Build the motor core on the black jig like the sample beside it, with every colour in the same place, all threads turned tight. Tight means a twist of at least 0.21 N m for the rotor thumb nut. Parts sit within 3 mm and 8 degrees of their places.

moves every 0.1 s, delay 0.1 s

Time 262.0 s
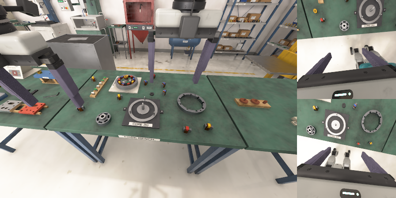C545 R520549319500600500600500496128e583493279 L433555300500600500600500496128e383486244

hold
R503503503500501500500
R507507507500502500472
R514514513500504500500
R520521519500506500500
R526527525500508500500
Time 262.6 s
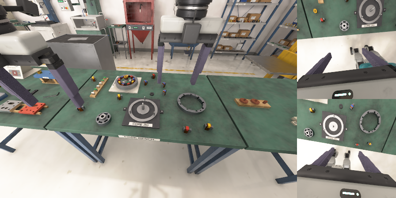C545 R524553323500600500600500491100e585495280 L433555300500600500600500496128e383486244

R530531528500509500500
R532533530500510500500
R533533530500510500500
R532532530501510500500e508515504
R532533531501510499500
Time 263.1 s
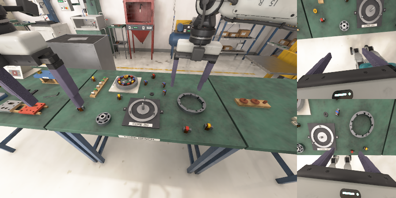C545 R541571339500600499596500473100e591505283 L433555300500600500600500496128e383486244

R532532531501509499500
R532533530501509500500
R532533530501510500500
R532533530500510500500
R528534527500509500500
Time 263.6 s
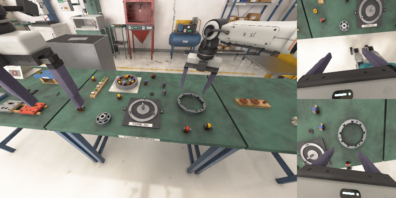C545 R559589355500600500590500456100e592516287 L433555300500600500600500496128e383486244

R524536524501509499500
R518533518501508499500
R510529511501506500500
R504521505501503500500
R501513502
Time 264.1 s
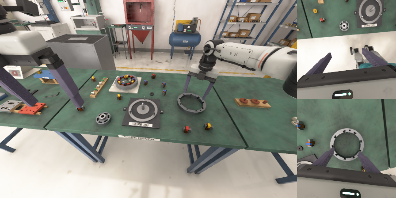C545 R569607365500600499583500444100e587529293 L433555300500600500600500496128e383486244

R500506501
R500503500
hold
hold
R499500500
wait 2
R500501500
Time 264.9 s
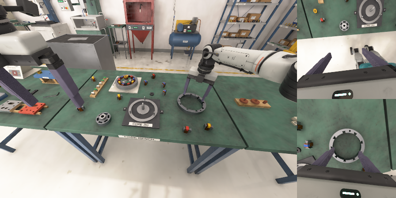C545 R569609365500600500583500443100e587531293 L433555300500600500600500496128e383486244

R501507500
R501514501500501500500
R502524502
R502531502500501500500
R501529501
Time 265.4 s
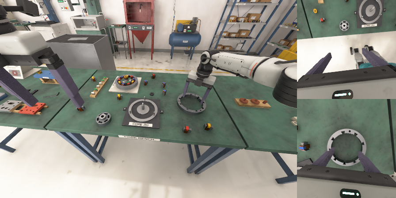C545 R570617366500600500582500443100e586534294 L433555300500600500600500496128e383486244

R501521501
R501513500
R500507500501500500528
R500503500
R500502500
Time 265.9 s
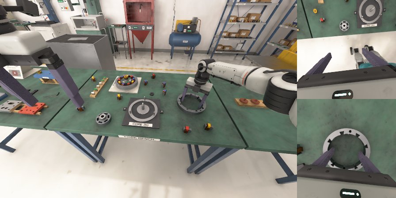C545 R570626366500600500582500442100e584540294 L433555300500600500600500496128e383486244

hold
hold
hold
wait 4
R500498500
R500494500
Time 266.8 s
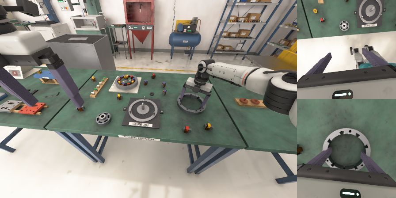C545 R570626366500600500582500442120e585540294 L433555300500600500600500496128e383486244

R500487500
R500475500
R499463501e501478501
R498461500
R499464500
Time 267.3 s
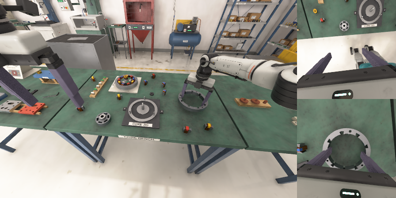C545 R570617365500600500582500442120e586536293 L433555300500600500600500496128e383486243

R500472500
R500480500
R499488499
R499492500
hold
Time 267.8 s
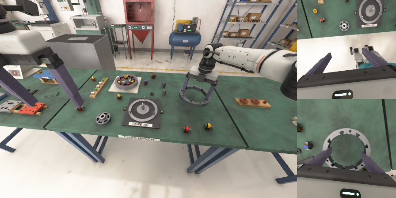C545 R570609365500600500582500442120e587530292 L433555300500600500600500496128e383486243

hold
hold
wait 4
R493493498500499500500
R484491496500497500500
R472487494500495500500
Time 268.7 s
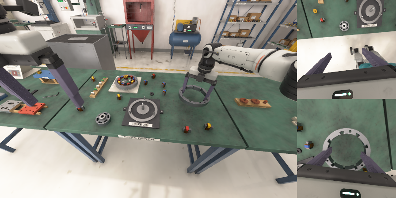C545 R568609365500600500582500443120e586530293 L433555300500600500600500496128e383486243

R463485493500494500500
R455483492500492500500
R450483491500491500500
R448483490501491500500
R448483490501491500500
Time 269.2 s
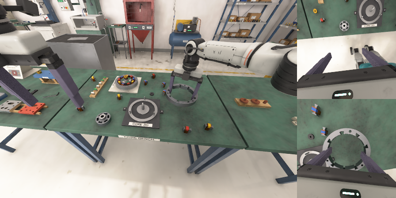C545 R545603361500600500589500455120e579526294 L433555300500600500600500496128e383486243

R449482490500490500500
R448482490500490500500
R448483490500491500500e466491501
R448483490500491501500
R449484491501491500500
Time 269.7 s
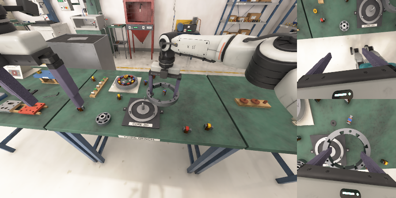C545 R517597356500600500596499472120e563523296 L433555300500600500600500496128e383486243

R449486491501491500500
R453493491500491500500
R461502492500492501500
R476518495500495501500
R491529498501498500500
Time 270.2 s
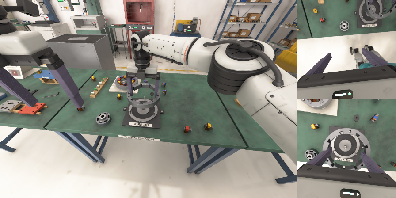C545 R492596352500600500599500488120e542525295 L433555300500600500600500496128e384486243

R499530500501499500500
R501522500
R501511499
R500503499
R499498500
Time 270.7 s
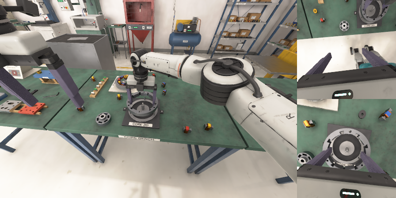C545 R491611352500600500599500490120e540533296 L433555300500600500600500496128e383486243

R500496499
hold
hold
R500495500
hold
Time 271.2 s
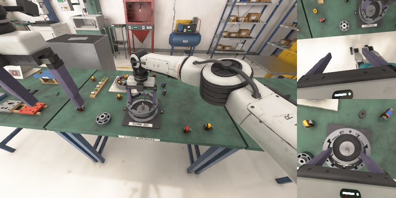C545 R491612352500600500599500490120e540534296 L433555300500600500600500496128e383486243

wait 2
R500494499
hold
R501496498
R502498497
R502499498
R501500499
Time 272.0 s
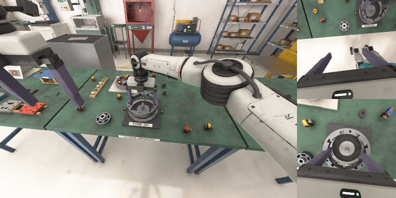C545 R491613352500600500599500490120e541534296 L433555300500600500600500496128e383486243

R500500499
R500500499
R500500500
R500501499
R500501499
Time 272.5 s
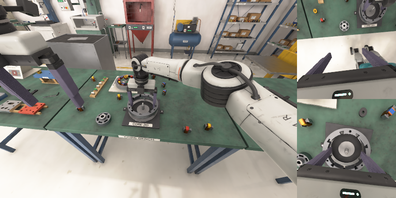C545 R491616352500600500599500490120e541536296 L433555300500600500600500496128e383486243

R500500499
R500500499
R500500499
R500500499
R500500499
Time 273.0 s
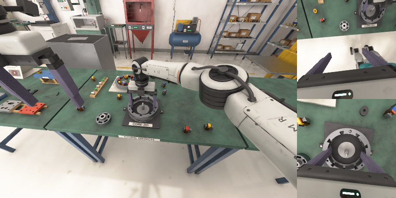C545 R491619352500600500599500490120e541538296 L433555300500600500600500496128e383486243

R500500499
R500500499
R500501499
R500501499
R500499499
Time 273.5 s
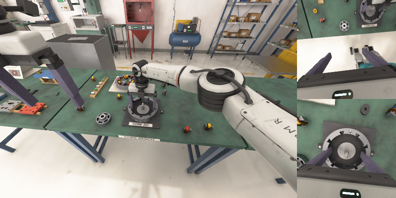C545 R491622352500600500599500490120e540539296 L433555300500600500600500496128e383486243

R500500499
hold
hold
hold
R500500499500500500490
R500500499500500500490
R500500499500500500490
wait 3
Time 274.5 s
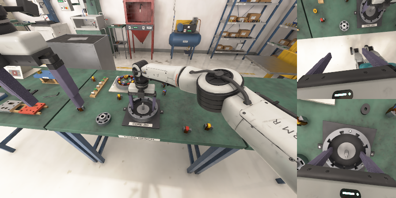C545 R491622352500600500599500490109e540540296 L433555300500600500600500496128e383486244

R500499500
R500494500
R500487500
R500478500
R500471500
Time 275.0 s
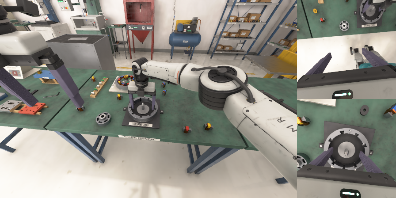C545 R491618352500600500599500490110e541538296 L433555300500600500600500496128e383486244

R500470500
R500472500
R500480500
R501488500
R500495500
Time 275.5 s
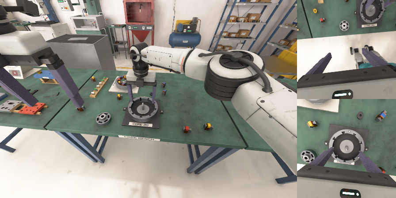C545 R491604352500600500599500490110e542530296 L433555300500600500600500496128e383486244

hold
hold
R500500500
B501500499
B509500490
B522500476
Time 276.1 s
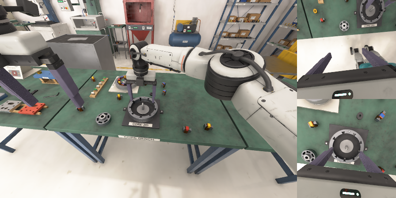C545 R491603352500600500599500490110e542530296 L433555300500600500600500496128e383486243

R502502502 L501501503 B537499460
B548498448
R502501502499500500500 L502501503 B555497440
B558496437
B557496438
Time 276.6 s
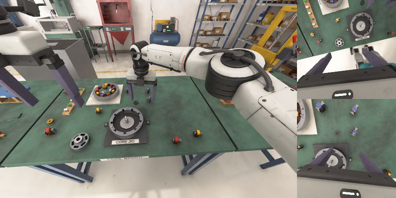C545 R492603352500600500599500490110e540529294 L433555300500600500600500496128e383486238

R501500500 B551497444
B541498454
B529499468
R499499498 L499499497 B515500484
R497499498 L498499497 B503500499
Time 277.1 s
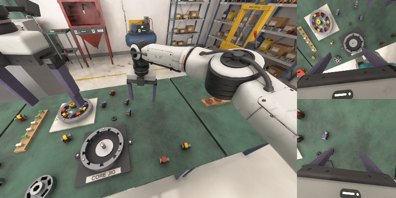C546 R492603352500600499599500490110e541529295 L433555300500600499600500496128e383486242

B498500511
B499500520
R501500501 B500500529
R500501502 B501500538
L499500499 B501500546
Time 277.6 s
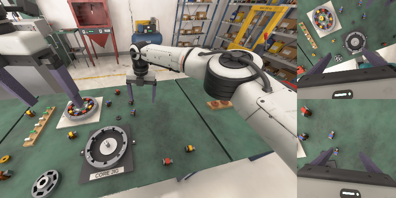C545 R491603352500600500599500490110e542530295 L433555300500600500600500496128e384486245

B501500554
R499500499 B501500561
B501500566
B501500571
B501500575
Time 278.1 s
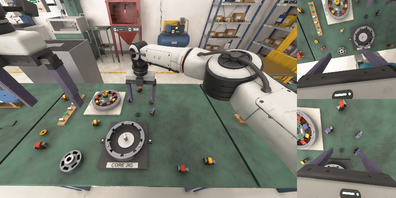C545 R491603351500600500599500490110e543530295 L433555300500600500600500496128e384486246

B501500578
B501500579
R499500500 B501500580
B501500579
R500500500 B501500576
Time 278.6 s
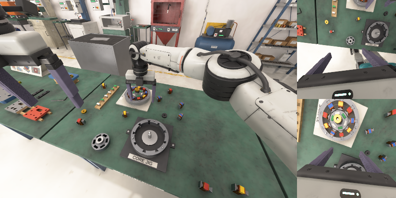C545 R491603352500600500599500490110e543530294 L433555300500600500600500496128e384486247

B501500572
B501500568
B500500563
B500500557
B501500549
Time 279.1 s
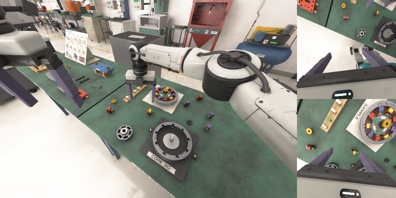C545 R491603352500600500599500490110e543530295 L433555300500600500600500496128e384486246

B501500541
R501500501 B500500532
B500500523
R501500500 B500500513
R502500500 L501500501
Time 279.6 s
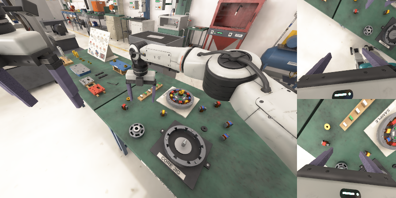C545 R491603352500600500599500490110e541530296 L433555300500600500600500496128e383486244

hold
hold
hold
R499501493500501500500 L494502500500498500500
R498501485500503500460 L488504500500496500500
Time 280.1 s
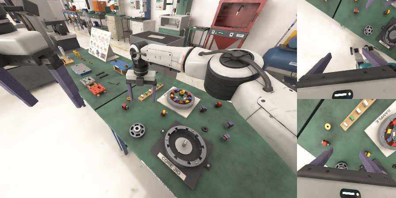C545 R491603351500600500599500489110e542530296 L433555300500600500600500496128e383486244

R495502475500505500460 L481506499500494500500
R493502465500506500460 L474508499500491500500
R492504455500507500500 L467511500500488500500
R492505450499508500460 L463513500500488500500
R492507451499509500474 L467513500500489501500
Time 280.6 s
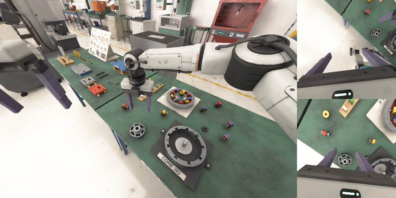C545 R488605333500600501598500478070e552524297 L419560300501600500599499512128e376493239

R493509457499508500500 L475512500500491501500
R496513469499506500500e500496499 L485510500500493501500
R497516482499504500500 L492508500500496501500
R498513492 L497505500
R500508498
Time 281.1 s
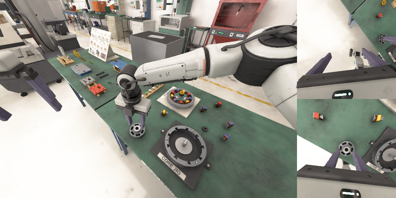C545 R485611316500600500594500467052e554520296 L409566300500600500597500525128e371501235

R500504500 L500500500500500500500
hold
L500500500
R500500501
hold
hold
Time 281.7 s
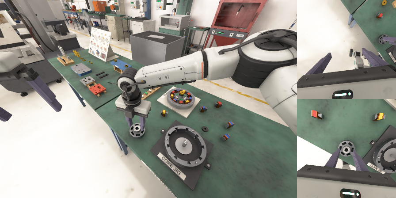C545 R485613316500600500595500467052e554522297 L409566300500600500597500525128e371501235

hold
R500506500
R500512501
R500515501
R500514501
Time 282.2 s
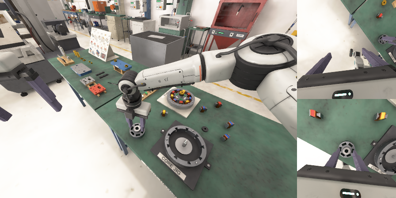C545 R485616316500600500595500467052e553523297 L409566300500600500597500525128e371501235

R500510500
R500506500500500500460
R500503500500500500460
R500502500500500500460
hold
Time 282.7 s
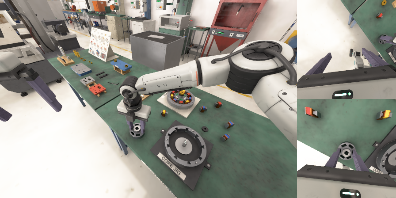C545 R485620316500600500595500467049e553526297 L409566300500600500597500525128e371501235

R500500500500500500462
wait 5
R500499500
R500492500500501500500
R502484499500503500500
R510475497501508500500
R520469493501513500500
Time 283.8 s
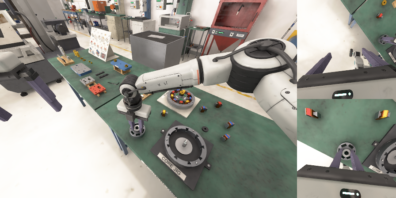C545 R486618316500600500594499465033e553525297 L409566300500600500597500525128e371501235

R530470490500517500500
R538475486499519500500e538475491
R542480485500519500500e541476488
R543481485500519500500e542480486
R543482484499519500500e541483483
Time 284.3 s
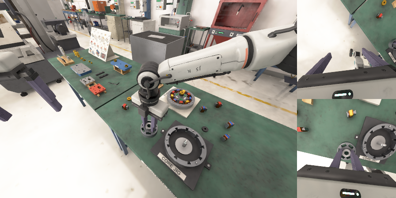C545 R503605310500600501579500438033e571512293 L409566300500600500597500525128e371501235

R544482485499519500500e542484479
R544482485500519499500e541486477
R544483485500519499500e540488474
R542487485500518500500e539492472
R539492486500517500500e536497473
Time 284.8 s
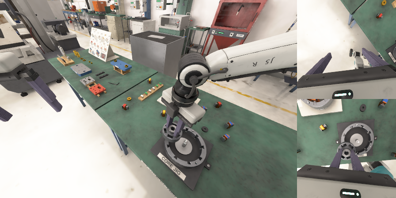C545 R526596301500600501551500414033e595504281 L409566300500600500597500525128e371501235

R529502489499514499500e524502482
R519511493499511499500e513505492
R509511498500506500500e505505498
R502507500e501502500
R500503500
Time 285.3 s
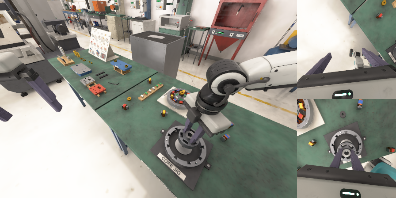C545 R540599296500600500530500405033e607506273 L409566300500600500597500525128e371501235

R499500500
hold
R500498500
hold
hold
hold
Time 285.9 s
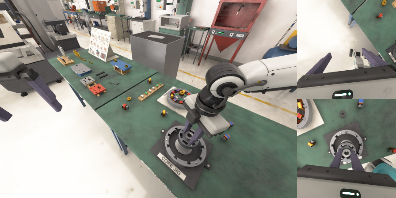C545 R540600296500600500530500405033e606506273 L409566300500600500597500525128e371501235

R500500499
R500502499500499500500
R500503500
R499503500
R499503500
R500503500
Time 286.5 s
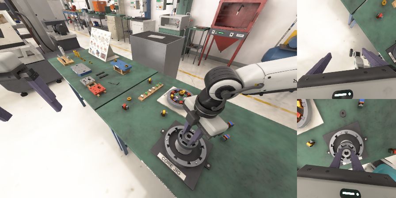C545 R540603296500600500531500405033e606507274 L409566300500600500597500525128e371501235

R500503500
R500503500
R500503499
R500503499
R500503500
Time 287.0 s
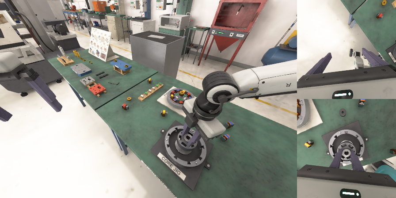C545 R540606296500600500531500405033e606508275 L409566300500600500597500525128e371501235

R500503500
R499503500
R499504499
R500504499
R500503499
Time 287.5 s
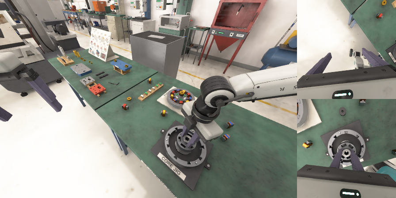C545 R540609296500600500531500405033e605510276 L409566300500600500597500525128e371501235

R500503499
R500503499
R500504499
R500504499
R499503499
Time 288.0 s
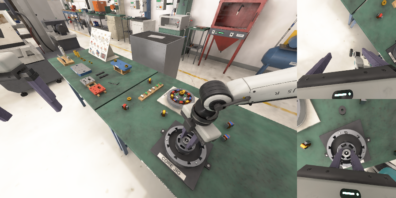C545 R540612296500600501531501405033e605511277 L409566300500600500597500525128e371501235

R499503499
R499504499
R500504499
R500503499
R499501499
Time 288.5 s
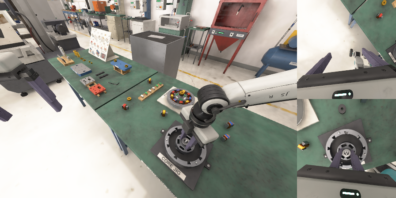C545 R540615296500600500531500405033e604513278 L409566300500600500597500525128e371501235

R499500499
R499499499
hold
hold
R500497500
hold
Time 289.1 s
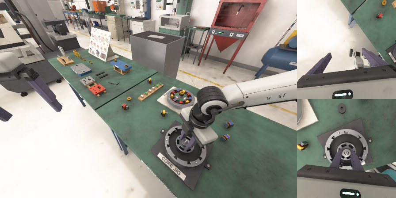C545 R540616296500600500531500405033e604513279 L409566300500600500597500525128e371501235

hold
hold
R500500500500500500510
hold
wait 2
R500497499
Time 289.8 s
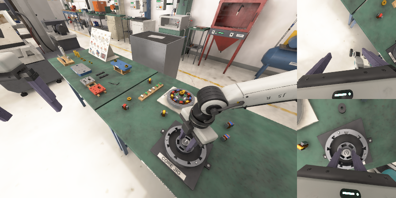C545 R540616297500600500531500405043e604514279 L409566300500600500597500525128e371501235

R500491499
R500483500
R501473501500501500500
R505470507500503500492
R515475519500504499500
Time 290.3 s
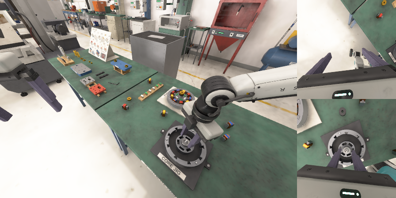C545 R541607297500600500530501405043e606510276 L409566300500600500597500525128e371501235

R524484530499505499500
R530493538499506500500e510503492
R533499541500507500500e507505496
R534501543501507499500e505507499
R533502543501507499500e501508503
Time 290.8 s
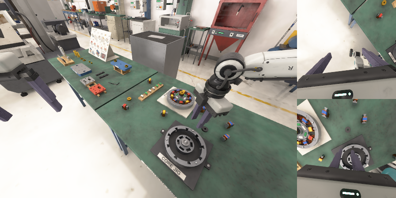C545 R555601315499600499519499402035e611511271 L409566300500600500597500525128e371501235

R534502543501507500500e499508505
R534502543501507500500
R533503543501507499500
R531505541501507499500
R528510538501506499500
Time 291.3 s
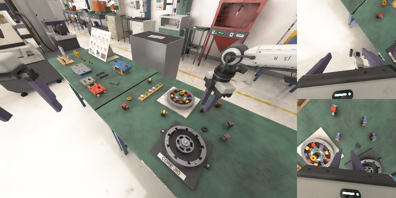C545 R574602339500600500506500400035e610516275 L409566300500600500597500525128e371501235

R523515531501505499500
R515519519501504499500
R507519509501503500500
R502514504
R500508501
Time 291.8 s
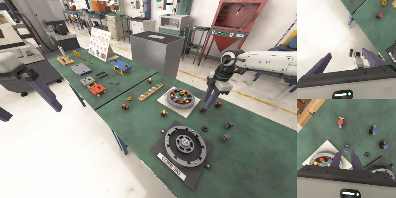C545 R583611350499600500497500400035e606523281 L409566300500600500597500525128e371501235

R499504500
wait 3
R500500500
hold
hold
R500505500
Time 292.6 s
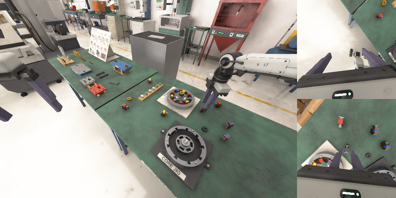C545 R583612350500600500497500400035e606524281 L409566300500600500597500525128e371501235

R500510500500501500500
R501513500
R501512500
R500508500
R499505500500500500464
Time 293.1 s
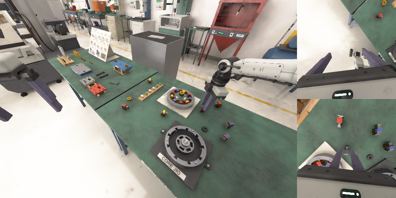C545 R583618350500600500497500400035e605527282 L409566300500600500597500525128e371501235

hold
R500501500
hold
hold
hold
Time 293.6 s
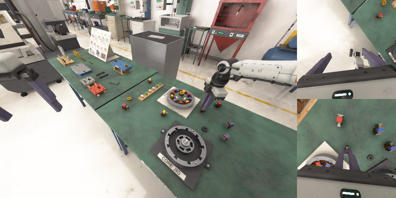C545 R583619350500600500497500400018e605528282 L409566300500600500597500525128e371501235

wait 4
R500499500
R500493500500501500500
R499485498500503500500e500489498
R494478490500506500500
R489476479500510500500
R484479467500514500500e518488482
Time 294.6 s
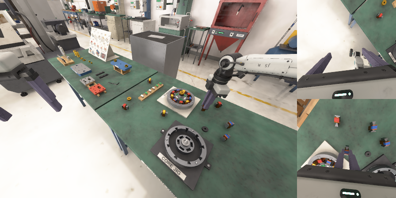C545 R581612347500600500490500401018e606523280 L409566300500600500597500525128e371501235

R479484458499515500500e520491479
R477488454499516500500
R476490454499517500500
R476492453499517500500
R476492453499516501500
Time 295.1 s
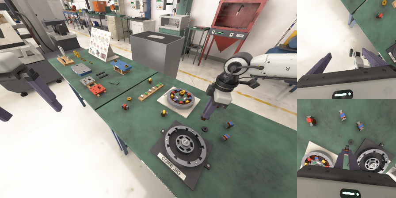C545 R569604324501600501461501408018e615517270 L409566300500600500597500525128e371501235

R476492453499516501500e506490487
R476492453499517500500e504488489
R476493453499517500500e502490492
R477495454499516501500e499491495
R479500458499515501500
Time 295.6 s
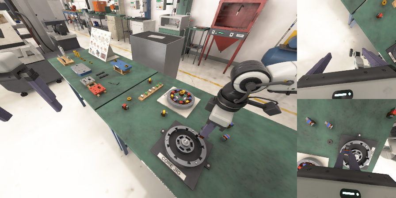C545 R556600298500600501434501425018e619511263 L409566300500600500597500525128e371501236

R482506464499513500500
R487513477499510500500
R493517489499507500500
R498513496e501513506
R500507499e504515503
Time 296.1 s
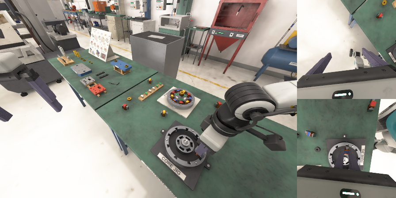C545 R549606285501600500421500439018e616510265 L409566300500600500597500525128e371501235

R500503500e503508501
R500502500e501501500
Re500499500
hold
hold
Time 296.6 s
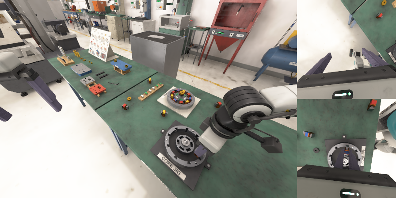C545 R549608285500600500421500439018e617514266 L409566300500600500597500525128e371501235

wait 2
R500501501
R500503501
R500504501
R500505501
R500505500
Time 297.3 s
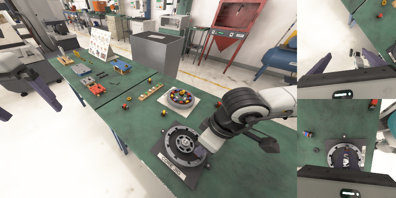C545 R549609285500600500421500439018e617514267 L409566300500600500597500525128e371501235

R500504500
R500503500
R500503500
R500503500
R500504500
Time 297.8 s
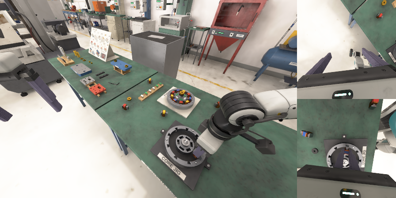C545 R549611285500600500421500439018e616515268 L409566300500600500597500525128e371501235

R500505500
R500505500
R500505500
R500505500
R500505500
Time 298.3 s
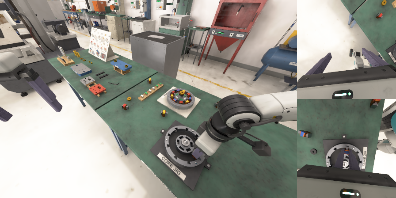C545 R549614285500600500421500439018e616517269 L409566300500600500597500525128e371501235

R500505500
R500503500e503507500
R501502500e506510498
Re503507499
hold
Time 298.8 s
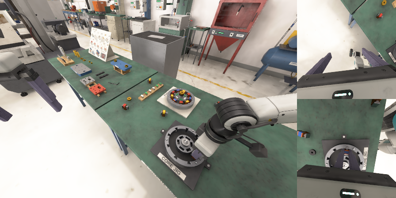C545 R549616285500600500421500439018e617520269 L409566300500600500597500525128e371501235

hold
hold
R500500500500501500510
R500500500500501500509
hold
hold
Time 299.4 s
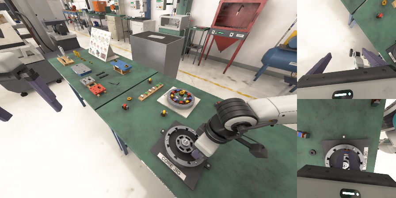C545 R549616285500600500420500439018e617521269 L409566300500600500597500525128e371501235

hold
hold
R500496500
R500489500500499500500
R503482504500498500500
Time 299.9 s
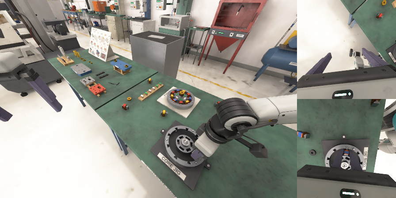C545 R549616285500600500420500439027e617520269 L409566300500600500597500525128e371501235

R509477512500495500500
R518479521500492500509
R527486532500490500500
R532492539500489500500
R533496541500489500500e506503492
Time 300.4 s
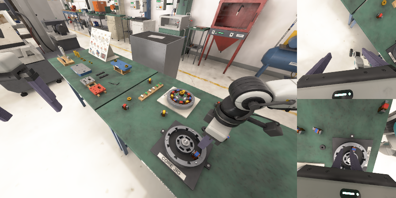C545 R557606294500600500428500431032e622519262 L409566300500600500597500525128e371501236

R534498541500489499500e502503498
R534499541501489499500e500502501
R534499541501488500500
R534499541501488500500
R533499541500489499500
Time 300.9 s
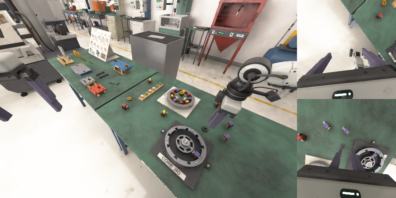C545 R576604317499600500444499417036e623521261 L409566300500600500597500525128e371501235

R533499541501489499500
R533498542501488499500
R534498541501488499500
R534499541501489499500
R533500542501489500500
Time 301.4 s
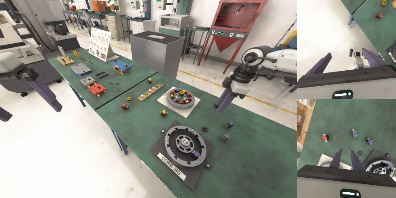C545 R594603339500600499463499407036e618523269 L409566300500600500597500525128e371501235

R531504540501489499500
R528509536501490499500
R521514526501492499500
R511519515501494499500
R504518507501496499500
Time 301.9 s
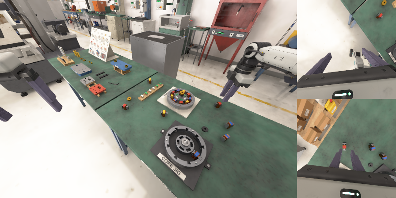C545 R610606358499600499481499402036e604531284 L409566300500600500597500525128e371501235

R501512503
R500506502
R500503501
hold
hold
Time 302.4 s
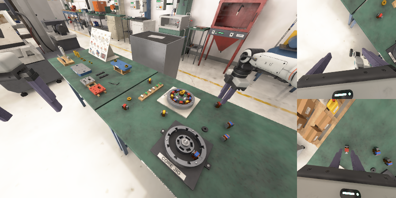C545 R611612360500600500484500401036e601535286 L409566300500600500597500525128e371501235

hold
hold
R500504500500498500500
R500508499500495500500
R500511499500495500500
R501512499500496500500
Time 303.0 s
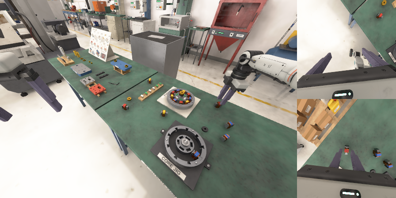C545 R612615360500600500489500401036e601536286 L409566300500600500597500525128e371501235

R500510500
R500506500500499500464
R500503500
hold
R500501500
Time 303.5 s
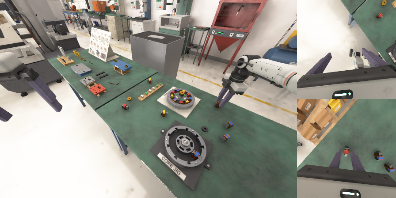C545 R612619359500600500492500400036e601538286 L409566300500600500597500525128e371501235

hold
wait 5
R500499500
R500493500500501500500
R498485499500503500500
R489477493500508500500e512479491
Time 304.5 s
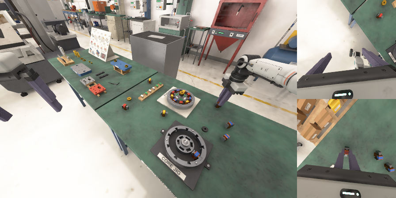C545 R612618359500600500491500400018e601538286 L409566300500600500597500525128e371501235

R477475485500513500500
R467479478500516500500
R459486473500518501500
R455490470499519501500
R454492470499519501500
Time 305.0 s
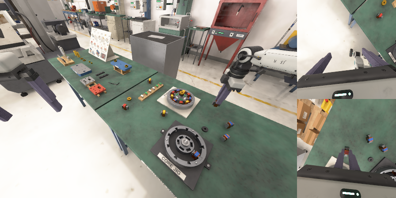C545 R598607351500600501467501406018e611526277 L409566300500600500597500525128e371501236

R454493471499519501500
R454493471499519501500e500485495
R454493470500519500500e497485498
R454493470500519500500e496489500
R455493471499519501500e492490504
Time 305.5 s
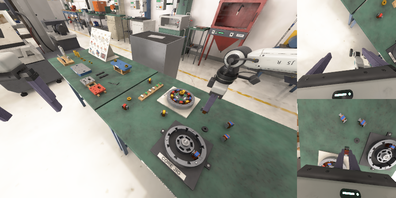C545 R573603334501600501436501423018e613518273 L409566300500600500597500525128e371501235

R455493471499519501500e489488506
R454494471500519501500e486487507
R455494472500518501500
R458499473499517500500
R463505476499516500500
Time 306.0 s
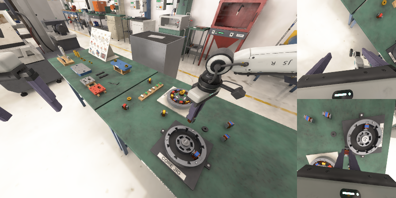C545 R548600319500600501413501450018e607511276 L409566300500600500597500525128e371501236

R475513483500513501500
R486517491500510501500
R494515496
R498509500500502500500
R500504500
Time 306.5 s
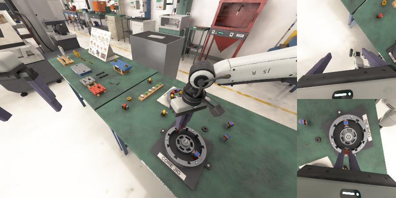C545 R536606311500600500405500469018e599511281 L409566300500600500597500525128e371501235

hold
R501500500
hold
R500500500
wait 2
R500501501
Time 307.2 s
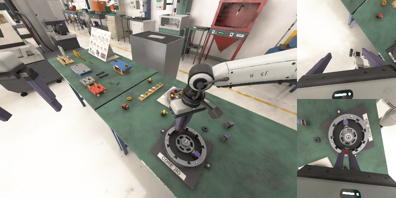C545 R536607311500600500405500470018e599512282 L409566300500600500597500525128e371501235

R500503501
R500504501
R500505500
R500505500
R500504500
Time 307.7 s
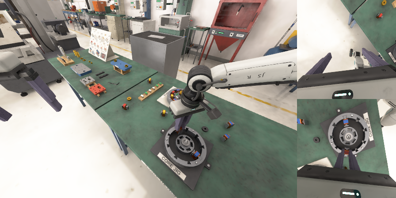C545 R536609311500600500405500470018e599513282 L409566300500600500597500525128e371501235

R500503500
R500504500
R500505501
R500505501
R500504501
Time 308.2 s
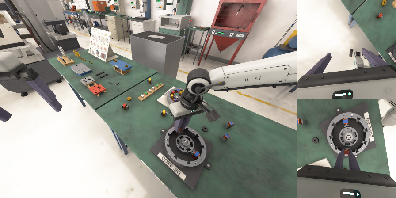C545 R536611311500600500405500470018e599514283 L409566300500600500597500525128e371501235

R500505501e498499501
R500506501
R500505501
R500505501
R500505501
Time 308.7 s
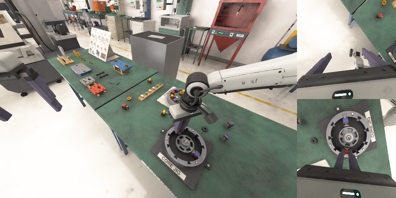C545 R536614311500600500405500470018e598515284 L409566300500600500597500525128e371501236

R500504501
hold
hold
R500500501
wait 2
R500501501500500500510
R500501501500500500509
hold
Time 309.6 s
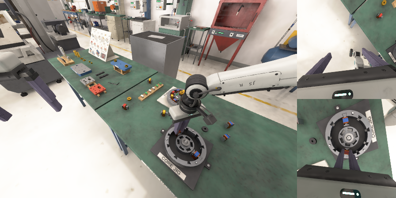C545 R536616311500600500405500470018e598516284 L409566300500600500597500525128e371501236

hold
hold
hold
R500496499
R500489500
R502483500500504500500
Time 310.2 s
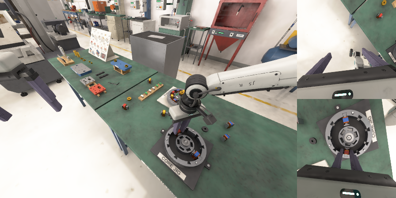C545 R536616311500600500405500470027e598515284 L409566300500600500597500525128e371501235

R507482498500510500500
R513484498500515500509
R520487498500518500500
R525491498500519500500
R527494498500519500500
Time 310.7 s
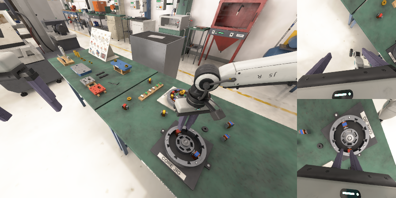C545 R541607310500600500400500490027e604511279 L409566300500600500597500525128e371501235

R528496498500519500500
R528497498500518500500
R528499497499519499500e521510483
R527499497499519499500e520511483
R527499498500519500500e518510482
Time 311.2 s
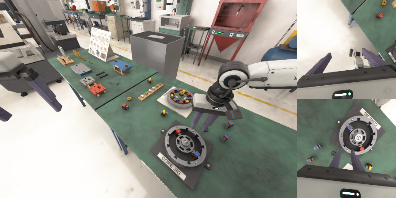C545 R556605309500600500404500527036e615513268 L409566300500600500597500525128e371501235

R528499498500519500500e519513480
R528499497500519500500e517513480
R528499498500519499500
R527498498500518499500
R527499498500518500500e512511481
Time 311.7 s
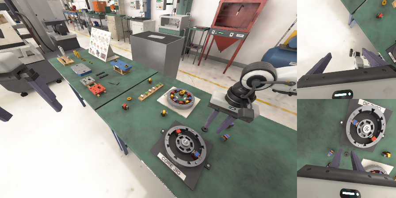C545 R572604308500600500420499560036e625520257 L409566300500600500597500525128e370501235

R528500497500519500500e512513480
R528502497499519499500e510513483
R527505498499519499500e508511485
R525509499500518500500e507509485
R519512498500516500500e504506490
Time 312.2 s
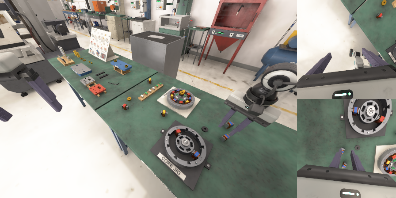C545 R587605306500600500446500584036e631526247 L409566300500600500597500525128e371501235

R511514499500513500500
R505512500500508499500
R502510500500503499500
R500507500
Re501506500
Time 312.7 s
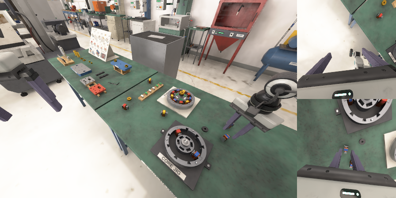C545 R593611306500600500464500593036e632528244 L409566300500600500597500525128e371501235

R499501500
R500501500
hold
hold
R500505499
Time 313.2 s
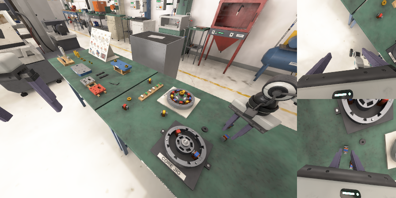C545 R593613306500600500464500593036e633530244 L409566300500600500597500525128e371501236

R501510498
R501512498
R501511499
R500509500
R500505500500500500464
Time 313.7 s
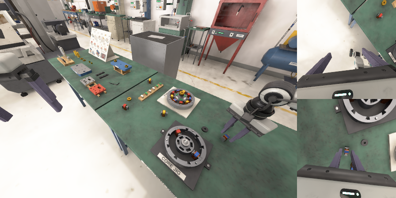C545 R593618305500600500464500593036e633532244 L409566300500600500597500525128e371501236

R500502500
R500501500
hold
hold
hold
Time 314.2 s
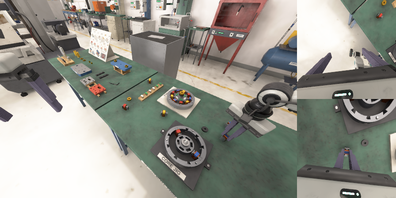C545 R593619305500600500464500593018e633532244 L409566300500600500597500525128e371501235

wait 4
R500499500
R500494500500499500500
R498487500500497500500
R493481501500493500500
R486477502500489500500
R475478503500486500500
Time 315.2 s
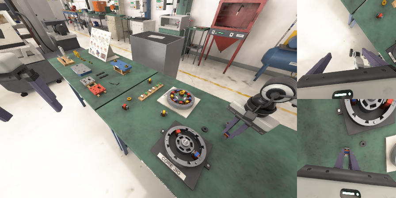C545 R591613305500600500457500590018e632531244 L409566300500600500597500525128e370501236

R466482503500484500500
R462486504500483500500e487485525
R460489504500482500500
R459491504500482501500
R459493504500483501500
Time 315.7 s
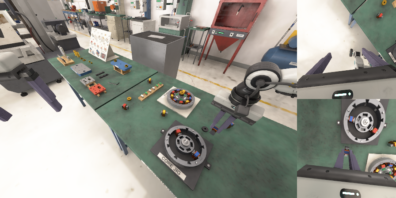C545 R572604307501600500431501572018e627524256 L409566300500600500597500525128e371501235

R459494505500483501500
R459495505500482500500
R462499504500484500500e476492526
R468503503500486501500e479495521
R480508502500490501500
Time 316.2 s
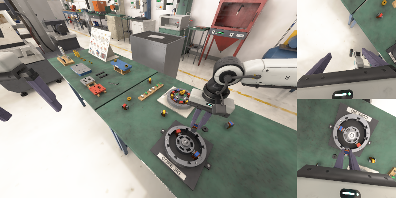C545 R550602310501600500411501546018e614519272 L409566300500600500597500525128e371501235

R491512501500494501500
R497511501501497500500
R499506501501499500500
R500502500
R501501500
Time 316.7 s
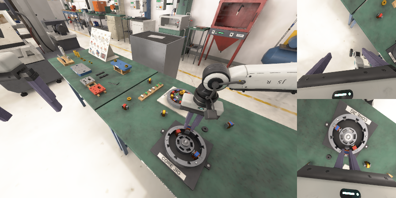C545 R546607310500600500408500538018e610521277 L409566300500600500597500525128e371501235

hold
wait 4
R500501500
R500503500
R500505499
R500505500
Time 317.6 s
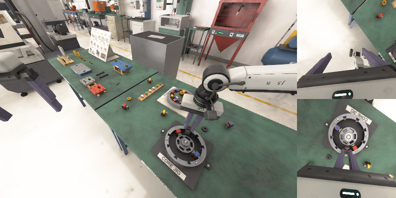C545 R546608310500600500408500539018e610521277 L409566300500600500597500525128e371501235

R500504500
R500503500
R500503500
R500503500
R500504500
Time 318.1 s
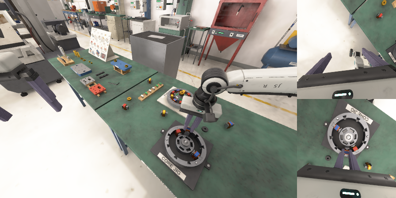C545 R546610310500600500408500539018e610523277 L409566300500600500597500525128e371501235

R500505500
R500505500
R500505500
R500505500
R500505500
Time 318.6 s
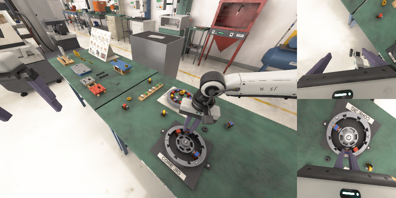C545 R546613310500600500408500539018e610524278 L409566300500600500597500525128e371501235

R500505500
R500504500
R500503500
R500502500
R500501500
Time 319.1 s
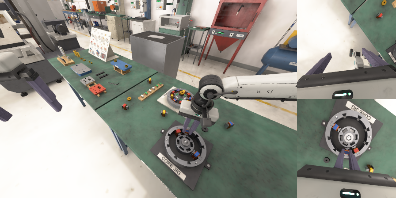C545 R546616310500600500408500539018e610525278 L409566300500600500597500525128e371501235

hold
hold
R500501500500500500510
R500501500500500500509
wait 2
R500496500
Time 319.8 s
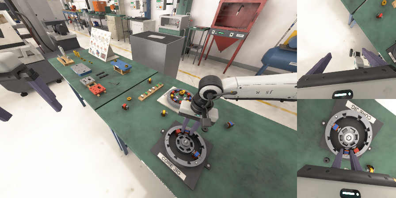C545 R546616310500600500408500539027e610525278 L409566300500600500597500525128e371501235

R500489500500501500500
R504482501500504500500
R511478502500509500500
R522479504500513500509
R534485507500516500500e518494479
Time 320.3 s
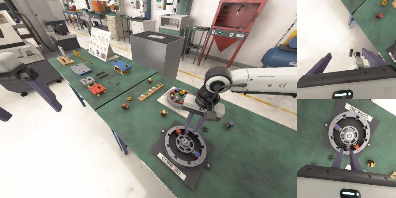C545 R549608311500600500412500547027e612523275 L409566300500600500597500525128e371501235

R541491509499518500500
R544495509499519500500
R545497509500519500500
R544498509500518499500
R544498509500518499500
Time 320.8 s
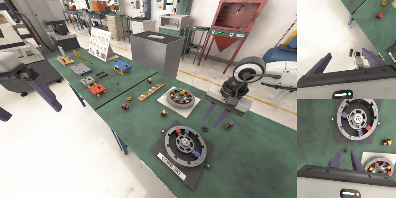C545 R572604316499600500433499575036e622523263 L409566300500600500597500525128e371501235

R544498509500519499500
R545499509500519500500e509502484
R544500509500518500500
R541503509500517499500
R538508508500517499500
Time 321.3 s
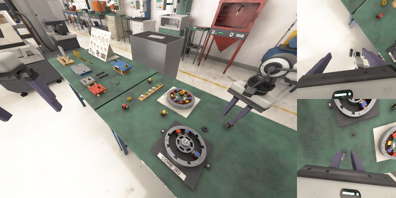C545 R597604320499600500463500593036e628525253 L409566300500600500597500525128e371501235

R529513507501514499500
R517518504501510499500
R508516502500507499500
R503511501
R500506500
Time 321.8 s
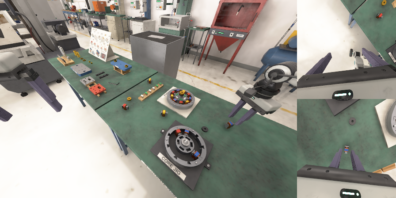C545 R608611323500600500484500599036e629529252 L409566300500600500597500525128e371501235

R499503500
R499502500
hold
hold
hold
R501505499
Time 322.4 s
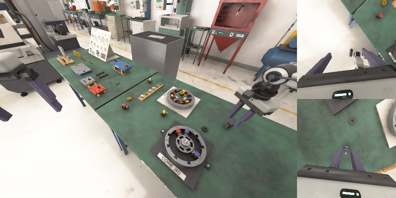C545 R608613323500600500483500599036e629529253 L409566300500600500597500525128e371501235

R501510499
R501512500
R500511501
R500508500
R500505500500501500464
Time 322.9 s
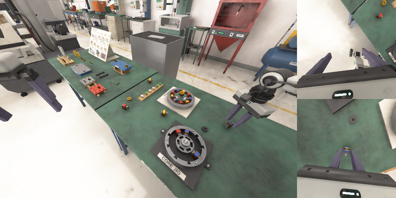C545 R608617323500600500483500599036e629531253 L409566300500600500597500525128e371501235

hold
R500501500
hold
hold
hold
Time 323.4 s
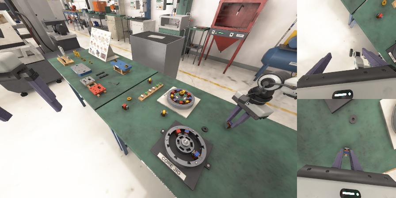C545 R608619323500600500484500599018e629531253 L409566300500600500597500525128e371501235

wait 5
R500495500500498500500
R500489500500496500500
R499484500500492500500
R498482499500488500500e500492498
R495482499500484500500
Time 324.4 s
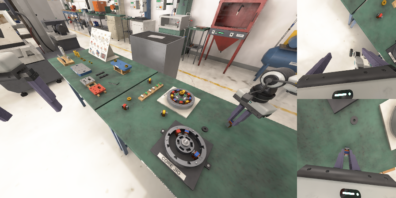C545 R608615322500600500478500597018e629530253 L409566300500600500597500525128e371501235

R492481497500482500500
R488482496500481500500
R486485495500481500500
R484488495500481500500
R483490494500481501500
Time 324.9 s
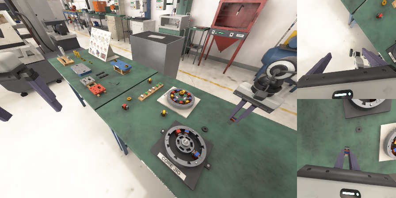C545 R603605321501600500446500584018e629527251 L409566300500600500597500525128e371501235

R481492494500481501500
R481495493499482500500
R480496493499482500500
R480497494500481500500
R480498493500481500500e498495503
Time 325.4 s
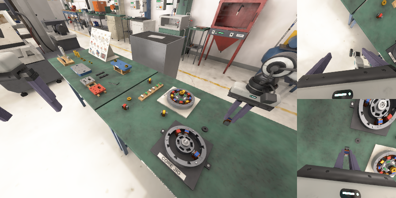C545 R593602317500600500420500560018e629526252 L409566300500600500597500525128e371501235

R480498493500481501500
R480498494500481501500
R481499493500482500500
R481499493500482500500
R480498493500481500500
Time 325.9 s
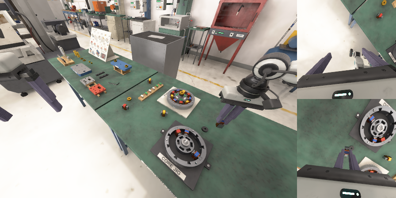C545 R582601314500600500404500528018e627525255 L409566300500600500597500525128e371501235

R480497493500481500500
R480498493500481500500
R480498493500482501500
R480498493500482501500e493493508
R480498493500481500500e493494509
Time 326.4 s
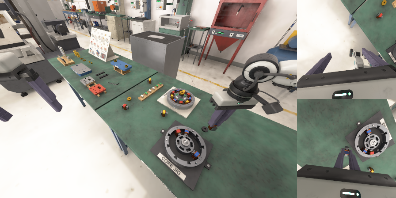C545 R571600310500600500400500492018e625524259 L409566300500600500597500525128e371501235

R480498493500481500500e492495510
R480499493499481500500e493496510
R481498494500482500500
R480498493500482500500
R480498493500481501500
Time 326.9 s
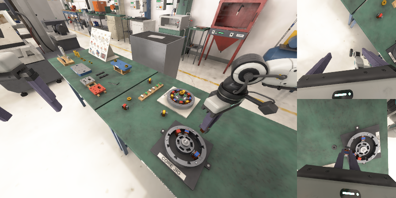C545 R560599306500600500410500457018e621520264 L409566300500600500597500525128e371501235

R480498493500481501500
R482498494500483500500
R489499496500489500500
hold
hold
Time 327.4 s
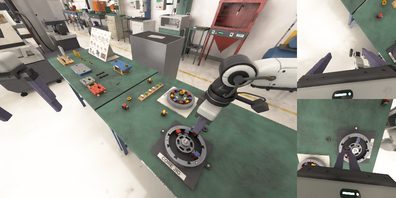C545 R550598303500600500428500431018e617519269 L409566300500600500597500525128e371501235

hold
R491499497500493500500
R483498494500484500500
R480498493500481499500
R480498493500481500500e486494512
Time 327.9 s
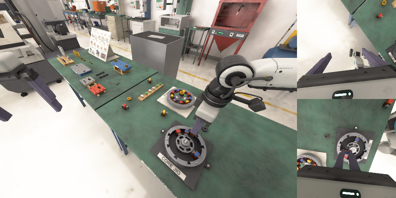C545 R546598302500600500437500423018e615519272 L409566300500600500597500525128e371501235

R480498493500481500500
R480499493500481500500
R480500493500481501500
R480501493500482501500
R481504493500482500500
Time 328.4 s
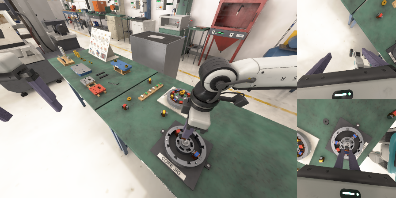C545 R536598298500600500469500405018e607518278 L409566300500600500597500525128e371501235

R482507494500481500500
R484510495500481500500
R488512496500483500500
R493513498500486501500
R496512499500490501500e496504503
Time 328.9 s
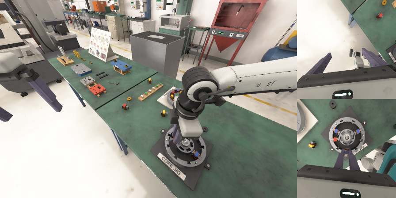C545 R526602295500600500503500400018e599520285 L409566300500600500597500525128e371501235

R499509499500495500500
R500506500
R500504500
R500502500
R500501500
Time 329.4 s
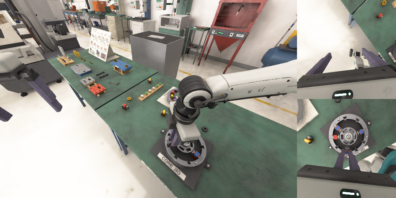C545 R525607295500600500513500401018e598522286 L409566300500600500597500525128e371501235

hold
hold
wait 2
R500501500
R500503500
R500504499
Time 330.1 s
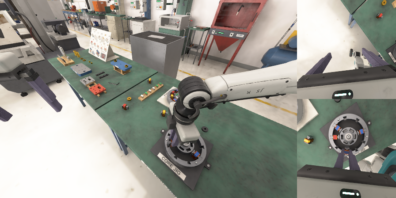C545 R525608295500600500513500401018e598522286 L409566300500600500597500525128e371501235

R500505499
R500505500
R500503501
R500502500
R500503500
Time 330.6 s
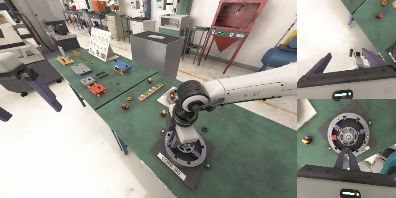C545 R525610295500600500513500401018e598523286 L409566300500600500597500525128e371501235

R500505500
R500505500
R500505500
R500505500
R500505500
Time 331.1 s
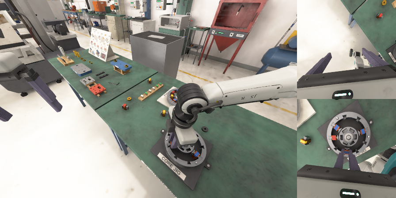C545 R525613295500600500513500401018e597525287 L409566300500600500597500525128e371501235

R500505500
R500504500
R500504500500499500500
R500503500
R500502500
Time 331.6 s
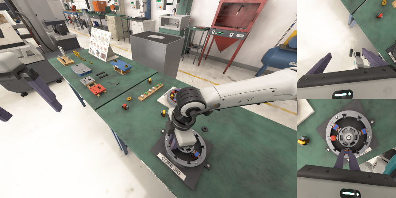C545 R525616295500600500513500401018e597526287 L409566300500600500597500525128e371501235

hold
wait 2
R500500500500500500510
R500500500500500500509
hold
hold
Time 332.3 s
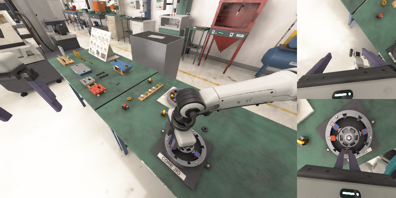C545 R525616295500600500513500401025e597527287 L409566300500600500597500525128e371501235

R500497499
R500490499
R499484505500502500509
R499480514500504500500
R498482526500506500500
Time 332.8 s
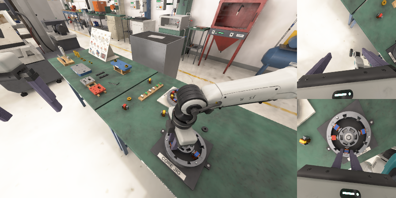C545 R525612295500600500512500401027e597525287 L409566300500600500597500525128e371501236

R497487539500508500500e490495504
R497492548500510500500e485497507
R497495551500510500500
R497497551500510500500
R496498551501510500500
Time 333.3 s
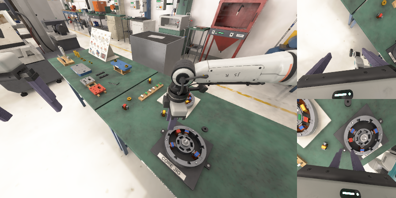C545 R524606317500600499496499400036e592523289 L409566300500600500597500525128e371501235

R496501548501509500500
R497506543501508500500
R498511533501507500500
R499515520501505500500
R499515508
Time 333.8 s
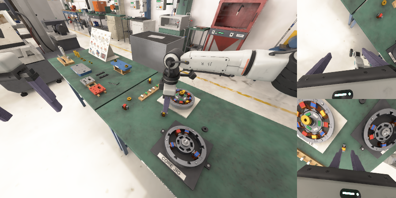C545 R523607339500600499481499402036e580528295 L409566300500600500597500525128e371501235

R500510503
R500506500
R500503500
hold
hold
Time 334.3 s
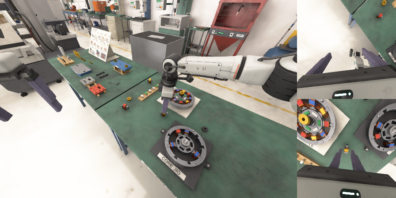C545 R522612343500600500478499402036e579531296 L409566300500600500597500525128e371501235

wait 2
R499505500
R499510499
R500513499
R500512500
R500508500
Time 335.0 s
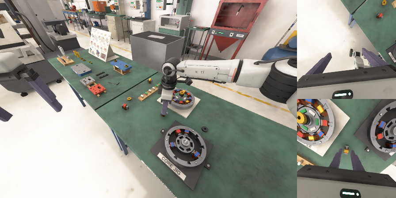C545 R522617343500600500478500402036e579533296 L409566300500600500597500525128e371501235

R500504500500501500464
R500503500
hold
hold
hold
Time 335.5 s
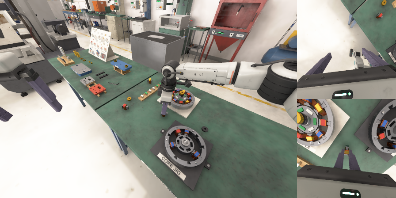C545 R522619343500600500477500403018e578534296 L409566300500600500597500525128e371501235

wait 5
R500499500500499500500
R500493500
R501485499500498500500
R506477493500493500500
R511472486500489500500
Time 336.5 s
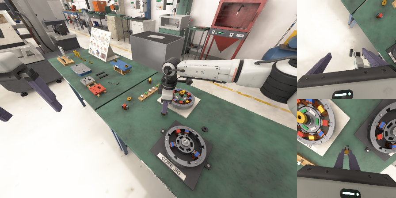C545 R523615342500600500481500402018e579532296 L409566300500600500597500525128e371501235

R519474476500486500500e528480488
R526480467500483499500
R531487462500482500500
R533490459499482500500
R533492459499482499500
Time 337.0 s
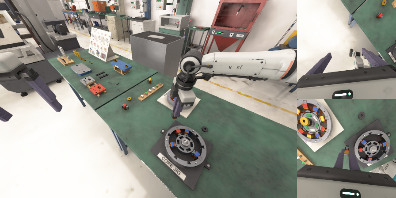C545 R535604326499600501510501401018e596524287 L409566300500600500597500525128e371501235

R532493459499482499500
R530497461498483500500
R528502466499484500500
R520510476499488499500
R511515486499492499500
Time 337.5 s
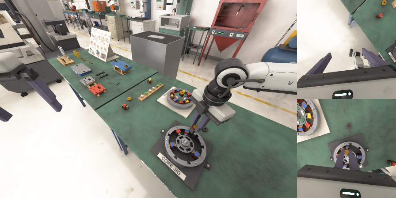C545 R551602306500600501541501409018e616524271 L409566300500600500597500525128e370501236

R504513494499496500500e504502496
R501508498
R500503501500500500500
R500501501
hold
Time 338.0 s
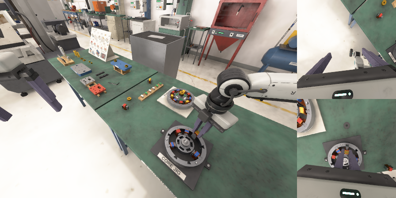C545 R553607303500600500546500411018e619526269 L409566300500600500597500525128e371501235

R500500500
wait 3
R500501500
R500503499
R500505499
R500505499
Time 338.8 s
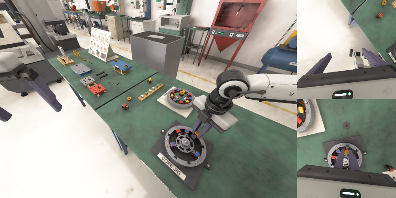C545 R553608303500600500546500411018e619526269 L409566300500600500597500525128e371501235

R500504500
R500503500
R500503500
R500503500
R500504500
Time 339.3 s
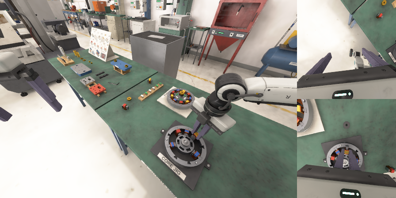C545 R553611303500600500546500411018e619527269 L409566300500600500597500525128e371501235

R500504500
R500505500
R500505500
R500505500
R500506500
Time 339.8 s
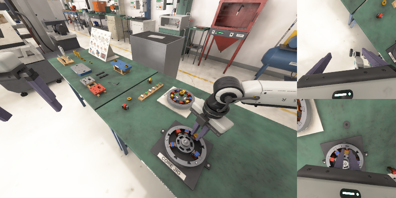C545 R553613303500600500546500411018e618529270 L409566300500600500597500525128e371501235

R500506500
R500505500
R500504500
hold
R500501500
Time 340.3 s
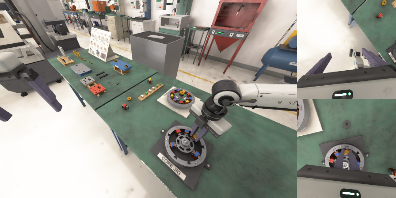C545 R553616303500600500546500411018e618530270 L409566300500600500597500525128e371501235

hold
hold
R500500500500499500510
R500500500500499500509
hold
hold
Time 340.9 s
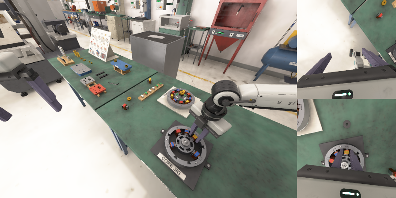C545 R553616303500600500547500412028e618530270 L409566300500600500597500525128e371501235

R500499500
R500493500
R502487501500501500521
R510487506500502500500
R520491514500503500500
R530497521500504500500
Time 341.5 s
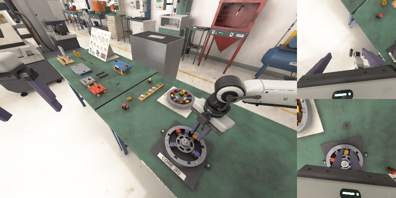C545 R555612304500600500545500411027e619529269 L409566300500600500597500525128e371501236

R537503526500505500500
R537509526500505500500
R532513523500504499500e503502496
R521515515501503499500
R510515508501502499500
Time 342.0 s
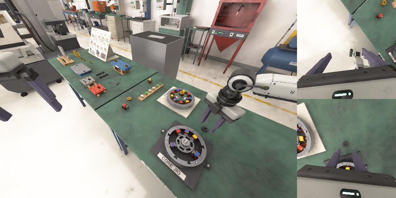C545 R573614317500600499538500407048e623530264 L409566300500600500597500525128e371501235

R504512503
R501508501
hold
R500501500
hold
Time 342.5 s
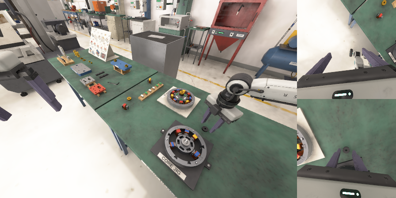C545 R576619319500600500536500407048e623532264 L409565300500600500597500525128e371501235

R500501500
hold
hold
hold
R499505500
R499510500
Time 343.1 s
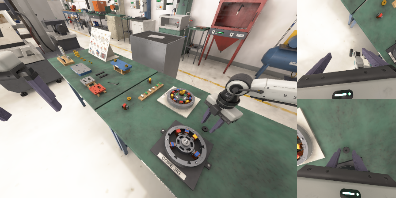C545 R576620319500600500536500407048e623532264 L409565300500600500597500525128e371501235

R499512500
R499512500
R500509500
R500505500500500500460
R500502500500500500460
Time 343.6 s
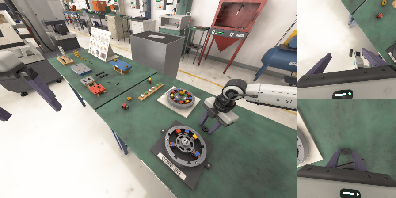C545 R575625319500600500536500407048e622534265 L409565300500600500597500525128e371501235

R500501500500500500460
R500501500500500500460
hold
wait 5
R500500500
R500493500
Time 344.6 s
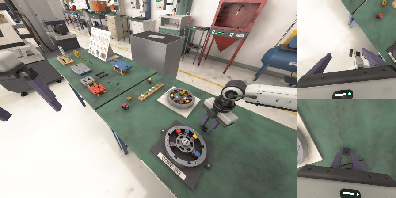C545 R575626319500600500536500407031e622534266 L409565300500600500597500525128e371501235

R498485499500501500500
R491477494
R482472488500501500500
R472471482500502500500
R464473477e494487507
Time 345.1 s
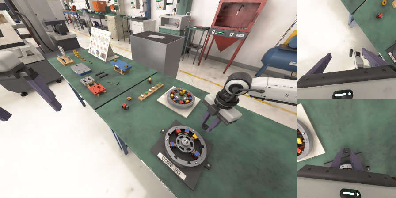C545 R570615315500600501534500406031e623531264 L409565300500600500597500525128e371501235

R459476474499502500500e488485513
R458479473e486485515
R459482473499502501500e483487516
R461486475
R470496480
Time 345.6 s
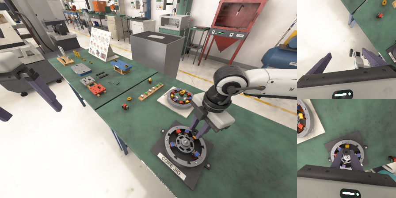C545 R548604301501600500531500405031e616524271 L409566300500600500597500525128e371501236

R480505487500501501500
R490509494
R497508498
R500505500
hold
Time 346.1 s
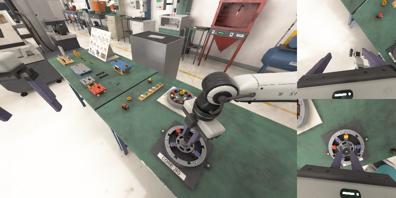C545 R540606296500600500530500405031e611524276 L409566300500600500597500525128e371501235

R500501501
hold
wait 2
R500501500
R499503500
R499505500
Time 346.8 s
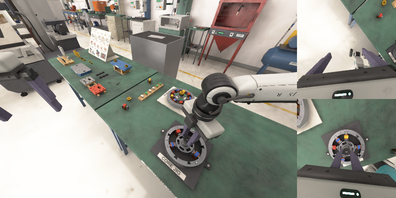C545 R540607297500600500530500405031e611524277 L409566300500600500597500525128e371501235

R500505500
R500505500
R500505499
R500506500
R500506500
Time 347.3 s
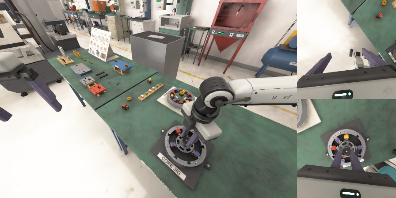C545 R540609296500600500530500405031e611525277 L409566300500600500597500525128e371501235

R500505500
R500504500
R500503500
hold
R500501500
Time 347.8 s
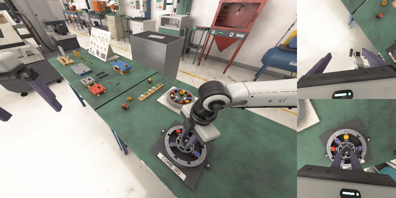C545 R540612297500600500530500405031e611527278 L409566300500600500597500525128e371501235

hold
hold
R500501500500500500511
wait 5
R500497500
R500492500
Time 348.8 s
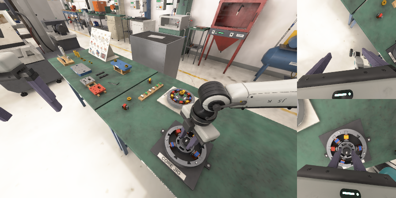C545 R540612296500600500530500405042e611527278 L409566300500600500597500525128e371501235

R500487500
R500483500
R500483500
R500487500
R500492500
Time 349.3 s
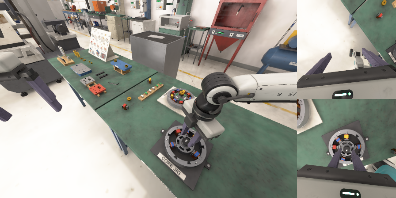C545 R540605297500600500530500405042e611524276 L409566300500600500597500525128e371501235

hold
hold
hold
B496500498
B486500491
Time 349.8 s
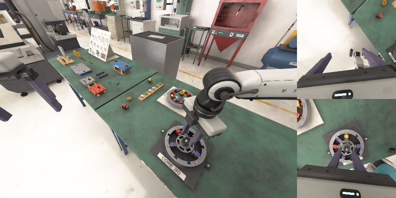C545 R540603297500600500530500405042e611523276 L409566300500600500597500525128e371501235

B472500481
B458501472
R501499497 L501499498 B448502466
B443502463
L500500500 B443502463
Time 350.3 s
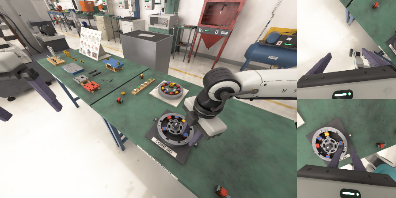C545 R540603296500600500530500405042e610523281 L409566300500600500597500525128e370501237

B448502466
B457501471
B469501479
B484500489
L499501501
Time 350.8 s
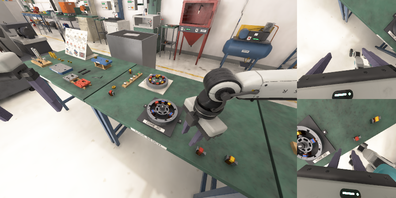C545 R540603297500600501530501405042e611523278 L409566300500600500597500525128e371501237

hold
hold
hold
hold
hold
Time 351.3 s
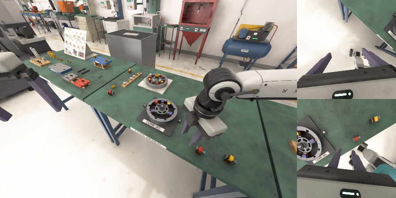C545 R540603296500600500530500405042e611523276 L409566300500600500597500525128e371501236

hold
R504500499500502500500
R509500497500505500494
R515500495500510500500
R520501494500513500500
R524501492500515500500
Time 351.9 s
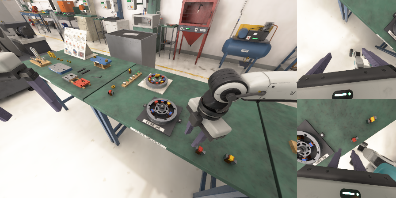C545 R544603295500600500522500402037e615524273 L409566300500600500597500525128e371501235

R527501491500517500500
R529501490500518500500
R529500490499518499500
R529500491499518499500
R529501491500518500500
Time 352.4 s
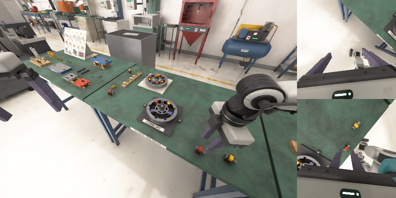C545 R558604290499600500490500401036e626527258 L409566300500600500597500525128e371501235

R529501491500518500500
R529501490500518499500
R528503491500518499500
R528504491500518499500
R526507491499518500500
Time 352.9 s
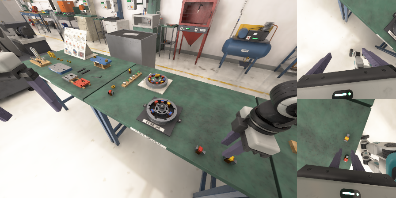C545 R574604285500600501457500410036e634533239 L409566300500600500597500525128e371501235

R523511492499516500500
R515513496500512499500
R507513498500508499500
R503510500500504500500
R501507500
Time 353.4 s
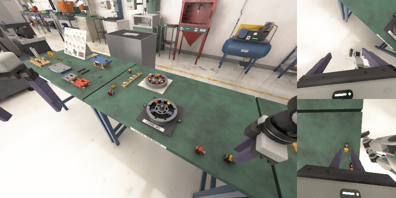C545 R584610282500600500435500424036e636537228 L409566300500600500597500525128e371501235

R500504500
R499502500
hold
hold
hold
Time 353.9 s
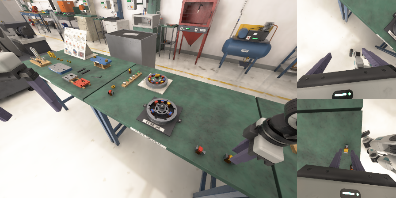C545 R584612282500600500434500425036e636537228 L409566300500600500597500525128e371501235

R500505500
R500510501500499499500
R500512501
R500512500
R500509500
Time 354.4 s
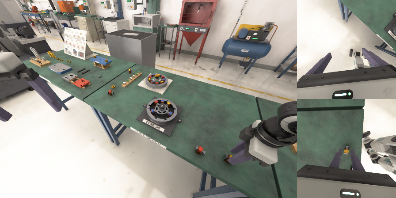C545 R584616282501600500434500424036e636537229 L409566300500600500597500525128e371501235

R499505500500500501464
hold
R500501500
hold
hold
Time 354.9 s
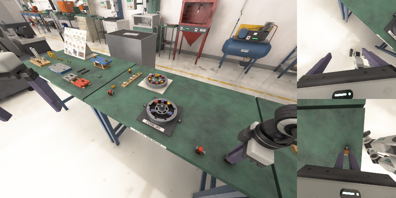C545 R584619282500600500434500425018e636538229 L409566300500600500597500525128e371501235

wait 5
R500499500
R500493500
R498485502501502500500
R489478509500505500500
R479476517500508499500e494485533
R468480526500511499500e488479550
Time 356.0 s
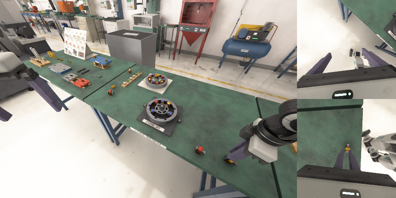C545 R582613284500600500432500427018e636537231 L409566300500600500597500525128e371501236

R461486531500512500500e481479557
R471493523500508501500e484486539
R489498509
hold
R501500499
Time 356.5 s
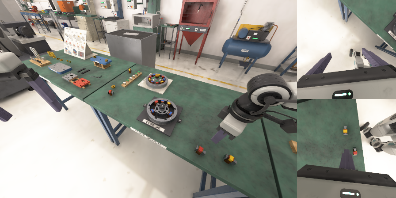C545 R568606295501600500421500438000e629528252 L409566300500600500597500525128e371501235

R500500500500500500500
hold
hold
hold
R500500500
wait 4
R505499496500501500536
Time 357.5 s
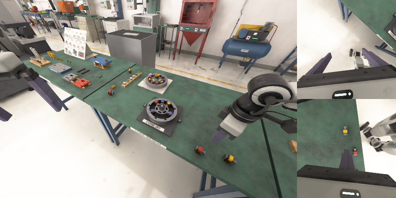C545 R568606295500600500421500438000e629528252 L409566300500600500597500525128e371501235

R511498491
R518497485500502500500
R524497481500503500500
R527498478500503500500
R527500478500503500500
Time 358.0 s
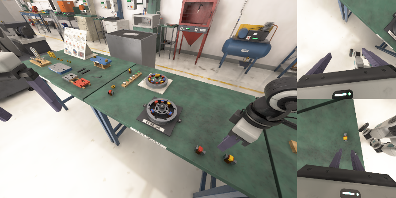C545 R576605289500600500419500441036e634531241 L409566300500600500597500525128e371501235

R520505484
R511509492499501500500
R504509497
R501506499
R500503500
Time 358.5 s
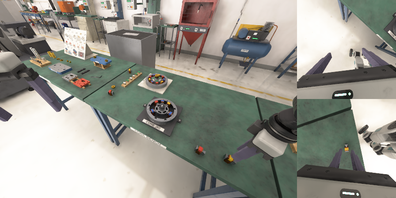C545 R584608281499600500417500444036e636537227 L409566300500600500597500525128e371501235

hold
R500501500
hold
hold
hold
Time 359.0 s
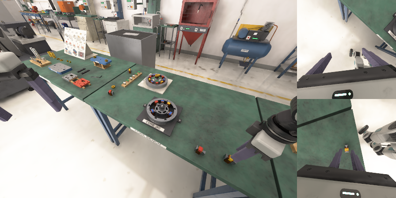C545 R585609281500600500417500444036e636537227 L409566300500600500597500525128e371501235

R499502500500499500500
R499505500500496500500
R499508500500492500500
R500510501500490500500
R500511501501489500500
R499512500501488500500
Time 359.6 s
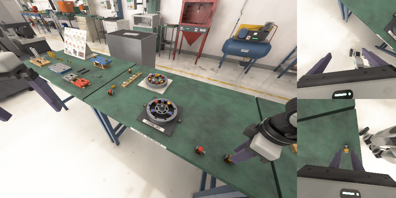C545 R584612282500600500424500435036e636537228 L409566300500600500597500525128e371501235

R499512500500492500500
R500511500500496500500
R500508500
R500505500500500500464
R500503500
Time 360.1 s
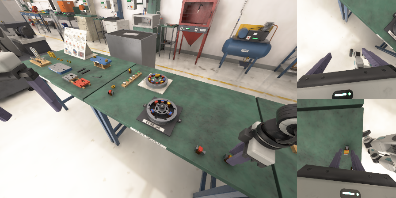C545 R584618282500600500433500426036e636538229 L409566300500600500597500525128e371501235

hold
hold
R500500500
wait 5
R500499500
R500493500
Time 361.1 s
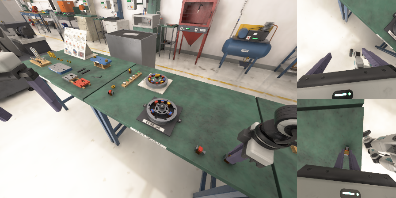C545 R584619282500600500433500426018e636538229 L409566300500600500597500525128e371501235

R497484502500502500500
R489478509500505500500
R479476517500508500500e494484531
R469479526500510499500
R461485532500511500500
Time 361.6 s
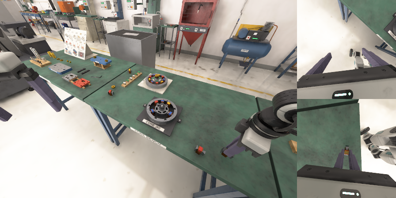C545 R578609287500600500426500433018e635534236 L409566300500600500597500525128e371501235

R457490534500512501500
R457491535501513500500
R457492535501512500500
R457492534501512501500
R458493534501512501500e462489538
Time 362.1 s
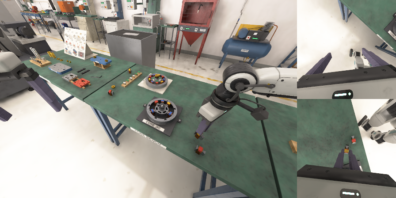C545 R554603306501600500413501451013e620525267 L409566300500600500597500525128e371501235

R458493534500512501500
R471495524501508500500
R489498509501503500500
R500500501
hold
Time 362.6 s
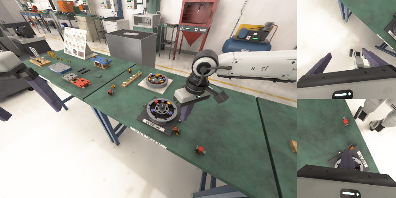C545 R540601318501600500406501465000e604521282 L409566300500600500597500525128e371501235

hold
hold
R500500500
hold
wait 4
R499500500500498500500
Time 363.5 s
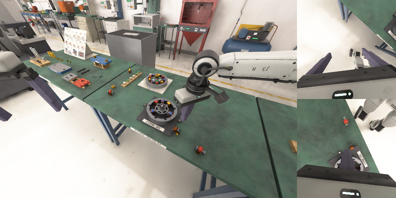C545 R540601318500600500406500465000e604521282 L409566300500600500597500525128e371501235

R499501499500495500538
R498502498500491500500
R497502498500488500500
R496503497500485500500
R496503497500483500500
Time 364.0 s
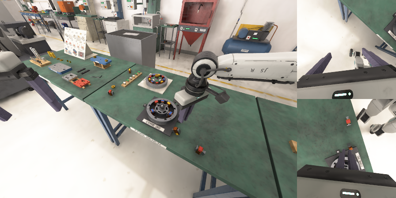C545 R539602317500600500413500451023e604522282 L409566300500600500597500525128e371501235

R495503497500482500500
R495504497500482500500
R496504497500482500500
R496504496499482500500
R496504497500483500500
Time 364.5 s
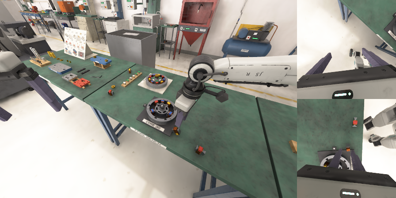C545 R536604315500600500435500424038e603523283 L409566300500600500597500525128e371501235

R496504498500484500500
R497504498500488500500
R499505499500492500500
R500506499
R500506500
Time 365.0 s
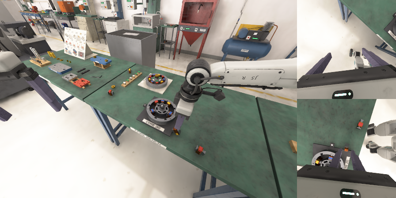C545 R535606314501600500454500411038e602525284 L409566300500600500597500525128e371501235

R500504500
R500502500
hold
hold
hold
R501501501501500503500
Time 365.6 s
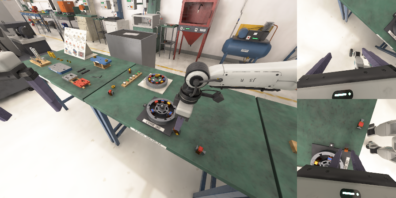C545 R535608314501600500454500411038e602526284 L409566300500600500597500525128e371501235

R501501500502500505500e511499492
R500502500504500508500
R500503500505500511500
R500504500506500513500
R500505500507500514500
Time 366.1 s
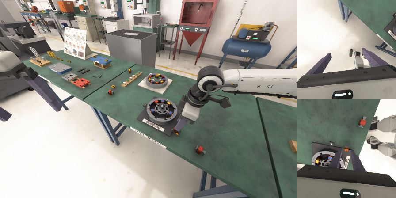C545 R535609314486599507454500411038e609527279 L409565300500600500597500525128e371501235

R500505500508500515500
R500506499508500515500
R500511500507500514500
R500517500506500512500
R500521500503500507500
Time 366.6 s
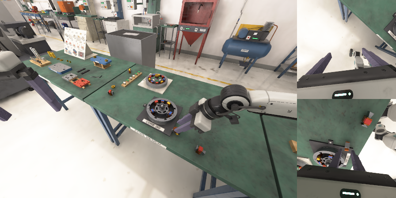C545 R535613315461590520454500411038e623536264 L409565300500600500597500525128e371501235

R501522500501500503500
R501517500
R500509500500500500462
R500504500
hold
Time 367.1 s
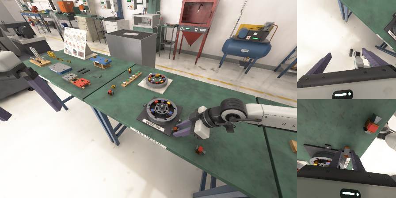C545 R535622314456587522454500411038e625541261 L409565300500600500597500525128e371501235

hold
R500500500
hold
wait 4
R499493500
R499486500500500499500
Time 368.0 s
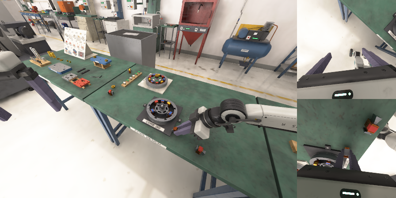C545 R535622314457587522454500411019e625541261 L409565300500600500597500525128e371501235

R501483499498500496500
R503486497496500492500e492485513 Le500500501
R503491496494500488500
R503496495493500486500
R503497495493500486500
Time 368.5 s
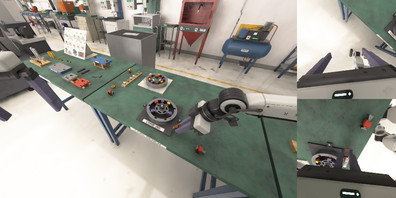C545 R536615313467593517454500411019e622536266 L409565300500600500597500525128e371501236

R504497495493500486500
R504498495492500485500
R504499495492500485500
R503500495493500486500
R504500495493499486500
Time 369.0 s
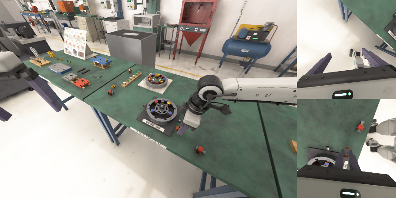C545 R538614310494600502454499411019e609530279 L409566300500600500597500525128e371501235

R504501495493500485500
R504502495493500485500
R504502495493500486500
R503502495493500486500
R503503495494500486500
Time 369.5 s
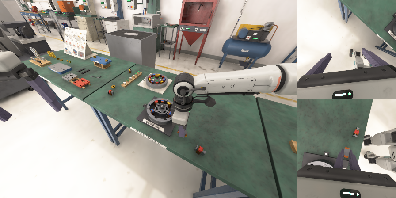C545 R540615307522597488454500411019e593528290 L409566300500600500597500525128e371501235

R503504495494499487500
R503506496495500489500
R502509498496500492500
R501509499
R500507500
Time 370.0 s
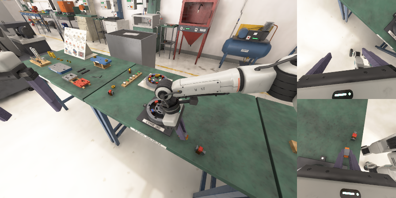C545 R542618305542588478454500411019e579531296 L409566300500600500597500525128e371501235

R500504500
hold
hold
hold
R500501500
R500502500
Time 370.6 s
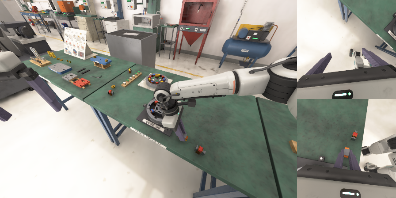C545 R542621305543588478455500411019e578532296 L409566300500600500597500525128e371501235

R500502500
R500502500500500499500
R500502500
R500502500
hold
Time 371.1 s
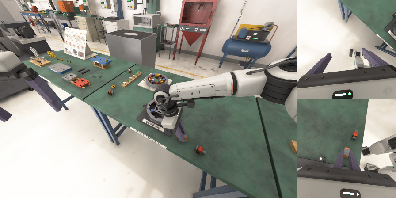C545 R542622305543587478455500411019e578533296 L409566300500600500597500525128e371501236

hold
R500500500
hold
hold
hold
R500500500500500500519
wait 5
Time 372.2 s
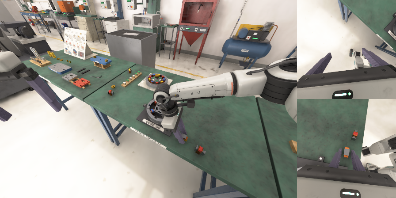C545 R542622305543587478455500411038e578533296 L409566300500600500597500525128e371501236

R500498500
R500492500
R500486500500500501500
R500482500501500503500
R500483500503500506500
R501489499504500509500
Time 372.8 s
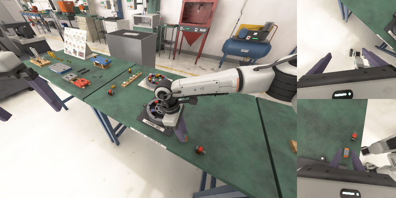C545 R542616305542588479455500411038e580530295 L409566300500600500597500525128e371501235

R502494499505500511500
R501496499506500513500
R501496499507501513500
R502495499506501513500
R502495499506500512500
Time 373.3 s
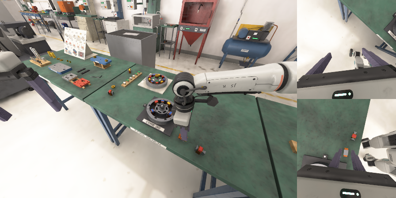C545 R543612305522597489454500411038e596527288 L409566300500600500597500525128e371501235

R502497499506500512500
R501498499505500511500
R501501500503500507500
R501504500502500504500
R500505500
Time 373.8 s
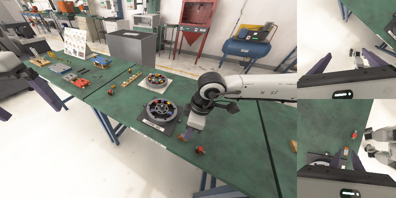C545 R543611304502600499454500411038e611528278 L409565300500600500597500525128e370501236

R500505499
R500504500
hold
hold
hold
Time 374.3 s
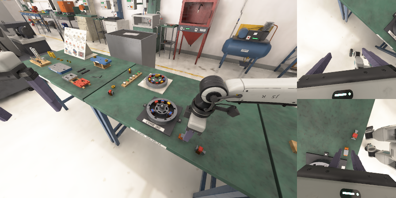C545 R543613304500600500454500411038e612530277 L409566300500600500597500525128e371501235

hold
R500500500501500502500
R500500500502500504500
R501500500503500507500
R500500500504500509500
R500500500506500511500
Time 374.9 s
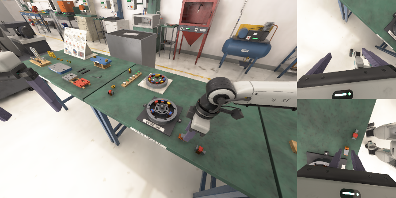C545 R544613304492600504454500411038e615531274 L409566300500600500597500525128e371501235

R500500500507500513500
R500500500506500514500
R500500500506500514500
R500500500507500513500
R500500500507500513500
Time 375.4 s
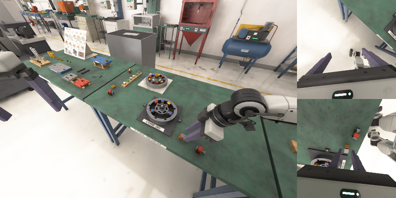C545 R543613304468593516454500411038e627536257 L409566300500600500597500525128e371501235

R499501500507500514500
R500501500507500514500
R500502500507499514500
R500504500506499513500
R500509500506500512500
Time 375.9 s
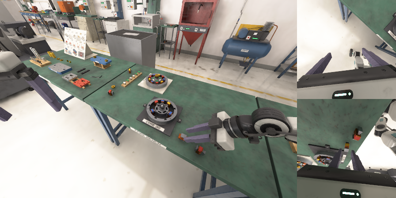C545 R543614304445579527455500411038e634540239 L409566300500600500597500525128e371501236

R500514500505501510500
R501517500
R500517501501500502500
R499513501
R500507500500500500462
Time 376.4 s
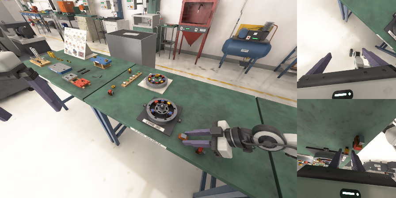C545 R543622304436570532455500411038e635543235 L409566300500600500597500525128e371501235

R501503500
hold
R500501500
hold
hold
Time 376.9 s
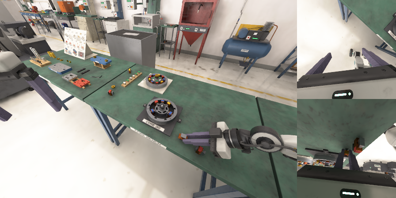C545 R543623305437570532455500411018e635544235 L409566300500600500597500525128e371501236

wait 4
R500494499
R499487499499500499500
R499484501498500496500
R499485501496500492500
R499489500494500489500e497492518
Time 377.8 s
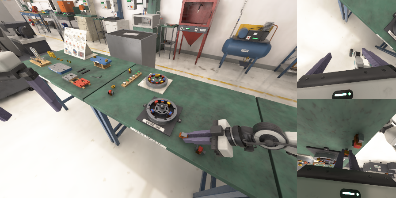C545 R543619304439573531455500411018e635542235 L409566300500600500597500525128e371501236

R499492500494500487500e495491524
R499495501494500487500e492492529
R500496501493500486500
R500496500493500486500
R499496500493500486500
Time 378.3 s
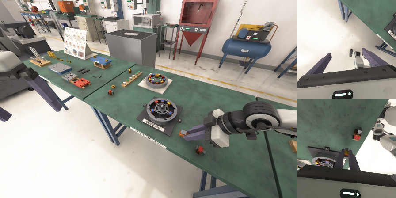C545 R543614305459589521455500411018e631538249 L409565300500600500597500525128e371501235

R499496501493500486500
R499496501493500486500
R499497500493500487500
R500497500493499487500
R500498500494499486500
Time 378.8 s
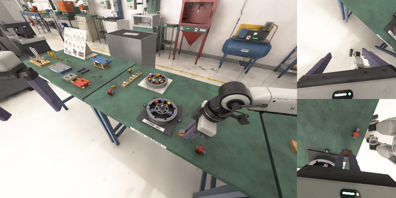C545 R543613305484598508454499411018e620532268 L409565300500600500597500525128e371501235

R499498501494500486500
R499499500493500486500
R500500500493500486500
R500500500494500486500e467492522
R499500501494500487500
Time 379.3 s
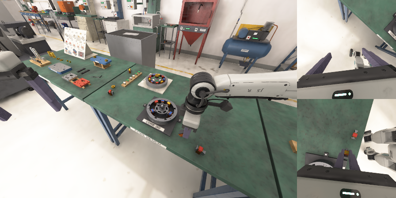C545 R543612305511599494455500411018e604528283 L409565300500600500597500525128e371501235

R499501501493500487500
R499502500493500486500
R499501500494500486500
R499501500494500486500
R500502500493500486500
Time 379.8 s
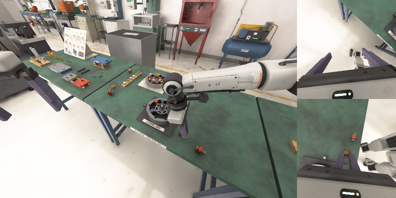C545 R542613305536591482455500411018e585527293 L409565300500600500597500525128e371501235

R500503500493500486500
R499503500493499487500e463505507
R499503500494499488500e463502505
R499505501496500490500
R500508500497500493500
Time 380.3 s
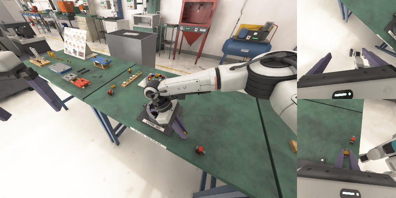C545 R542614305558576470455500411018e565531298 L409565300500600500597500525128e371501235

R501508500
R500506500
R499504500500500500500
hold
hold
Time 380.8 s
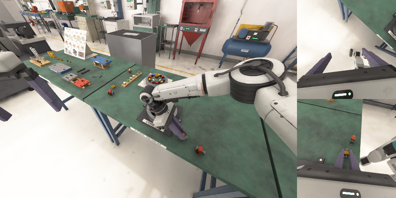C545 R542618305563571468455500411018e560535298 L409566300500600500597500525128e371501236

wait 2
R500501500
R500502500
R500503500
R500502500
R500502500
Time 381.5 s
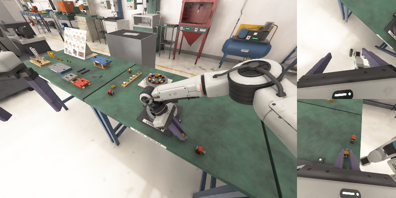C545 R542619305563571468455500411018e560536298 L409566300500600500597500525128e371501235

hold
hold
R500500500
hold
hold
hold
R500500500500500500520
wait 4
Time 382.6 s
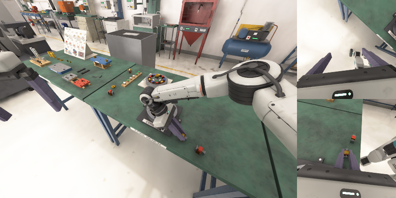C545 R542619305563571468455500411025e559536298 L409566300500600500597500525128e371501236

hold
R500498500
R500492500
R500487500500500501500
R500488500502500504500
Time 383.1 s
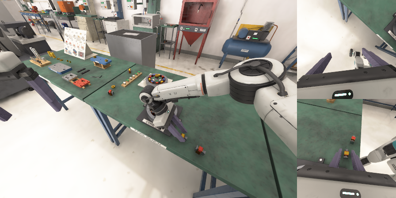C545 R542617305563571468455500411038e560535298 L409566300500600500597500525128e371501235

R500491500504500508497
R500494501505500511500
R499497501506501512497
R499498500506501513500
R499497500506500513500
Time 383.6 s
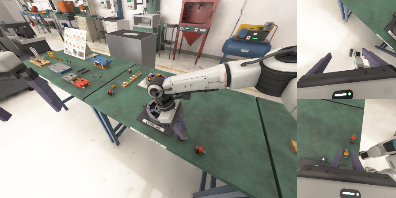C545 R542613305549584475455500411035e571528297 L409566300500600500597500525128e371501235

R499497500506500513500
R499497501507500513500
R499497501507500513500
R499497500506500513500
R499497500506500513500
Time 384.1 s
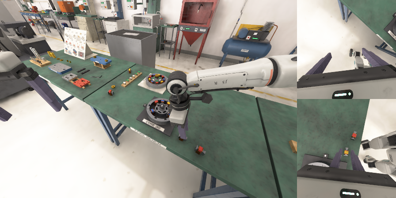C545 R541611306526596487455501411035e589524291 L409566300500600500597500525128e371501235

R499496501506500513500
R499496500506500513500
R500498500505500511500
R500500500504500509500
R500503500503500506500
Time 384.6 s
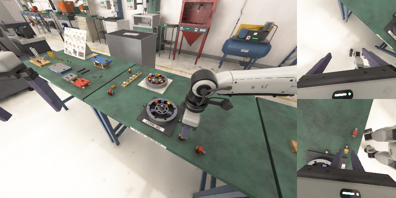C545 R541610306504600498455500411035e605524282 L409566300500600500597500525128e370501236

R500505500
R500506500
hold
R500502500
hold
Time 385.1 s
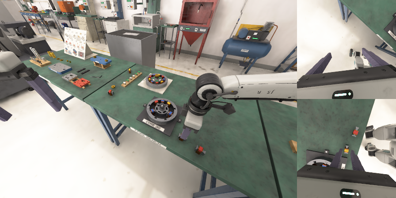C545 R541612306500600500455500411035e609526279 L409566300500600500597500525128e371501235

hold
hold
R499505501
R498510500500501500500
R499512500e497503503
R500511500e498502502
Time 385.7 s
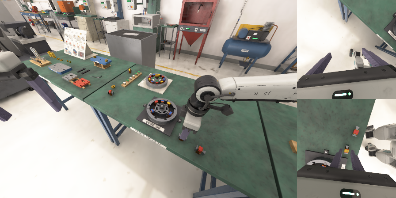C545 R540614306500600500454500411035e608527280 L409566300500600500597500525128e371501235

R500508500
R500505500500500500465
R500503500
hold
hold
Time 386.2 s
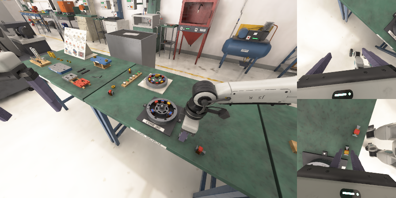C545 R540618306500600500454500411035e607529281 L409566300500600500597500525128e371501235

hold
R500500500
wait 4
R500499500
R500494500500501500500
R499487501500503500500
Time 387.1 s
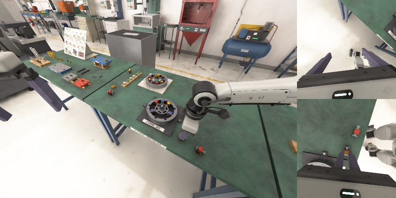C545 R540618306500600500454500411018e607529281 L409566300500600500597500525128e371501235

R498482502500508500500
R497480505500513500500
R493479511500516500500
R489481516500518500500
R486485519500519500500
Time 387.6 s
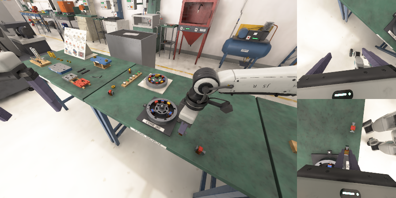C545 R538608309500600500436500423018e606525281 L409566300500600500597500525128e371501236

R485488521500519500500
R484491523500519500500e480493511
R484493523501519500500
R484495523501519500500
R484496523501519500500
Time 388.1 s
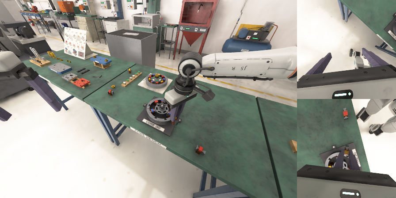C545 R529603321500600500412500452018e596521287 L409565300500600500597500525128e371501235

R484499523500518500500
R485501521500517500500
R489505516501514500500
R493509510501511500500
R497510505
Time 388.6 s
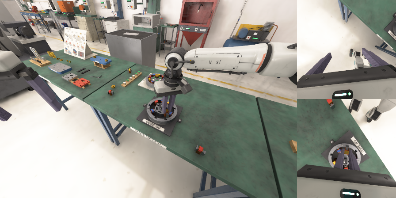C545 R522604332500600500402500481018e585522292 L409565300500600500597500525128e371501235

R499508502
R500505500
hold
R500500500
hold
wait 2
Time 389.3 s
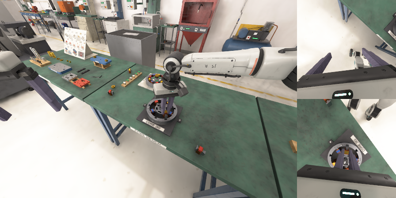C545 R522607333500600500401500484018e583524293 L409565300500600500597500525128e371501235

hold
R500501500500501500500
R500503500
R500505500500501500500
R500505500
R500504500
R500504500
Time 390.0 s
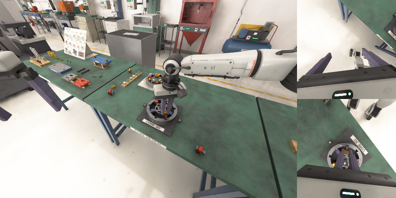C545 R522609333500600500401500485018e583525293 L409565300500600500597500525128e371501235

R500503500
R500503500
R500504499
R500504500
R500505500
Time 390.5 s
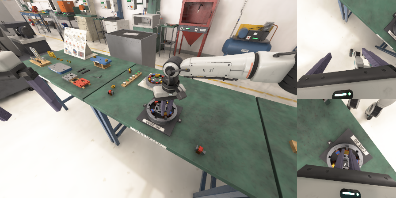C545 R522611333500600500401500485018e583526294 L409565300500600500597500525128e371501235

R500505500
R500505500
R500505500
R500505500
R500504500
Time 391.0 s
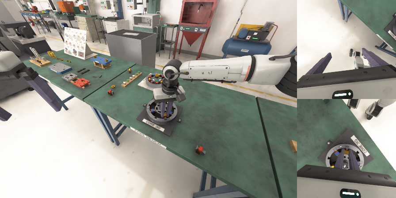C545 R522614333500600500401500485018e583528294 L409565300500600500597500525128e371501235

R500503500
hold
R500500500
hold
hold
R500500500500500500510
R500500500500500500509
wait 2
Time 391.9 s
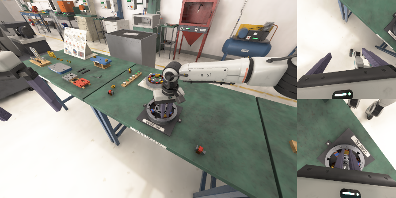C545 R522616333500600500401500485018e583529294 L409565300500600500597500525128e371501235

hold
hold
R500496500
R500488499
R504482495500497500509
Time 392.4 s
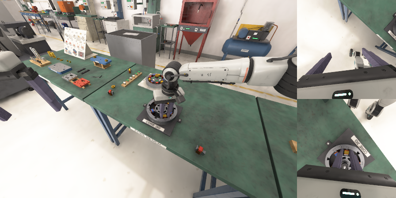C545 R522615333500600500401500485027e583528294 L409565300500600500597500525128e371501235

R510479487500491500500
R518481477500486500500
R527487467499483500500e534487482
R532492461499482500500
R534496459499481500500
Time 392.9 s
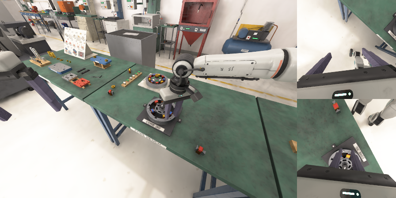C545 R529605323500600500406500467036e594522288 L409565300500600500597500525128e371501235

R535498458499481500500
R535498458499481500500
R533500459499481499500
R531504461500482499500
R526510468499484500500
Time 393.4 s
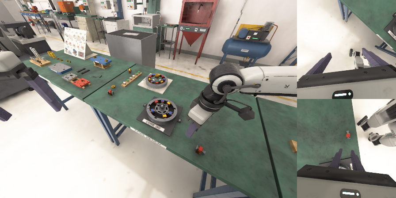C545 R547604301500600501424500435036e616522271 L409565300500600500597500525128e371501236

R517517479499488500500e516508481
R509518489499492499500
R503513496
R501507499
R500503500
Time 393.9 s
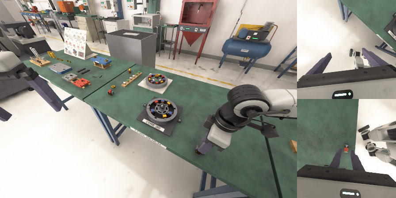C545 R556611290500600500438500422036e623526262 L409566300500600500597500525128e371501235

R500502500
hold
hold
hold
R500505501
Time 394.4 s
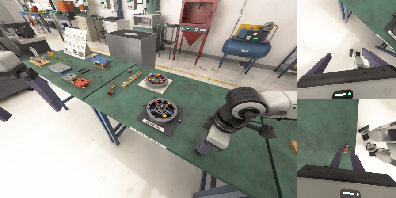C545 R556612290500600500438500422036e623527263 L409565300500600500597500525128e371501235

R501510501
R501512501
R500511500
R500508500
R500505500500500500464
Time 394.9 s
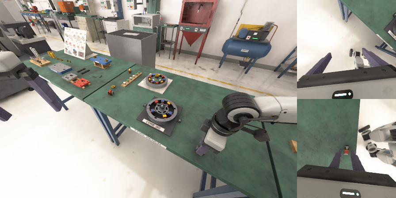C545 R556617291500600500438500422036e623529264 L409565300500600500597500525128e371501235

hold
R500501500
hold
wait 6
R500499500
R500493500
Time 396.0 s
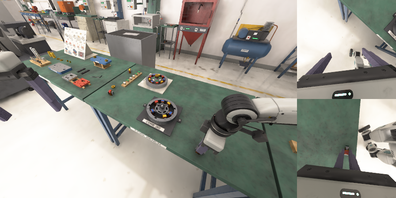C545 R556618291500600500438500422018e623530264 L409566300500600500597500525128e371501235

R499486502500498500500
R496480510500494500500
R492476521500491500500
R487478533500489500500e483487519
R484483542500487500500e477489525
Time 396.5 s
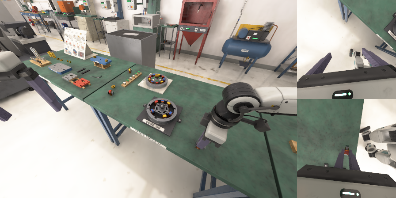C545 R554610295500600500444500417018e621526266 L409565300500600500597500525128e371501236

R481487546500486500500e474492527
R481489548501485500500e471495527
R481490548501485500500e471497525
R481490548501485501500e470499523
R481491548501486501500
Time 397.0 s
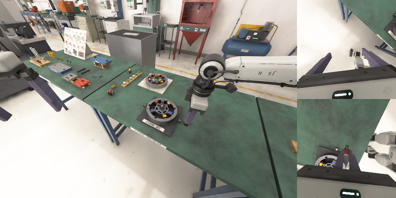C545 R545603320500600499468499405018e606523280 L409566300500600500597500525128e371501235

R482493547501486500500
R484499543501487500500
R486505537502489500500
R491512524502491500500
R496516512501494500500
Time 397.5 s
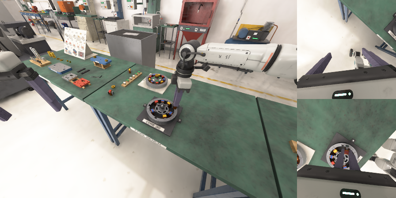C545 R535601344500600499493499400018e588525292 L409566300500600500597500525128e371501235

R500513504
R501507501
R501503500
R501502500
hold
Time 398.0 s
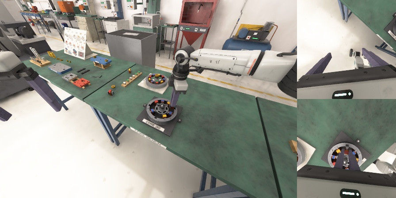C545 R534607347500600500498500400018e585529293 L409565300500600500597500525128e371501235

R500500500
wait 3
R500500500
R499502500500499500500
R499505499
R500506499
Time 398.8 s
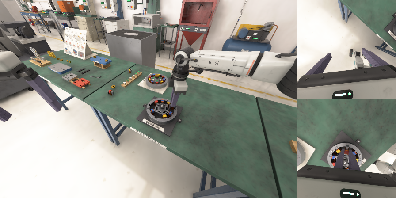C545 R534608347500600500499500400018e585529293 L409565300500600500597500525128e371501235

R500505500
R500503500
R500503500
R500503500
R500503500
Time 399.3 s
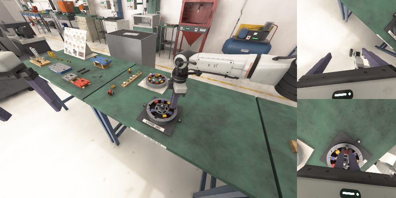C545 R534611347500600500499500400018e585530294 L409566300500600500597500525128e371501235

R500504500
R500505500
R500505500
R500505500
R500505500
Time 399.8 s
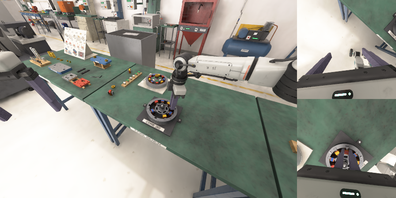C545 R534613347500600500499500400018e585532294 L409565300500600500597500525128e371501235

R500504500
R500504500
R500503500
hold
R500500500
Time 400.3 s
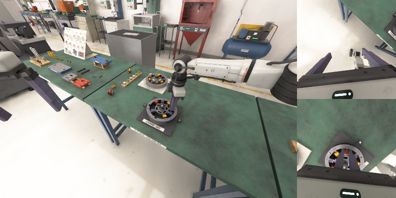C545 R534616347500600500499500400018e585533294 L409565300500600500597500525128e371501235

hold
hold
R500500500500500500510
R500500500500500500509
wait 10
R500496500
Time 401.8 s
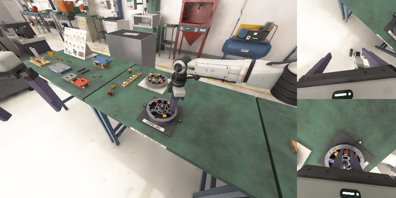C545 R534616347500600500499500400027e585533294 L409566300500600500597500525128e371501235

R500488500
R503479497
R509472492
R518470484
R529474474e535480480
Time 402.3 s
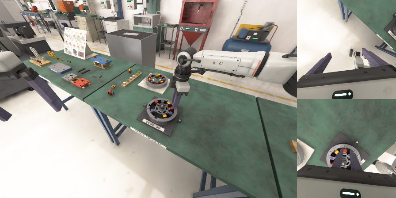C545 R537605345500600500499500400027e588529292 L409566300500600500597500525128e371501235

R535479467
R538482465
R540484464
R540486464
R540486464
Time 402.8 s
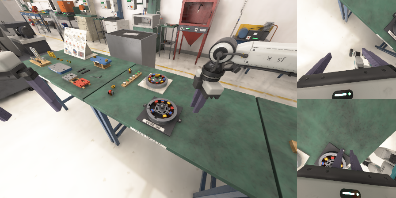C545 R556595327499600501499501400027e610521277 L409565300500600500597500525128e371501235

R540485464
R540485464
R540486464
R540486464
R540487464
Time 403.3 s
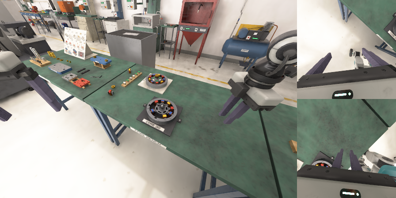C545 R578586307499600501499501400027e628524254 L409565300500600500597500525128e371501235

R536493468
R530502473
R521508481
R511511490
R504509497
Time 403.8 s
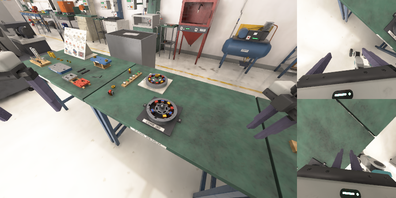C545 R593586292499600500499500400027e635532232 L409565300500600500597500525128e371501236

R501504500
R501501500
hold
hold
B499500504
B496500515
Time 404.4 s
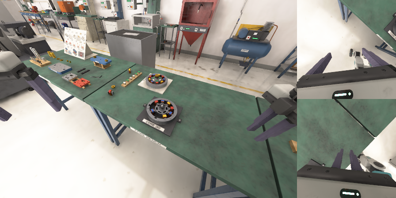C545 R594588292500600500499500400027e636533231 L409565300500600500597500525128e371501236

B492500531
R499500500 L499500499 B488499546
R498500500 B485499558
L499500499 B483499565
B482499568
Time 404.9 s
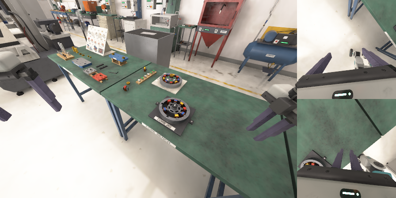C545 R594588292500600500499500400027e636533228 L409565300500600500597500525128e371501240

L500500499 B482499566
B484499559
B487499549
B491500536
B495500520
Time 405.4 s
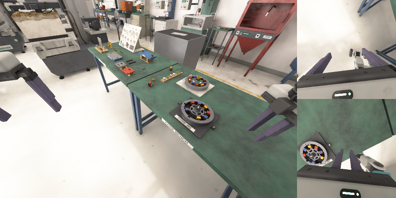C545 R594588292500600500499500400027e636533230 L409566300500600500597500525128e371502238

R501500500 L501500501 B501500507
B510500503
L501500502 B520500507
B531500513
B541501517
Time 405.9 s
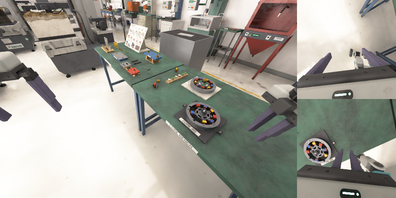C545 R594588292500600500499500400027e636533229 L409565300500600500597500525128e370501235

B549501520
B555501523
B561501525
L499500500 B564502527
B565502527
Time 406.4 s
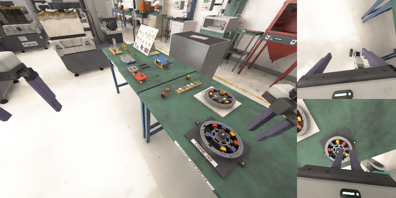C545 R594588292500600500499500400027e636533226 L409565300500600500597500525128e371501233

B564502527
B562502526
B558501524
B552501521
B544501518
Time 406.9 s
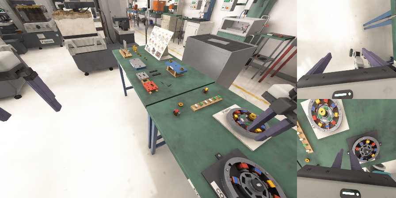C545 R594588292500600499499499400027e636533227 L409565300500600500597500525128e371501233

L501500499 B534501515
B524500511
B514500506
L500499499 B505500500
B500500493
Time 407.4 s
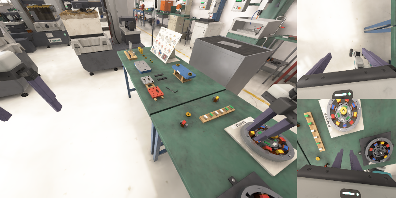C545 R594588292500600499499499400027e636533230 L409566300500600500597500525128e371501235

B500500485
B503500477
R501500500 B505500468
L501500501 B505499460
B506499453
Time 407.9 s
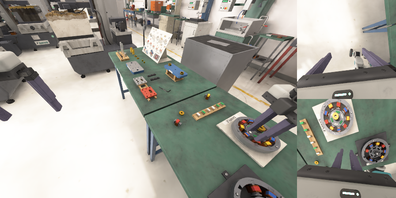C545 R594588292500600500499500400027e635533232 L409566300500600500597500525128e370501233

B506500446
B507500439
R500500500 B508500434
L501500501 B508499430
L501500501 B508499426
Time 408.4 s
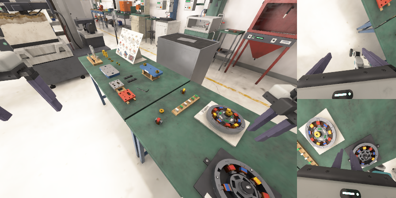C545 R594588292500600500499500400027e635533234 L410565300500600500597500525128e370501232

B509499422
R500500499 B509500420
B509500420
B509499420
B509499420
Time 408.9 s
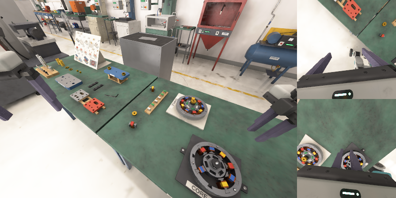C545 R594588292500600500499500400027e635533234 L410565300500600500597500525128e370500232

B509499421
B508500424
R500500500 B508500428
B508499433
B507499438
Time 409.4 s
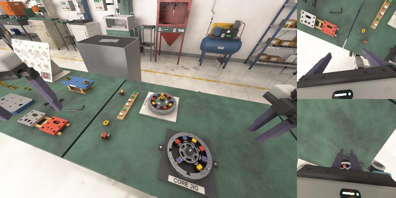C545 R594588292500600500499500400027e635533233 L410565300500600500597500525128e370500232

L500500500 B506500444
B506500450
B505500458
R500500501 B504500465
B503500473
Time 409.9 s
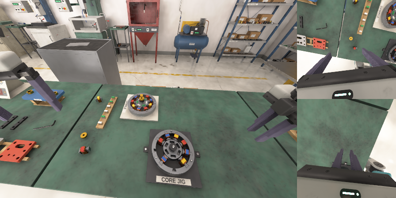C545 R594588292500600500499500400027e635533232 L409565300500600500597500525128e371501234

R499500500 L499500499 B502500482
R499500501 B501500491
L499500499
hold
L500500500
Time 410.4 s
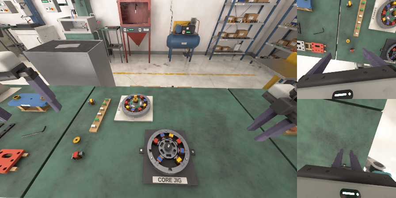C545 R594588292500600500499500400027e636533231 L409565300500600500597500525128e371501236

hold
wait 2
L498500500500499499500
L496500501500496498500
L493501503501493497500
L490502503501491496500e496507494
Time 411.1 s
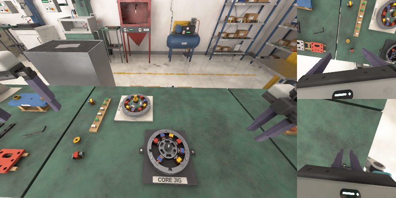C545 R594588292500600500499500400027e636533231 L408565300502600500596498528128e370502235

L488502504501489495500e495508492
L486503505501487494500e494512492
L484506505500485492500e492518492
L482508506499483491500e491522493
L482510507499482490500e492522494
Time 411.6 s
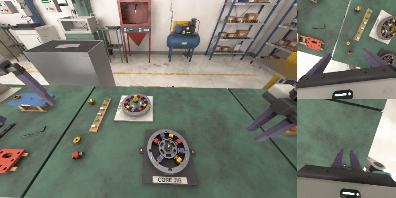C545 R594588292500600500499500400027e636533231 L401567302513599503586488549128e366509231

L483514507498481490500e492525495
L485517508497480489500e493526498
L487521509496481488500e494528501
L490525510495482488500e494533504
L494528512493482488500e496532510
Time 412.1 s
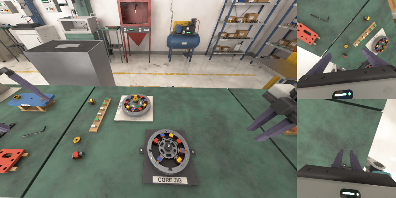C545 R594588292500600500499500400027e636533231 L393574306530595506562476574128e362524229

L499529514492483488500e497529514
L504532514490485489500e500532516
L509531517489486490500
L513531519488488492500e505529526
L516529521488490494500e507514529
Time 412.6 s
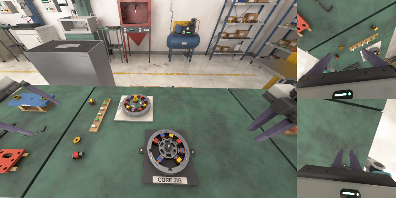C545 R594588292500600500499500400027e636533231 L393592315551586504527480594128e362543238

L519526523488490496500e509509534
L519524522488492499500e511507534
L518521521488493502500e513504534
L516516522489494504500e515500535
L513512522491494506500e515495533
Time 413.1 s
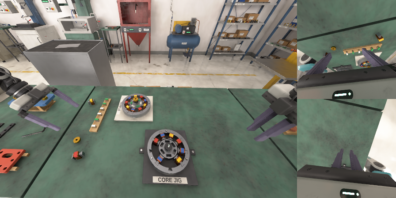C545 R594588292500600500499500400027e636533231 L403606326556582493510502600128e368549256

L510507522492494508500e516490532
L506503523493494511500e518487532
L504501526494492513500e520484532
L504500531496490515500e523484532
L504498535498490517500e526484529
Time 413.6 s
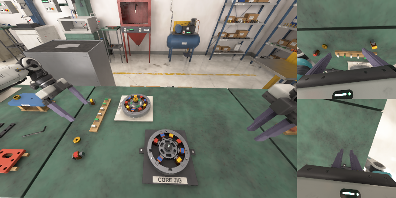C545 R594588292500600500499500400027e636533231 L408609339543589485495519598128e378543274

L503494535500490517500e526483527
Re499498500 L500490533502490517500e524481521
L498487530504490515500e521481516
L497486526504491513500e519484512
L496485523504493512500e518486510
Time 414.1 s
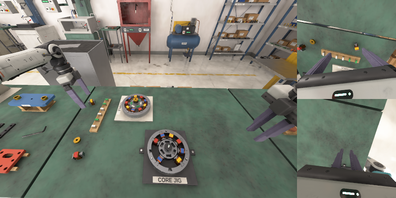C545 R594588292500600500499500400027e636533231 L409605357517598492471513595128e392534288

L497486519504495510500e515488508
L497488515504496507500e510491505
L498491510503497504500e506494503
L499496505502498503500e503496502
L500498502
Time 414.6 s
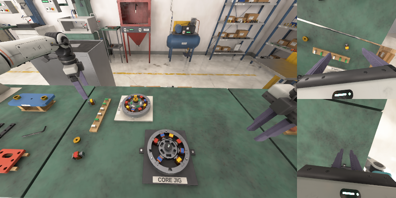C545 R594588292500600500499500400027e636533231 L407598367501600499460501592128e400528293

L500499500500500500500
hold
L500501500
L500502500500500500460
L500509500500500500460
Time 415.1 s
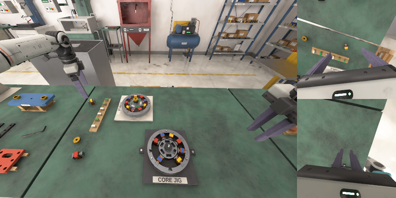C545 R594588292500600500499500400027e636533231 L407598367500600500459500591128e400527293

L500518500500500500460
L500529499500499500460
L500537499500499500460
L499534499500499500460
L500526500500500500479
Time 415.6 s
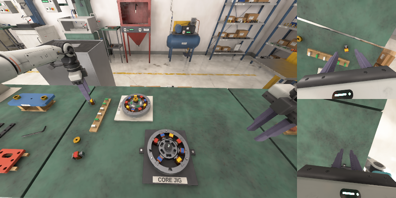C545 R594588292500600500499500400027e636533231 L407610367500600500459500591058e400533293

L500516500
L501508500501500500464
L500503500
hold
hold
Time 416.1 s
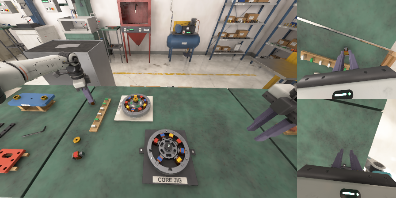C545 R594588292500600500499500400027e636533231 L407618367500600500458500591018e400537293

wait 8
L500494500
L501486498
L510476492500501500500
L520473485500502500500
L530478477500503500500
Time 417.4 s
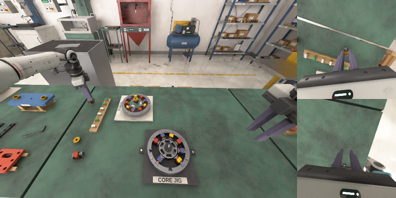C545 R594588292500600500499500400027e636533231 L409612365500600500459500591018e397533292

L538486470499503499500
L542491467499504499500e490488491
L543494467499504500500e495489494
L544495466499503500500e498490496
L544496466499503499500e501492499
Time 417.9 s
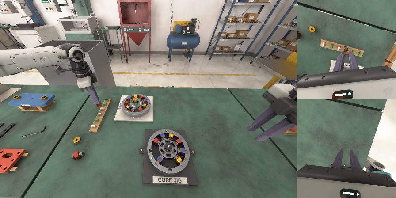C545 R594588292500600500499500400027e636533231 L429605350499600501465499594018e391526286

L543495467499504499500
L543495467499504499500
L543495467500503499500
L543496467500503500500
L543496467499504500500
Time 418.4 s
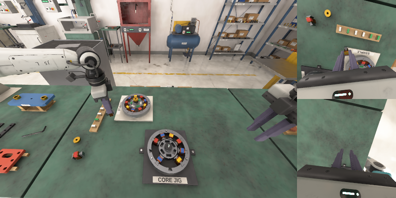C545 R594588292500600500499500400027e636533231 L453602331500600501471499596018e393522287

L543495467499504499500e521490511
L543495467500503499500
L543495466500503500500
L543495466499504500500
L542495467499504499500
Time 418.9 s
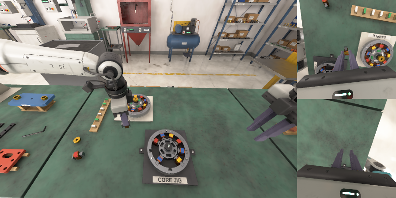C545 R594588292500600500499500400027e636533231 L476600312500600501477499597018e406517293

L542496467500503499500
L542497468500503500500
L539502470500503500500e540493507
L534508474500503499500
L522514482
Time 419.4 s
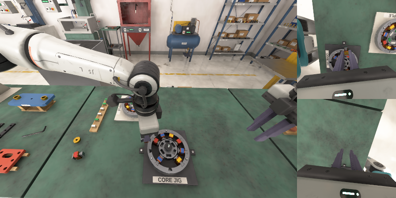C545 R594588292500600500499500400027e636533231 L499599294499600500484499599018e427513299

L512517491499502499500
L505514497
L501509499
L500504501
hold
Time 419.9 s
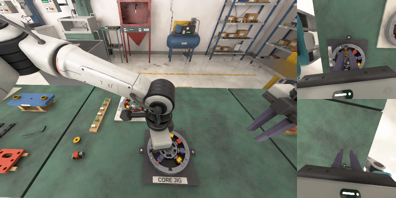C545 R594588292500600500499500400027e636533231 L506606289500600500486500599018e435517301

L500500500
hold
L500500500
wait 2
L500500500
L500501500
L500502500
L501503500
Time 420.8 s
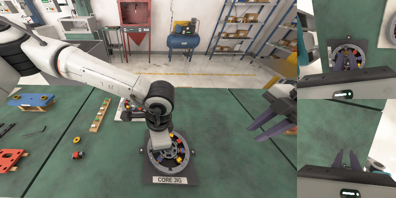C545 R594588292500600500499500400027e636533231 L506607289500600500486500599018e435517301

L501503500
L500503500
L499502500
L500502500
L500503500
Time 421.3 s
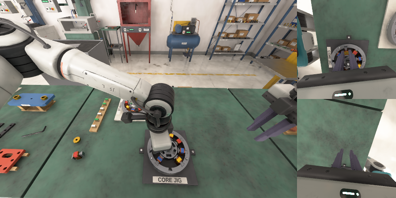C545 R594588292500600500499500400027e636533231 L506609289500600500486500599018e435518301

L500505500
L500505500
L500505500
L500505500
L500505500
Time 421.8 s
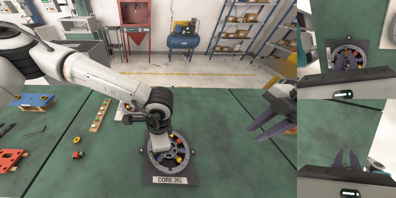C545 R594588292500600500499500400027e636533231 L506611289500600500486500599018e436520301

L500505500
L500504500
L500503500
L500502500
hold
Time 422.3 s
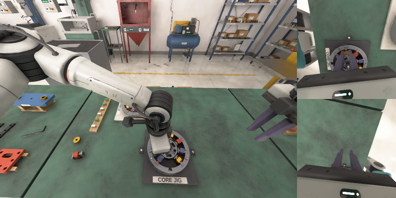C545 R594588292500600500499500400027e636533231 L506614289500600500486500599018e436521302

hold
hold
L500500500500500500510
L500500500500500500509
hold
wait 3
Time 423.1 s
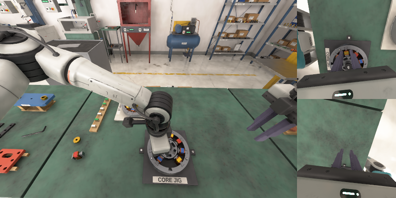C545 R594588292500600500499500400027e636533231 L506614289500600500486500599027e436521302

L500496500
L500490500
L495483500
L486478499500499500500
L474479499500498500509
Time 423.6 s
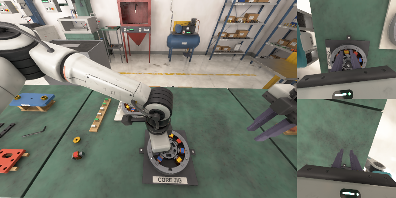C545 R594588292500600500499500400027e636533231 L505610289500600500486500599027e434519301

L460485498500497500500
L451492498e452490485
L448497498500498501500e449494482
L448498498500497501500
L448499498500497501500
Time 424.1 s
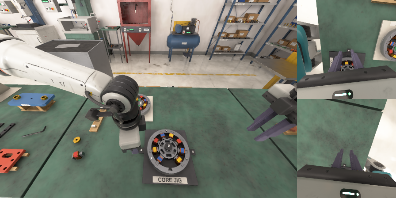C545 R594588292500600500499500400027e636533231 L483603289501600500482500598036e411514295

L447500497499498501500
L447500497499498501500
L447499498500497501500e452510457
L447499499500497501500e456512452
L448500498500497501500
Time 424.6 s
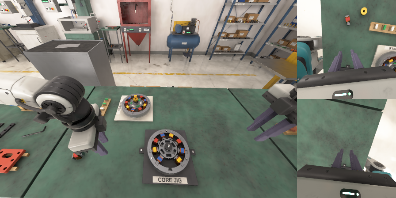C545 R594588292499600500499500400027e636533231 L454603287501600500477500597036e381519275

L448501498500498501500
L452505498500498501500
L458510499500498501500
L468515499500498502500
L481518500
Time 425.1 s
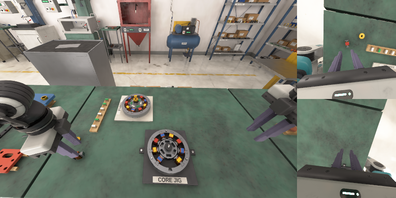C545 R594588292500600500499500400027e636533231 L428605286502600500473500596036e364532246

L492516501500499501500
L498511501
L500506500
hold
L500501500
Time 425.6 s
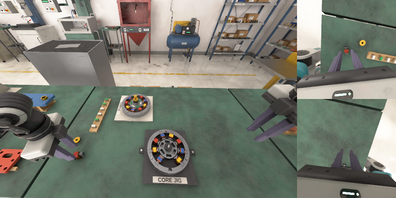C545 R594588292500600500499500400027e636533231 L423612286500600500472500596036e362535242

hold
hold
hold
L500505501500499500500
L500510501500498500500
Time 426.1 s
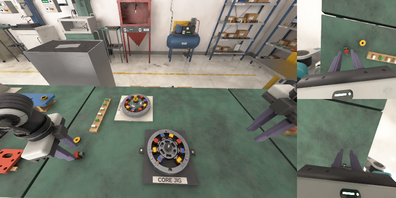C545 R594588292500600500499500400027e636533231 L423613286500600501472500596036e362535242

L501512500499498500500
L501511500
L500508500
L500504501501499500464
L500502500
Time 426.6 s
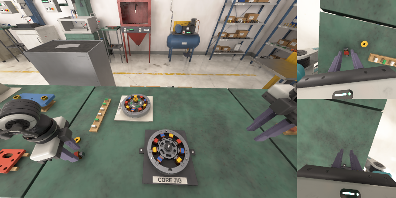C545 R594588292500600500499500400027e636533231 L423618287500600500469500595036e363536244

L500502499500500500500
hold
hold
hold
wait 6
L500493500500501500500
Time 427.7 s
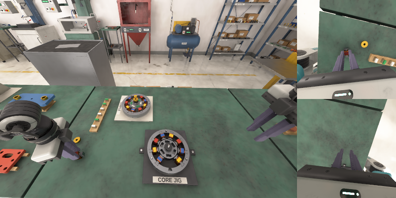C545 R594588292500600500499500400027e636533231 L423619286500600500469500595018e363536244

L501486500500503500500
L506481500500508500500
L513478499500513500500
L522480498500516500500
L529484497500518500500
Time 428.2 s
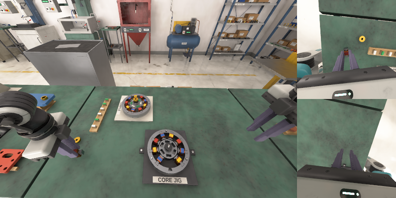C545 R594588292500600500499500400027e636533231 L427610286500600500483500599018e363534246

L534489497500519500500
L536493497500519500500
L536495496499519500500
L536496496499519499500e526484537
L535496497500518499500
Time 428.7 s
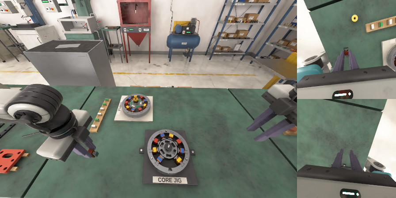C545 R594588292500600500499500400027e636533231 L446605284499600500520500598018e373526266

L535496497500518499500
L536496497500519499500
L536496497500519499500
L535496496500519500500e537490527
L535496496500518500500e537491524
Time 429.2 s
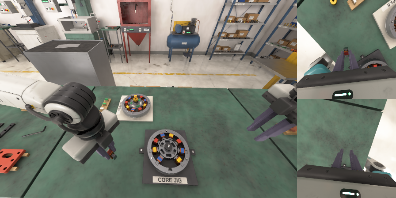C545 R594588292500600500499500400027e636533231 L466603282500600500553500585018e391519284

L536496497500518499500e537495521
L536496497500519499500e536496518
L535496497500519499500e537496515
L535496497500518499500
L535496497500518500500
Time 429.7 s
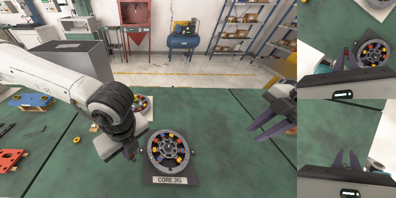C545 R594588292500600500499500400027e636533231 L485601280500600500579500561018e412516296

L535496496500519500500
L536496496500519499500
L536496497500518499500
L535497497500518500500
L535499497500519499500
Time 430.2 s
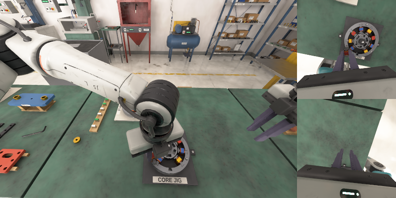C545 R594588292500600500499500400027e636533231 L505599278499600500596501529018e433516300

L533504497500518499500
L529509497501516499500
L519514498501513500500
L509515499500510500500
L503512500500506499500
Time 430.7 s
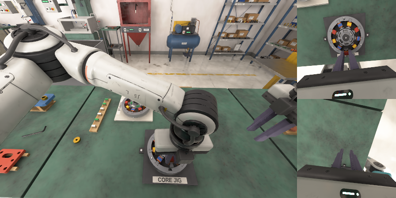C545 R594588292500600500499500400027e636533231 L519604276499600500600501499018e450521301

L501508500
L500504500
L500502500e501497499
hold
hold
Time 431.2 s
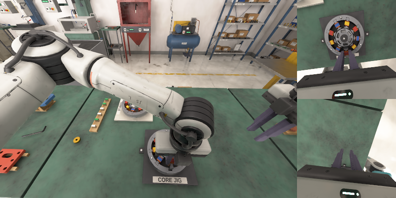C545 R594588292500600500499500400027e636533231 L520607276500600500600500496018e451522301

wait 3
L500501500
L499503499
L499505498
L500505499
L500504500
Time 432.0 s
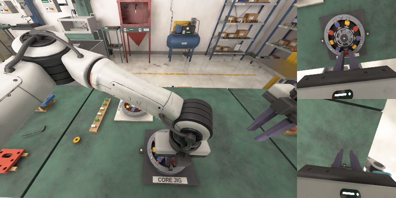C545 R594588292500600500499500400027e636533231 L520608276500600500600500496018e451523301

L500503500
L500503500
L500503500
L500504500
L500505500
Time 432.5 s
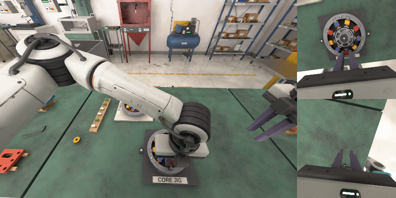C545 R594588292500600500499500400027e636533231 L520610276500600500600500496018e451524301

L500505500
L500505499
L500505500
L500505500
L500505500
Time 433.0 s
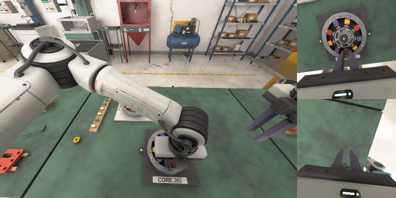C545 R594588292500600500499500400027e636533231 L520613276500600500600500496018e452525301

L500504500
L500503500
L500502500
hold
hold
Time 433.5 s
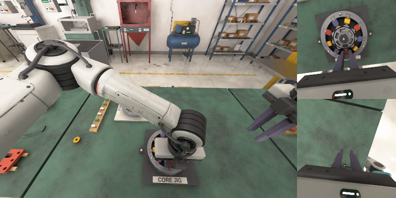C545 R594588292500600500499500400027e636533231 L520616276500600500600500496018e452527302

hold
L500500500500500500510
L500500500500500500509
hold
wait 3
L500496500
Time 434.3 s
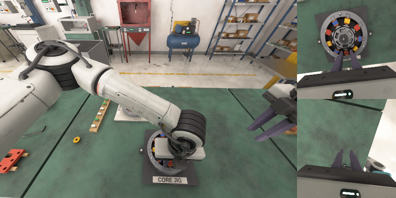C545 R594588292500600500499500400027e636533231 L520616276500600500600500496027e452527302

L500488500
L494481502
L484477507
L472480513500500500509
L460487520
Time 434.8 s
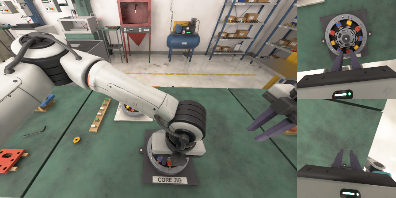C545 R594588292500600500499500400027e636533231 L517608278500600500600500496027e447523302

L453493523
L450498524
L450500524500501501500e446498489
L450500524
L451499524
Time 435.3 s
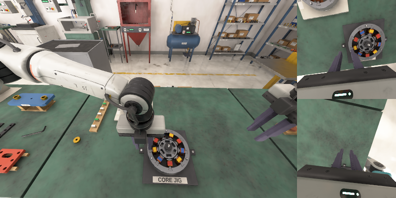C545 R594588292500600500499500400027e636533231 L492604290501600500600499495036e418521299

L450500524
L450500524
L451500524
L451500524e466503474
L450500524500501501500
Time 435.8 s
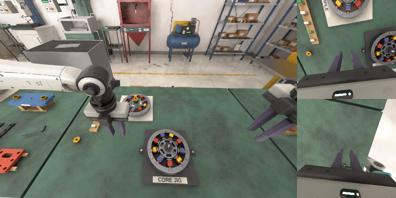C545 R594588292500600500499500400027e636533231 L465604303501600500600499495036e392524287

L451499525
L451500524
L453503523
L457508521
L466514516
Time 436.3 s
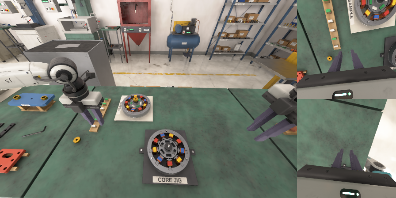C545 R594588292500600500499500400027e636533231 L438605317501600500600499494036e377528273

L479519511e496503495
L490518505e500502500
L497512502
L500507500
L501503500
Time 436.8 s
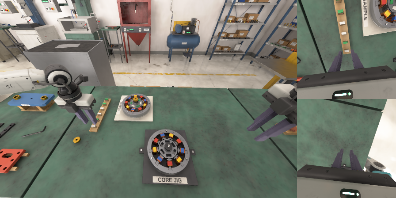C545 R594588292500600500499500400027e636533231 L427613322500600500600500494036e375531270

L501501500
L500501500
hold
L500500500
hold
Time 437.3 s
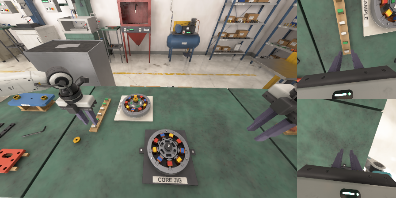C545 R594588292500600500499500400027e636533231 L427614322500600500600500494036e375531270

hold
L500505499
L501510499
L500512499
L500511499
L500508500
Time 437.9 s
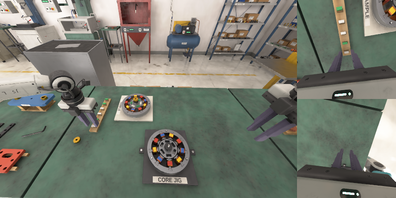C545 R594588292500600500499500400027e636533231 L427618321500600500600500494036e375532270

L500505500500499500464
L500503500
hold
hold
L500500500
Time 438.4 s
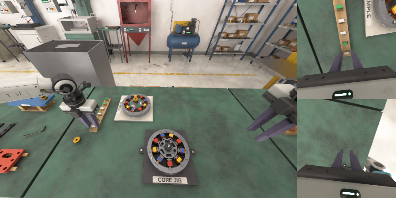C545 R594588292500600500499500400027e636533231 L427620321500600500600500495022e375533271

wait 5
L500499500
L500493500
L501485500
L508477498
L519473495
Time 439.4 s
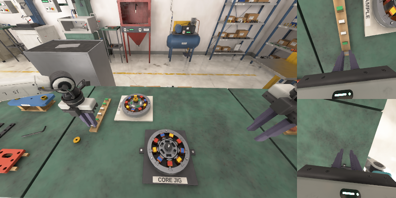C545 R594588292500600500499500400027e636533231 L427617321500600500600500495019e375532270

L533477492
L545483489e519488522
L551489488e525489527
L552492488e529491528
L552494488e531492527
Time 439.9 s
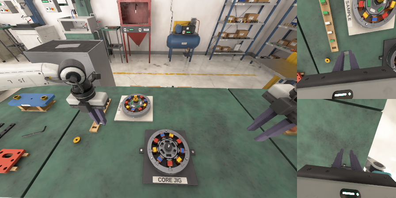C545 R594588292500600500499500400027e636533231 L447606317499600500600501495019e383527279

L553493488500499499500e534492526
L553494487e538492525
L552494487e541493523
L552493488e544495521
L552494488e545495518
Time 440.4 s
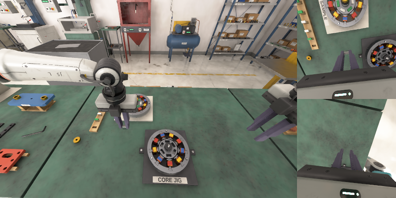C545 R594588292500600500499500400027e636533231 L475602309499600500600501496019e404522294

L553494487e547496515
L552494488500499499500e548495511
L552495488
L551497488
L545503489
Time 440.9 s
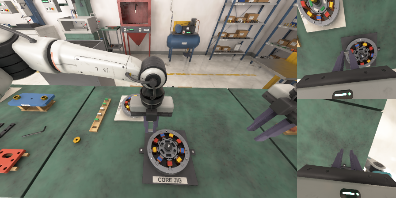C545 R594588292500600500499500400027e636533231 L504599303499600500600501497019e431519301

L536510491
L522518495
L509521498
L502516500
L500509500
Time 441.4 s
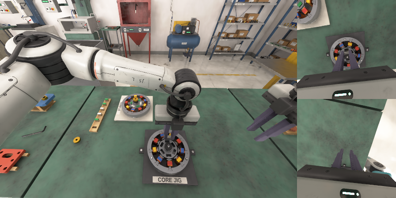C545 R594588292500600500499500400027e636533231 L521606298500600500600500497019e447524302

L500504500
L499502500
hold
hold
hold
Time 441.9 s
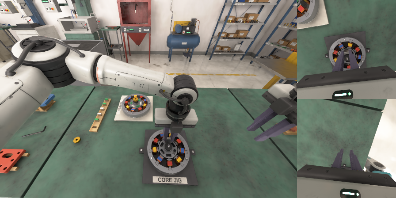C545 R594588292500600500499500400027e636533231 L521609298500600500600500497019e447525302

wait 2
L500501500500499500500
L500503500500498500500
L500504500500498500500
L500503500
L500503500
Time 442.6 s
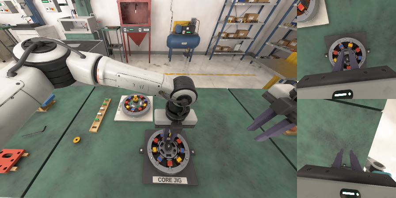C545 R594588292500600500499500400027e636533231 L521610298500600500600500499019e447526302

L500503500
L500503500
L500503500
L500504500
L500505500
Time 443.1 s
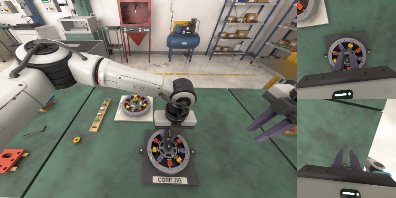C545 R594588292500600500499500400027e636533231 L521612298500600500600500499019e448527302

L500505500
L500505500
L500505500
hold
L500501500
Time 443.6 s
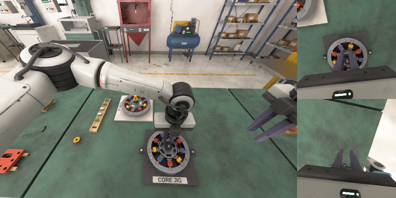C545 R594588292500600500499500400027e636533231 L521614298500600500600500499019e448528302

L500501500
hold
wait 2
L500500500500500500510
L500500500500500500508
hold
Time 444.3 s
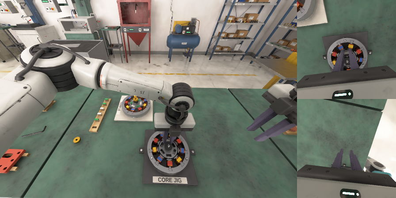C545 R594588292500600500499500400027e636533231 L521615298500600500600500499019e448528303

hold
L500496500
L500489500
L498480502
L495473504
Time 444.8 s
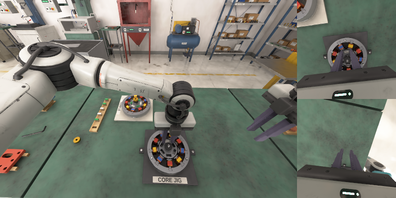C545 R594588292500600500499500400027e636533231 L521613298500600500600500499027e448527302

L484474510500500500509
L470481520e469488499
L460490528e461492498
L456497530500501500500
L454501530
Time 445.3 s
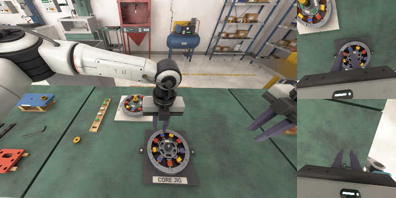C545 R594588292500600500499500400027e636533231 L509601307500600500600500499027e435521302

L454502531500501501500
L455502531
L455502531
L454502531
L454501531500501501500
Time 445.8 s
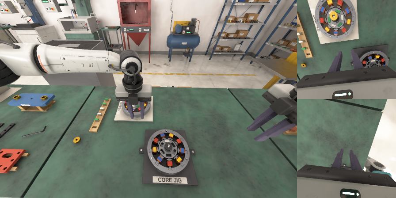C545 R594588292500600500499500400027e636533231 L484602324500600500600500498036e414524298

L455501531
L455502531500501500500e481502491
L454502531
L455501531
L455502531
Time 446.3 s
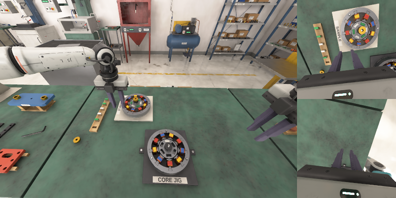C545 R594588292500600500499500400027e636533231 L458603341501600499600499496036e401526293

L455502531501501501500
L457505529
L461510527
L469515521
L482519513
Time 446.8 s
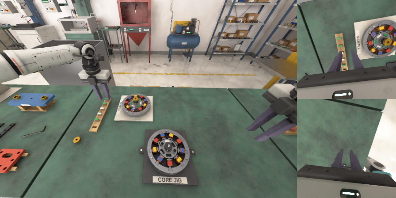C545 R594588292500600500499500400027e636533231 L435605358500600500600500495036e399530292

L492519507
L498513502
L500507501
L500503500500501500500
L500502500
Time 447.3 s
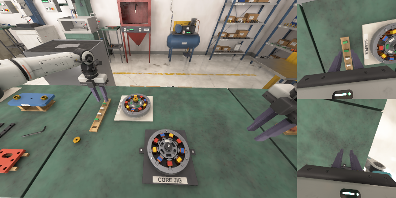C545 R594588292500600500499500400027e636533231 L429613361500600500600500495036e400535293

L500501500500500500500
hold
hold
L501505499
L501510499
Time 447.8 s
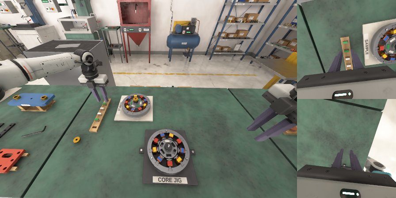C545 R594588292500600500499500400027e636533231 L429614362500600500600500495036e400535293

L500512499
L500511500
L500508500
L500505500500500500464
hold
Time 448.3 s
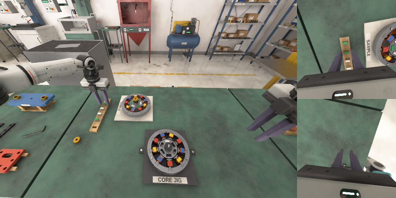C545 R594588292500600500499500400027e636533231 L430619361500600500600500495036e400537294

L500501500
hold
hold
hold
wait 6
L500493500
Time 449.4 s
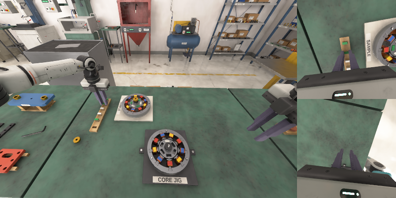C545 R594588292500600500499500400027e636533231 L430620361500600500600500495019e400538294

L501485499500501500500e499489499
L507477495500504500500
L515473490500507500500
L528477481499509500500
L538484474499511500500
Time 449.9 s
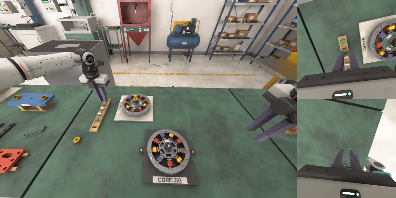C545 R594588292500600500499500400027e636533231 L433611359500600501599500489019e399532292

L543490472500513500500
L544493471500513500500
L544495470499512500500
L544496470499512499500
L544495470499512499500e515493507
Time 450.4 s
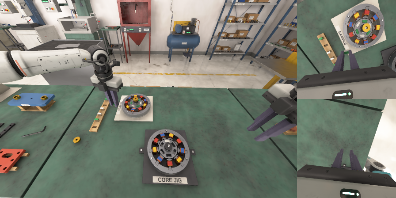C545 R594588292500600500499500400027e636533231 L456605343499600501594501467019e401528293

L544494471499512500500e518493508
L544495471500513500500e521494509
L545496470500513499500e523495509
L544495470500512499500e527495509
L544495470499512500500e530496509
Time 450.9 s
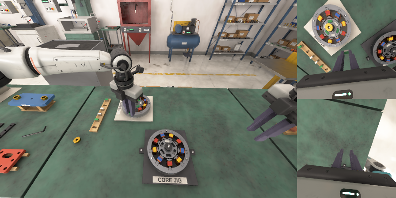C545 R594588292500600500499500400027e636533231 L480603327500600501583501445019e411525298

L544494471499512500500e532495508
L544494471500512499500
L544495471500512499500
L544495471500513500500
L544496471500512500500
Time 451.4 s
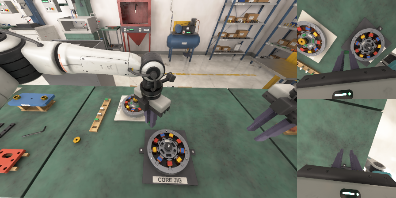C545 R594588292500600500499500400027e636533231 L504600310500600500569500427019e430522302

L543499471500512499500
L537506475499511499500
L529513480500509500500
L517519488500506499500
L507520496500504499500
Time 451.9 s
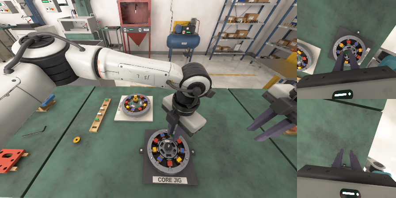C545 R594588292500600500499500400027e636533231 L525601296499600500551500414019e451524301

L501515500
L500508500
L500504500
hold
hold
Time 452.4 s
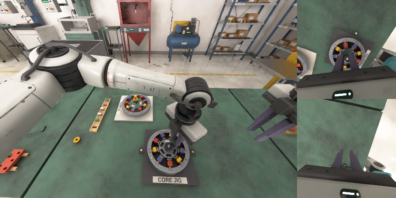C545 R594588292500600500499500400027e636533231 L527608295500600500548500412019e453528302

L500500500
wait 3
L499501500
L498503500
L498505500
L499504500
L500503500
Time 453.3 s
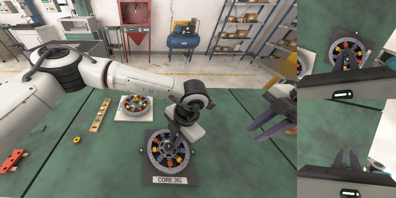C545 R594588292500600500499500400027e636533231 L526610295500600500548500413019e453529302

L500503500
L500503500
L500503500
L500504500
L500505500
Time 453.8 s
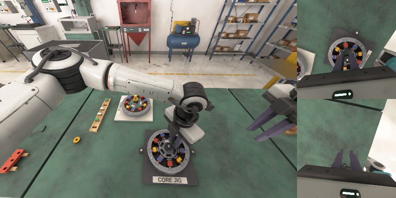C545 R594588292500600500499500400027e636533231 L526612295500600500548500413019e453530302

L500505500
L500505500
L500505500
hold
L500501500
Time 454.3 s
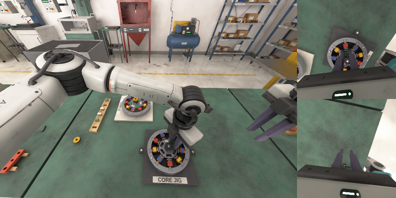C545 R594588292500600500499500400027e636533231 L526615295500600500548500413019e453531302

L500501500
hold
hold
L500500500
hold
hold
L500500500500500500510
L500500500500500500508
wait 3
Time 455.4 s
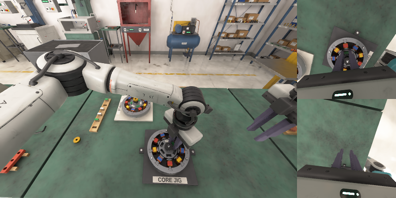C545 R594588292500600500499500400027e636533231 L526615295500600500548500413019e453531302

hold
L500496500
L500489500e500490499
L498481501500499500500
L495474502500497500500
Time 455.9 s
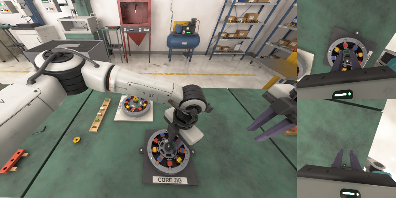C545 R594588292500600500499500400027e636533231 L526613294500600500548500413027e453530302

L484474505500493500509
L469480511500490500500
L457489516500488500500
L452496518499486500500
L450500518499486501500
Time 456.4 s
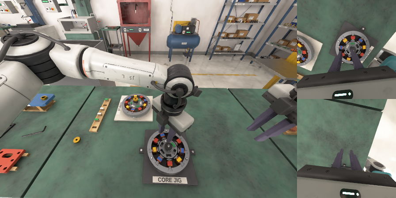C545 R594588292500600500499500400027e636533231 L514601299501600501561500420036e439523302

L450502518500486501500
L450502518500486501500e455498490
L449502518500486501500e457499487
L450502519500487500500e457501484
L450502519500487500500
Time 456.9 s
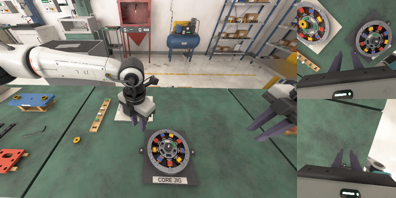C545 R594588292500600500499500400027e636533231 L486602309500600500580500440036e413523298

L450501518500486501500
L450501518500486501500
L450501518500486501500
L450502518500486501500
L450503518500486501500e474502478
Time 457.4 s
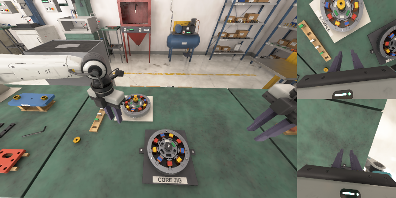C545 R594588292500600500499500400027e636533231 L459603320500600500593500463036e391525287

L450503518500486500500e479502480
L454505518500487500500
L459511515500488501500
L469516511500491501500
L483520507500493501500
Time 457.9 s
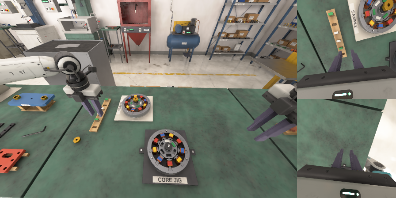C545 R594588292500600500499500400027e636533231 L433606329501600500599499487036e380528277

L493518503501495501500
L498511501
L500505500500500500500
L501503500
hold
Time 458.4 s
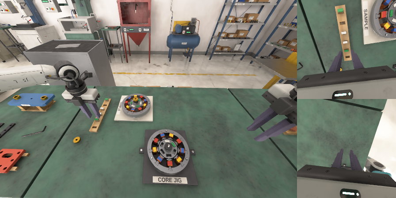C545 R594588292500600500499500400027e636533231 L428613331500600500600500495036e379531276

hold
L500500500
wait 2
L500505500
L499510500
L499512500
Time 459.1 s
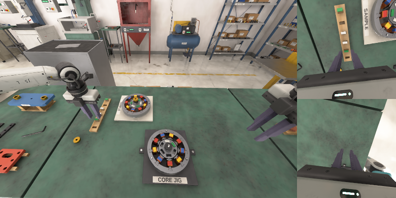C545 R594588292500600500499500400027e636533231 L428615331500600500600500495036e379532276

L500511500
L500508500
L500505500500500500464
L500503500
hold
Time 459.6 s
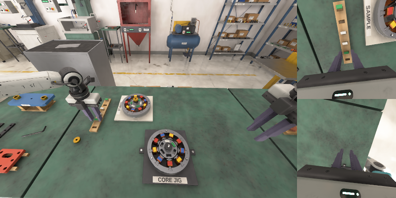C545 R594588292500600500499500400027e636533231 L428620331500600500600500495036e380534277

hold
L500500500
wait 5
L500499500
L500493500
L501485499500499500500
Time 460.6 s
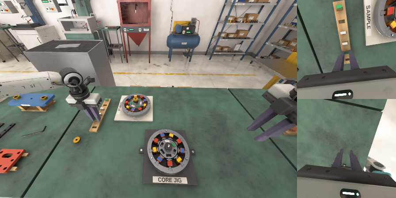C545 R594588292500600500499500400027e636533231 L428620331500600500600500495019e380534277

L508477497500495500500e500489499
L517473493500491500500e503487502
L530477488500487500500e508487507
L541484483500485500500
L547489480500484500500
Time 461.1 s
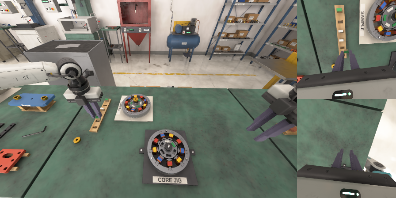C545 R594588292500600500499500400027e636533231 L435609328500600500600500508020e381529278

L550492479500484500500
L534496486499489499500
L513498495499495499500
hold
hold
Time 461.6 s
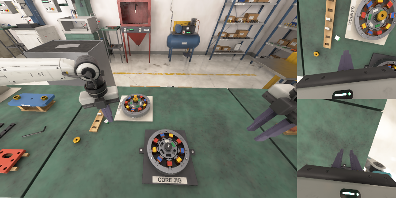C545 R594588292500600500499500400027e635533231 L454605320500600500596500529000e389526285

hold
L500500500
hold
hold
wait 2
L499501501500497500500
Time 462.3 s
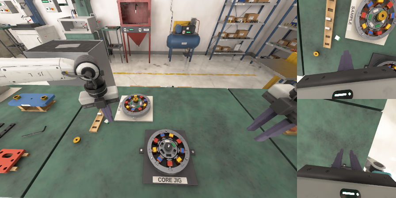C545 R594588292500600500499500400027e636533231 L454605320500600500596500530000e389526285

L497502503500494500538
L494503505500490500500
L492503506500487500500
L490504507500484500500
L489505508500482500500
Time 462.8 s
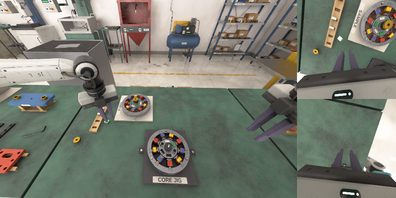C545 R594588292500600500499500400027e636533231 L452606322500600500589500546029e388526284

L489505508500481500500
L490505509501481500500
L490505509501481500500
L489505508500481500500
L489506508500481500500
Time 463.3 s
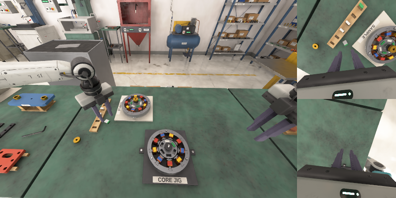C545 R594588292500600500499500400027e636533231 L446609327500600500567500574038e386528283

L490506508500481500500e499500499
L491507507500482500500e500500500
L492507507500483501500e500500500
L494508505500486500500
L496508503501490500500
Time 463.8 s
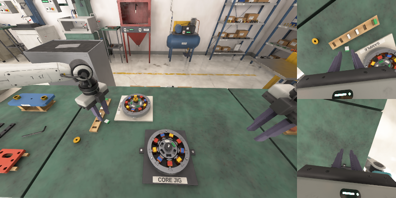C545 R594588292500600500499500400027e636533231 L441613331500600500538500593038e386529282

L498508501501495500500
L500507500
L500504500500500500500
L500502500
hold
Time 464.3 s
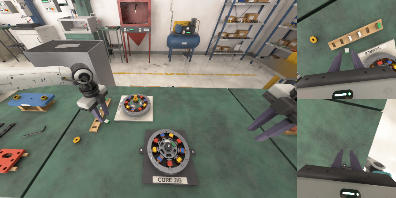C545 R594588292500600500499500400027e636533231 L440616331500600500531500595038e386530282

hold
hold
L500501500500500502500
L500501500501501505500
L500501501503501508500
L500502501504502511500
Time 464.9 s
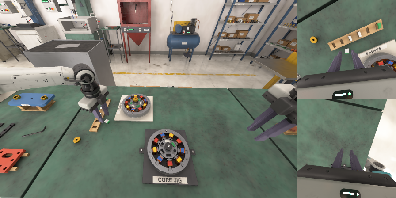C545 R594588292500600500499500400027e636533231 L440616331496600501532500595038e387530284

L500503500504502513500
L501502500505502514500
L500502500506503515500
L500503500506503516500
L500503500506503516500
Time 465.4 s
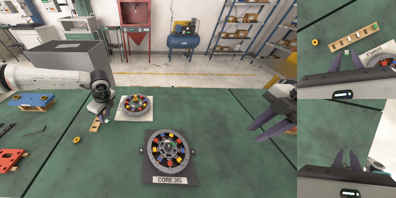C545 R594588292500600500499500400027e636533231 L440618332473596511536500593038e396528290

L501503500506503515500
L501503500506502514500
L500504500506502515500
L500504501506503514500
L500505500505503513500
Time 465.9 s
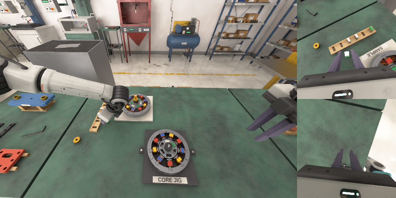C545 R594588292500600500499500400027e636533231 L440619332447582523540500592038e412529298

L500506500504502510500
L501508500503501506500
L500508500
L500506500500500500462
L500504500500500500500
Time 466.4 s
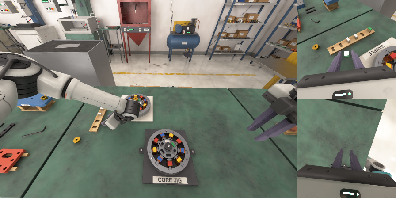C545 R594588292500600500499500400027e636533231 L440623332436571530543500590038e422533302

hold
L500501500
hold
hold
hold
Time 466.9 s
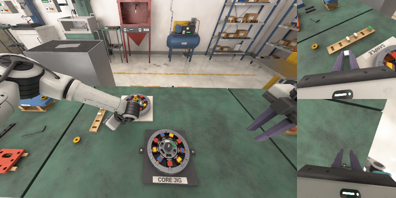C545 R594588292500600500499500400027e636533231 L440624332436571530543500590019e422534302

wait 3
L500493500
L500487500500500499500
L500485500498500496500
L501488499496500492500
L501492498495500489500
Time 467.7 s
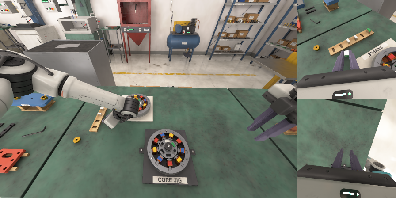C545 R594588292500600500499500400027e636533231 L440620332438573530543500590019e419530301

L501495498494500487500e472490489
L501497499493500486500e473491488
L502498499493500486500
L502499498493500486500
L502499498493500485500
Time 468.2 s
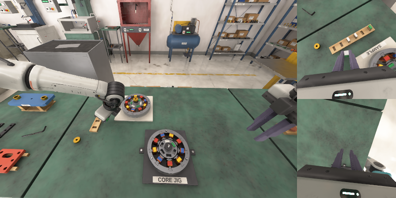C545 R594588292500600500499500400027e636533231 L441617331458588520543500590019e405526295

L501499499494499485500
L501499499494499486500
L502500498493500486500
L502500498493500486500
L501500498494500486500
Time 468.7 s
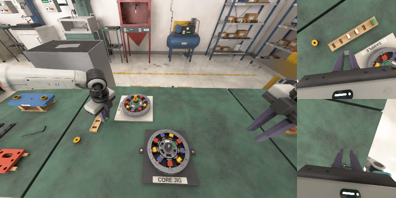C545 R594588292500600500499500400027e636533231 L442617330484598508543500590019e392528287

L501500498494500486500
L502500499493500486500
L502501499493500486500
L502501498494500486500
L501501498494500486500
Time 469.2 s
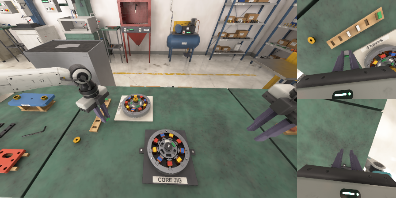C545 R594588292500600500499500400027e636533231 L443617329511599495543500590019e384533281

L501501499493500486500
L502502499493500486500
L501502498494500486500
L501502498494500486500
L502502499494500486500
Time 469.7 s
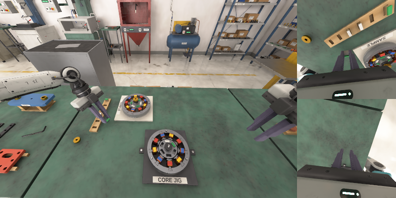C545 R594588292500600500499500400027e636533231 L444618328537591483543500590019e380539278

L502502499493500486500
L502502498493500486500
L502504498494500487500
L501506499496500490500
L501508499497500493500
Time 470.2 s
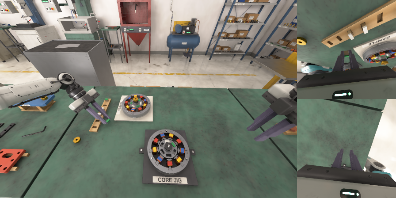C545 R594588292500600500499500400027e636533231 L444619327559576472543500590019e381546278

L501508500
L500508500
Le501497502
hold
hold
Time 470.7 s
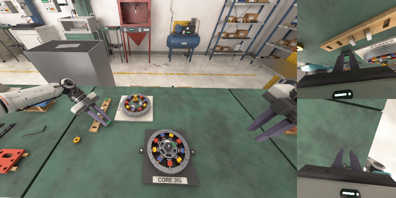C545 R594588292500600500499500400027e636533231 L445623327564571470543500590019e383549279

hold
hold
L500502500
L500503500499500500500
L500503500
L500502500
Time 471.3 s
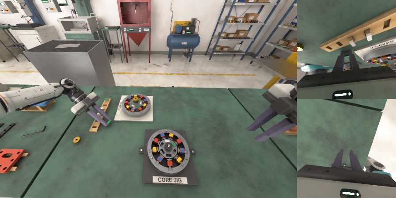C545 R594588292500600500499500400027e636533231 L445623327564571470543500590019e383549280

L500502499
L500503500
hold
L500500500500500500500
hold
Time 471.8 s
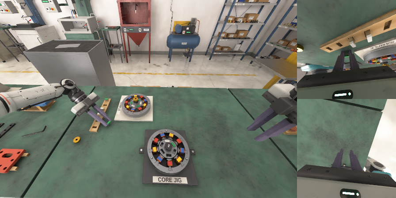C545 R594588292500600500499500400027e636533231 L445623328564570469543500590019e384550280

hold
hold
hold
hold
L500500500500500500519
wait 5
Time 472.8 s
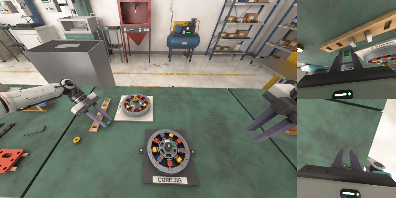C545 R594588292500600500499500400027e636533231 L445623327564571470543500590038e384549280

hold
L500495500
L500488500
L500482500501500502500
L500481500502500504497
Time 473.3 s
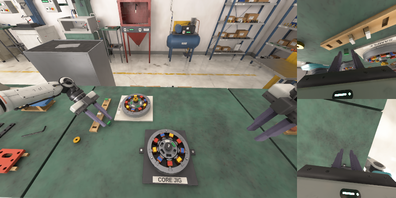C545 R594588292500600500499500400027e636533231 L445620327564571470543500590038e383548279

L500486499504500508500
L500493499505500511500
L501497500506500513500
L501498500506500514500
L501498500506500514500
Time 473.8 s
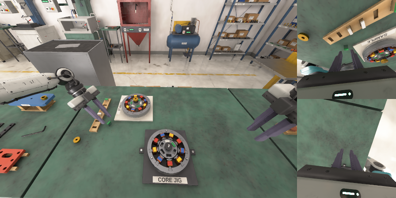C545 R594588292500600500499500400027e636533231 L445615327549584477543500590035e380541277

L501498500506500513500
L501497499506500513500
L501497499506500513500
L501497500506500514500e506486506
L501497500506500514500
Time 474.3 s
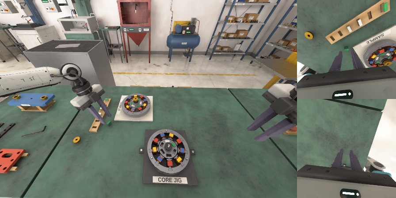C545 R594588292500600500499500400027e636533231 L445613327526596488543500590035e381535278

L501498499506500513500
L501498499506501512500
L501498500505501511500
L501501499504500508500
L500504500502500505500e507495505
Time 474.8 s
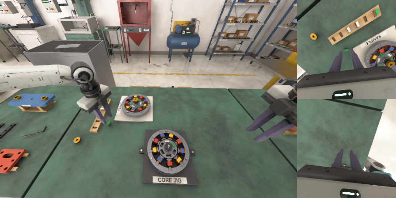C545 R594588292500600500499500400027e636533231 L446613327503600499543500590035e385530282

L500506500
L500505500
L500503500
L500502500
hold
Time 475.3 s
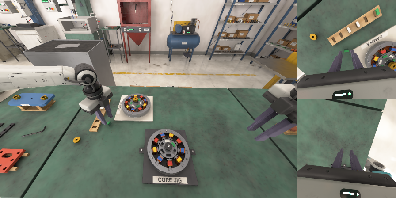C545 R594587292500600500499500400027e636533231 L446614327500600500543500590035e387528284

hold
L500505499500498500500
L500510499500497500500
L501512499
L501512500500499500500
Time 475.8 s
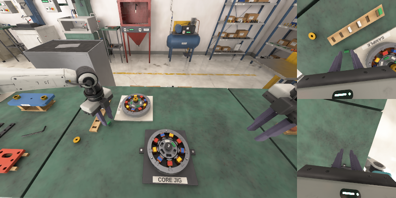C545 R594587292500600500499500400027e636533231 L446617326500600500541500591035e387529284

L500509500
L499505500500499500465
hold
L500501500
hold
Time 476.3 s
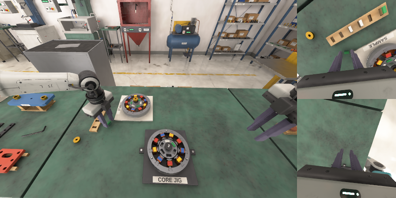C545 R594587292500600500499500400027e636533231 L446621326500600500540500592035e388531285

hold
hold
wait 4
L500499500
L500493500
L501484500
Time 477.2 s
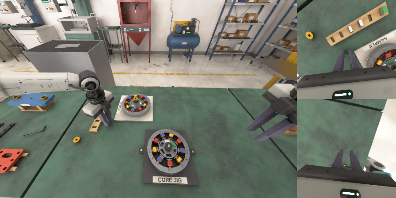C545 R594587292500600500499500400027e636533231 L446620326500600500540500592019e388531285

L508476496500501500500
L518472492500502500500
L531476486500502500500
L542481481500502500500e521486514
L548487478500503500500e529486518
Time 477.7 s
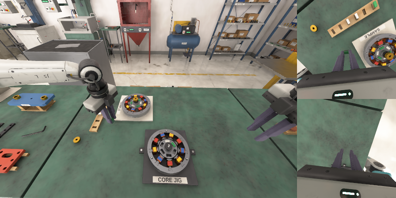C545 R594587292500600500499500400027e636533231 L456608322500600500542500591019e390526286

L550490478500503500500
L550491477499502499500
L550491477500502499500
L550491477500503499500
L550491478500503499500e543490512
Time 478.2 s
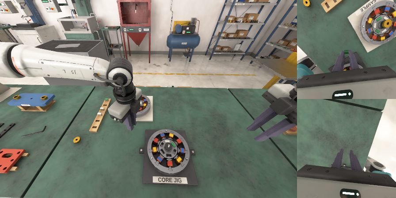C545 R594588292500600500499500400027e636533231 L484603309499600500546500589019e409520296

L550491478500502499500
L549493478500502500500
L544500480500502500500
L538507483500502499500
L525515489500502499500
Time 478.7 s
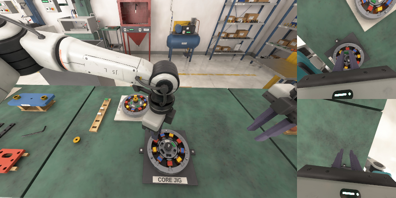C545 R594588292500600500499500400027e636533231 L509600297499600500550500587019e434517301

L511521495
L503518499
L500511500
hold
L500502500
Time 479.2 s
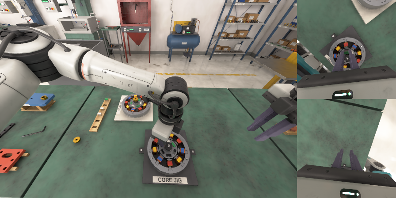C545 R594587292500600500499500400027e636533231 L514608295500600500551500586019e442521302

hold
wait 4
L500501500
L500503500500501500500
L501504500
L501504500
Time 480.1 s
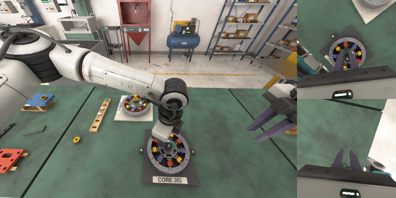C545 R594588292500600500499500400027e636533231 L514609295500600500552500586019e442522302

L500503500
L499503500
L499503500
L500503501
L500504501
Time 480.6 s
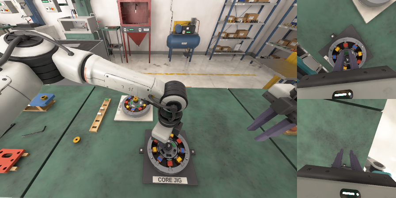C545 R594588292500600500499500400027e636533231 L514611295500600500552500585019e443523302

L500505500
L500505500
L500505500
L500505500
L500503500
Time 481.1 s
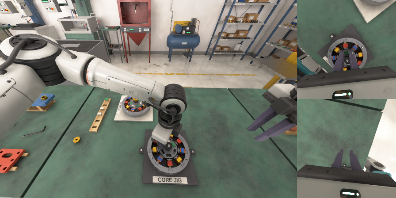C545 R594588292500600500499500400027e636533231 L514613295500600500552500585019e443524302

L500502500
hold
hold
L500500500
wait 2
L500500500500500500510
L500500500500500500508
hold
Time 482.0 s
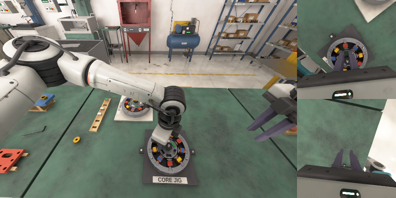C545 R594588292500600500499500400027e636533231 L514615295500600500552500585019e443525302

hold
hold
hold
L500496500
L500489500
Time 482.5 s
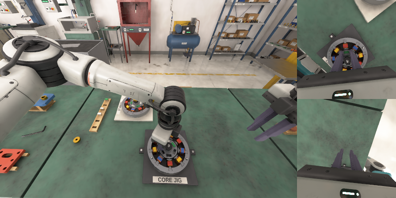C545 R594588292500600500499500400027e636533231 L514615295500600500552500585027e443525302

L498480501500502500500
L494473503500504500500
L483474509500508500509
L469481516499512500500
L458490522499515500500e456496495
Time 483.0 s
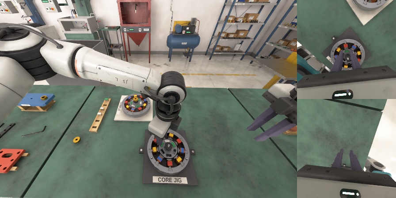C545 R594588292500600500499500400027e636533231 L511604297500600501558500582027e438520302

L453497525500516500500e455500493
L452501526500516500500e455504491
L451502526500516501500
L451503525500516501500
L452502525500517501500
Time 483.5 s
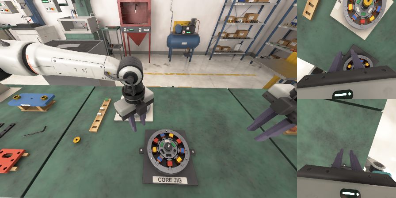C545 R594588292500600500499500400027e636533231 L486602310501600500579500561036e413521297

L451502526500517501500
L452502526500516500500
L452502526500516500500
L451502526501517501500e477504484
L452502526501517501500e481501485
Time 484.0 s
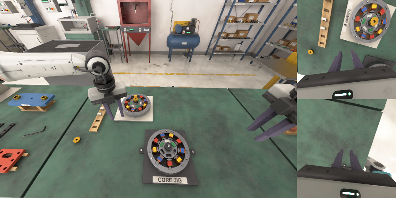C545 R594588292500600500499500400027e636533231 L459603325501600499594499534036e394526288

L452502526500516501500
L454505524500516501500
L458510522501515501500
L468515517501512500500
L481520510500509500500
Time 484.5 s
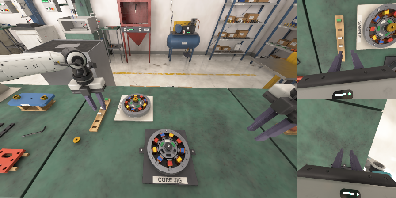C545 R594587292500600500499500400027e636533231 L434605338500600500600500504036e385528282

L491519505500506501500
L497513502501503501500
L500506501
L501503500
hold
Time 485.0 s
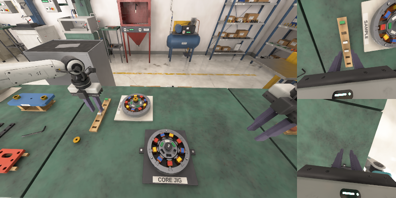C545 R594587292500600500499500400027e636533231 L428613341500600500600500495036e384532282

L500501499
hold
L500500500
hold
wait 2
L500505500
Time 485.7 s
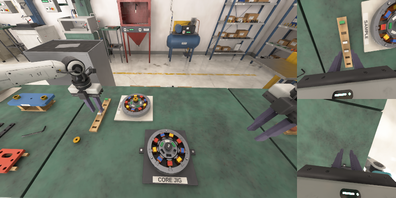C545 R594587292500600500499500400027e636533231 L428614341500600500600500495036e384532282

L500510500
L500512500
L500511501
L500508500
L500505500500500500464
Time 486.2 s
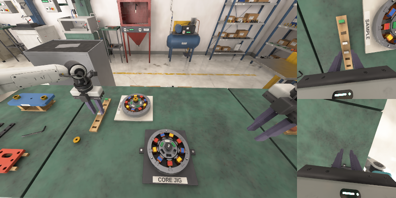C545 R594587292500600500499500400027e636533231 L428618341500600500600500495036e385534282

hold
L501501500
L501501500
hold
hold
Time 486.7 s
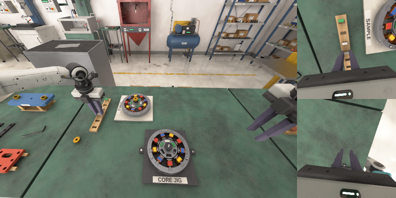C545 R594587292500600500499500400027e636533231 L429620341500600500600500495019e385535282

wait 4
L500499500
L500492500
L501484500
L508476495500496500500
L518473489499491500500e502484500
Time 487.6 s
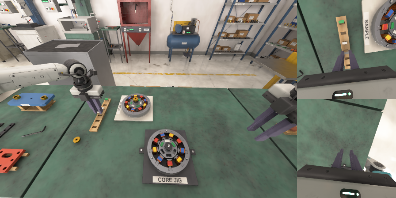C545 R594587292500600500499500400027e636533231 L429615341500600500600500496019e385534282

L531477483499488500500
L543485478500487500500
L548490475500486500500
L548493474499485500500
L548494474499485500500
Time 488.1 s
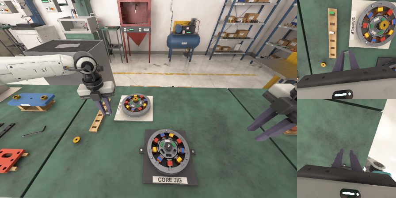C545 R594587292500600500499500400027e636533231 L450605330500600500598500520019e389527285

L548494474500486499500
L549494473500486499500e525491515
L549494473500485499500e531489516
L548494474500485499500e533490515
L548494474499486499500e538493515
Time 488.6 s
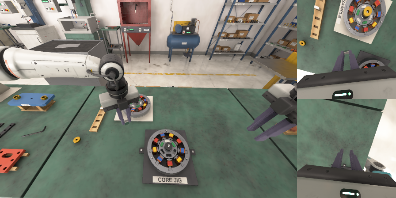C545 R594588292500600500499500400027e636533231 L476602315499600501589500546019e403523294

L549494474499486499500e541491513
L549494474500485499500e543492511
L548494474500485500500e545494509
L548494474500486500500e546494506
L548495474500486499500e547494502
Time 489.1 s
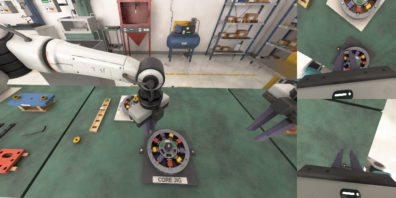C545 R594588292500600500499500400027e636533231 L503599300499600500573501568019e427518300

L547497475500486499500e546495499
L543503477500487499500
L536511481500488499500
L522519488500492499500
L509522495500495499500
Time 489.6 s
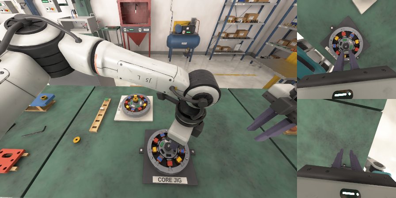C545 R594588292500600500499500400027e636533231 L525601288499600500555500584019e452517300

L502517499
L500511500
L500505500
L500502501
hold
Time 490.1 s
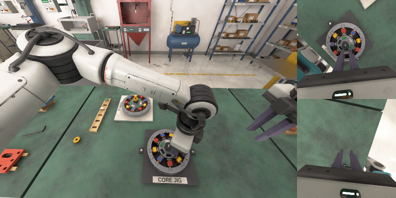C545 R594588292500600500499500400027e636533231 L527608287500600500552500585019e455521300

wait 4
L500501500
L499502500500499500500
L499503500
L500503500
L500503500
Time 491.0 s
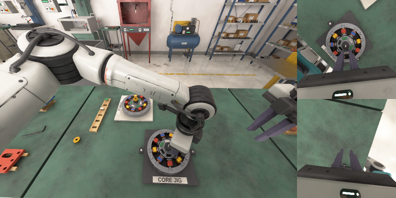C545 R594588292500600500499500400027e636533231 L526609288500600500552500586019e455522300

L500503500
L500503500
L500504500
L500504500
L500505500
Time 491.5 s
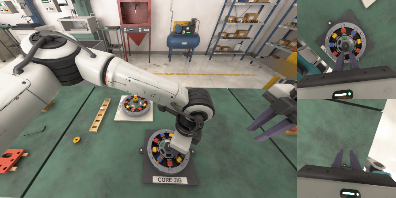C545 R594588292500600500499500400027e636533231 L527611287500600500552500586019e455523300

L500505500
L500505500
L500505500
hold
L499502500
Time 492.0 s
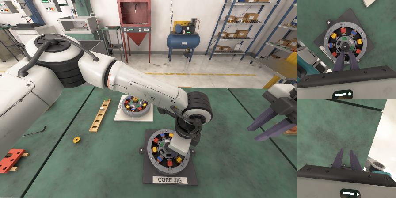C545 R594588292500600500499500400027e636533231 L527614287500600500552500586019e456524300

hold
hold
hold
L500501500500500501510
L500501500500500501508
hold
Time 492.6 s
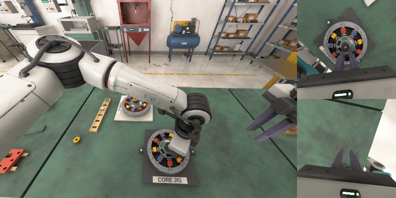C545 R594588292500600500499500400027e636533231 L527614287500600500552500586019e456524300

hold
hold
L500499500
L500495500
L500488500
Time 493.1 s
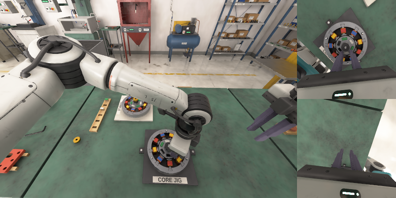C545 R594588292500600500499500400027e636533231 L526614287500600500552500586027e456524300

L498480502500497499500
L494474506500492500500
L486475512500488500500
L476483521500484500500
L469491526500481500509
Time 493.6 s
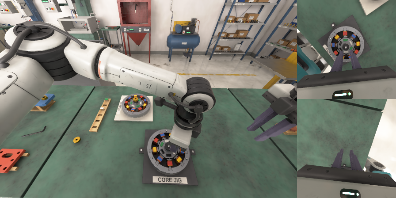C545 R594588292500600500499500400027e636533231 L523604290500600500542500591027e451519300

L467497528500481500500
L467500528500481500500e469495499
L467501528500481501500
L467501528500481501500
L467501529500481500500
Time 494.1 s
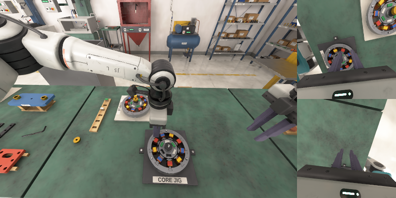C545 R594588292500600500499500400027e636533231 L506602305500600500507500600036e433516300

L467501529500481500500
L467501528500481501500
L467501528500481501500
L467501528500481500500
L467501528500481500500
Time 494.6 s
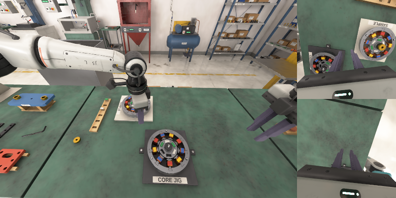C545 R594588292500600500499500400027e636533231 L488602321500600500471500596036e418518298

L467501528501481501500
L468502528501482501500
L468501528500482500500
L467501529500481500500e490502496
L467501529500481500500e493501497
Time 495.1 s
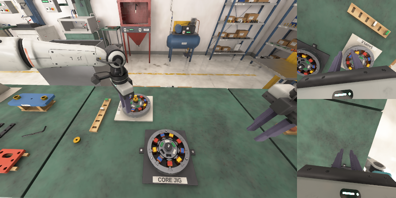C545 R594588292500600500499500400027e636533231 L470603337500600500439500579036e409520296

L467501528501481500500
L467501528501481501500
L467501528500481501500
L468501528500481500500
L468502528501481500500
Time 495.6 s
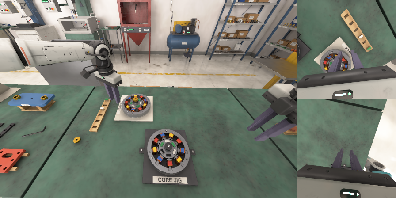C545 R594588292500600500499500400027e636533231 L451603353500600499414501552036e406522295

L467502528501481501500
L469505528500482501500
L471510526500483500500
L477515520501485500500
L486518512501488501500
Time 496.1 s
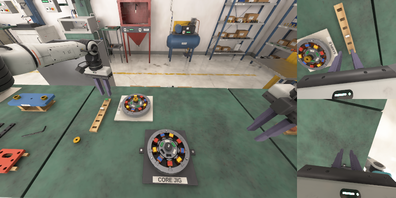C545 R594588292500600500499500400027e636533231 L434606368501600499402501518036e410528298

L494517506501492501500
L498512503
L499507501
L500504500
hold
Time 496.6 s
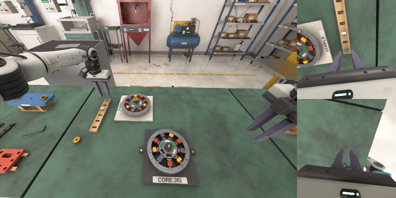C545 R594588292500600500499500400027e636533231 L430613371500600500400500506036e413533299

hold
hold
L500500500
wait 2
L500505501
L500510501
L500512501
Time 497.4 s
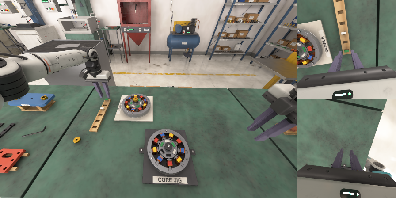C545 R594588292500600500499500400027e636533231 L430615372500600500400500506036e413534299

L500511501
L500509500
L500505500500499500464
L500502500
L500501500
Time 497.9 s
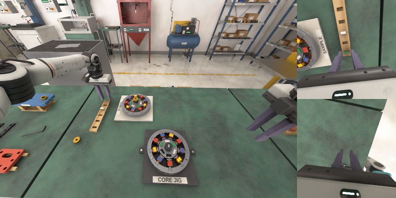C545 R594588292500600500499500400027e636533231 L430620372500600500400500505036e414537300

L500501500
hold
hold
hold
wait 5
L500493500
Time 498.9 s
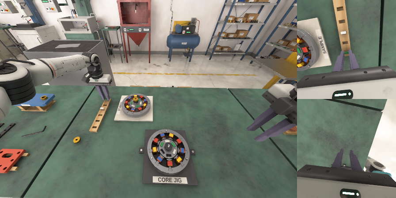C545 R594588292500600500499500400027e636533231 L430620372500600500400500505019e414537300

L501484499
L507476493
L515473485
L526477475e485473491
L535484467e487476491
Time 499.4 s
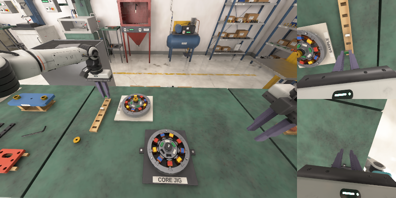C545 R594588292500600500499500400027e636533231 L435610367500600501400500505019e410530298

L539491462
L540494461
L540495461
L540495461
L540496462499499500500
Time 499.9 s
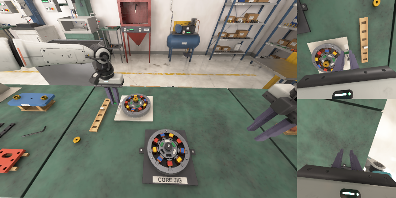C545 R594588292500600500499500400027e636533231 L456605346500600501400500505019e405520294

L541495462
L541495461
L540495462e517487503
L540495462e521488504
L540495462e523489504
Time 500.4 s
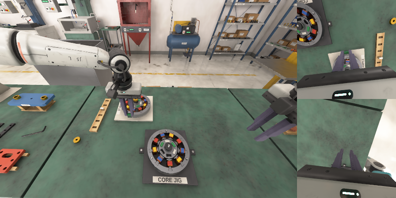C545 R594588292500600500499500400027e636533231 L478602325499600501400499504019e412514295

L540495462e526490504
L540495462e529491504
L540495461499499499500e532491503
L540495462
L540495462
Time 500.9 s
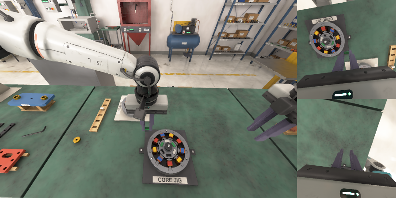C545 R594588292500600500499500400027e636533231 L500600304500600500400500503019e428508297

L539497462
L536503465
L531510471
L520518481
L509522491
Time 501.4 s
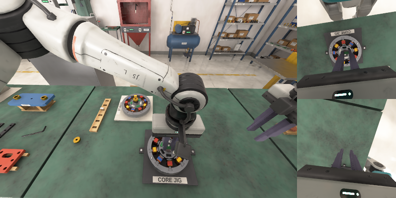C545 R594588292500600500499500400027e636533231 L519602285500600500400500503019e449506296

L503517498
L500510500
L500505501
hold
L500501500
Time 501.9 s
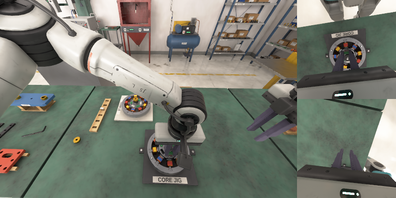C545 R594588292500600500499500400027e636533231 L520608284500600500400500503019e453510297

hold
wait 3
L500501501
L499502501500499500500
L499503501
L499504500
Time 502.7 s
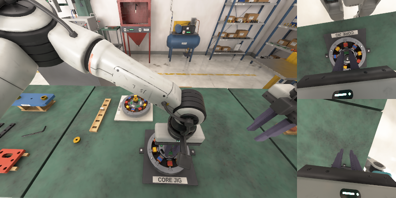C545 R594588292500600500499500400027e636533231 L520609284500600500400500503019e453510297

L500504500
L500503500
L500503500
L500503500
L500504500
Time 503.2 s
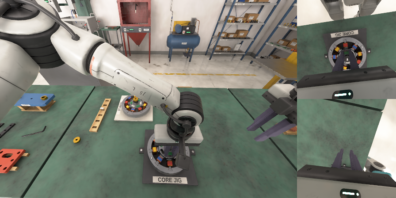C545 R594588292500600500499500400027e636533231 L520611284500600500400500502019e453511297

L500505500
L500505500
L500505500
L500504500
L500503500
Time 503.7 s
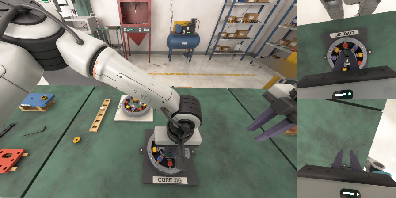C545 R594588292500600500499500400027e636533231 L520614284500600500400500502019e454512298

L500502500
hold
L500501500
hold
hold
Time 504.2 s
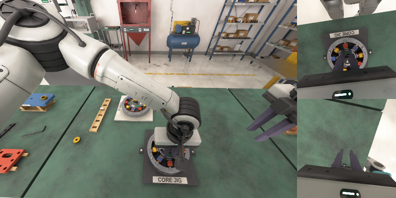C545 R594588292500600500499500400027e636533231 L520615284500600500400500502019e454513298

hold
L500500500500500500510
L500500500500500500508
hold
hold
L500495500
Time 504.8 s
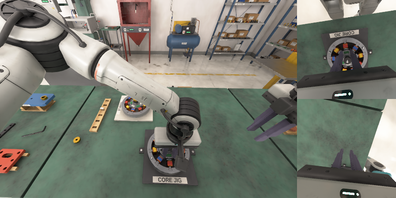C545 R594588292500600500499500400027e636533231 L520615284500600500400500502027e454513298

L500488500
L498480502
L494473504
L484474511500500500509
L469481522
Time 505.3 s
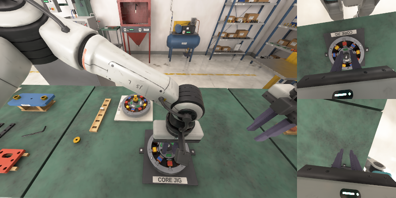C545 R594588292500600500499500400027e636533231 L518605286500600500400500502027e451509297

L459490529
L456497532500501501500
L455501533
L455502533
L455502533e460504492
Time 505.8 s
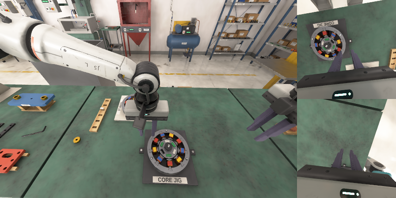C545 R594588292500600500499500400027e636533231 L496601302500600500400500503036e427508297

L455502533e462503490
L455501533
L455501533
L455502533500501500500
L455502533
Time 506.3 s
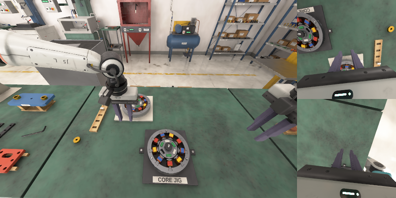C545 R594588292500600500499500400027e636533231 L471602321500600499400500503036e407511292

L455502533
L455501533501501501500
L456502533
L455502532e491506496
L457505531e494507498
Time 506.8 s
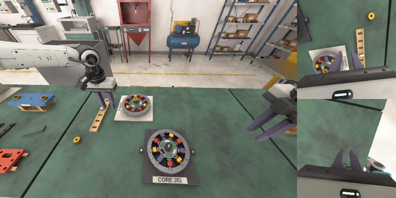C545 R594588292500600500499500400027e636533231 L446603339500600500400500505036e395517287

L460509530e497510501
L468515524
L480520515
L491519507
L497513503
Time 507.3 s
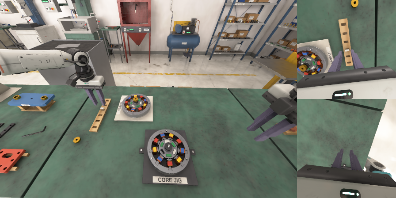C545 R594588292500600500499500400027e636533231 L429611351500600499400500505036e394523288

L500507501
L501504500
hold
hold
L500500500
hold
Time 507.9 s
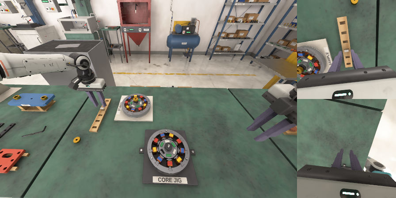C545 R594588292500600500499500400027e636533231 L429614352500600500400500505036e394525289

hold
L500505499500501500500
L500510499
L500512499
L500511500
L500509500
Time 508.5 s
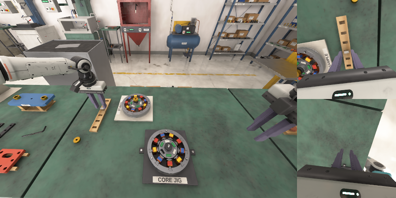C545 R594588292500600500499500400027e636533231 L429618351500600500400500506036e394527289

L500505500500500500464
L499502500
L500501500
L500501500
hold
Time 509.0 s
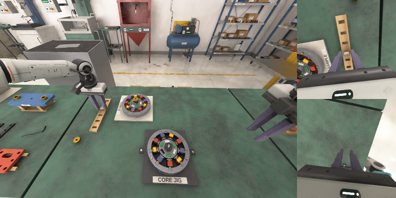C545 R594588292500600500499500400027e636533231 L429620352500600500400500506026e394528289

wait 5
L500499500
L500493500
L501485500
L507477495500504500500
L515473489500508500500
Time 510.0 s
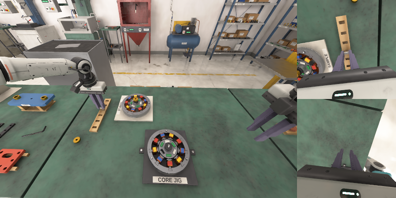C545 R594588292500600500499500400027e636533231 L429617351500600500400500506019e394527289

L526477481500511500500
L536483473500513500500e503485498
L542489469499514500500e507486501
L543493468499514500500e509491504
L543495468499513500500e511492505
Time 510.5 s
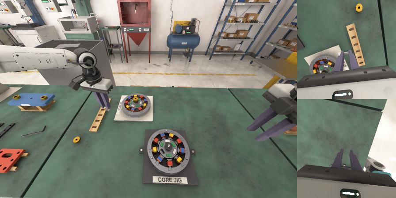C545 R594587292500600500499500400027e636533231 L444606340500600501404499527019e394519287

L543495468499513499500e514491506
L543494469499514499500
L543494469500514500500
L543494469500513500500
L543494469500513499500
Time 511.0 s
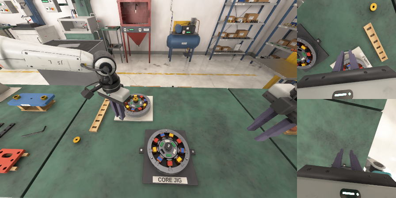C545 R594587292500600500499500400027e636533231 L468603322499600500414499551019e403514291

L543494468499514499500
L543494468499514499500
L543495469500513500500e536493509
L543495469500513500500e538492507
L542495468499514499500e539494505
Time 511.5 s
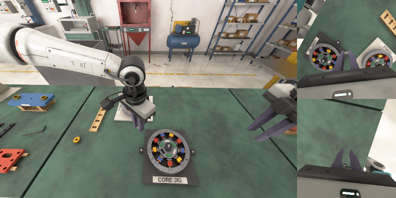C545 R594587292500600500499500400027e636533231 L492600305500600500430499571019e421510296

L541498469499514499500
L536505474500512500500
L529513479500510500500
L518518487500507499500
L507520495500504499500
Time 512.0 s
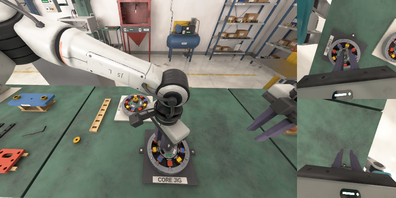C545 R594588292500600500499500400027e636533231 L512601289499600500449499586019e442510299

L501515499
L500509500
L500504500
hold
hold
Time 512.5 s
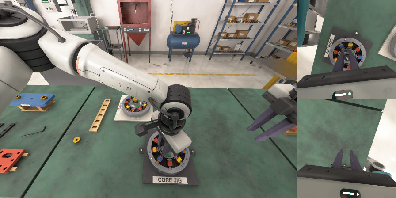C545 R594588292500600500499500400027e636533231 L514608288500600500452500588019e445514300

L500501501
hold
L500500500
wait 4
L500502500
L499503500
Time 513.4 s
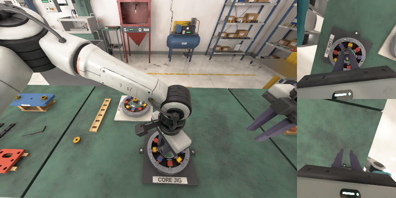C545 R594588292500600500499500400027e636533231 L514609288500600500452500588019e445514300

L500503500
L500503500
L500503500
L500503500
L500503500
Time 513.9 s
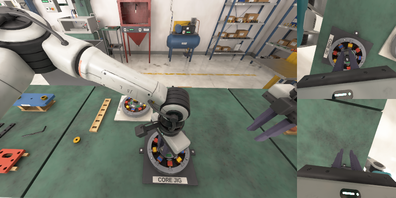C545 R594588292500600500499500400027e636533231 L514611288500600500452500588019e445515300

L500504500
L500505500
L500505500500501500500
L500505500
L500505500500500500500
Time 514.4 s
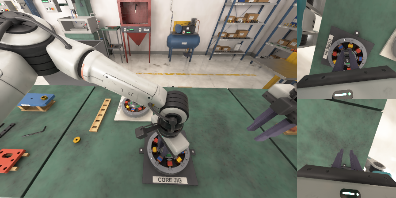C545 R594588292500600500499500400027e636533231 L514613288500600500453500588019e446516300

L500503500
L500501500
L500501500
hold
hold
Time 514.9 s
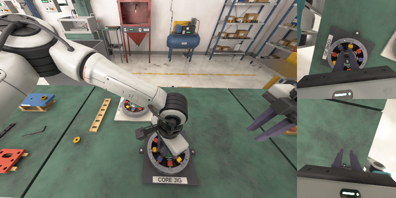C545 R594588292500600500499500400027e636533231 L514614288500600500452500588019e446517300

hold
L500500500500500500510
L500500500500500500508
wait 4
L500496500
L500489500
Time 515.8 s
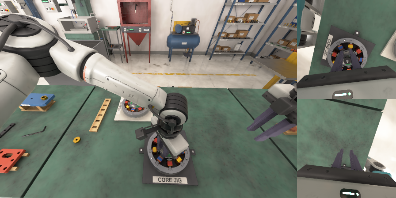C545 R594588292500600500499500400027e636533231 L514614288500600500452500588027e446517300

L498482500
L494476501
L482476503500500500519
L466483505500499500500
L455492507
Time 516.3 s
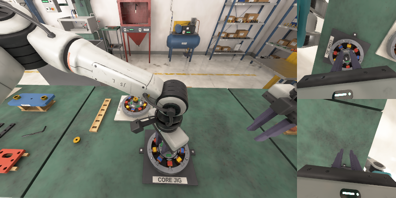C545 R594588292500600500499500400027e635533231 L510604289500600500452500588027e440512299

L449499508e450496491
L448502508e449498488
L448503508500499501500
L448504508
L448504508
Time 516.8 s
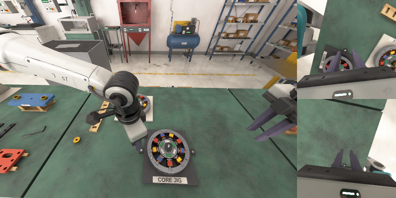C545 R594588292500600500499500400027e636533231 L483603293501600500451500587046e412511294

L448504508
L448504508500499501500e454509469
L448504508e458509466
L448504508500499501500e461512464
L448504508e466515463
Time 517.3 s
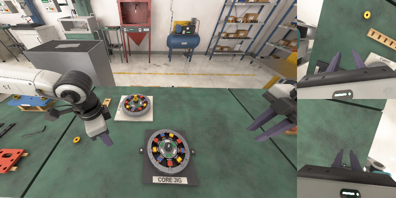C545 R594588292500600500499500400027e636533231 L455605297501600500450500587046e385516278

L448503509500499501500e469517461
L449504509
L449505508500499501500
L452509507
L458514506
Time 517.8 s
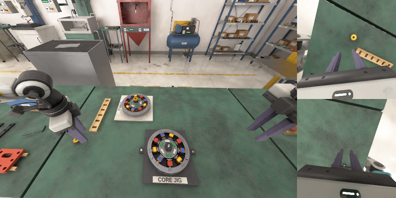C545 R594587292500600500499500400027e636533231 L426607302501600500449500586046e368526256

L469517505500499501500
L484519504
L494517502e498508499
L498511501
L499506500
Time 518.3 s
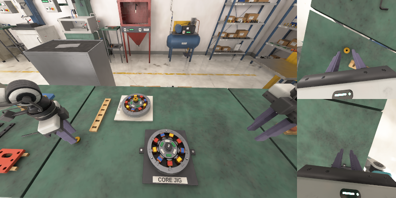C545 R594587292500600500499500400027e636533231 L412616304500600500448500585046e364533249

hold
L501501500
hold
hold
hold
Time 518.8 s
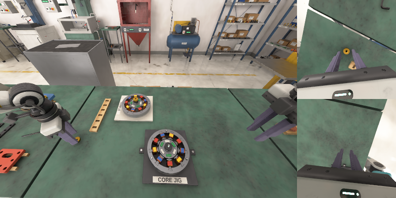C545 R594588292500600500499500400027e636533231 L412618304500600500448500585046e364534249

L500506500
L501512500
L501514500
L500514500
L500510501
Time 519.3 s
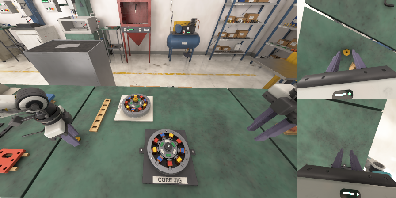C545 R594588292500600500499500400027e636533231 L412623304500600500448500585046e365534250

L500506500500500500460
L500503500500500500460
L500501500500500500460
hold
L500500500
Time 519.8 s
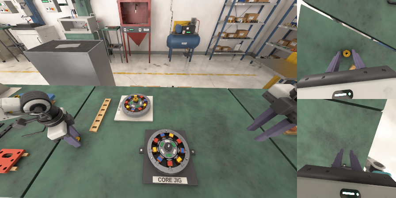C545 R594588292500600500499500400027e636533231 L412626304500600500448500585034e365535251

L500500500500500500472
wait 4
L500499500
L500493500500499500500
L503485500500497500500
L513478498500492500500
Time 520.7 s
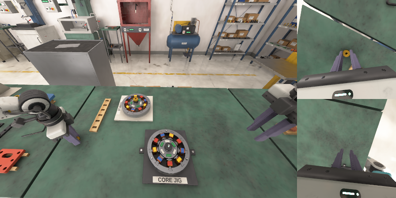C545 R594588292500600500499500400027e636533231 L412624305500600500447500585027e365535251

L525475496500487500500
L537478496500484500500
L546484495500482500500
L550489494500481500500e521484538
L551490494500480499500
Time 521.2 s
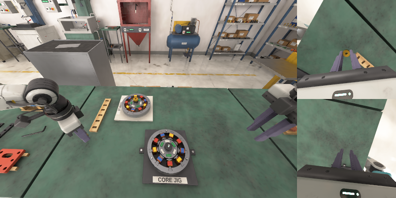C545 R594588292500600500499500400027e636533231 L431613302499600500426499567027e369530259

L550490494500480499500
L550491494500481499500
L551491494500481499500e537486537
L551490495500480499500e540485534
L551490495500480499500e542487531
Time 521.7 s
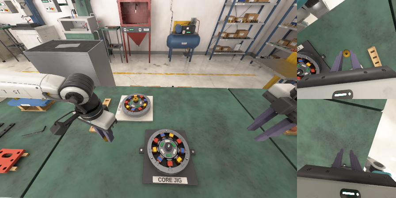C545 R594587292500600500499500400027e636533231 L459607299499600500407499536027e386522281

L550491494500481499500e544489527
L550491494500481499500
L550490494500481499500
L551490494500481499500
L551491495500481499500
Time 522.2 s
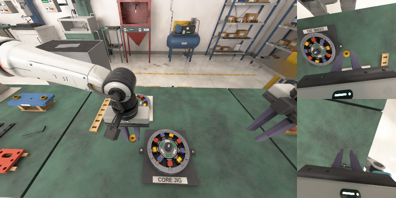C545 R594587292500600500499500400027e636533231 L486602295499600500400499500027e411516295

L550491495500480499500
L550492494500481499500
L547496494500482500500e548494501
L543502495501483500500
L531510497501487499500
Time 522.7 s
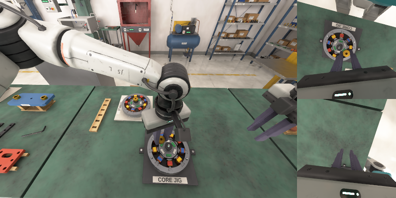C545 R594587292500600500499500400027e636533231 L513599292499600500407499464027e439512299

L517516498500490499500
L507515500
L502510500
L500505500
L499502500
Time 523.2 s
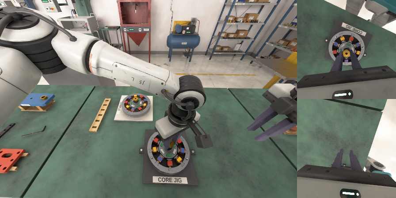C545 R594587292500600500499500400027e636533231 L521605291500600500412500453027e449515299

hold
hold
L500500500
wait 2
L500501501
L500503501
L500505501
L500505500
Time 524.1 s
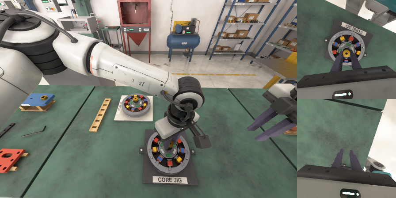C545 R594587292500600500499500400027e636533231 L520606291500600500411500454027e449516300

L500504500
L499503500
L500502500
hold
hold
L500502500500521500500
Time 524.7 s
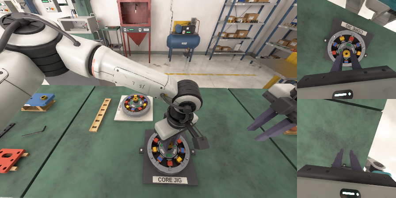C545 R594587292500600500499500400027e636533231 L520608292500600500411500454027e450517300

L500502500500542500500
L500502500500550500500
L500502500500552500500
L500502500500552500500
L499502500500551500500
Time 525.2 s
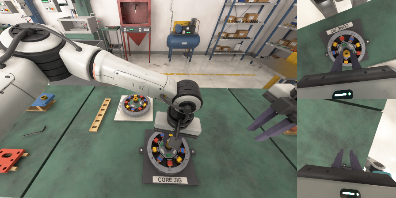C545 R594587292500600500499500400027e636533231 L520608292500600500402500521027e449520301

L499502500500551500500
L499502500500550500500
L499502500500538500500
L499502500500524500500
L499502500500518500500
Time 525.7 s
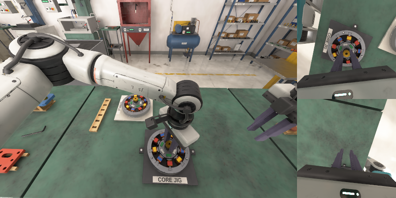C545 R594587292500600500499500400027e636533231 L520608291500600500457500590027e448524302

L499502500500518500500
L499502500500518500500
L499502501500519500500
L499502501500531500500e500500500
L499502501500544500500
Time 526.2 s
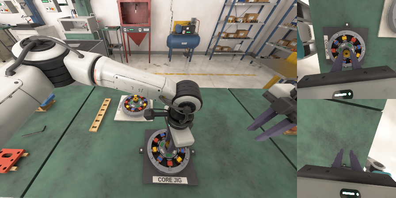C545 R594587292500600500499500400027e636533231 L521608291500600500493500600027e448525302

L499502501500550500500
L499502501500552500500
L499502501500552500500
L499502501500551500500
L499502501500551500500
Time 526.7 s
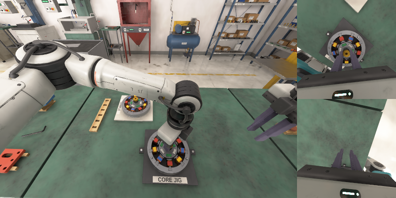C545 R594587292500600500499500400027e636533231 L521608291500600500576500565027e447527303

L499502501500552500500
L499502502500552500500
L499502502500552500500
L499502502500551500500
L500502502500551500500
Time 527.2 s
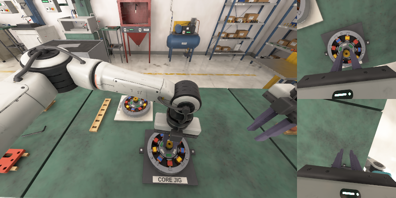C545 R594587292500600500499500400027e636533231 L520608291500600500596500473027e447530303

L500502502501552500500
L500502502501552500500
L500502501500551500500e500500500
L500502501500548500500
L500502501501530500500
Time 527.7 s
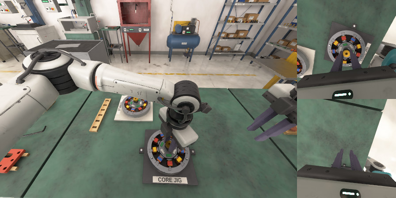C545 R594588292500600500499500400027e636533231 L520608291500600500534500406027e446531303

L500502501500511500500
hold
hold
L500500500
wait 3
L500500500500500500510
hold
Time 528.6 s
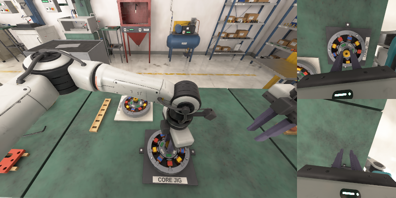C545 R594588292500600500499500400027e636533231 L520608291500600500516500401027e446531303

hold
hold
L500500500500499500500
L500501501500482500500
L500501501500461500500
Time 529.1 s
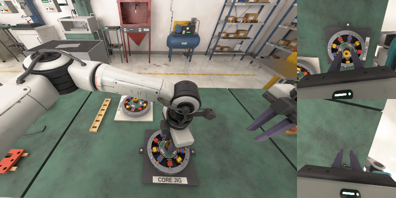C545 R594588292500600500499500400027e636533231 L520609291500600500520500402037e446531303

L500501500500451500500
L500501500500449500500
L500500500500449500500
L500500500500449500500
L500500500500448500500
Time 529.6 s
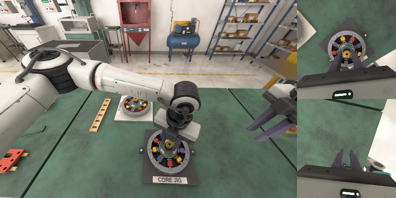C545 R594588292500600500499500400027e636533231 L520609292500600500591500458037e447531303

L500500500500448500500
L500500500500449500500e502493499
L500500500500449500500
L501500500500448500500
L500500500500448500500
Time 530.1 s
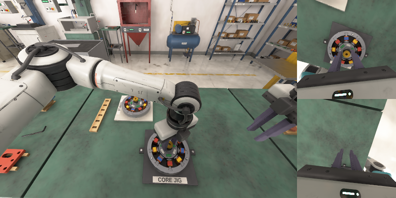C545 R594588292500600500499500400027e636533231 L520609291500600500586500552037e447528303

L500500500500448500500
L500500500500449499500
L500500500500449499500
L500500500500448500500
L500500500500448500500
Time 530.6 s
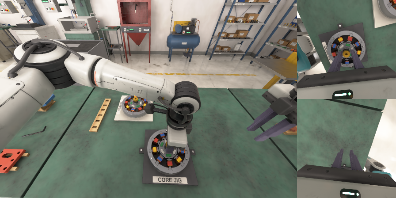C545 R594588292500600500499500400027e636533231 L520609291500600500504500600037e447526302

L500500500500449500500e503491498
L499500500500449500500
L500500500500448500500
L500500500500448500500
L501500500500449500500
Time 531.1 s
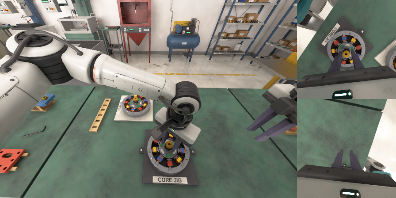C545 R594588292500600500499500400027e636533231 L520609291500600500419500559037e448523302

L500500500500449500500
L500500500500448500500
L500500500500448500500
L500500500500449500500
L500500500500449500500
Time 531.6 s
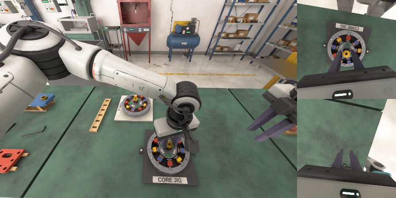C545 R594588292500600500499500400027e636533231 L520609292500600500406500466037e449519301

L500500500500450500500
L500500500500466500500
L500500500500486500500
hold
L500500500500500500463
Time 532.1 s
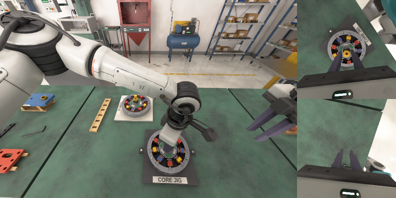C545 R594588292500600500499500400027e636533231 L520609292500600500442500418037e450516300

L500500500500501500500
hold
hold
hold
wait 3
L500500500500522500500
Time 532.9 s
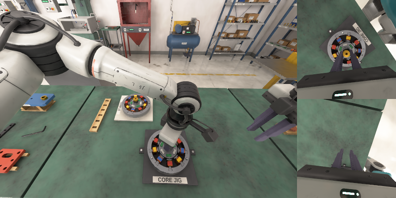C545 R594588292500600500499500400027e636533231 L520609291500600500442500419027e450516300

L500500500500543500500
L500500500500551500500
L500500500500552500500
L500500500500552500500
L500500500500551500500
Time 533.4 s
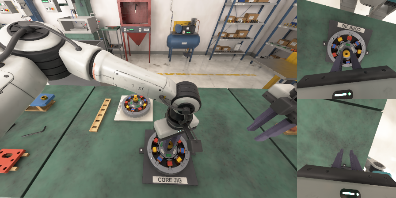C545 R594588292500600500499500400027e636533231 L520609291500600500403500477027e449520301

L500500500500551500500e499503501
L499500500500552500500
L499500500500552500500
L499500500500552500500
L499500500500552500500
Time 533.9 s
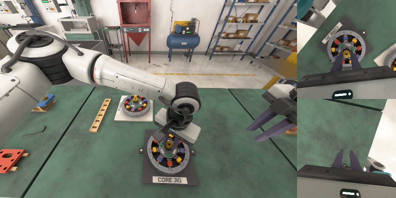C545 R594588292500600500499500400027e636533231 L520609291500600500427500568027e448523302

L499500500500551500500
L499500500500551500500
L499500501500552500500
L499500501500552500500
L499500501500551500500
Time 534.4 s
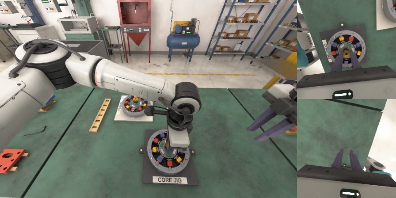C545 R594588292500600500499500400027e636533231 L521609291500600500516500599027e448527302

L499500501500551500500
L499500501500552500500
L499500501500552500500
L499500502500552500500
L499500502500552500500
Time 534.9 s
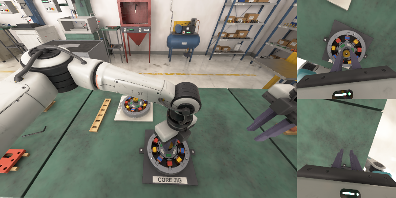C545 R594588292500600500499500400027e636533231 L520609291500600500591500541027e447530303

L499500502500551500500
L499500502500551500500e499499500
L500500502500552500500
L500500502500552500500
L500500502500551500500
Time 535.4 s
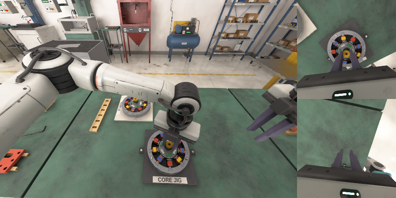C545 R594588292500600500499500400027e636533231 L520609291500600500585500447027e447531303

L500500501500551500500
L500500501500548500500
L500500501500530500500
L500500501500511500500
hold
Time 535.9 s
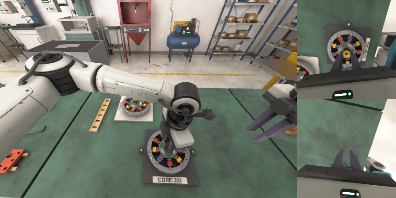C545 R594588292500600500499500400027e636533231 L520609291500600500520500402027e447532303

hold
L500500501500499500510
hold
hold
hold
L501500500500496500500
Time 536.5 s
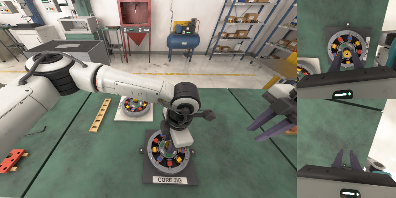C545 R594588292500600500499500400027e636533231 L520609292500600500516500401037e447532303

L501500499500478500500
L500500499500459500500
L500500500500450500500
L500500500500449500500
L500500500500449500500
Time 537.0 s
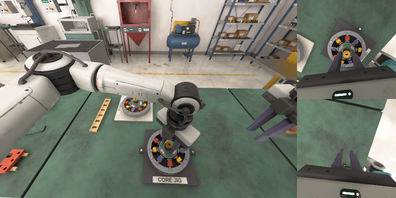C545 R594588292500600500499500400027e636533231 L520609291500600500570500429037e447532303

L500500500500448500500e501493499
L500500500500448500500
L500499500500448499500
L500499500500449499500
L500500500500449500500
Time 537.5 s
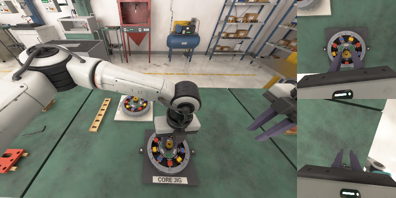C545 R594587292500600500499500400027e636533231 L520609292500600500598500519037e447529303

L500501500500448500500
L500500500500448500500
L500500500500449500500
L500500500500449500500
L500500500500448500500
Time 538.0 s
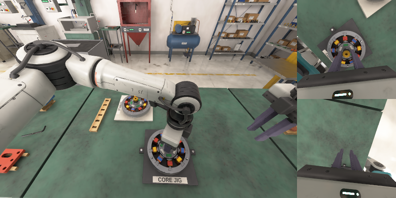C545 R594587292500600500499500400027e636533231 L520609291500600500539500592037e447527302

L500500500500448500500
L500500500500449500500
L500500500500449500500e501493499
L500500500500448500500
L500500500500448500500
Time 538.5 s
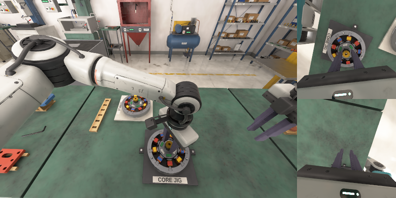C545 R594588292500600500499500400027e636533231 L520609291500600500445500584037e448525302

L500500500500449500500
L500500500500449500500
L500500500501448500500
L500500500501448500500e502488497
L500500500500449500500
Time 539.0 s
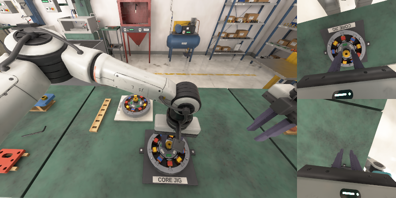C545 R594588292500600500499500400027e636533231 L520609292500600500400500501037e449522301

L500500500500449500500
L500500500500448500500
L500500499500452500500
L500500500500470500500
hold
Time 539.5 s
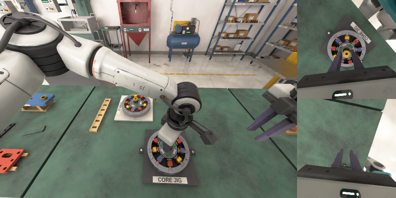C545 R594588292500600500499500400027e636533231 L520609291500600500438500421037e450516300

hold
L500499500500500500463
hold
L500500500
hold
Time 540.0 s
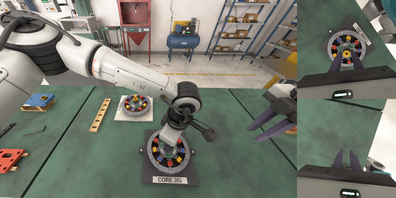C545 R594588292500600500499500400027e636533231 L520609291500600500442500419028e450516300

hold
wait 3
L500500500500522500500
L500501500500544500500
L500501500500551500500
L500501500500551500500
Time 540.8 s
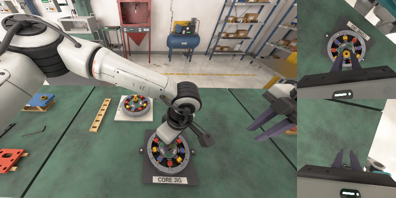C545 R594588292500600500499500400027e636533231 L520609291500600500419500442027e450518300

L500501500500552500500
L500501500500552500500
L500501500500552500500
L499501500500552500500
L499501500500552500500
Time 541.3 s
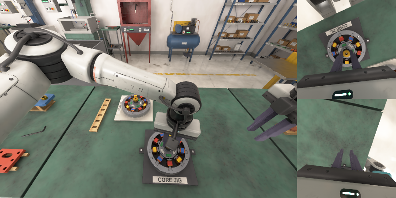C545 R594588292500600500499500400027e636533231 L520609291500600500406500535027e448522301

L499501500500551501500
L499501500500551500500
L499501500500552500500
L499501500500552501500
L499501501500552501500
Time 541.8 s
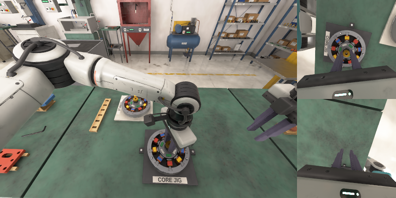C545 R594588292500600500499500400027e636533231 L520609291500600500478500597027e447526302

L499501501500552500500e500500500
L499501501500551500500
L499501501501551500500
L499501501501552500500
L499501501501552500500
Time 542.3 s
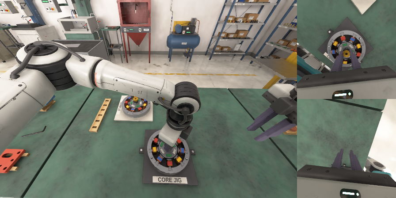C545 R594588292500600500499500400027e636533231 L520609291500600500568500573027e447528303

L499501501501551500500
L499501502501551500500
L499501502501552500500
L499501502501552500500
L500501502501552500500
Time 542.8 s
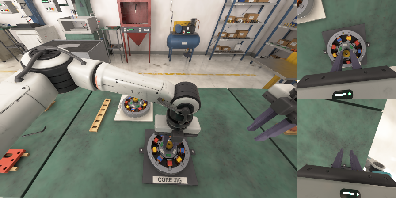C545 R594588292500600500499500400027e636533231 L520609291500600500599500483027e447530303

L500501501500552500500
L500501501500551500500
L500501501500551500500
L500501501500548500500
L500500501500530500500
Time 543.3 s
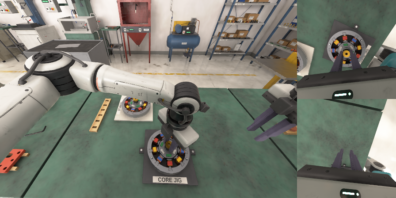C545 R594588292500600500499500400027e636533231 L520609291500600500541500409027e447532303

L500500501500511500500
hold
hold
L500500501500499500510
hold
hold
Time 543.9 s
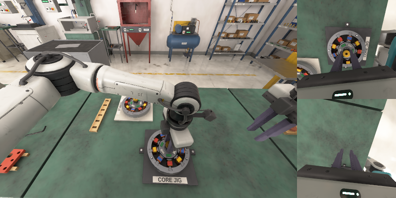C545 R594588292500600500499500400027e636533231 L520609291500600500515500401027e447533303

hold
L501500500500497500500
L501500500500478500500
L500500499500459500500
L500500499500450500500
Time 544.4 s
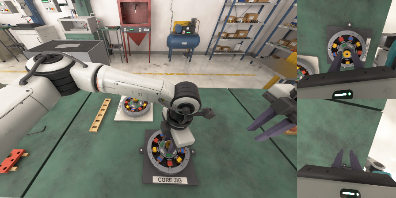C545 R594588292500600500499500400027e636533231 L520609292500600500529500404037e447532303

L500500500500449500500e499495500
L500500500500448500500
L500500500500448500500
L500501500500449500500
L500500500500449500500
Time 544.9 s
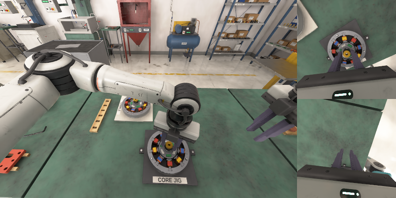C545 R594588292500600500499500400027e636533231 L520610291500600500595500470037e447531303

L500500500500448500500
L500500500500448500500e500493499
L500500500500449500500
L500500500500449500500
L500500500500448500500
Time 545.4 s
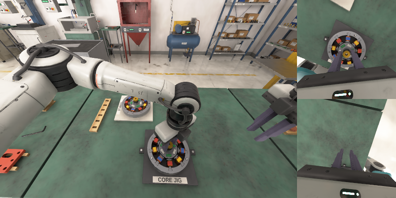C545 R594588292500600500499500400027e636533231 L520609292500600500578500562037e447528303

L500500500501448500500
L500500500501448500500
L500500500500449499500
L500500500500449499500
L500500500500448500500
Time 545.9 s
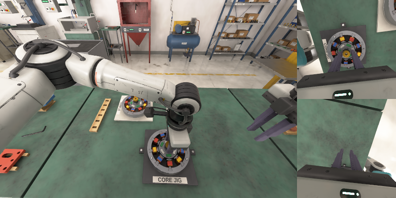C545 R594588292500600500499500400027e636533231 L520610291500600500492500600037e447526302

L500500500500448500500
L500500500500449500500e503491498
L500500500500449500500
L500500500500448500500
L500500500500448500500
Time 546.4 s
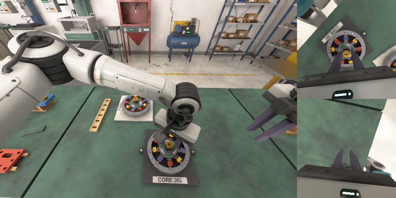C545 R594588292500600500499500400027e636533231 L520610292500600500418500557037e448523302

L500499500500449500500
L500500500500449500500
L500500500500448500500
L500500500500448500500
L500500500500452500500
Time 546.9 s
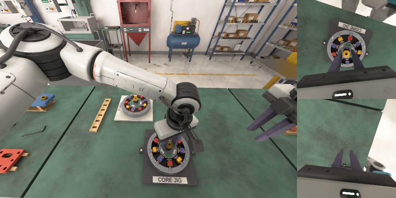C545 R594588292500600500499500400027e636533231 L520609292500600500411500454037e449519301

L500500500500471500500
L500500500500490500500
hold
L500500500500500500463
hold
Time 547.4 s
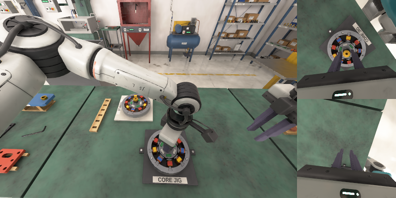C545 R594588292500600500499500400027e636533231 L520610291500600500441500419037e450518300

hold
hold
hold
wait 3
L500500500500522500500
L500500500500544500500
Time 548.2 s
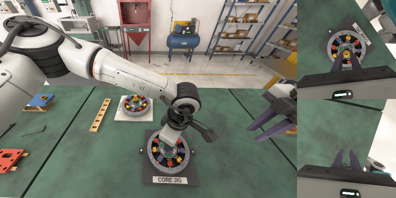C545 R594588292500600500499500400027e636533231 L520609291500600500441500419027e450518300

L500500500500551500500
L500500500500551500500
L500500500500552500500
L500500500500552500500
L500500500500551500500
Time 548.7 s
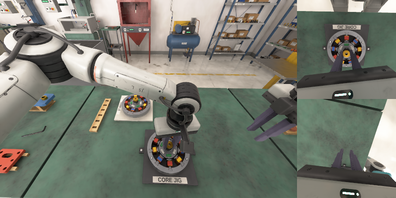C545 R594588292500600500499500400027e636533231 L520610291500600500400500498027e449522301

L499500500500551500500
L499500500500552500500
L499500500500552500500e498503501
L499500500500552500500
L499500500500552500500
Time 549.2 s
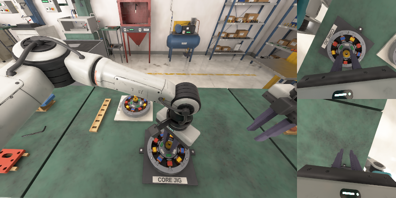C545 R594588292500600500499500400027e636533231 L520610291500600500442500582027e448525302

L499500500500551500500
L499500501500551500500
L499500501500552500500
L499500501500552500500
L499500501500551500500
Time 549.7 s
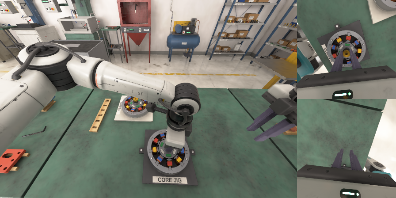C545 R594588292500600500499500400027e636533231 L520610291500600500536500593027e447528303

L499500501500551500500
L499500501500552500500
L499500501500552500500
L499500502500551500500
L499500502500551500500
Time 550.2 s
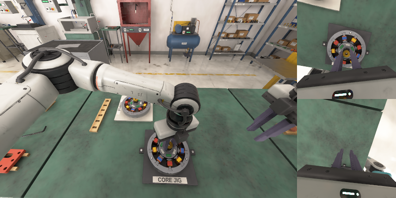C545 R594588292500600500499500400027e636533231 L520610291500600500598500522027e447531303

L499500502501552500500
L500500502501552500500
L500500502500551500500
L500500501500551500500
L500500501501552500500e499499500
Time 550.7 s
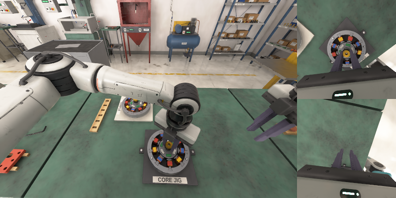C545 R594588292500600500499500400027e636533231 L520610291500600500572500431027e447533303

L500500501501548500500
L500500501500530500500
hold
hold
L500500501500500500500
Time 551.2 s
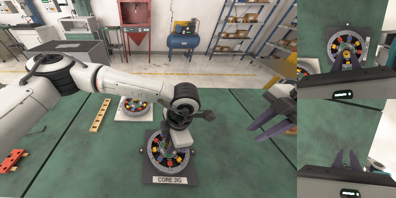C545 R594588292500600500499500400027e636533231 L520610291500600500515500401027e447533303

hold
L500500501500500500510
hold
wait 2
L500500500500496500500
L500500499500478500500
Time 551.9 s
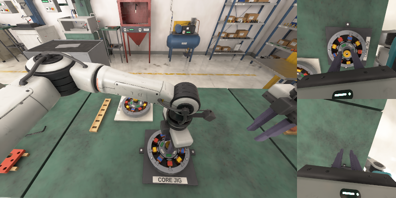C545 R594588292500600500499500400027e636533231 L520610292500600500515500401037e447533303

L500500499500459500500
L500500500500450500500
L500500500500449500500
L500500500500449500500
L500500500500448500500e502493499
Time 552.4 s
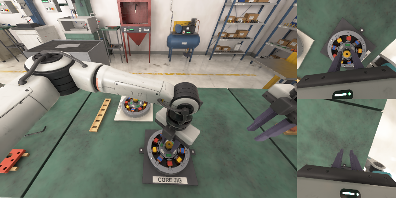C545 R594588292500600500499500400027e636533231 L520610292500600500576500435037e447532303

L501500500500448500500
L501500500500448500500
L500500500500449500500
L499500500500449500500
L500500500500448500500
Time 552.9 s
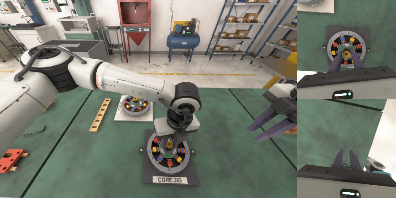C545 R594587292500600500499500400027e636533231 L520609292500600500596500527037e447529303

L500500500500448499500
L500500500500449499500
L500500500500449500500
L500500500500448500500
L500500500500448500500
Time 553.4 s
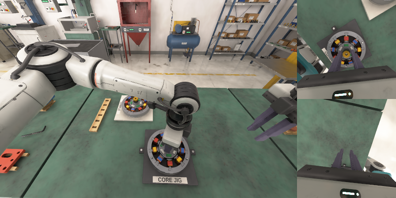C545 R594587292500600500499500400027e636533231 L520610291500600500531500595037e447528302

L500500500500448500500
L500500500500449500500
L500500500500449500500e501493499
L500500500500448500500
L500500500500448500500
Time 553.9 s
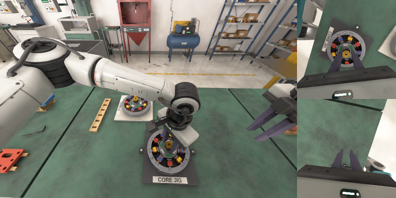C545 R594587292500600500499500400027e636533231 L520610292500600500438500579037e448525302

L500500500500449500500
L500500500500449500500
L500500499500452500500
L500499500500470500500
hold
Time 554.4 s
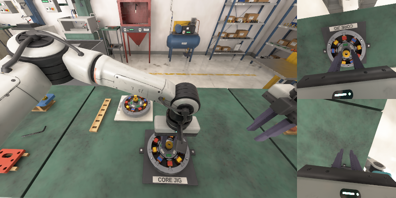C545 R594588292500600500499500400027e636533231 L520610291500600500400500494037e448522301

L500500500
L500500500500500500463
hold
hold
hold
hold
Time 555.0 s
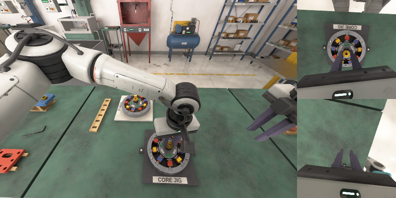C545 R594588292500600500499500400027e636533231 L520610292500600500401500485027e448522301

hold
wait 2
L500501500500521500500e500500500
L500501500500542500500
L500501500500549500500
L499501500500550500500
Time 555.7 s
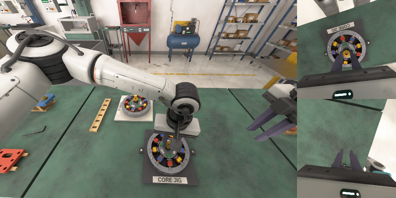C545 R594588292500600500499500400027e636533231 L520610292500600500403500525027e448523302

L499501500500550500500
L499501500500550500500
L499501500500550500500
L499501500500550500500
L499501500500550500500
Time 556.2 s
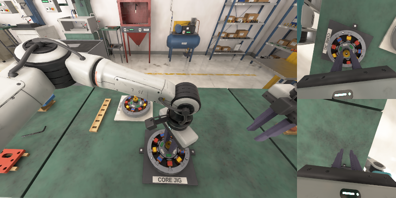C545 R594588292500600500499500400027e636533231 L520610291500600500464500593027e448526302

L499501501500550500500
L499501501500549500500
L499501501500549500500
L499501501500550500500
L499501501500547500500
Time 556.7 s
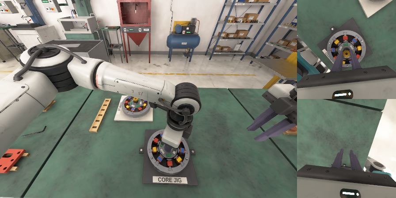C545 R594588292500600500499500400027e636533231 L521610291500600500555500584027e447529303

L499500501500534500500e499499500
L499500501500520500500
L499500502500509500500
hold
hold
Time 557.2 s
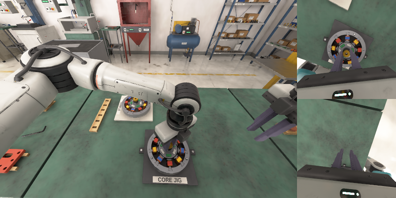C545 R594588292500600500499500400027e636533231 L520610291500600500586500550027e447529303

L499500502500508500500
L499500502500516500500
L499500502500519500500
L499500502500519500500
L499500502500519500500
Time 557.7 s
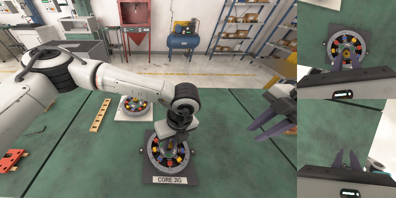C545 R594588292500600500499500400027e636533231 L520610291500600500596500529027e447530303

L499500502500519500500
L499500502500519500500
L499500502500519500500
L499500502500519500500
L500500502500520500500
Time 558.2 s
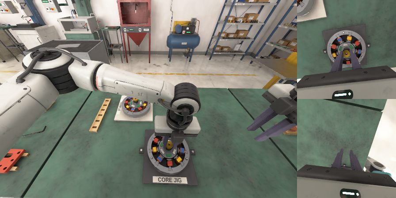C545 R594588292500600500499500400027e636533231 L520610291500600500600500493027e447531303

L500500502501520500500
L500500502501520500500
L500500502500520500500
L500500502500520500500
L500500502501520500500
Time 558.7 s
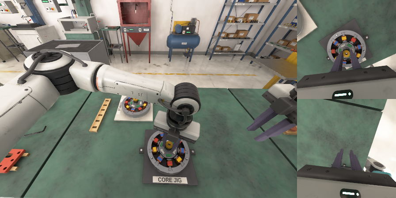C545 R594588292500600500499500400027e636533231 L520610291500600499590500457027e447531303

L500500502501519500500
L500500502500514500500
L500500500500493500500
hold
hold
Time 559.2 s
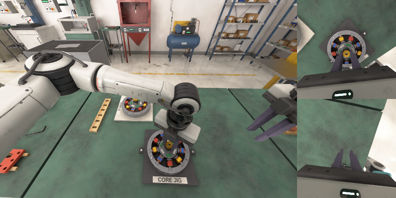C545 R594588292500600500499500400027e636533231 L520610291500600500584500445027e447532303

hold
hold
L500500500500507500500
L500500500500514500500
L500500500500511500500
hold
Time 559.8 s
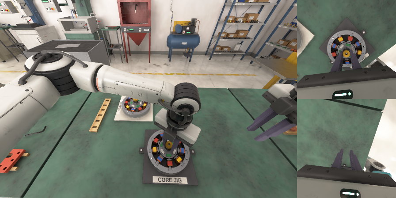C545 R594588292500600500499500400027e636533231 L520610291500600500577500437027e447532303

hold
L500500500500502500515
hold
hold
hold
L500499500
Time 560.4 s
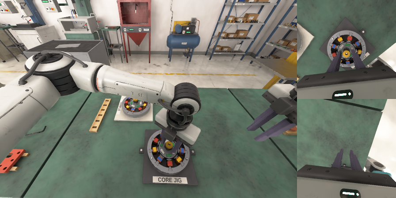C545 R594588292500600500499500400027e636533231 L520610291500600500576500435042e447532303

L500494500
L500488500500500500518
L500480500
L500472500
L500465500
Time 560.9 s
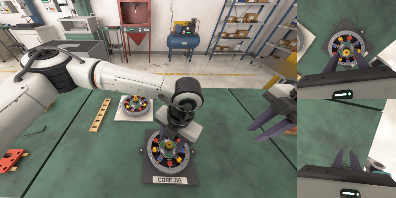C545 R594588292500600500499500400027e636533231 L520605291500600500576500435060e446529303

L500461500
L500464500
L500471500
L500481500
L500488500
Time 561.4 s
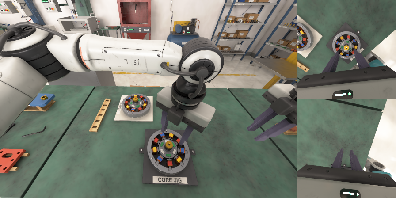C545 R594588292500600500499500400027e636533231 L520586291500600500576500435060e446520301

hold
L500499500
L500500500
hold
hold
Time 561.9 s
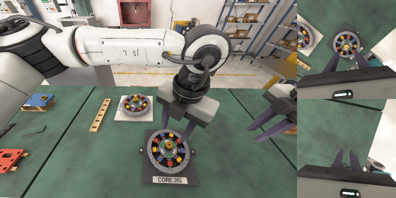C545 R594588292500600500499500400027e636533231 L520583291500600500576500435060e446519301

hold
hold
hold
hold
hold
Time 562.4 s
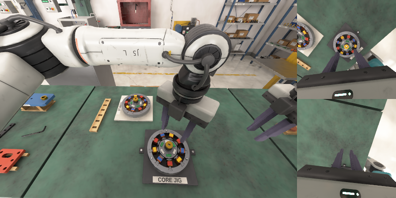C545 R594588292500600500499500400027e636533231 L520583291500600500576500435060e446519301

done
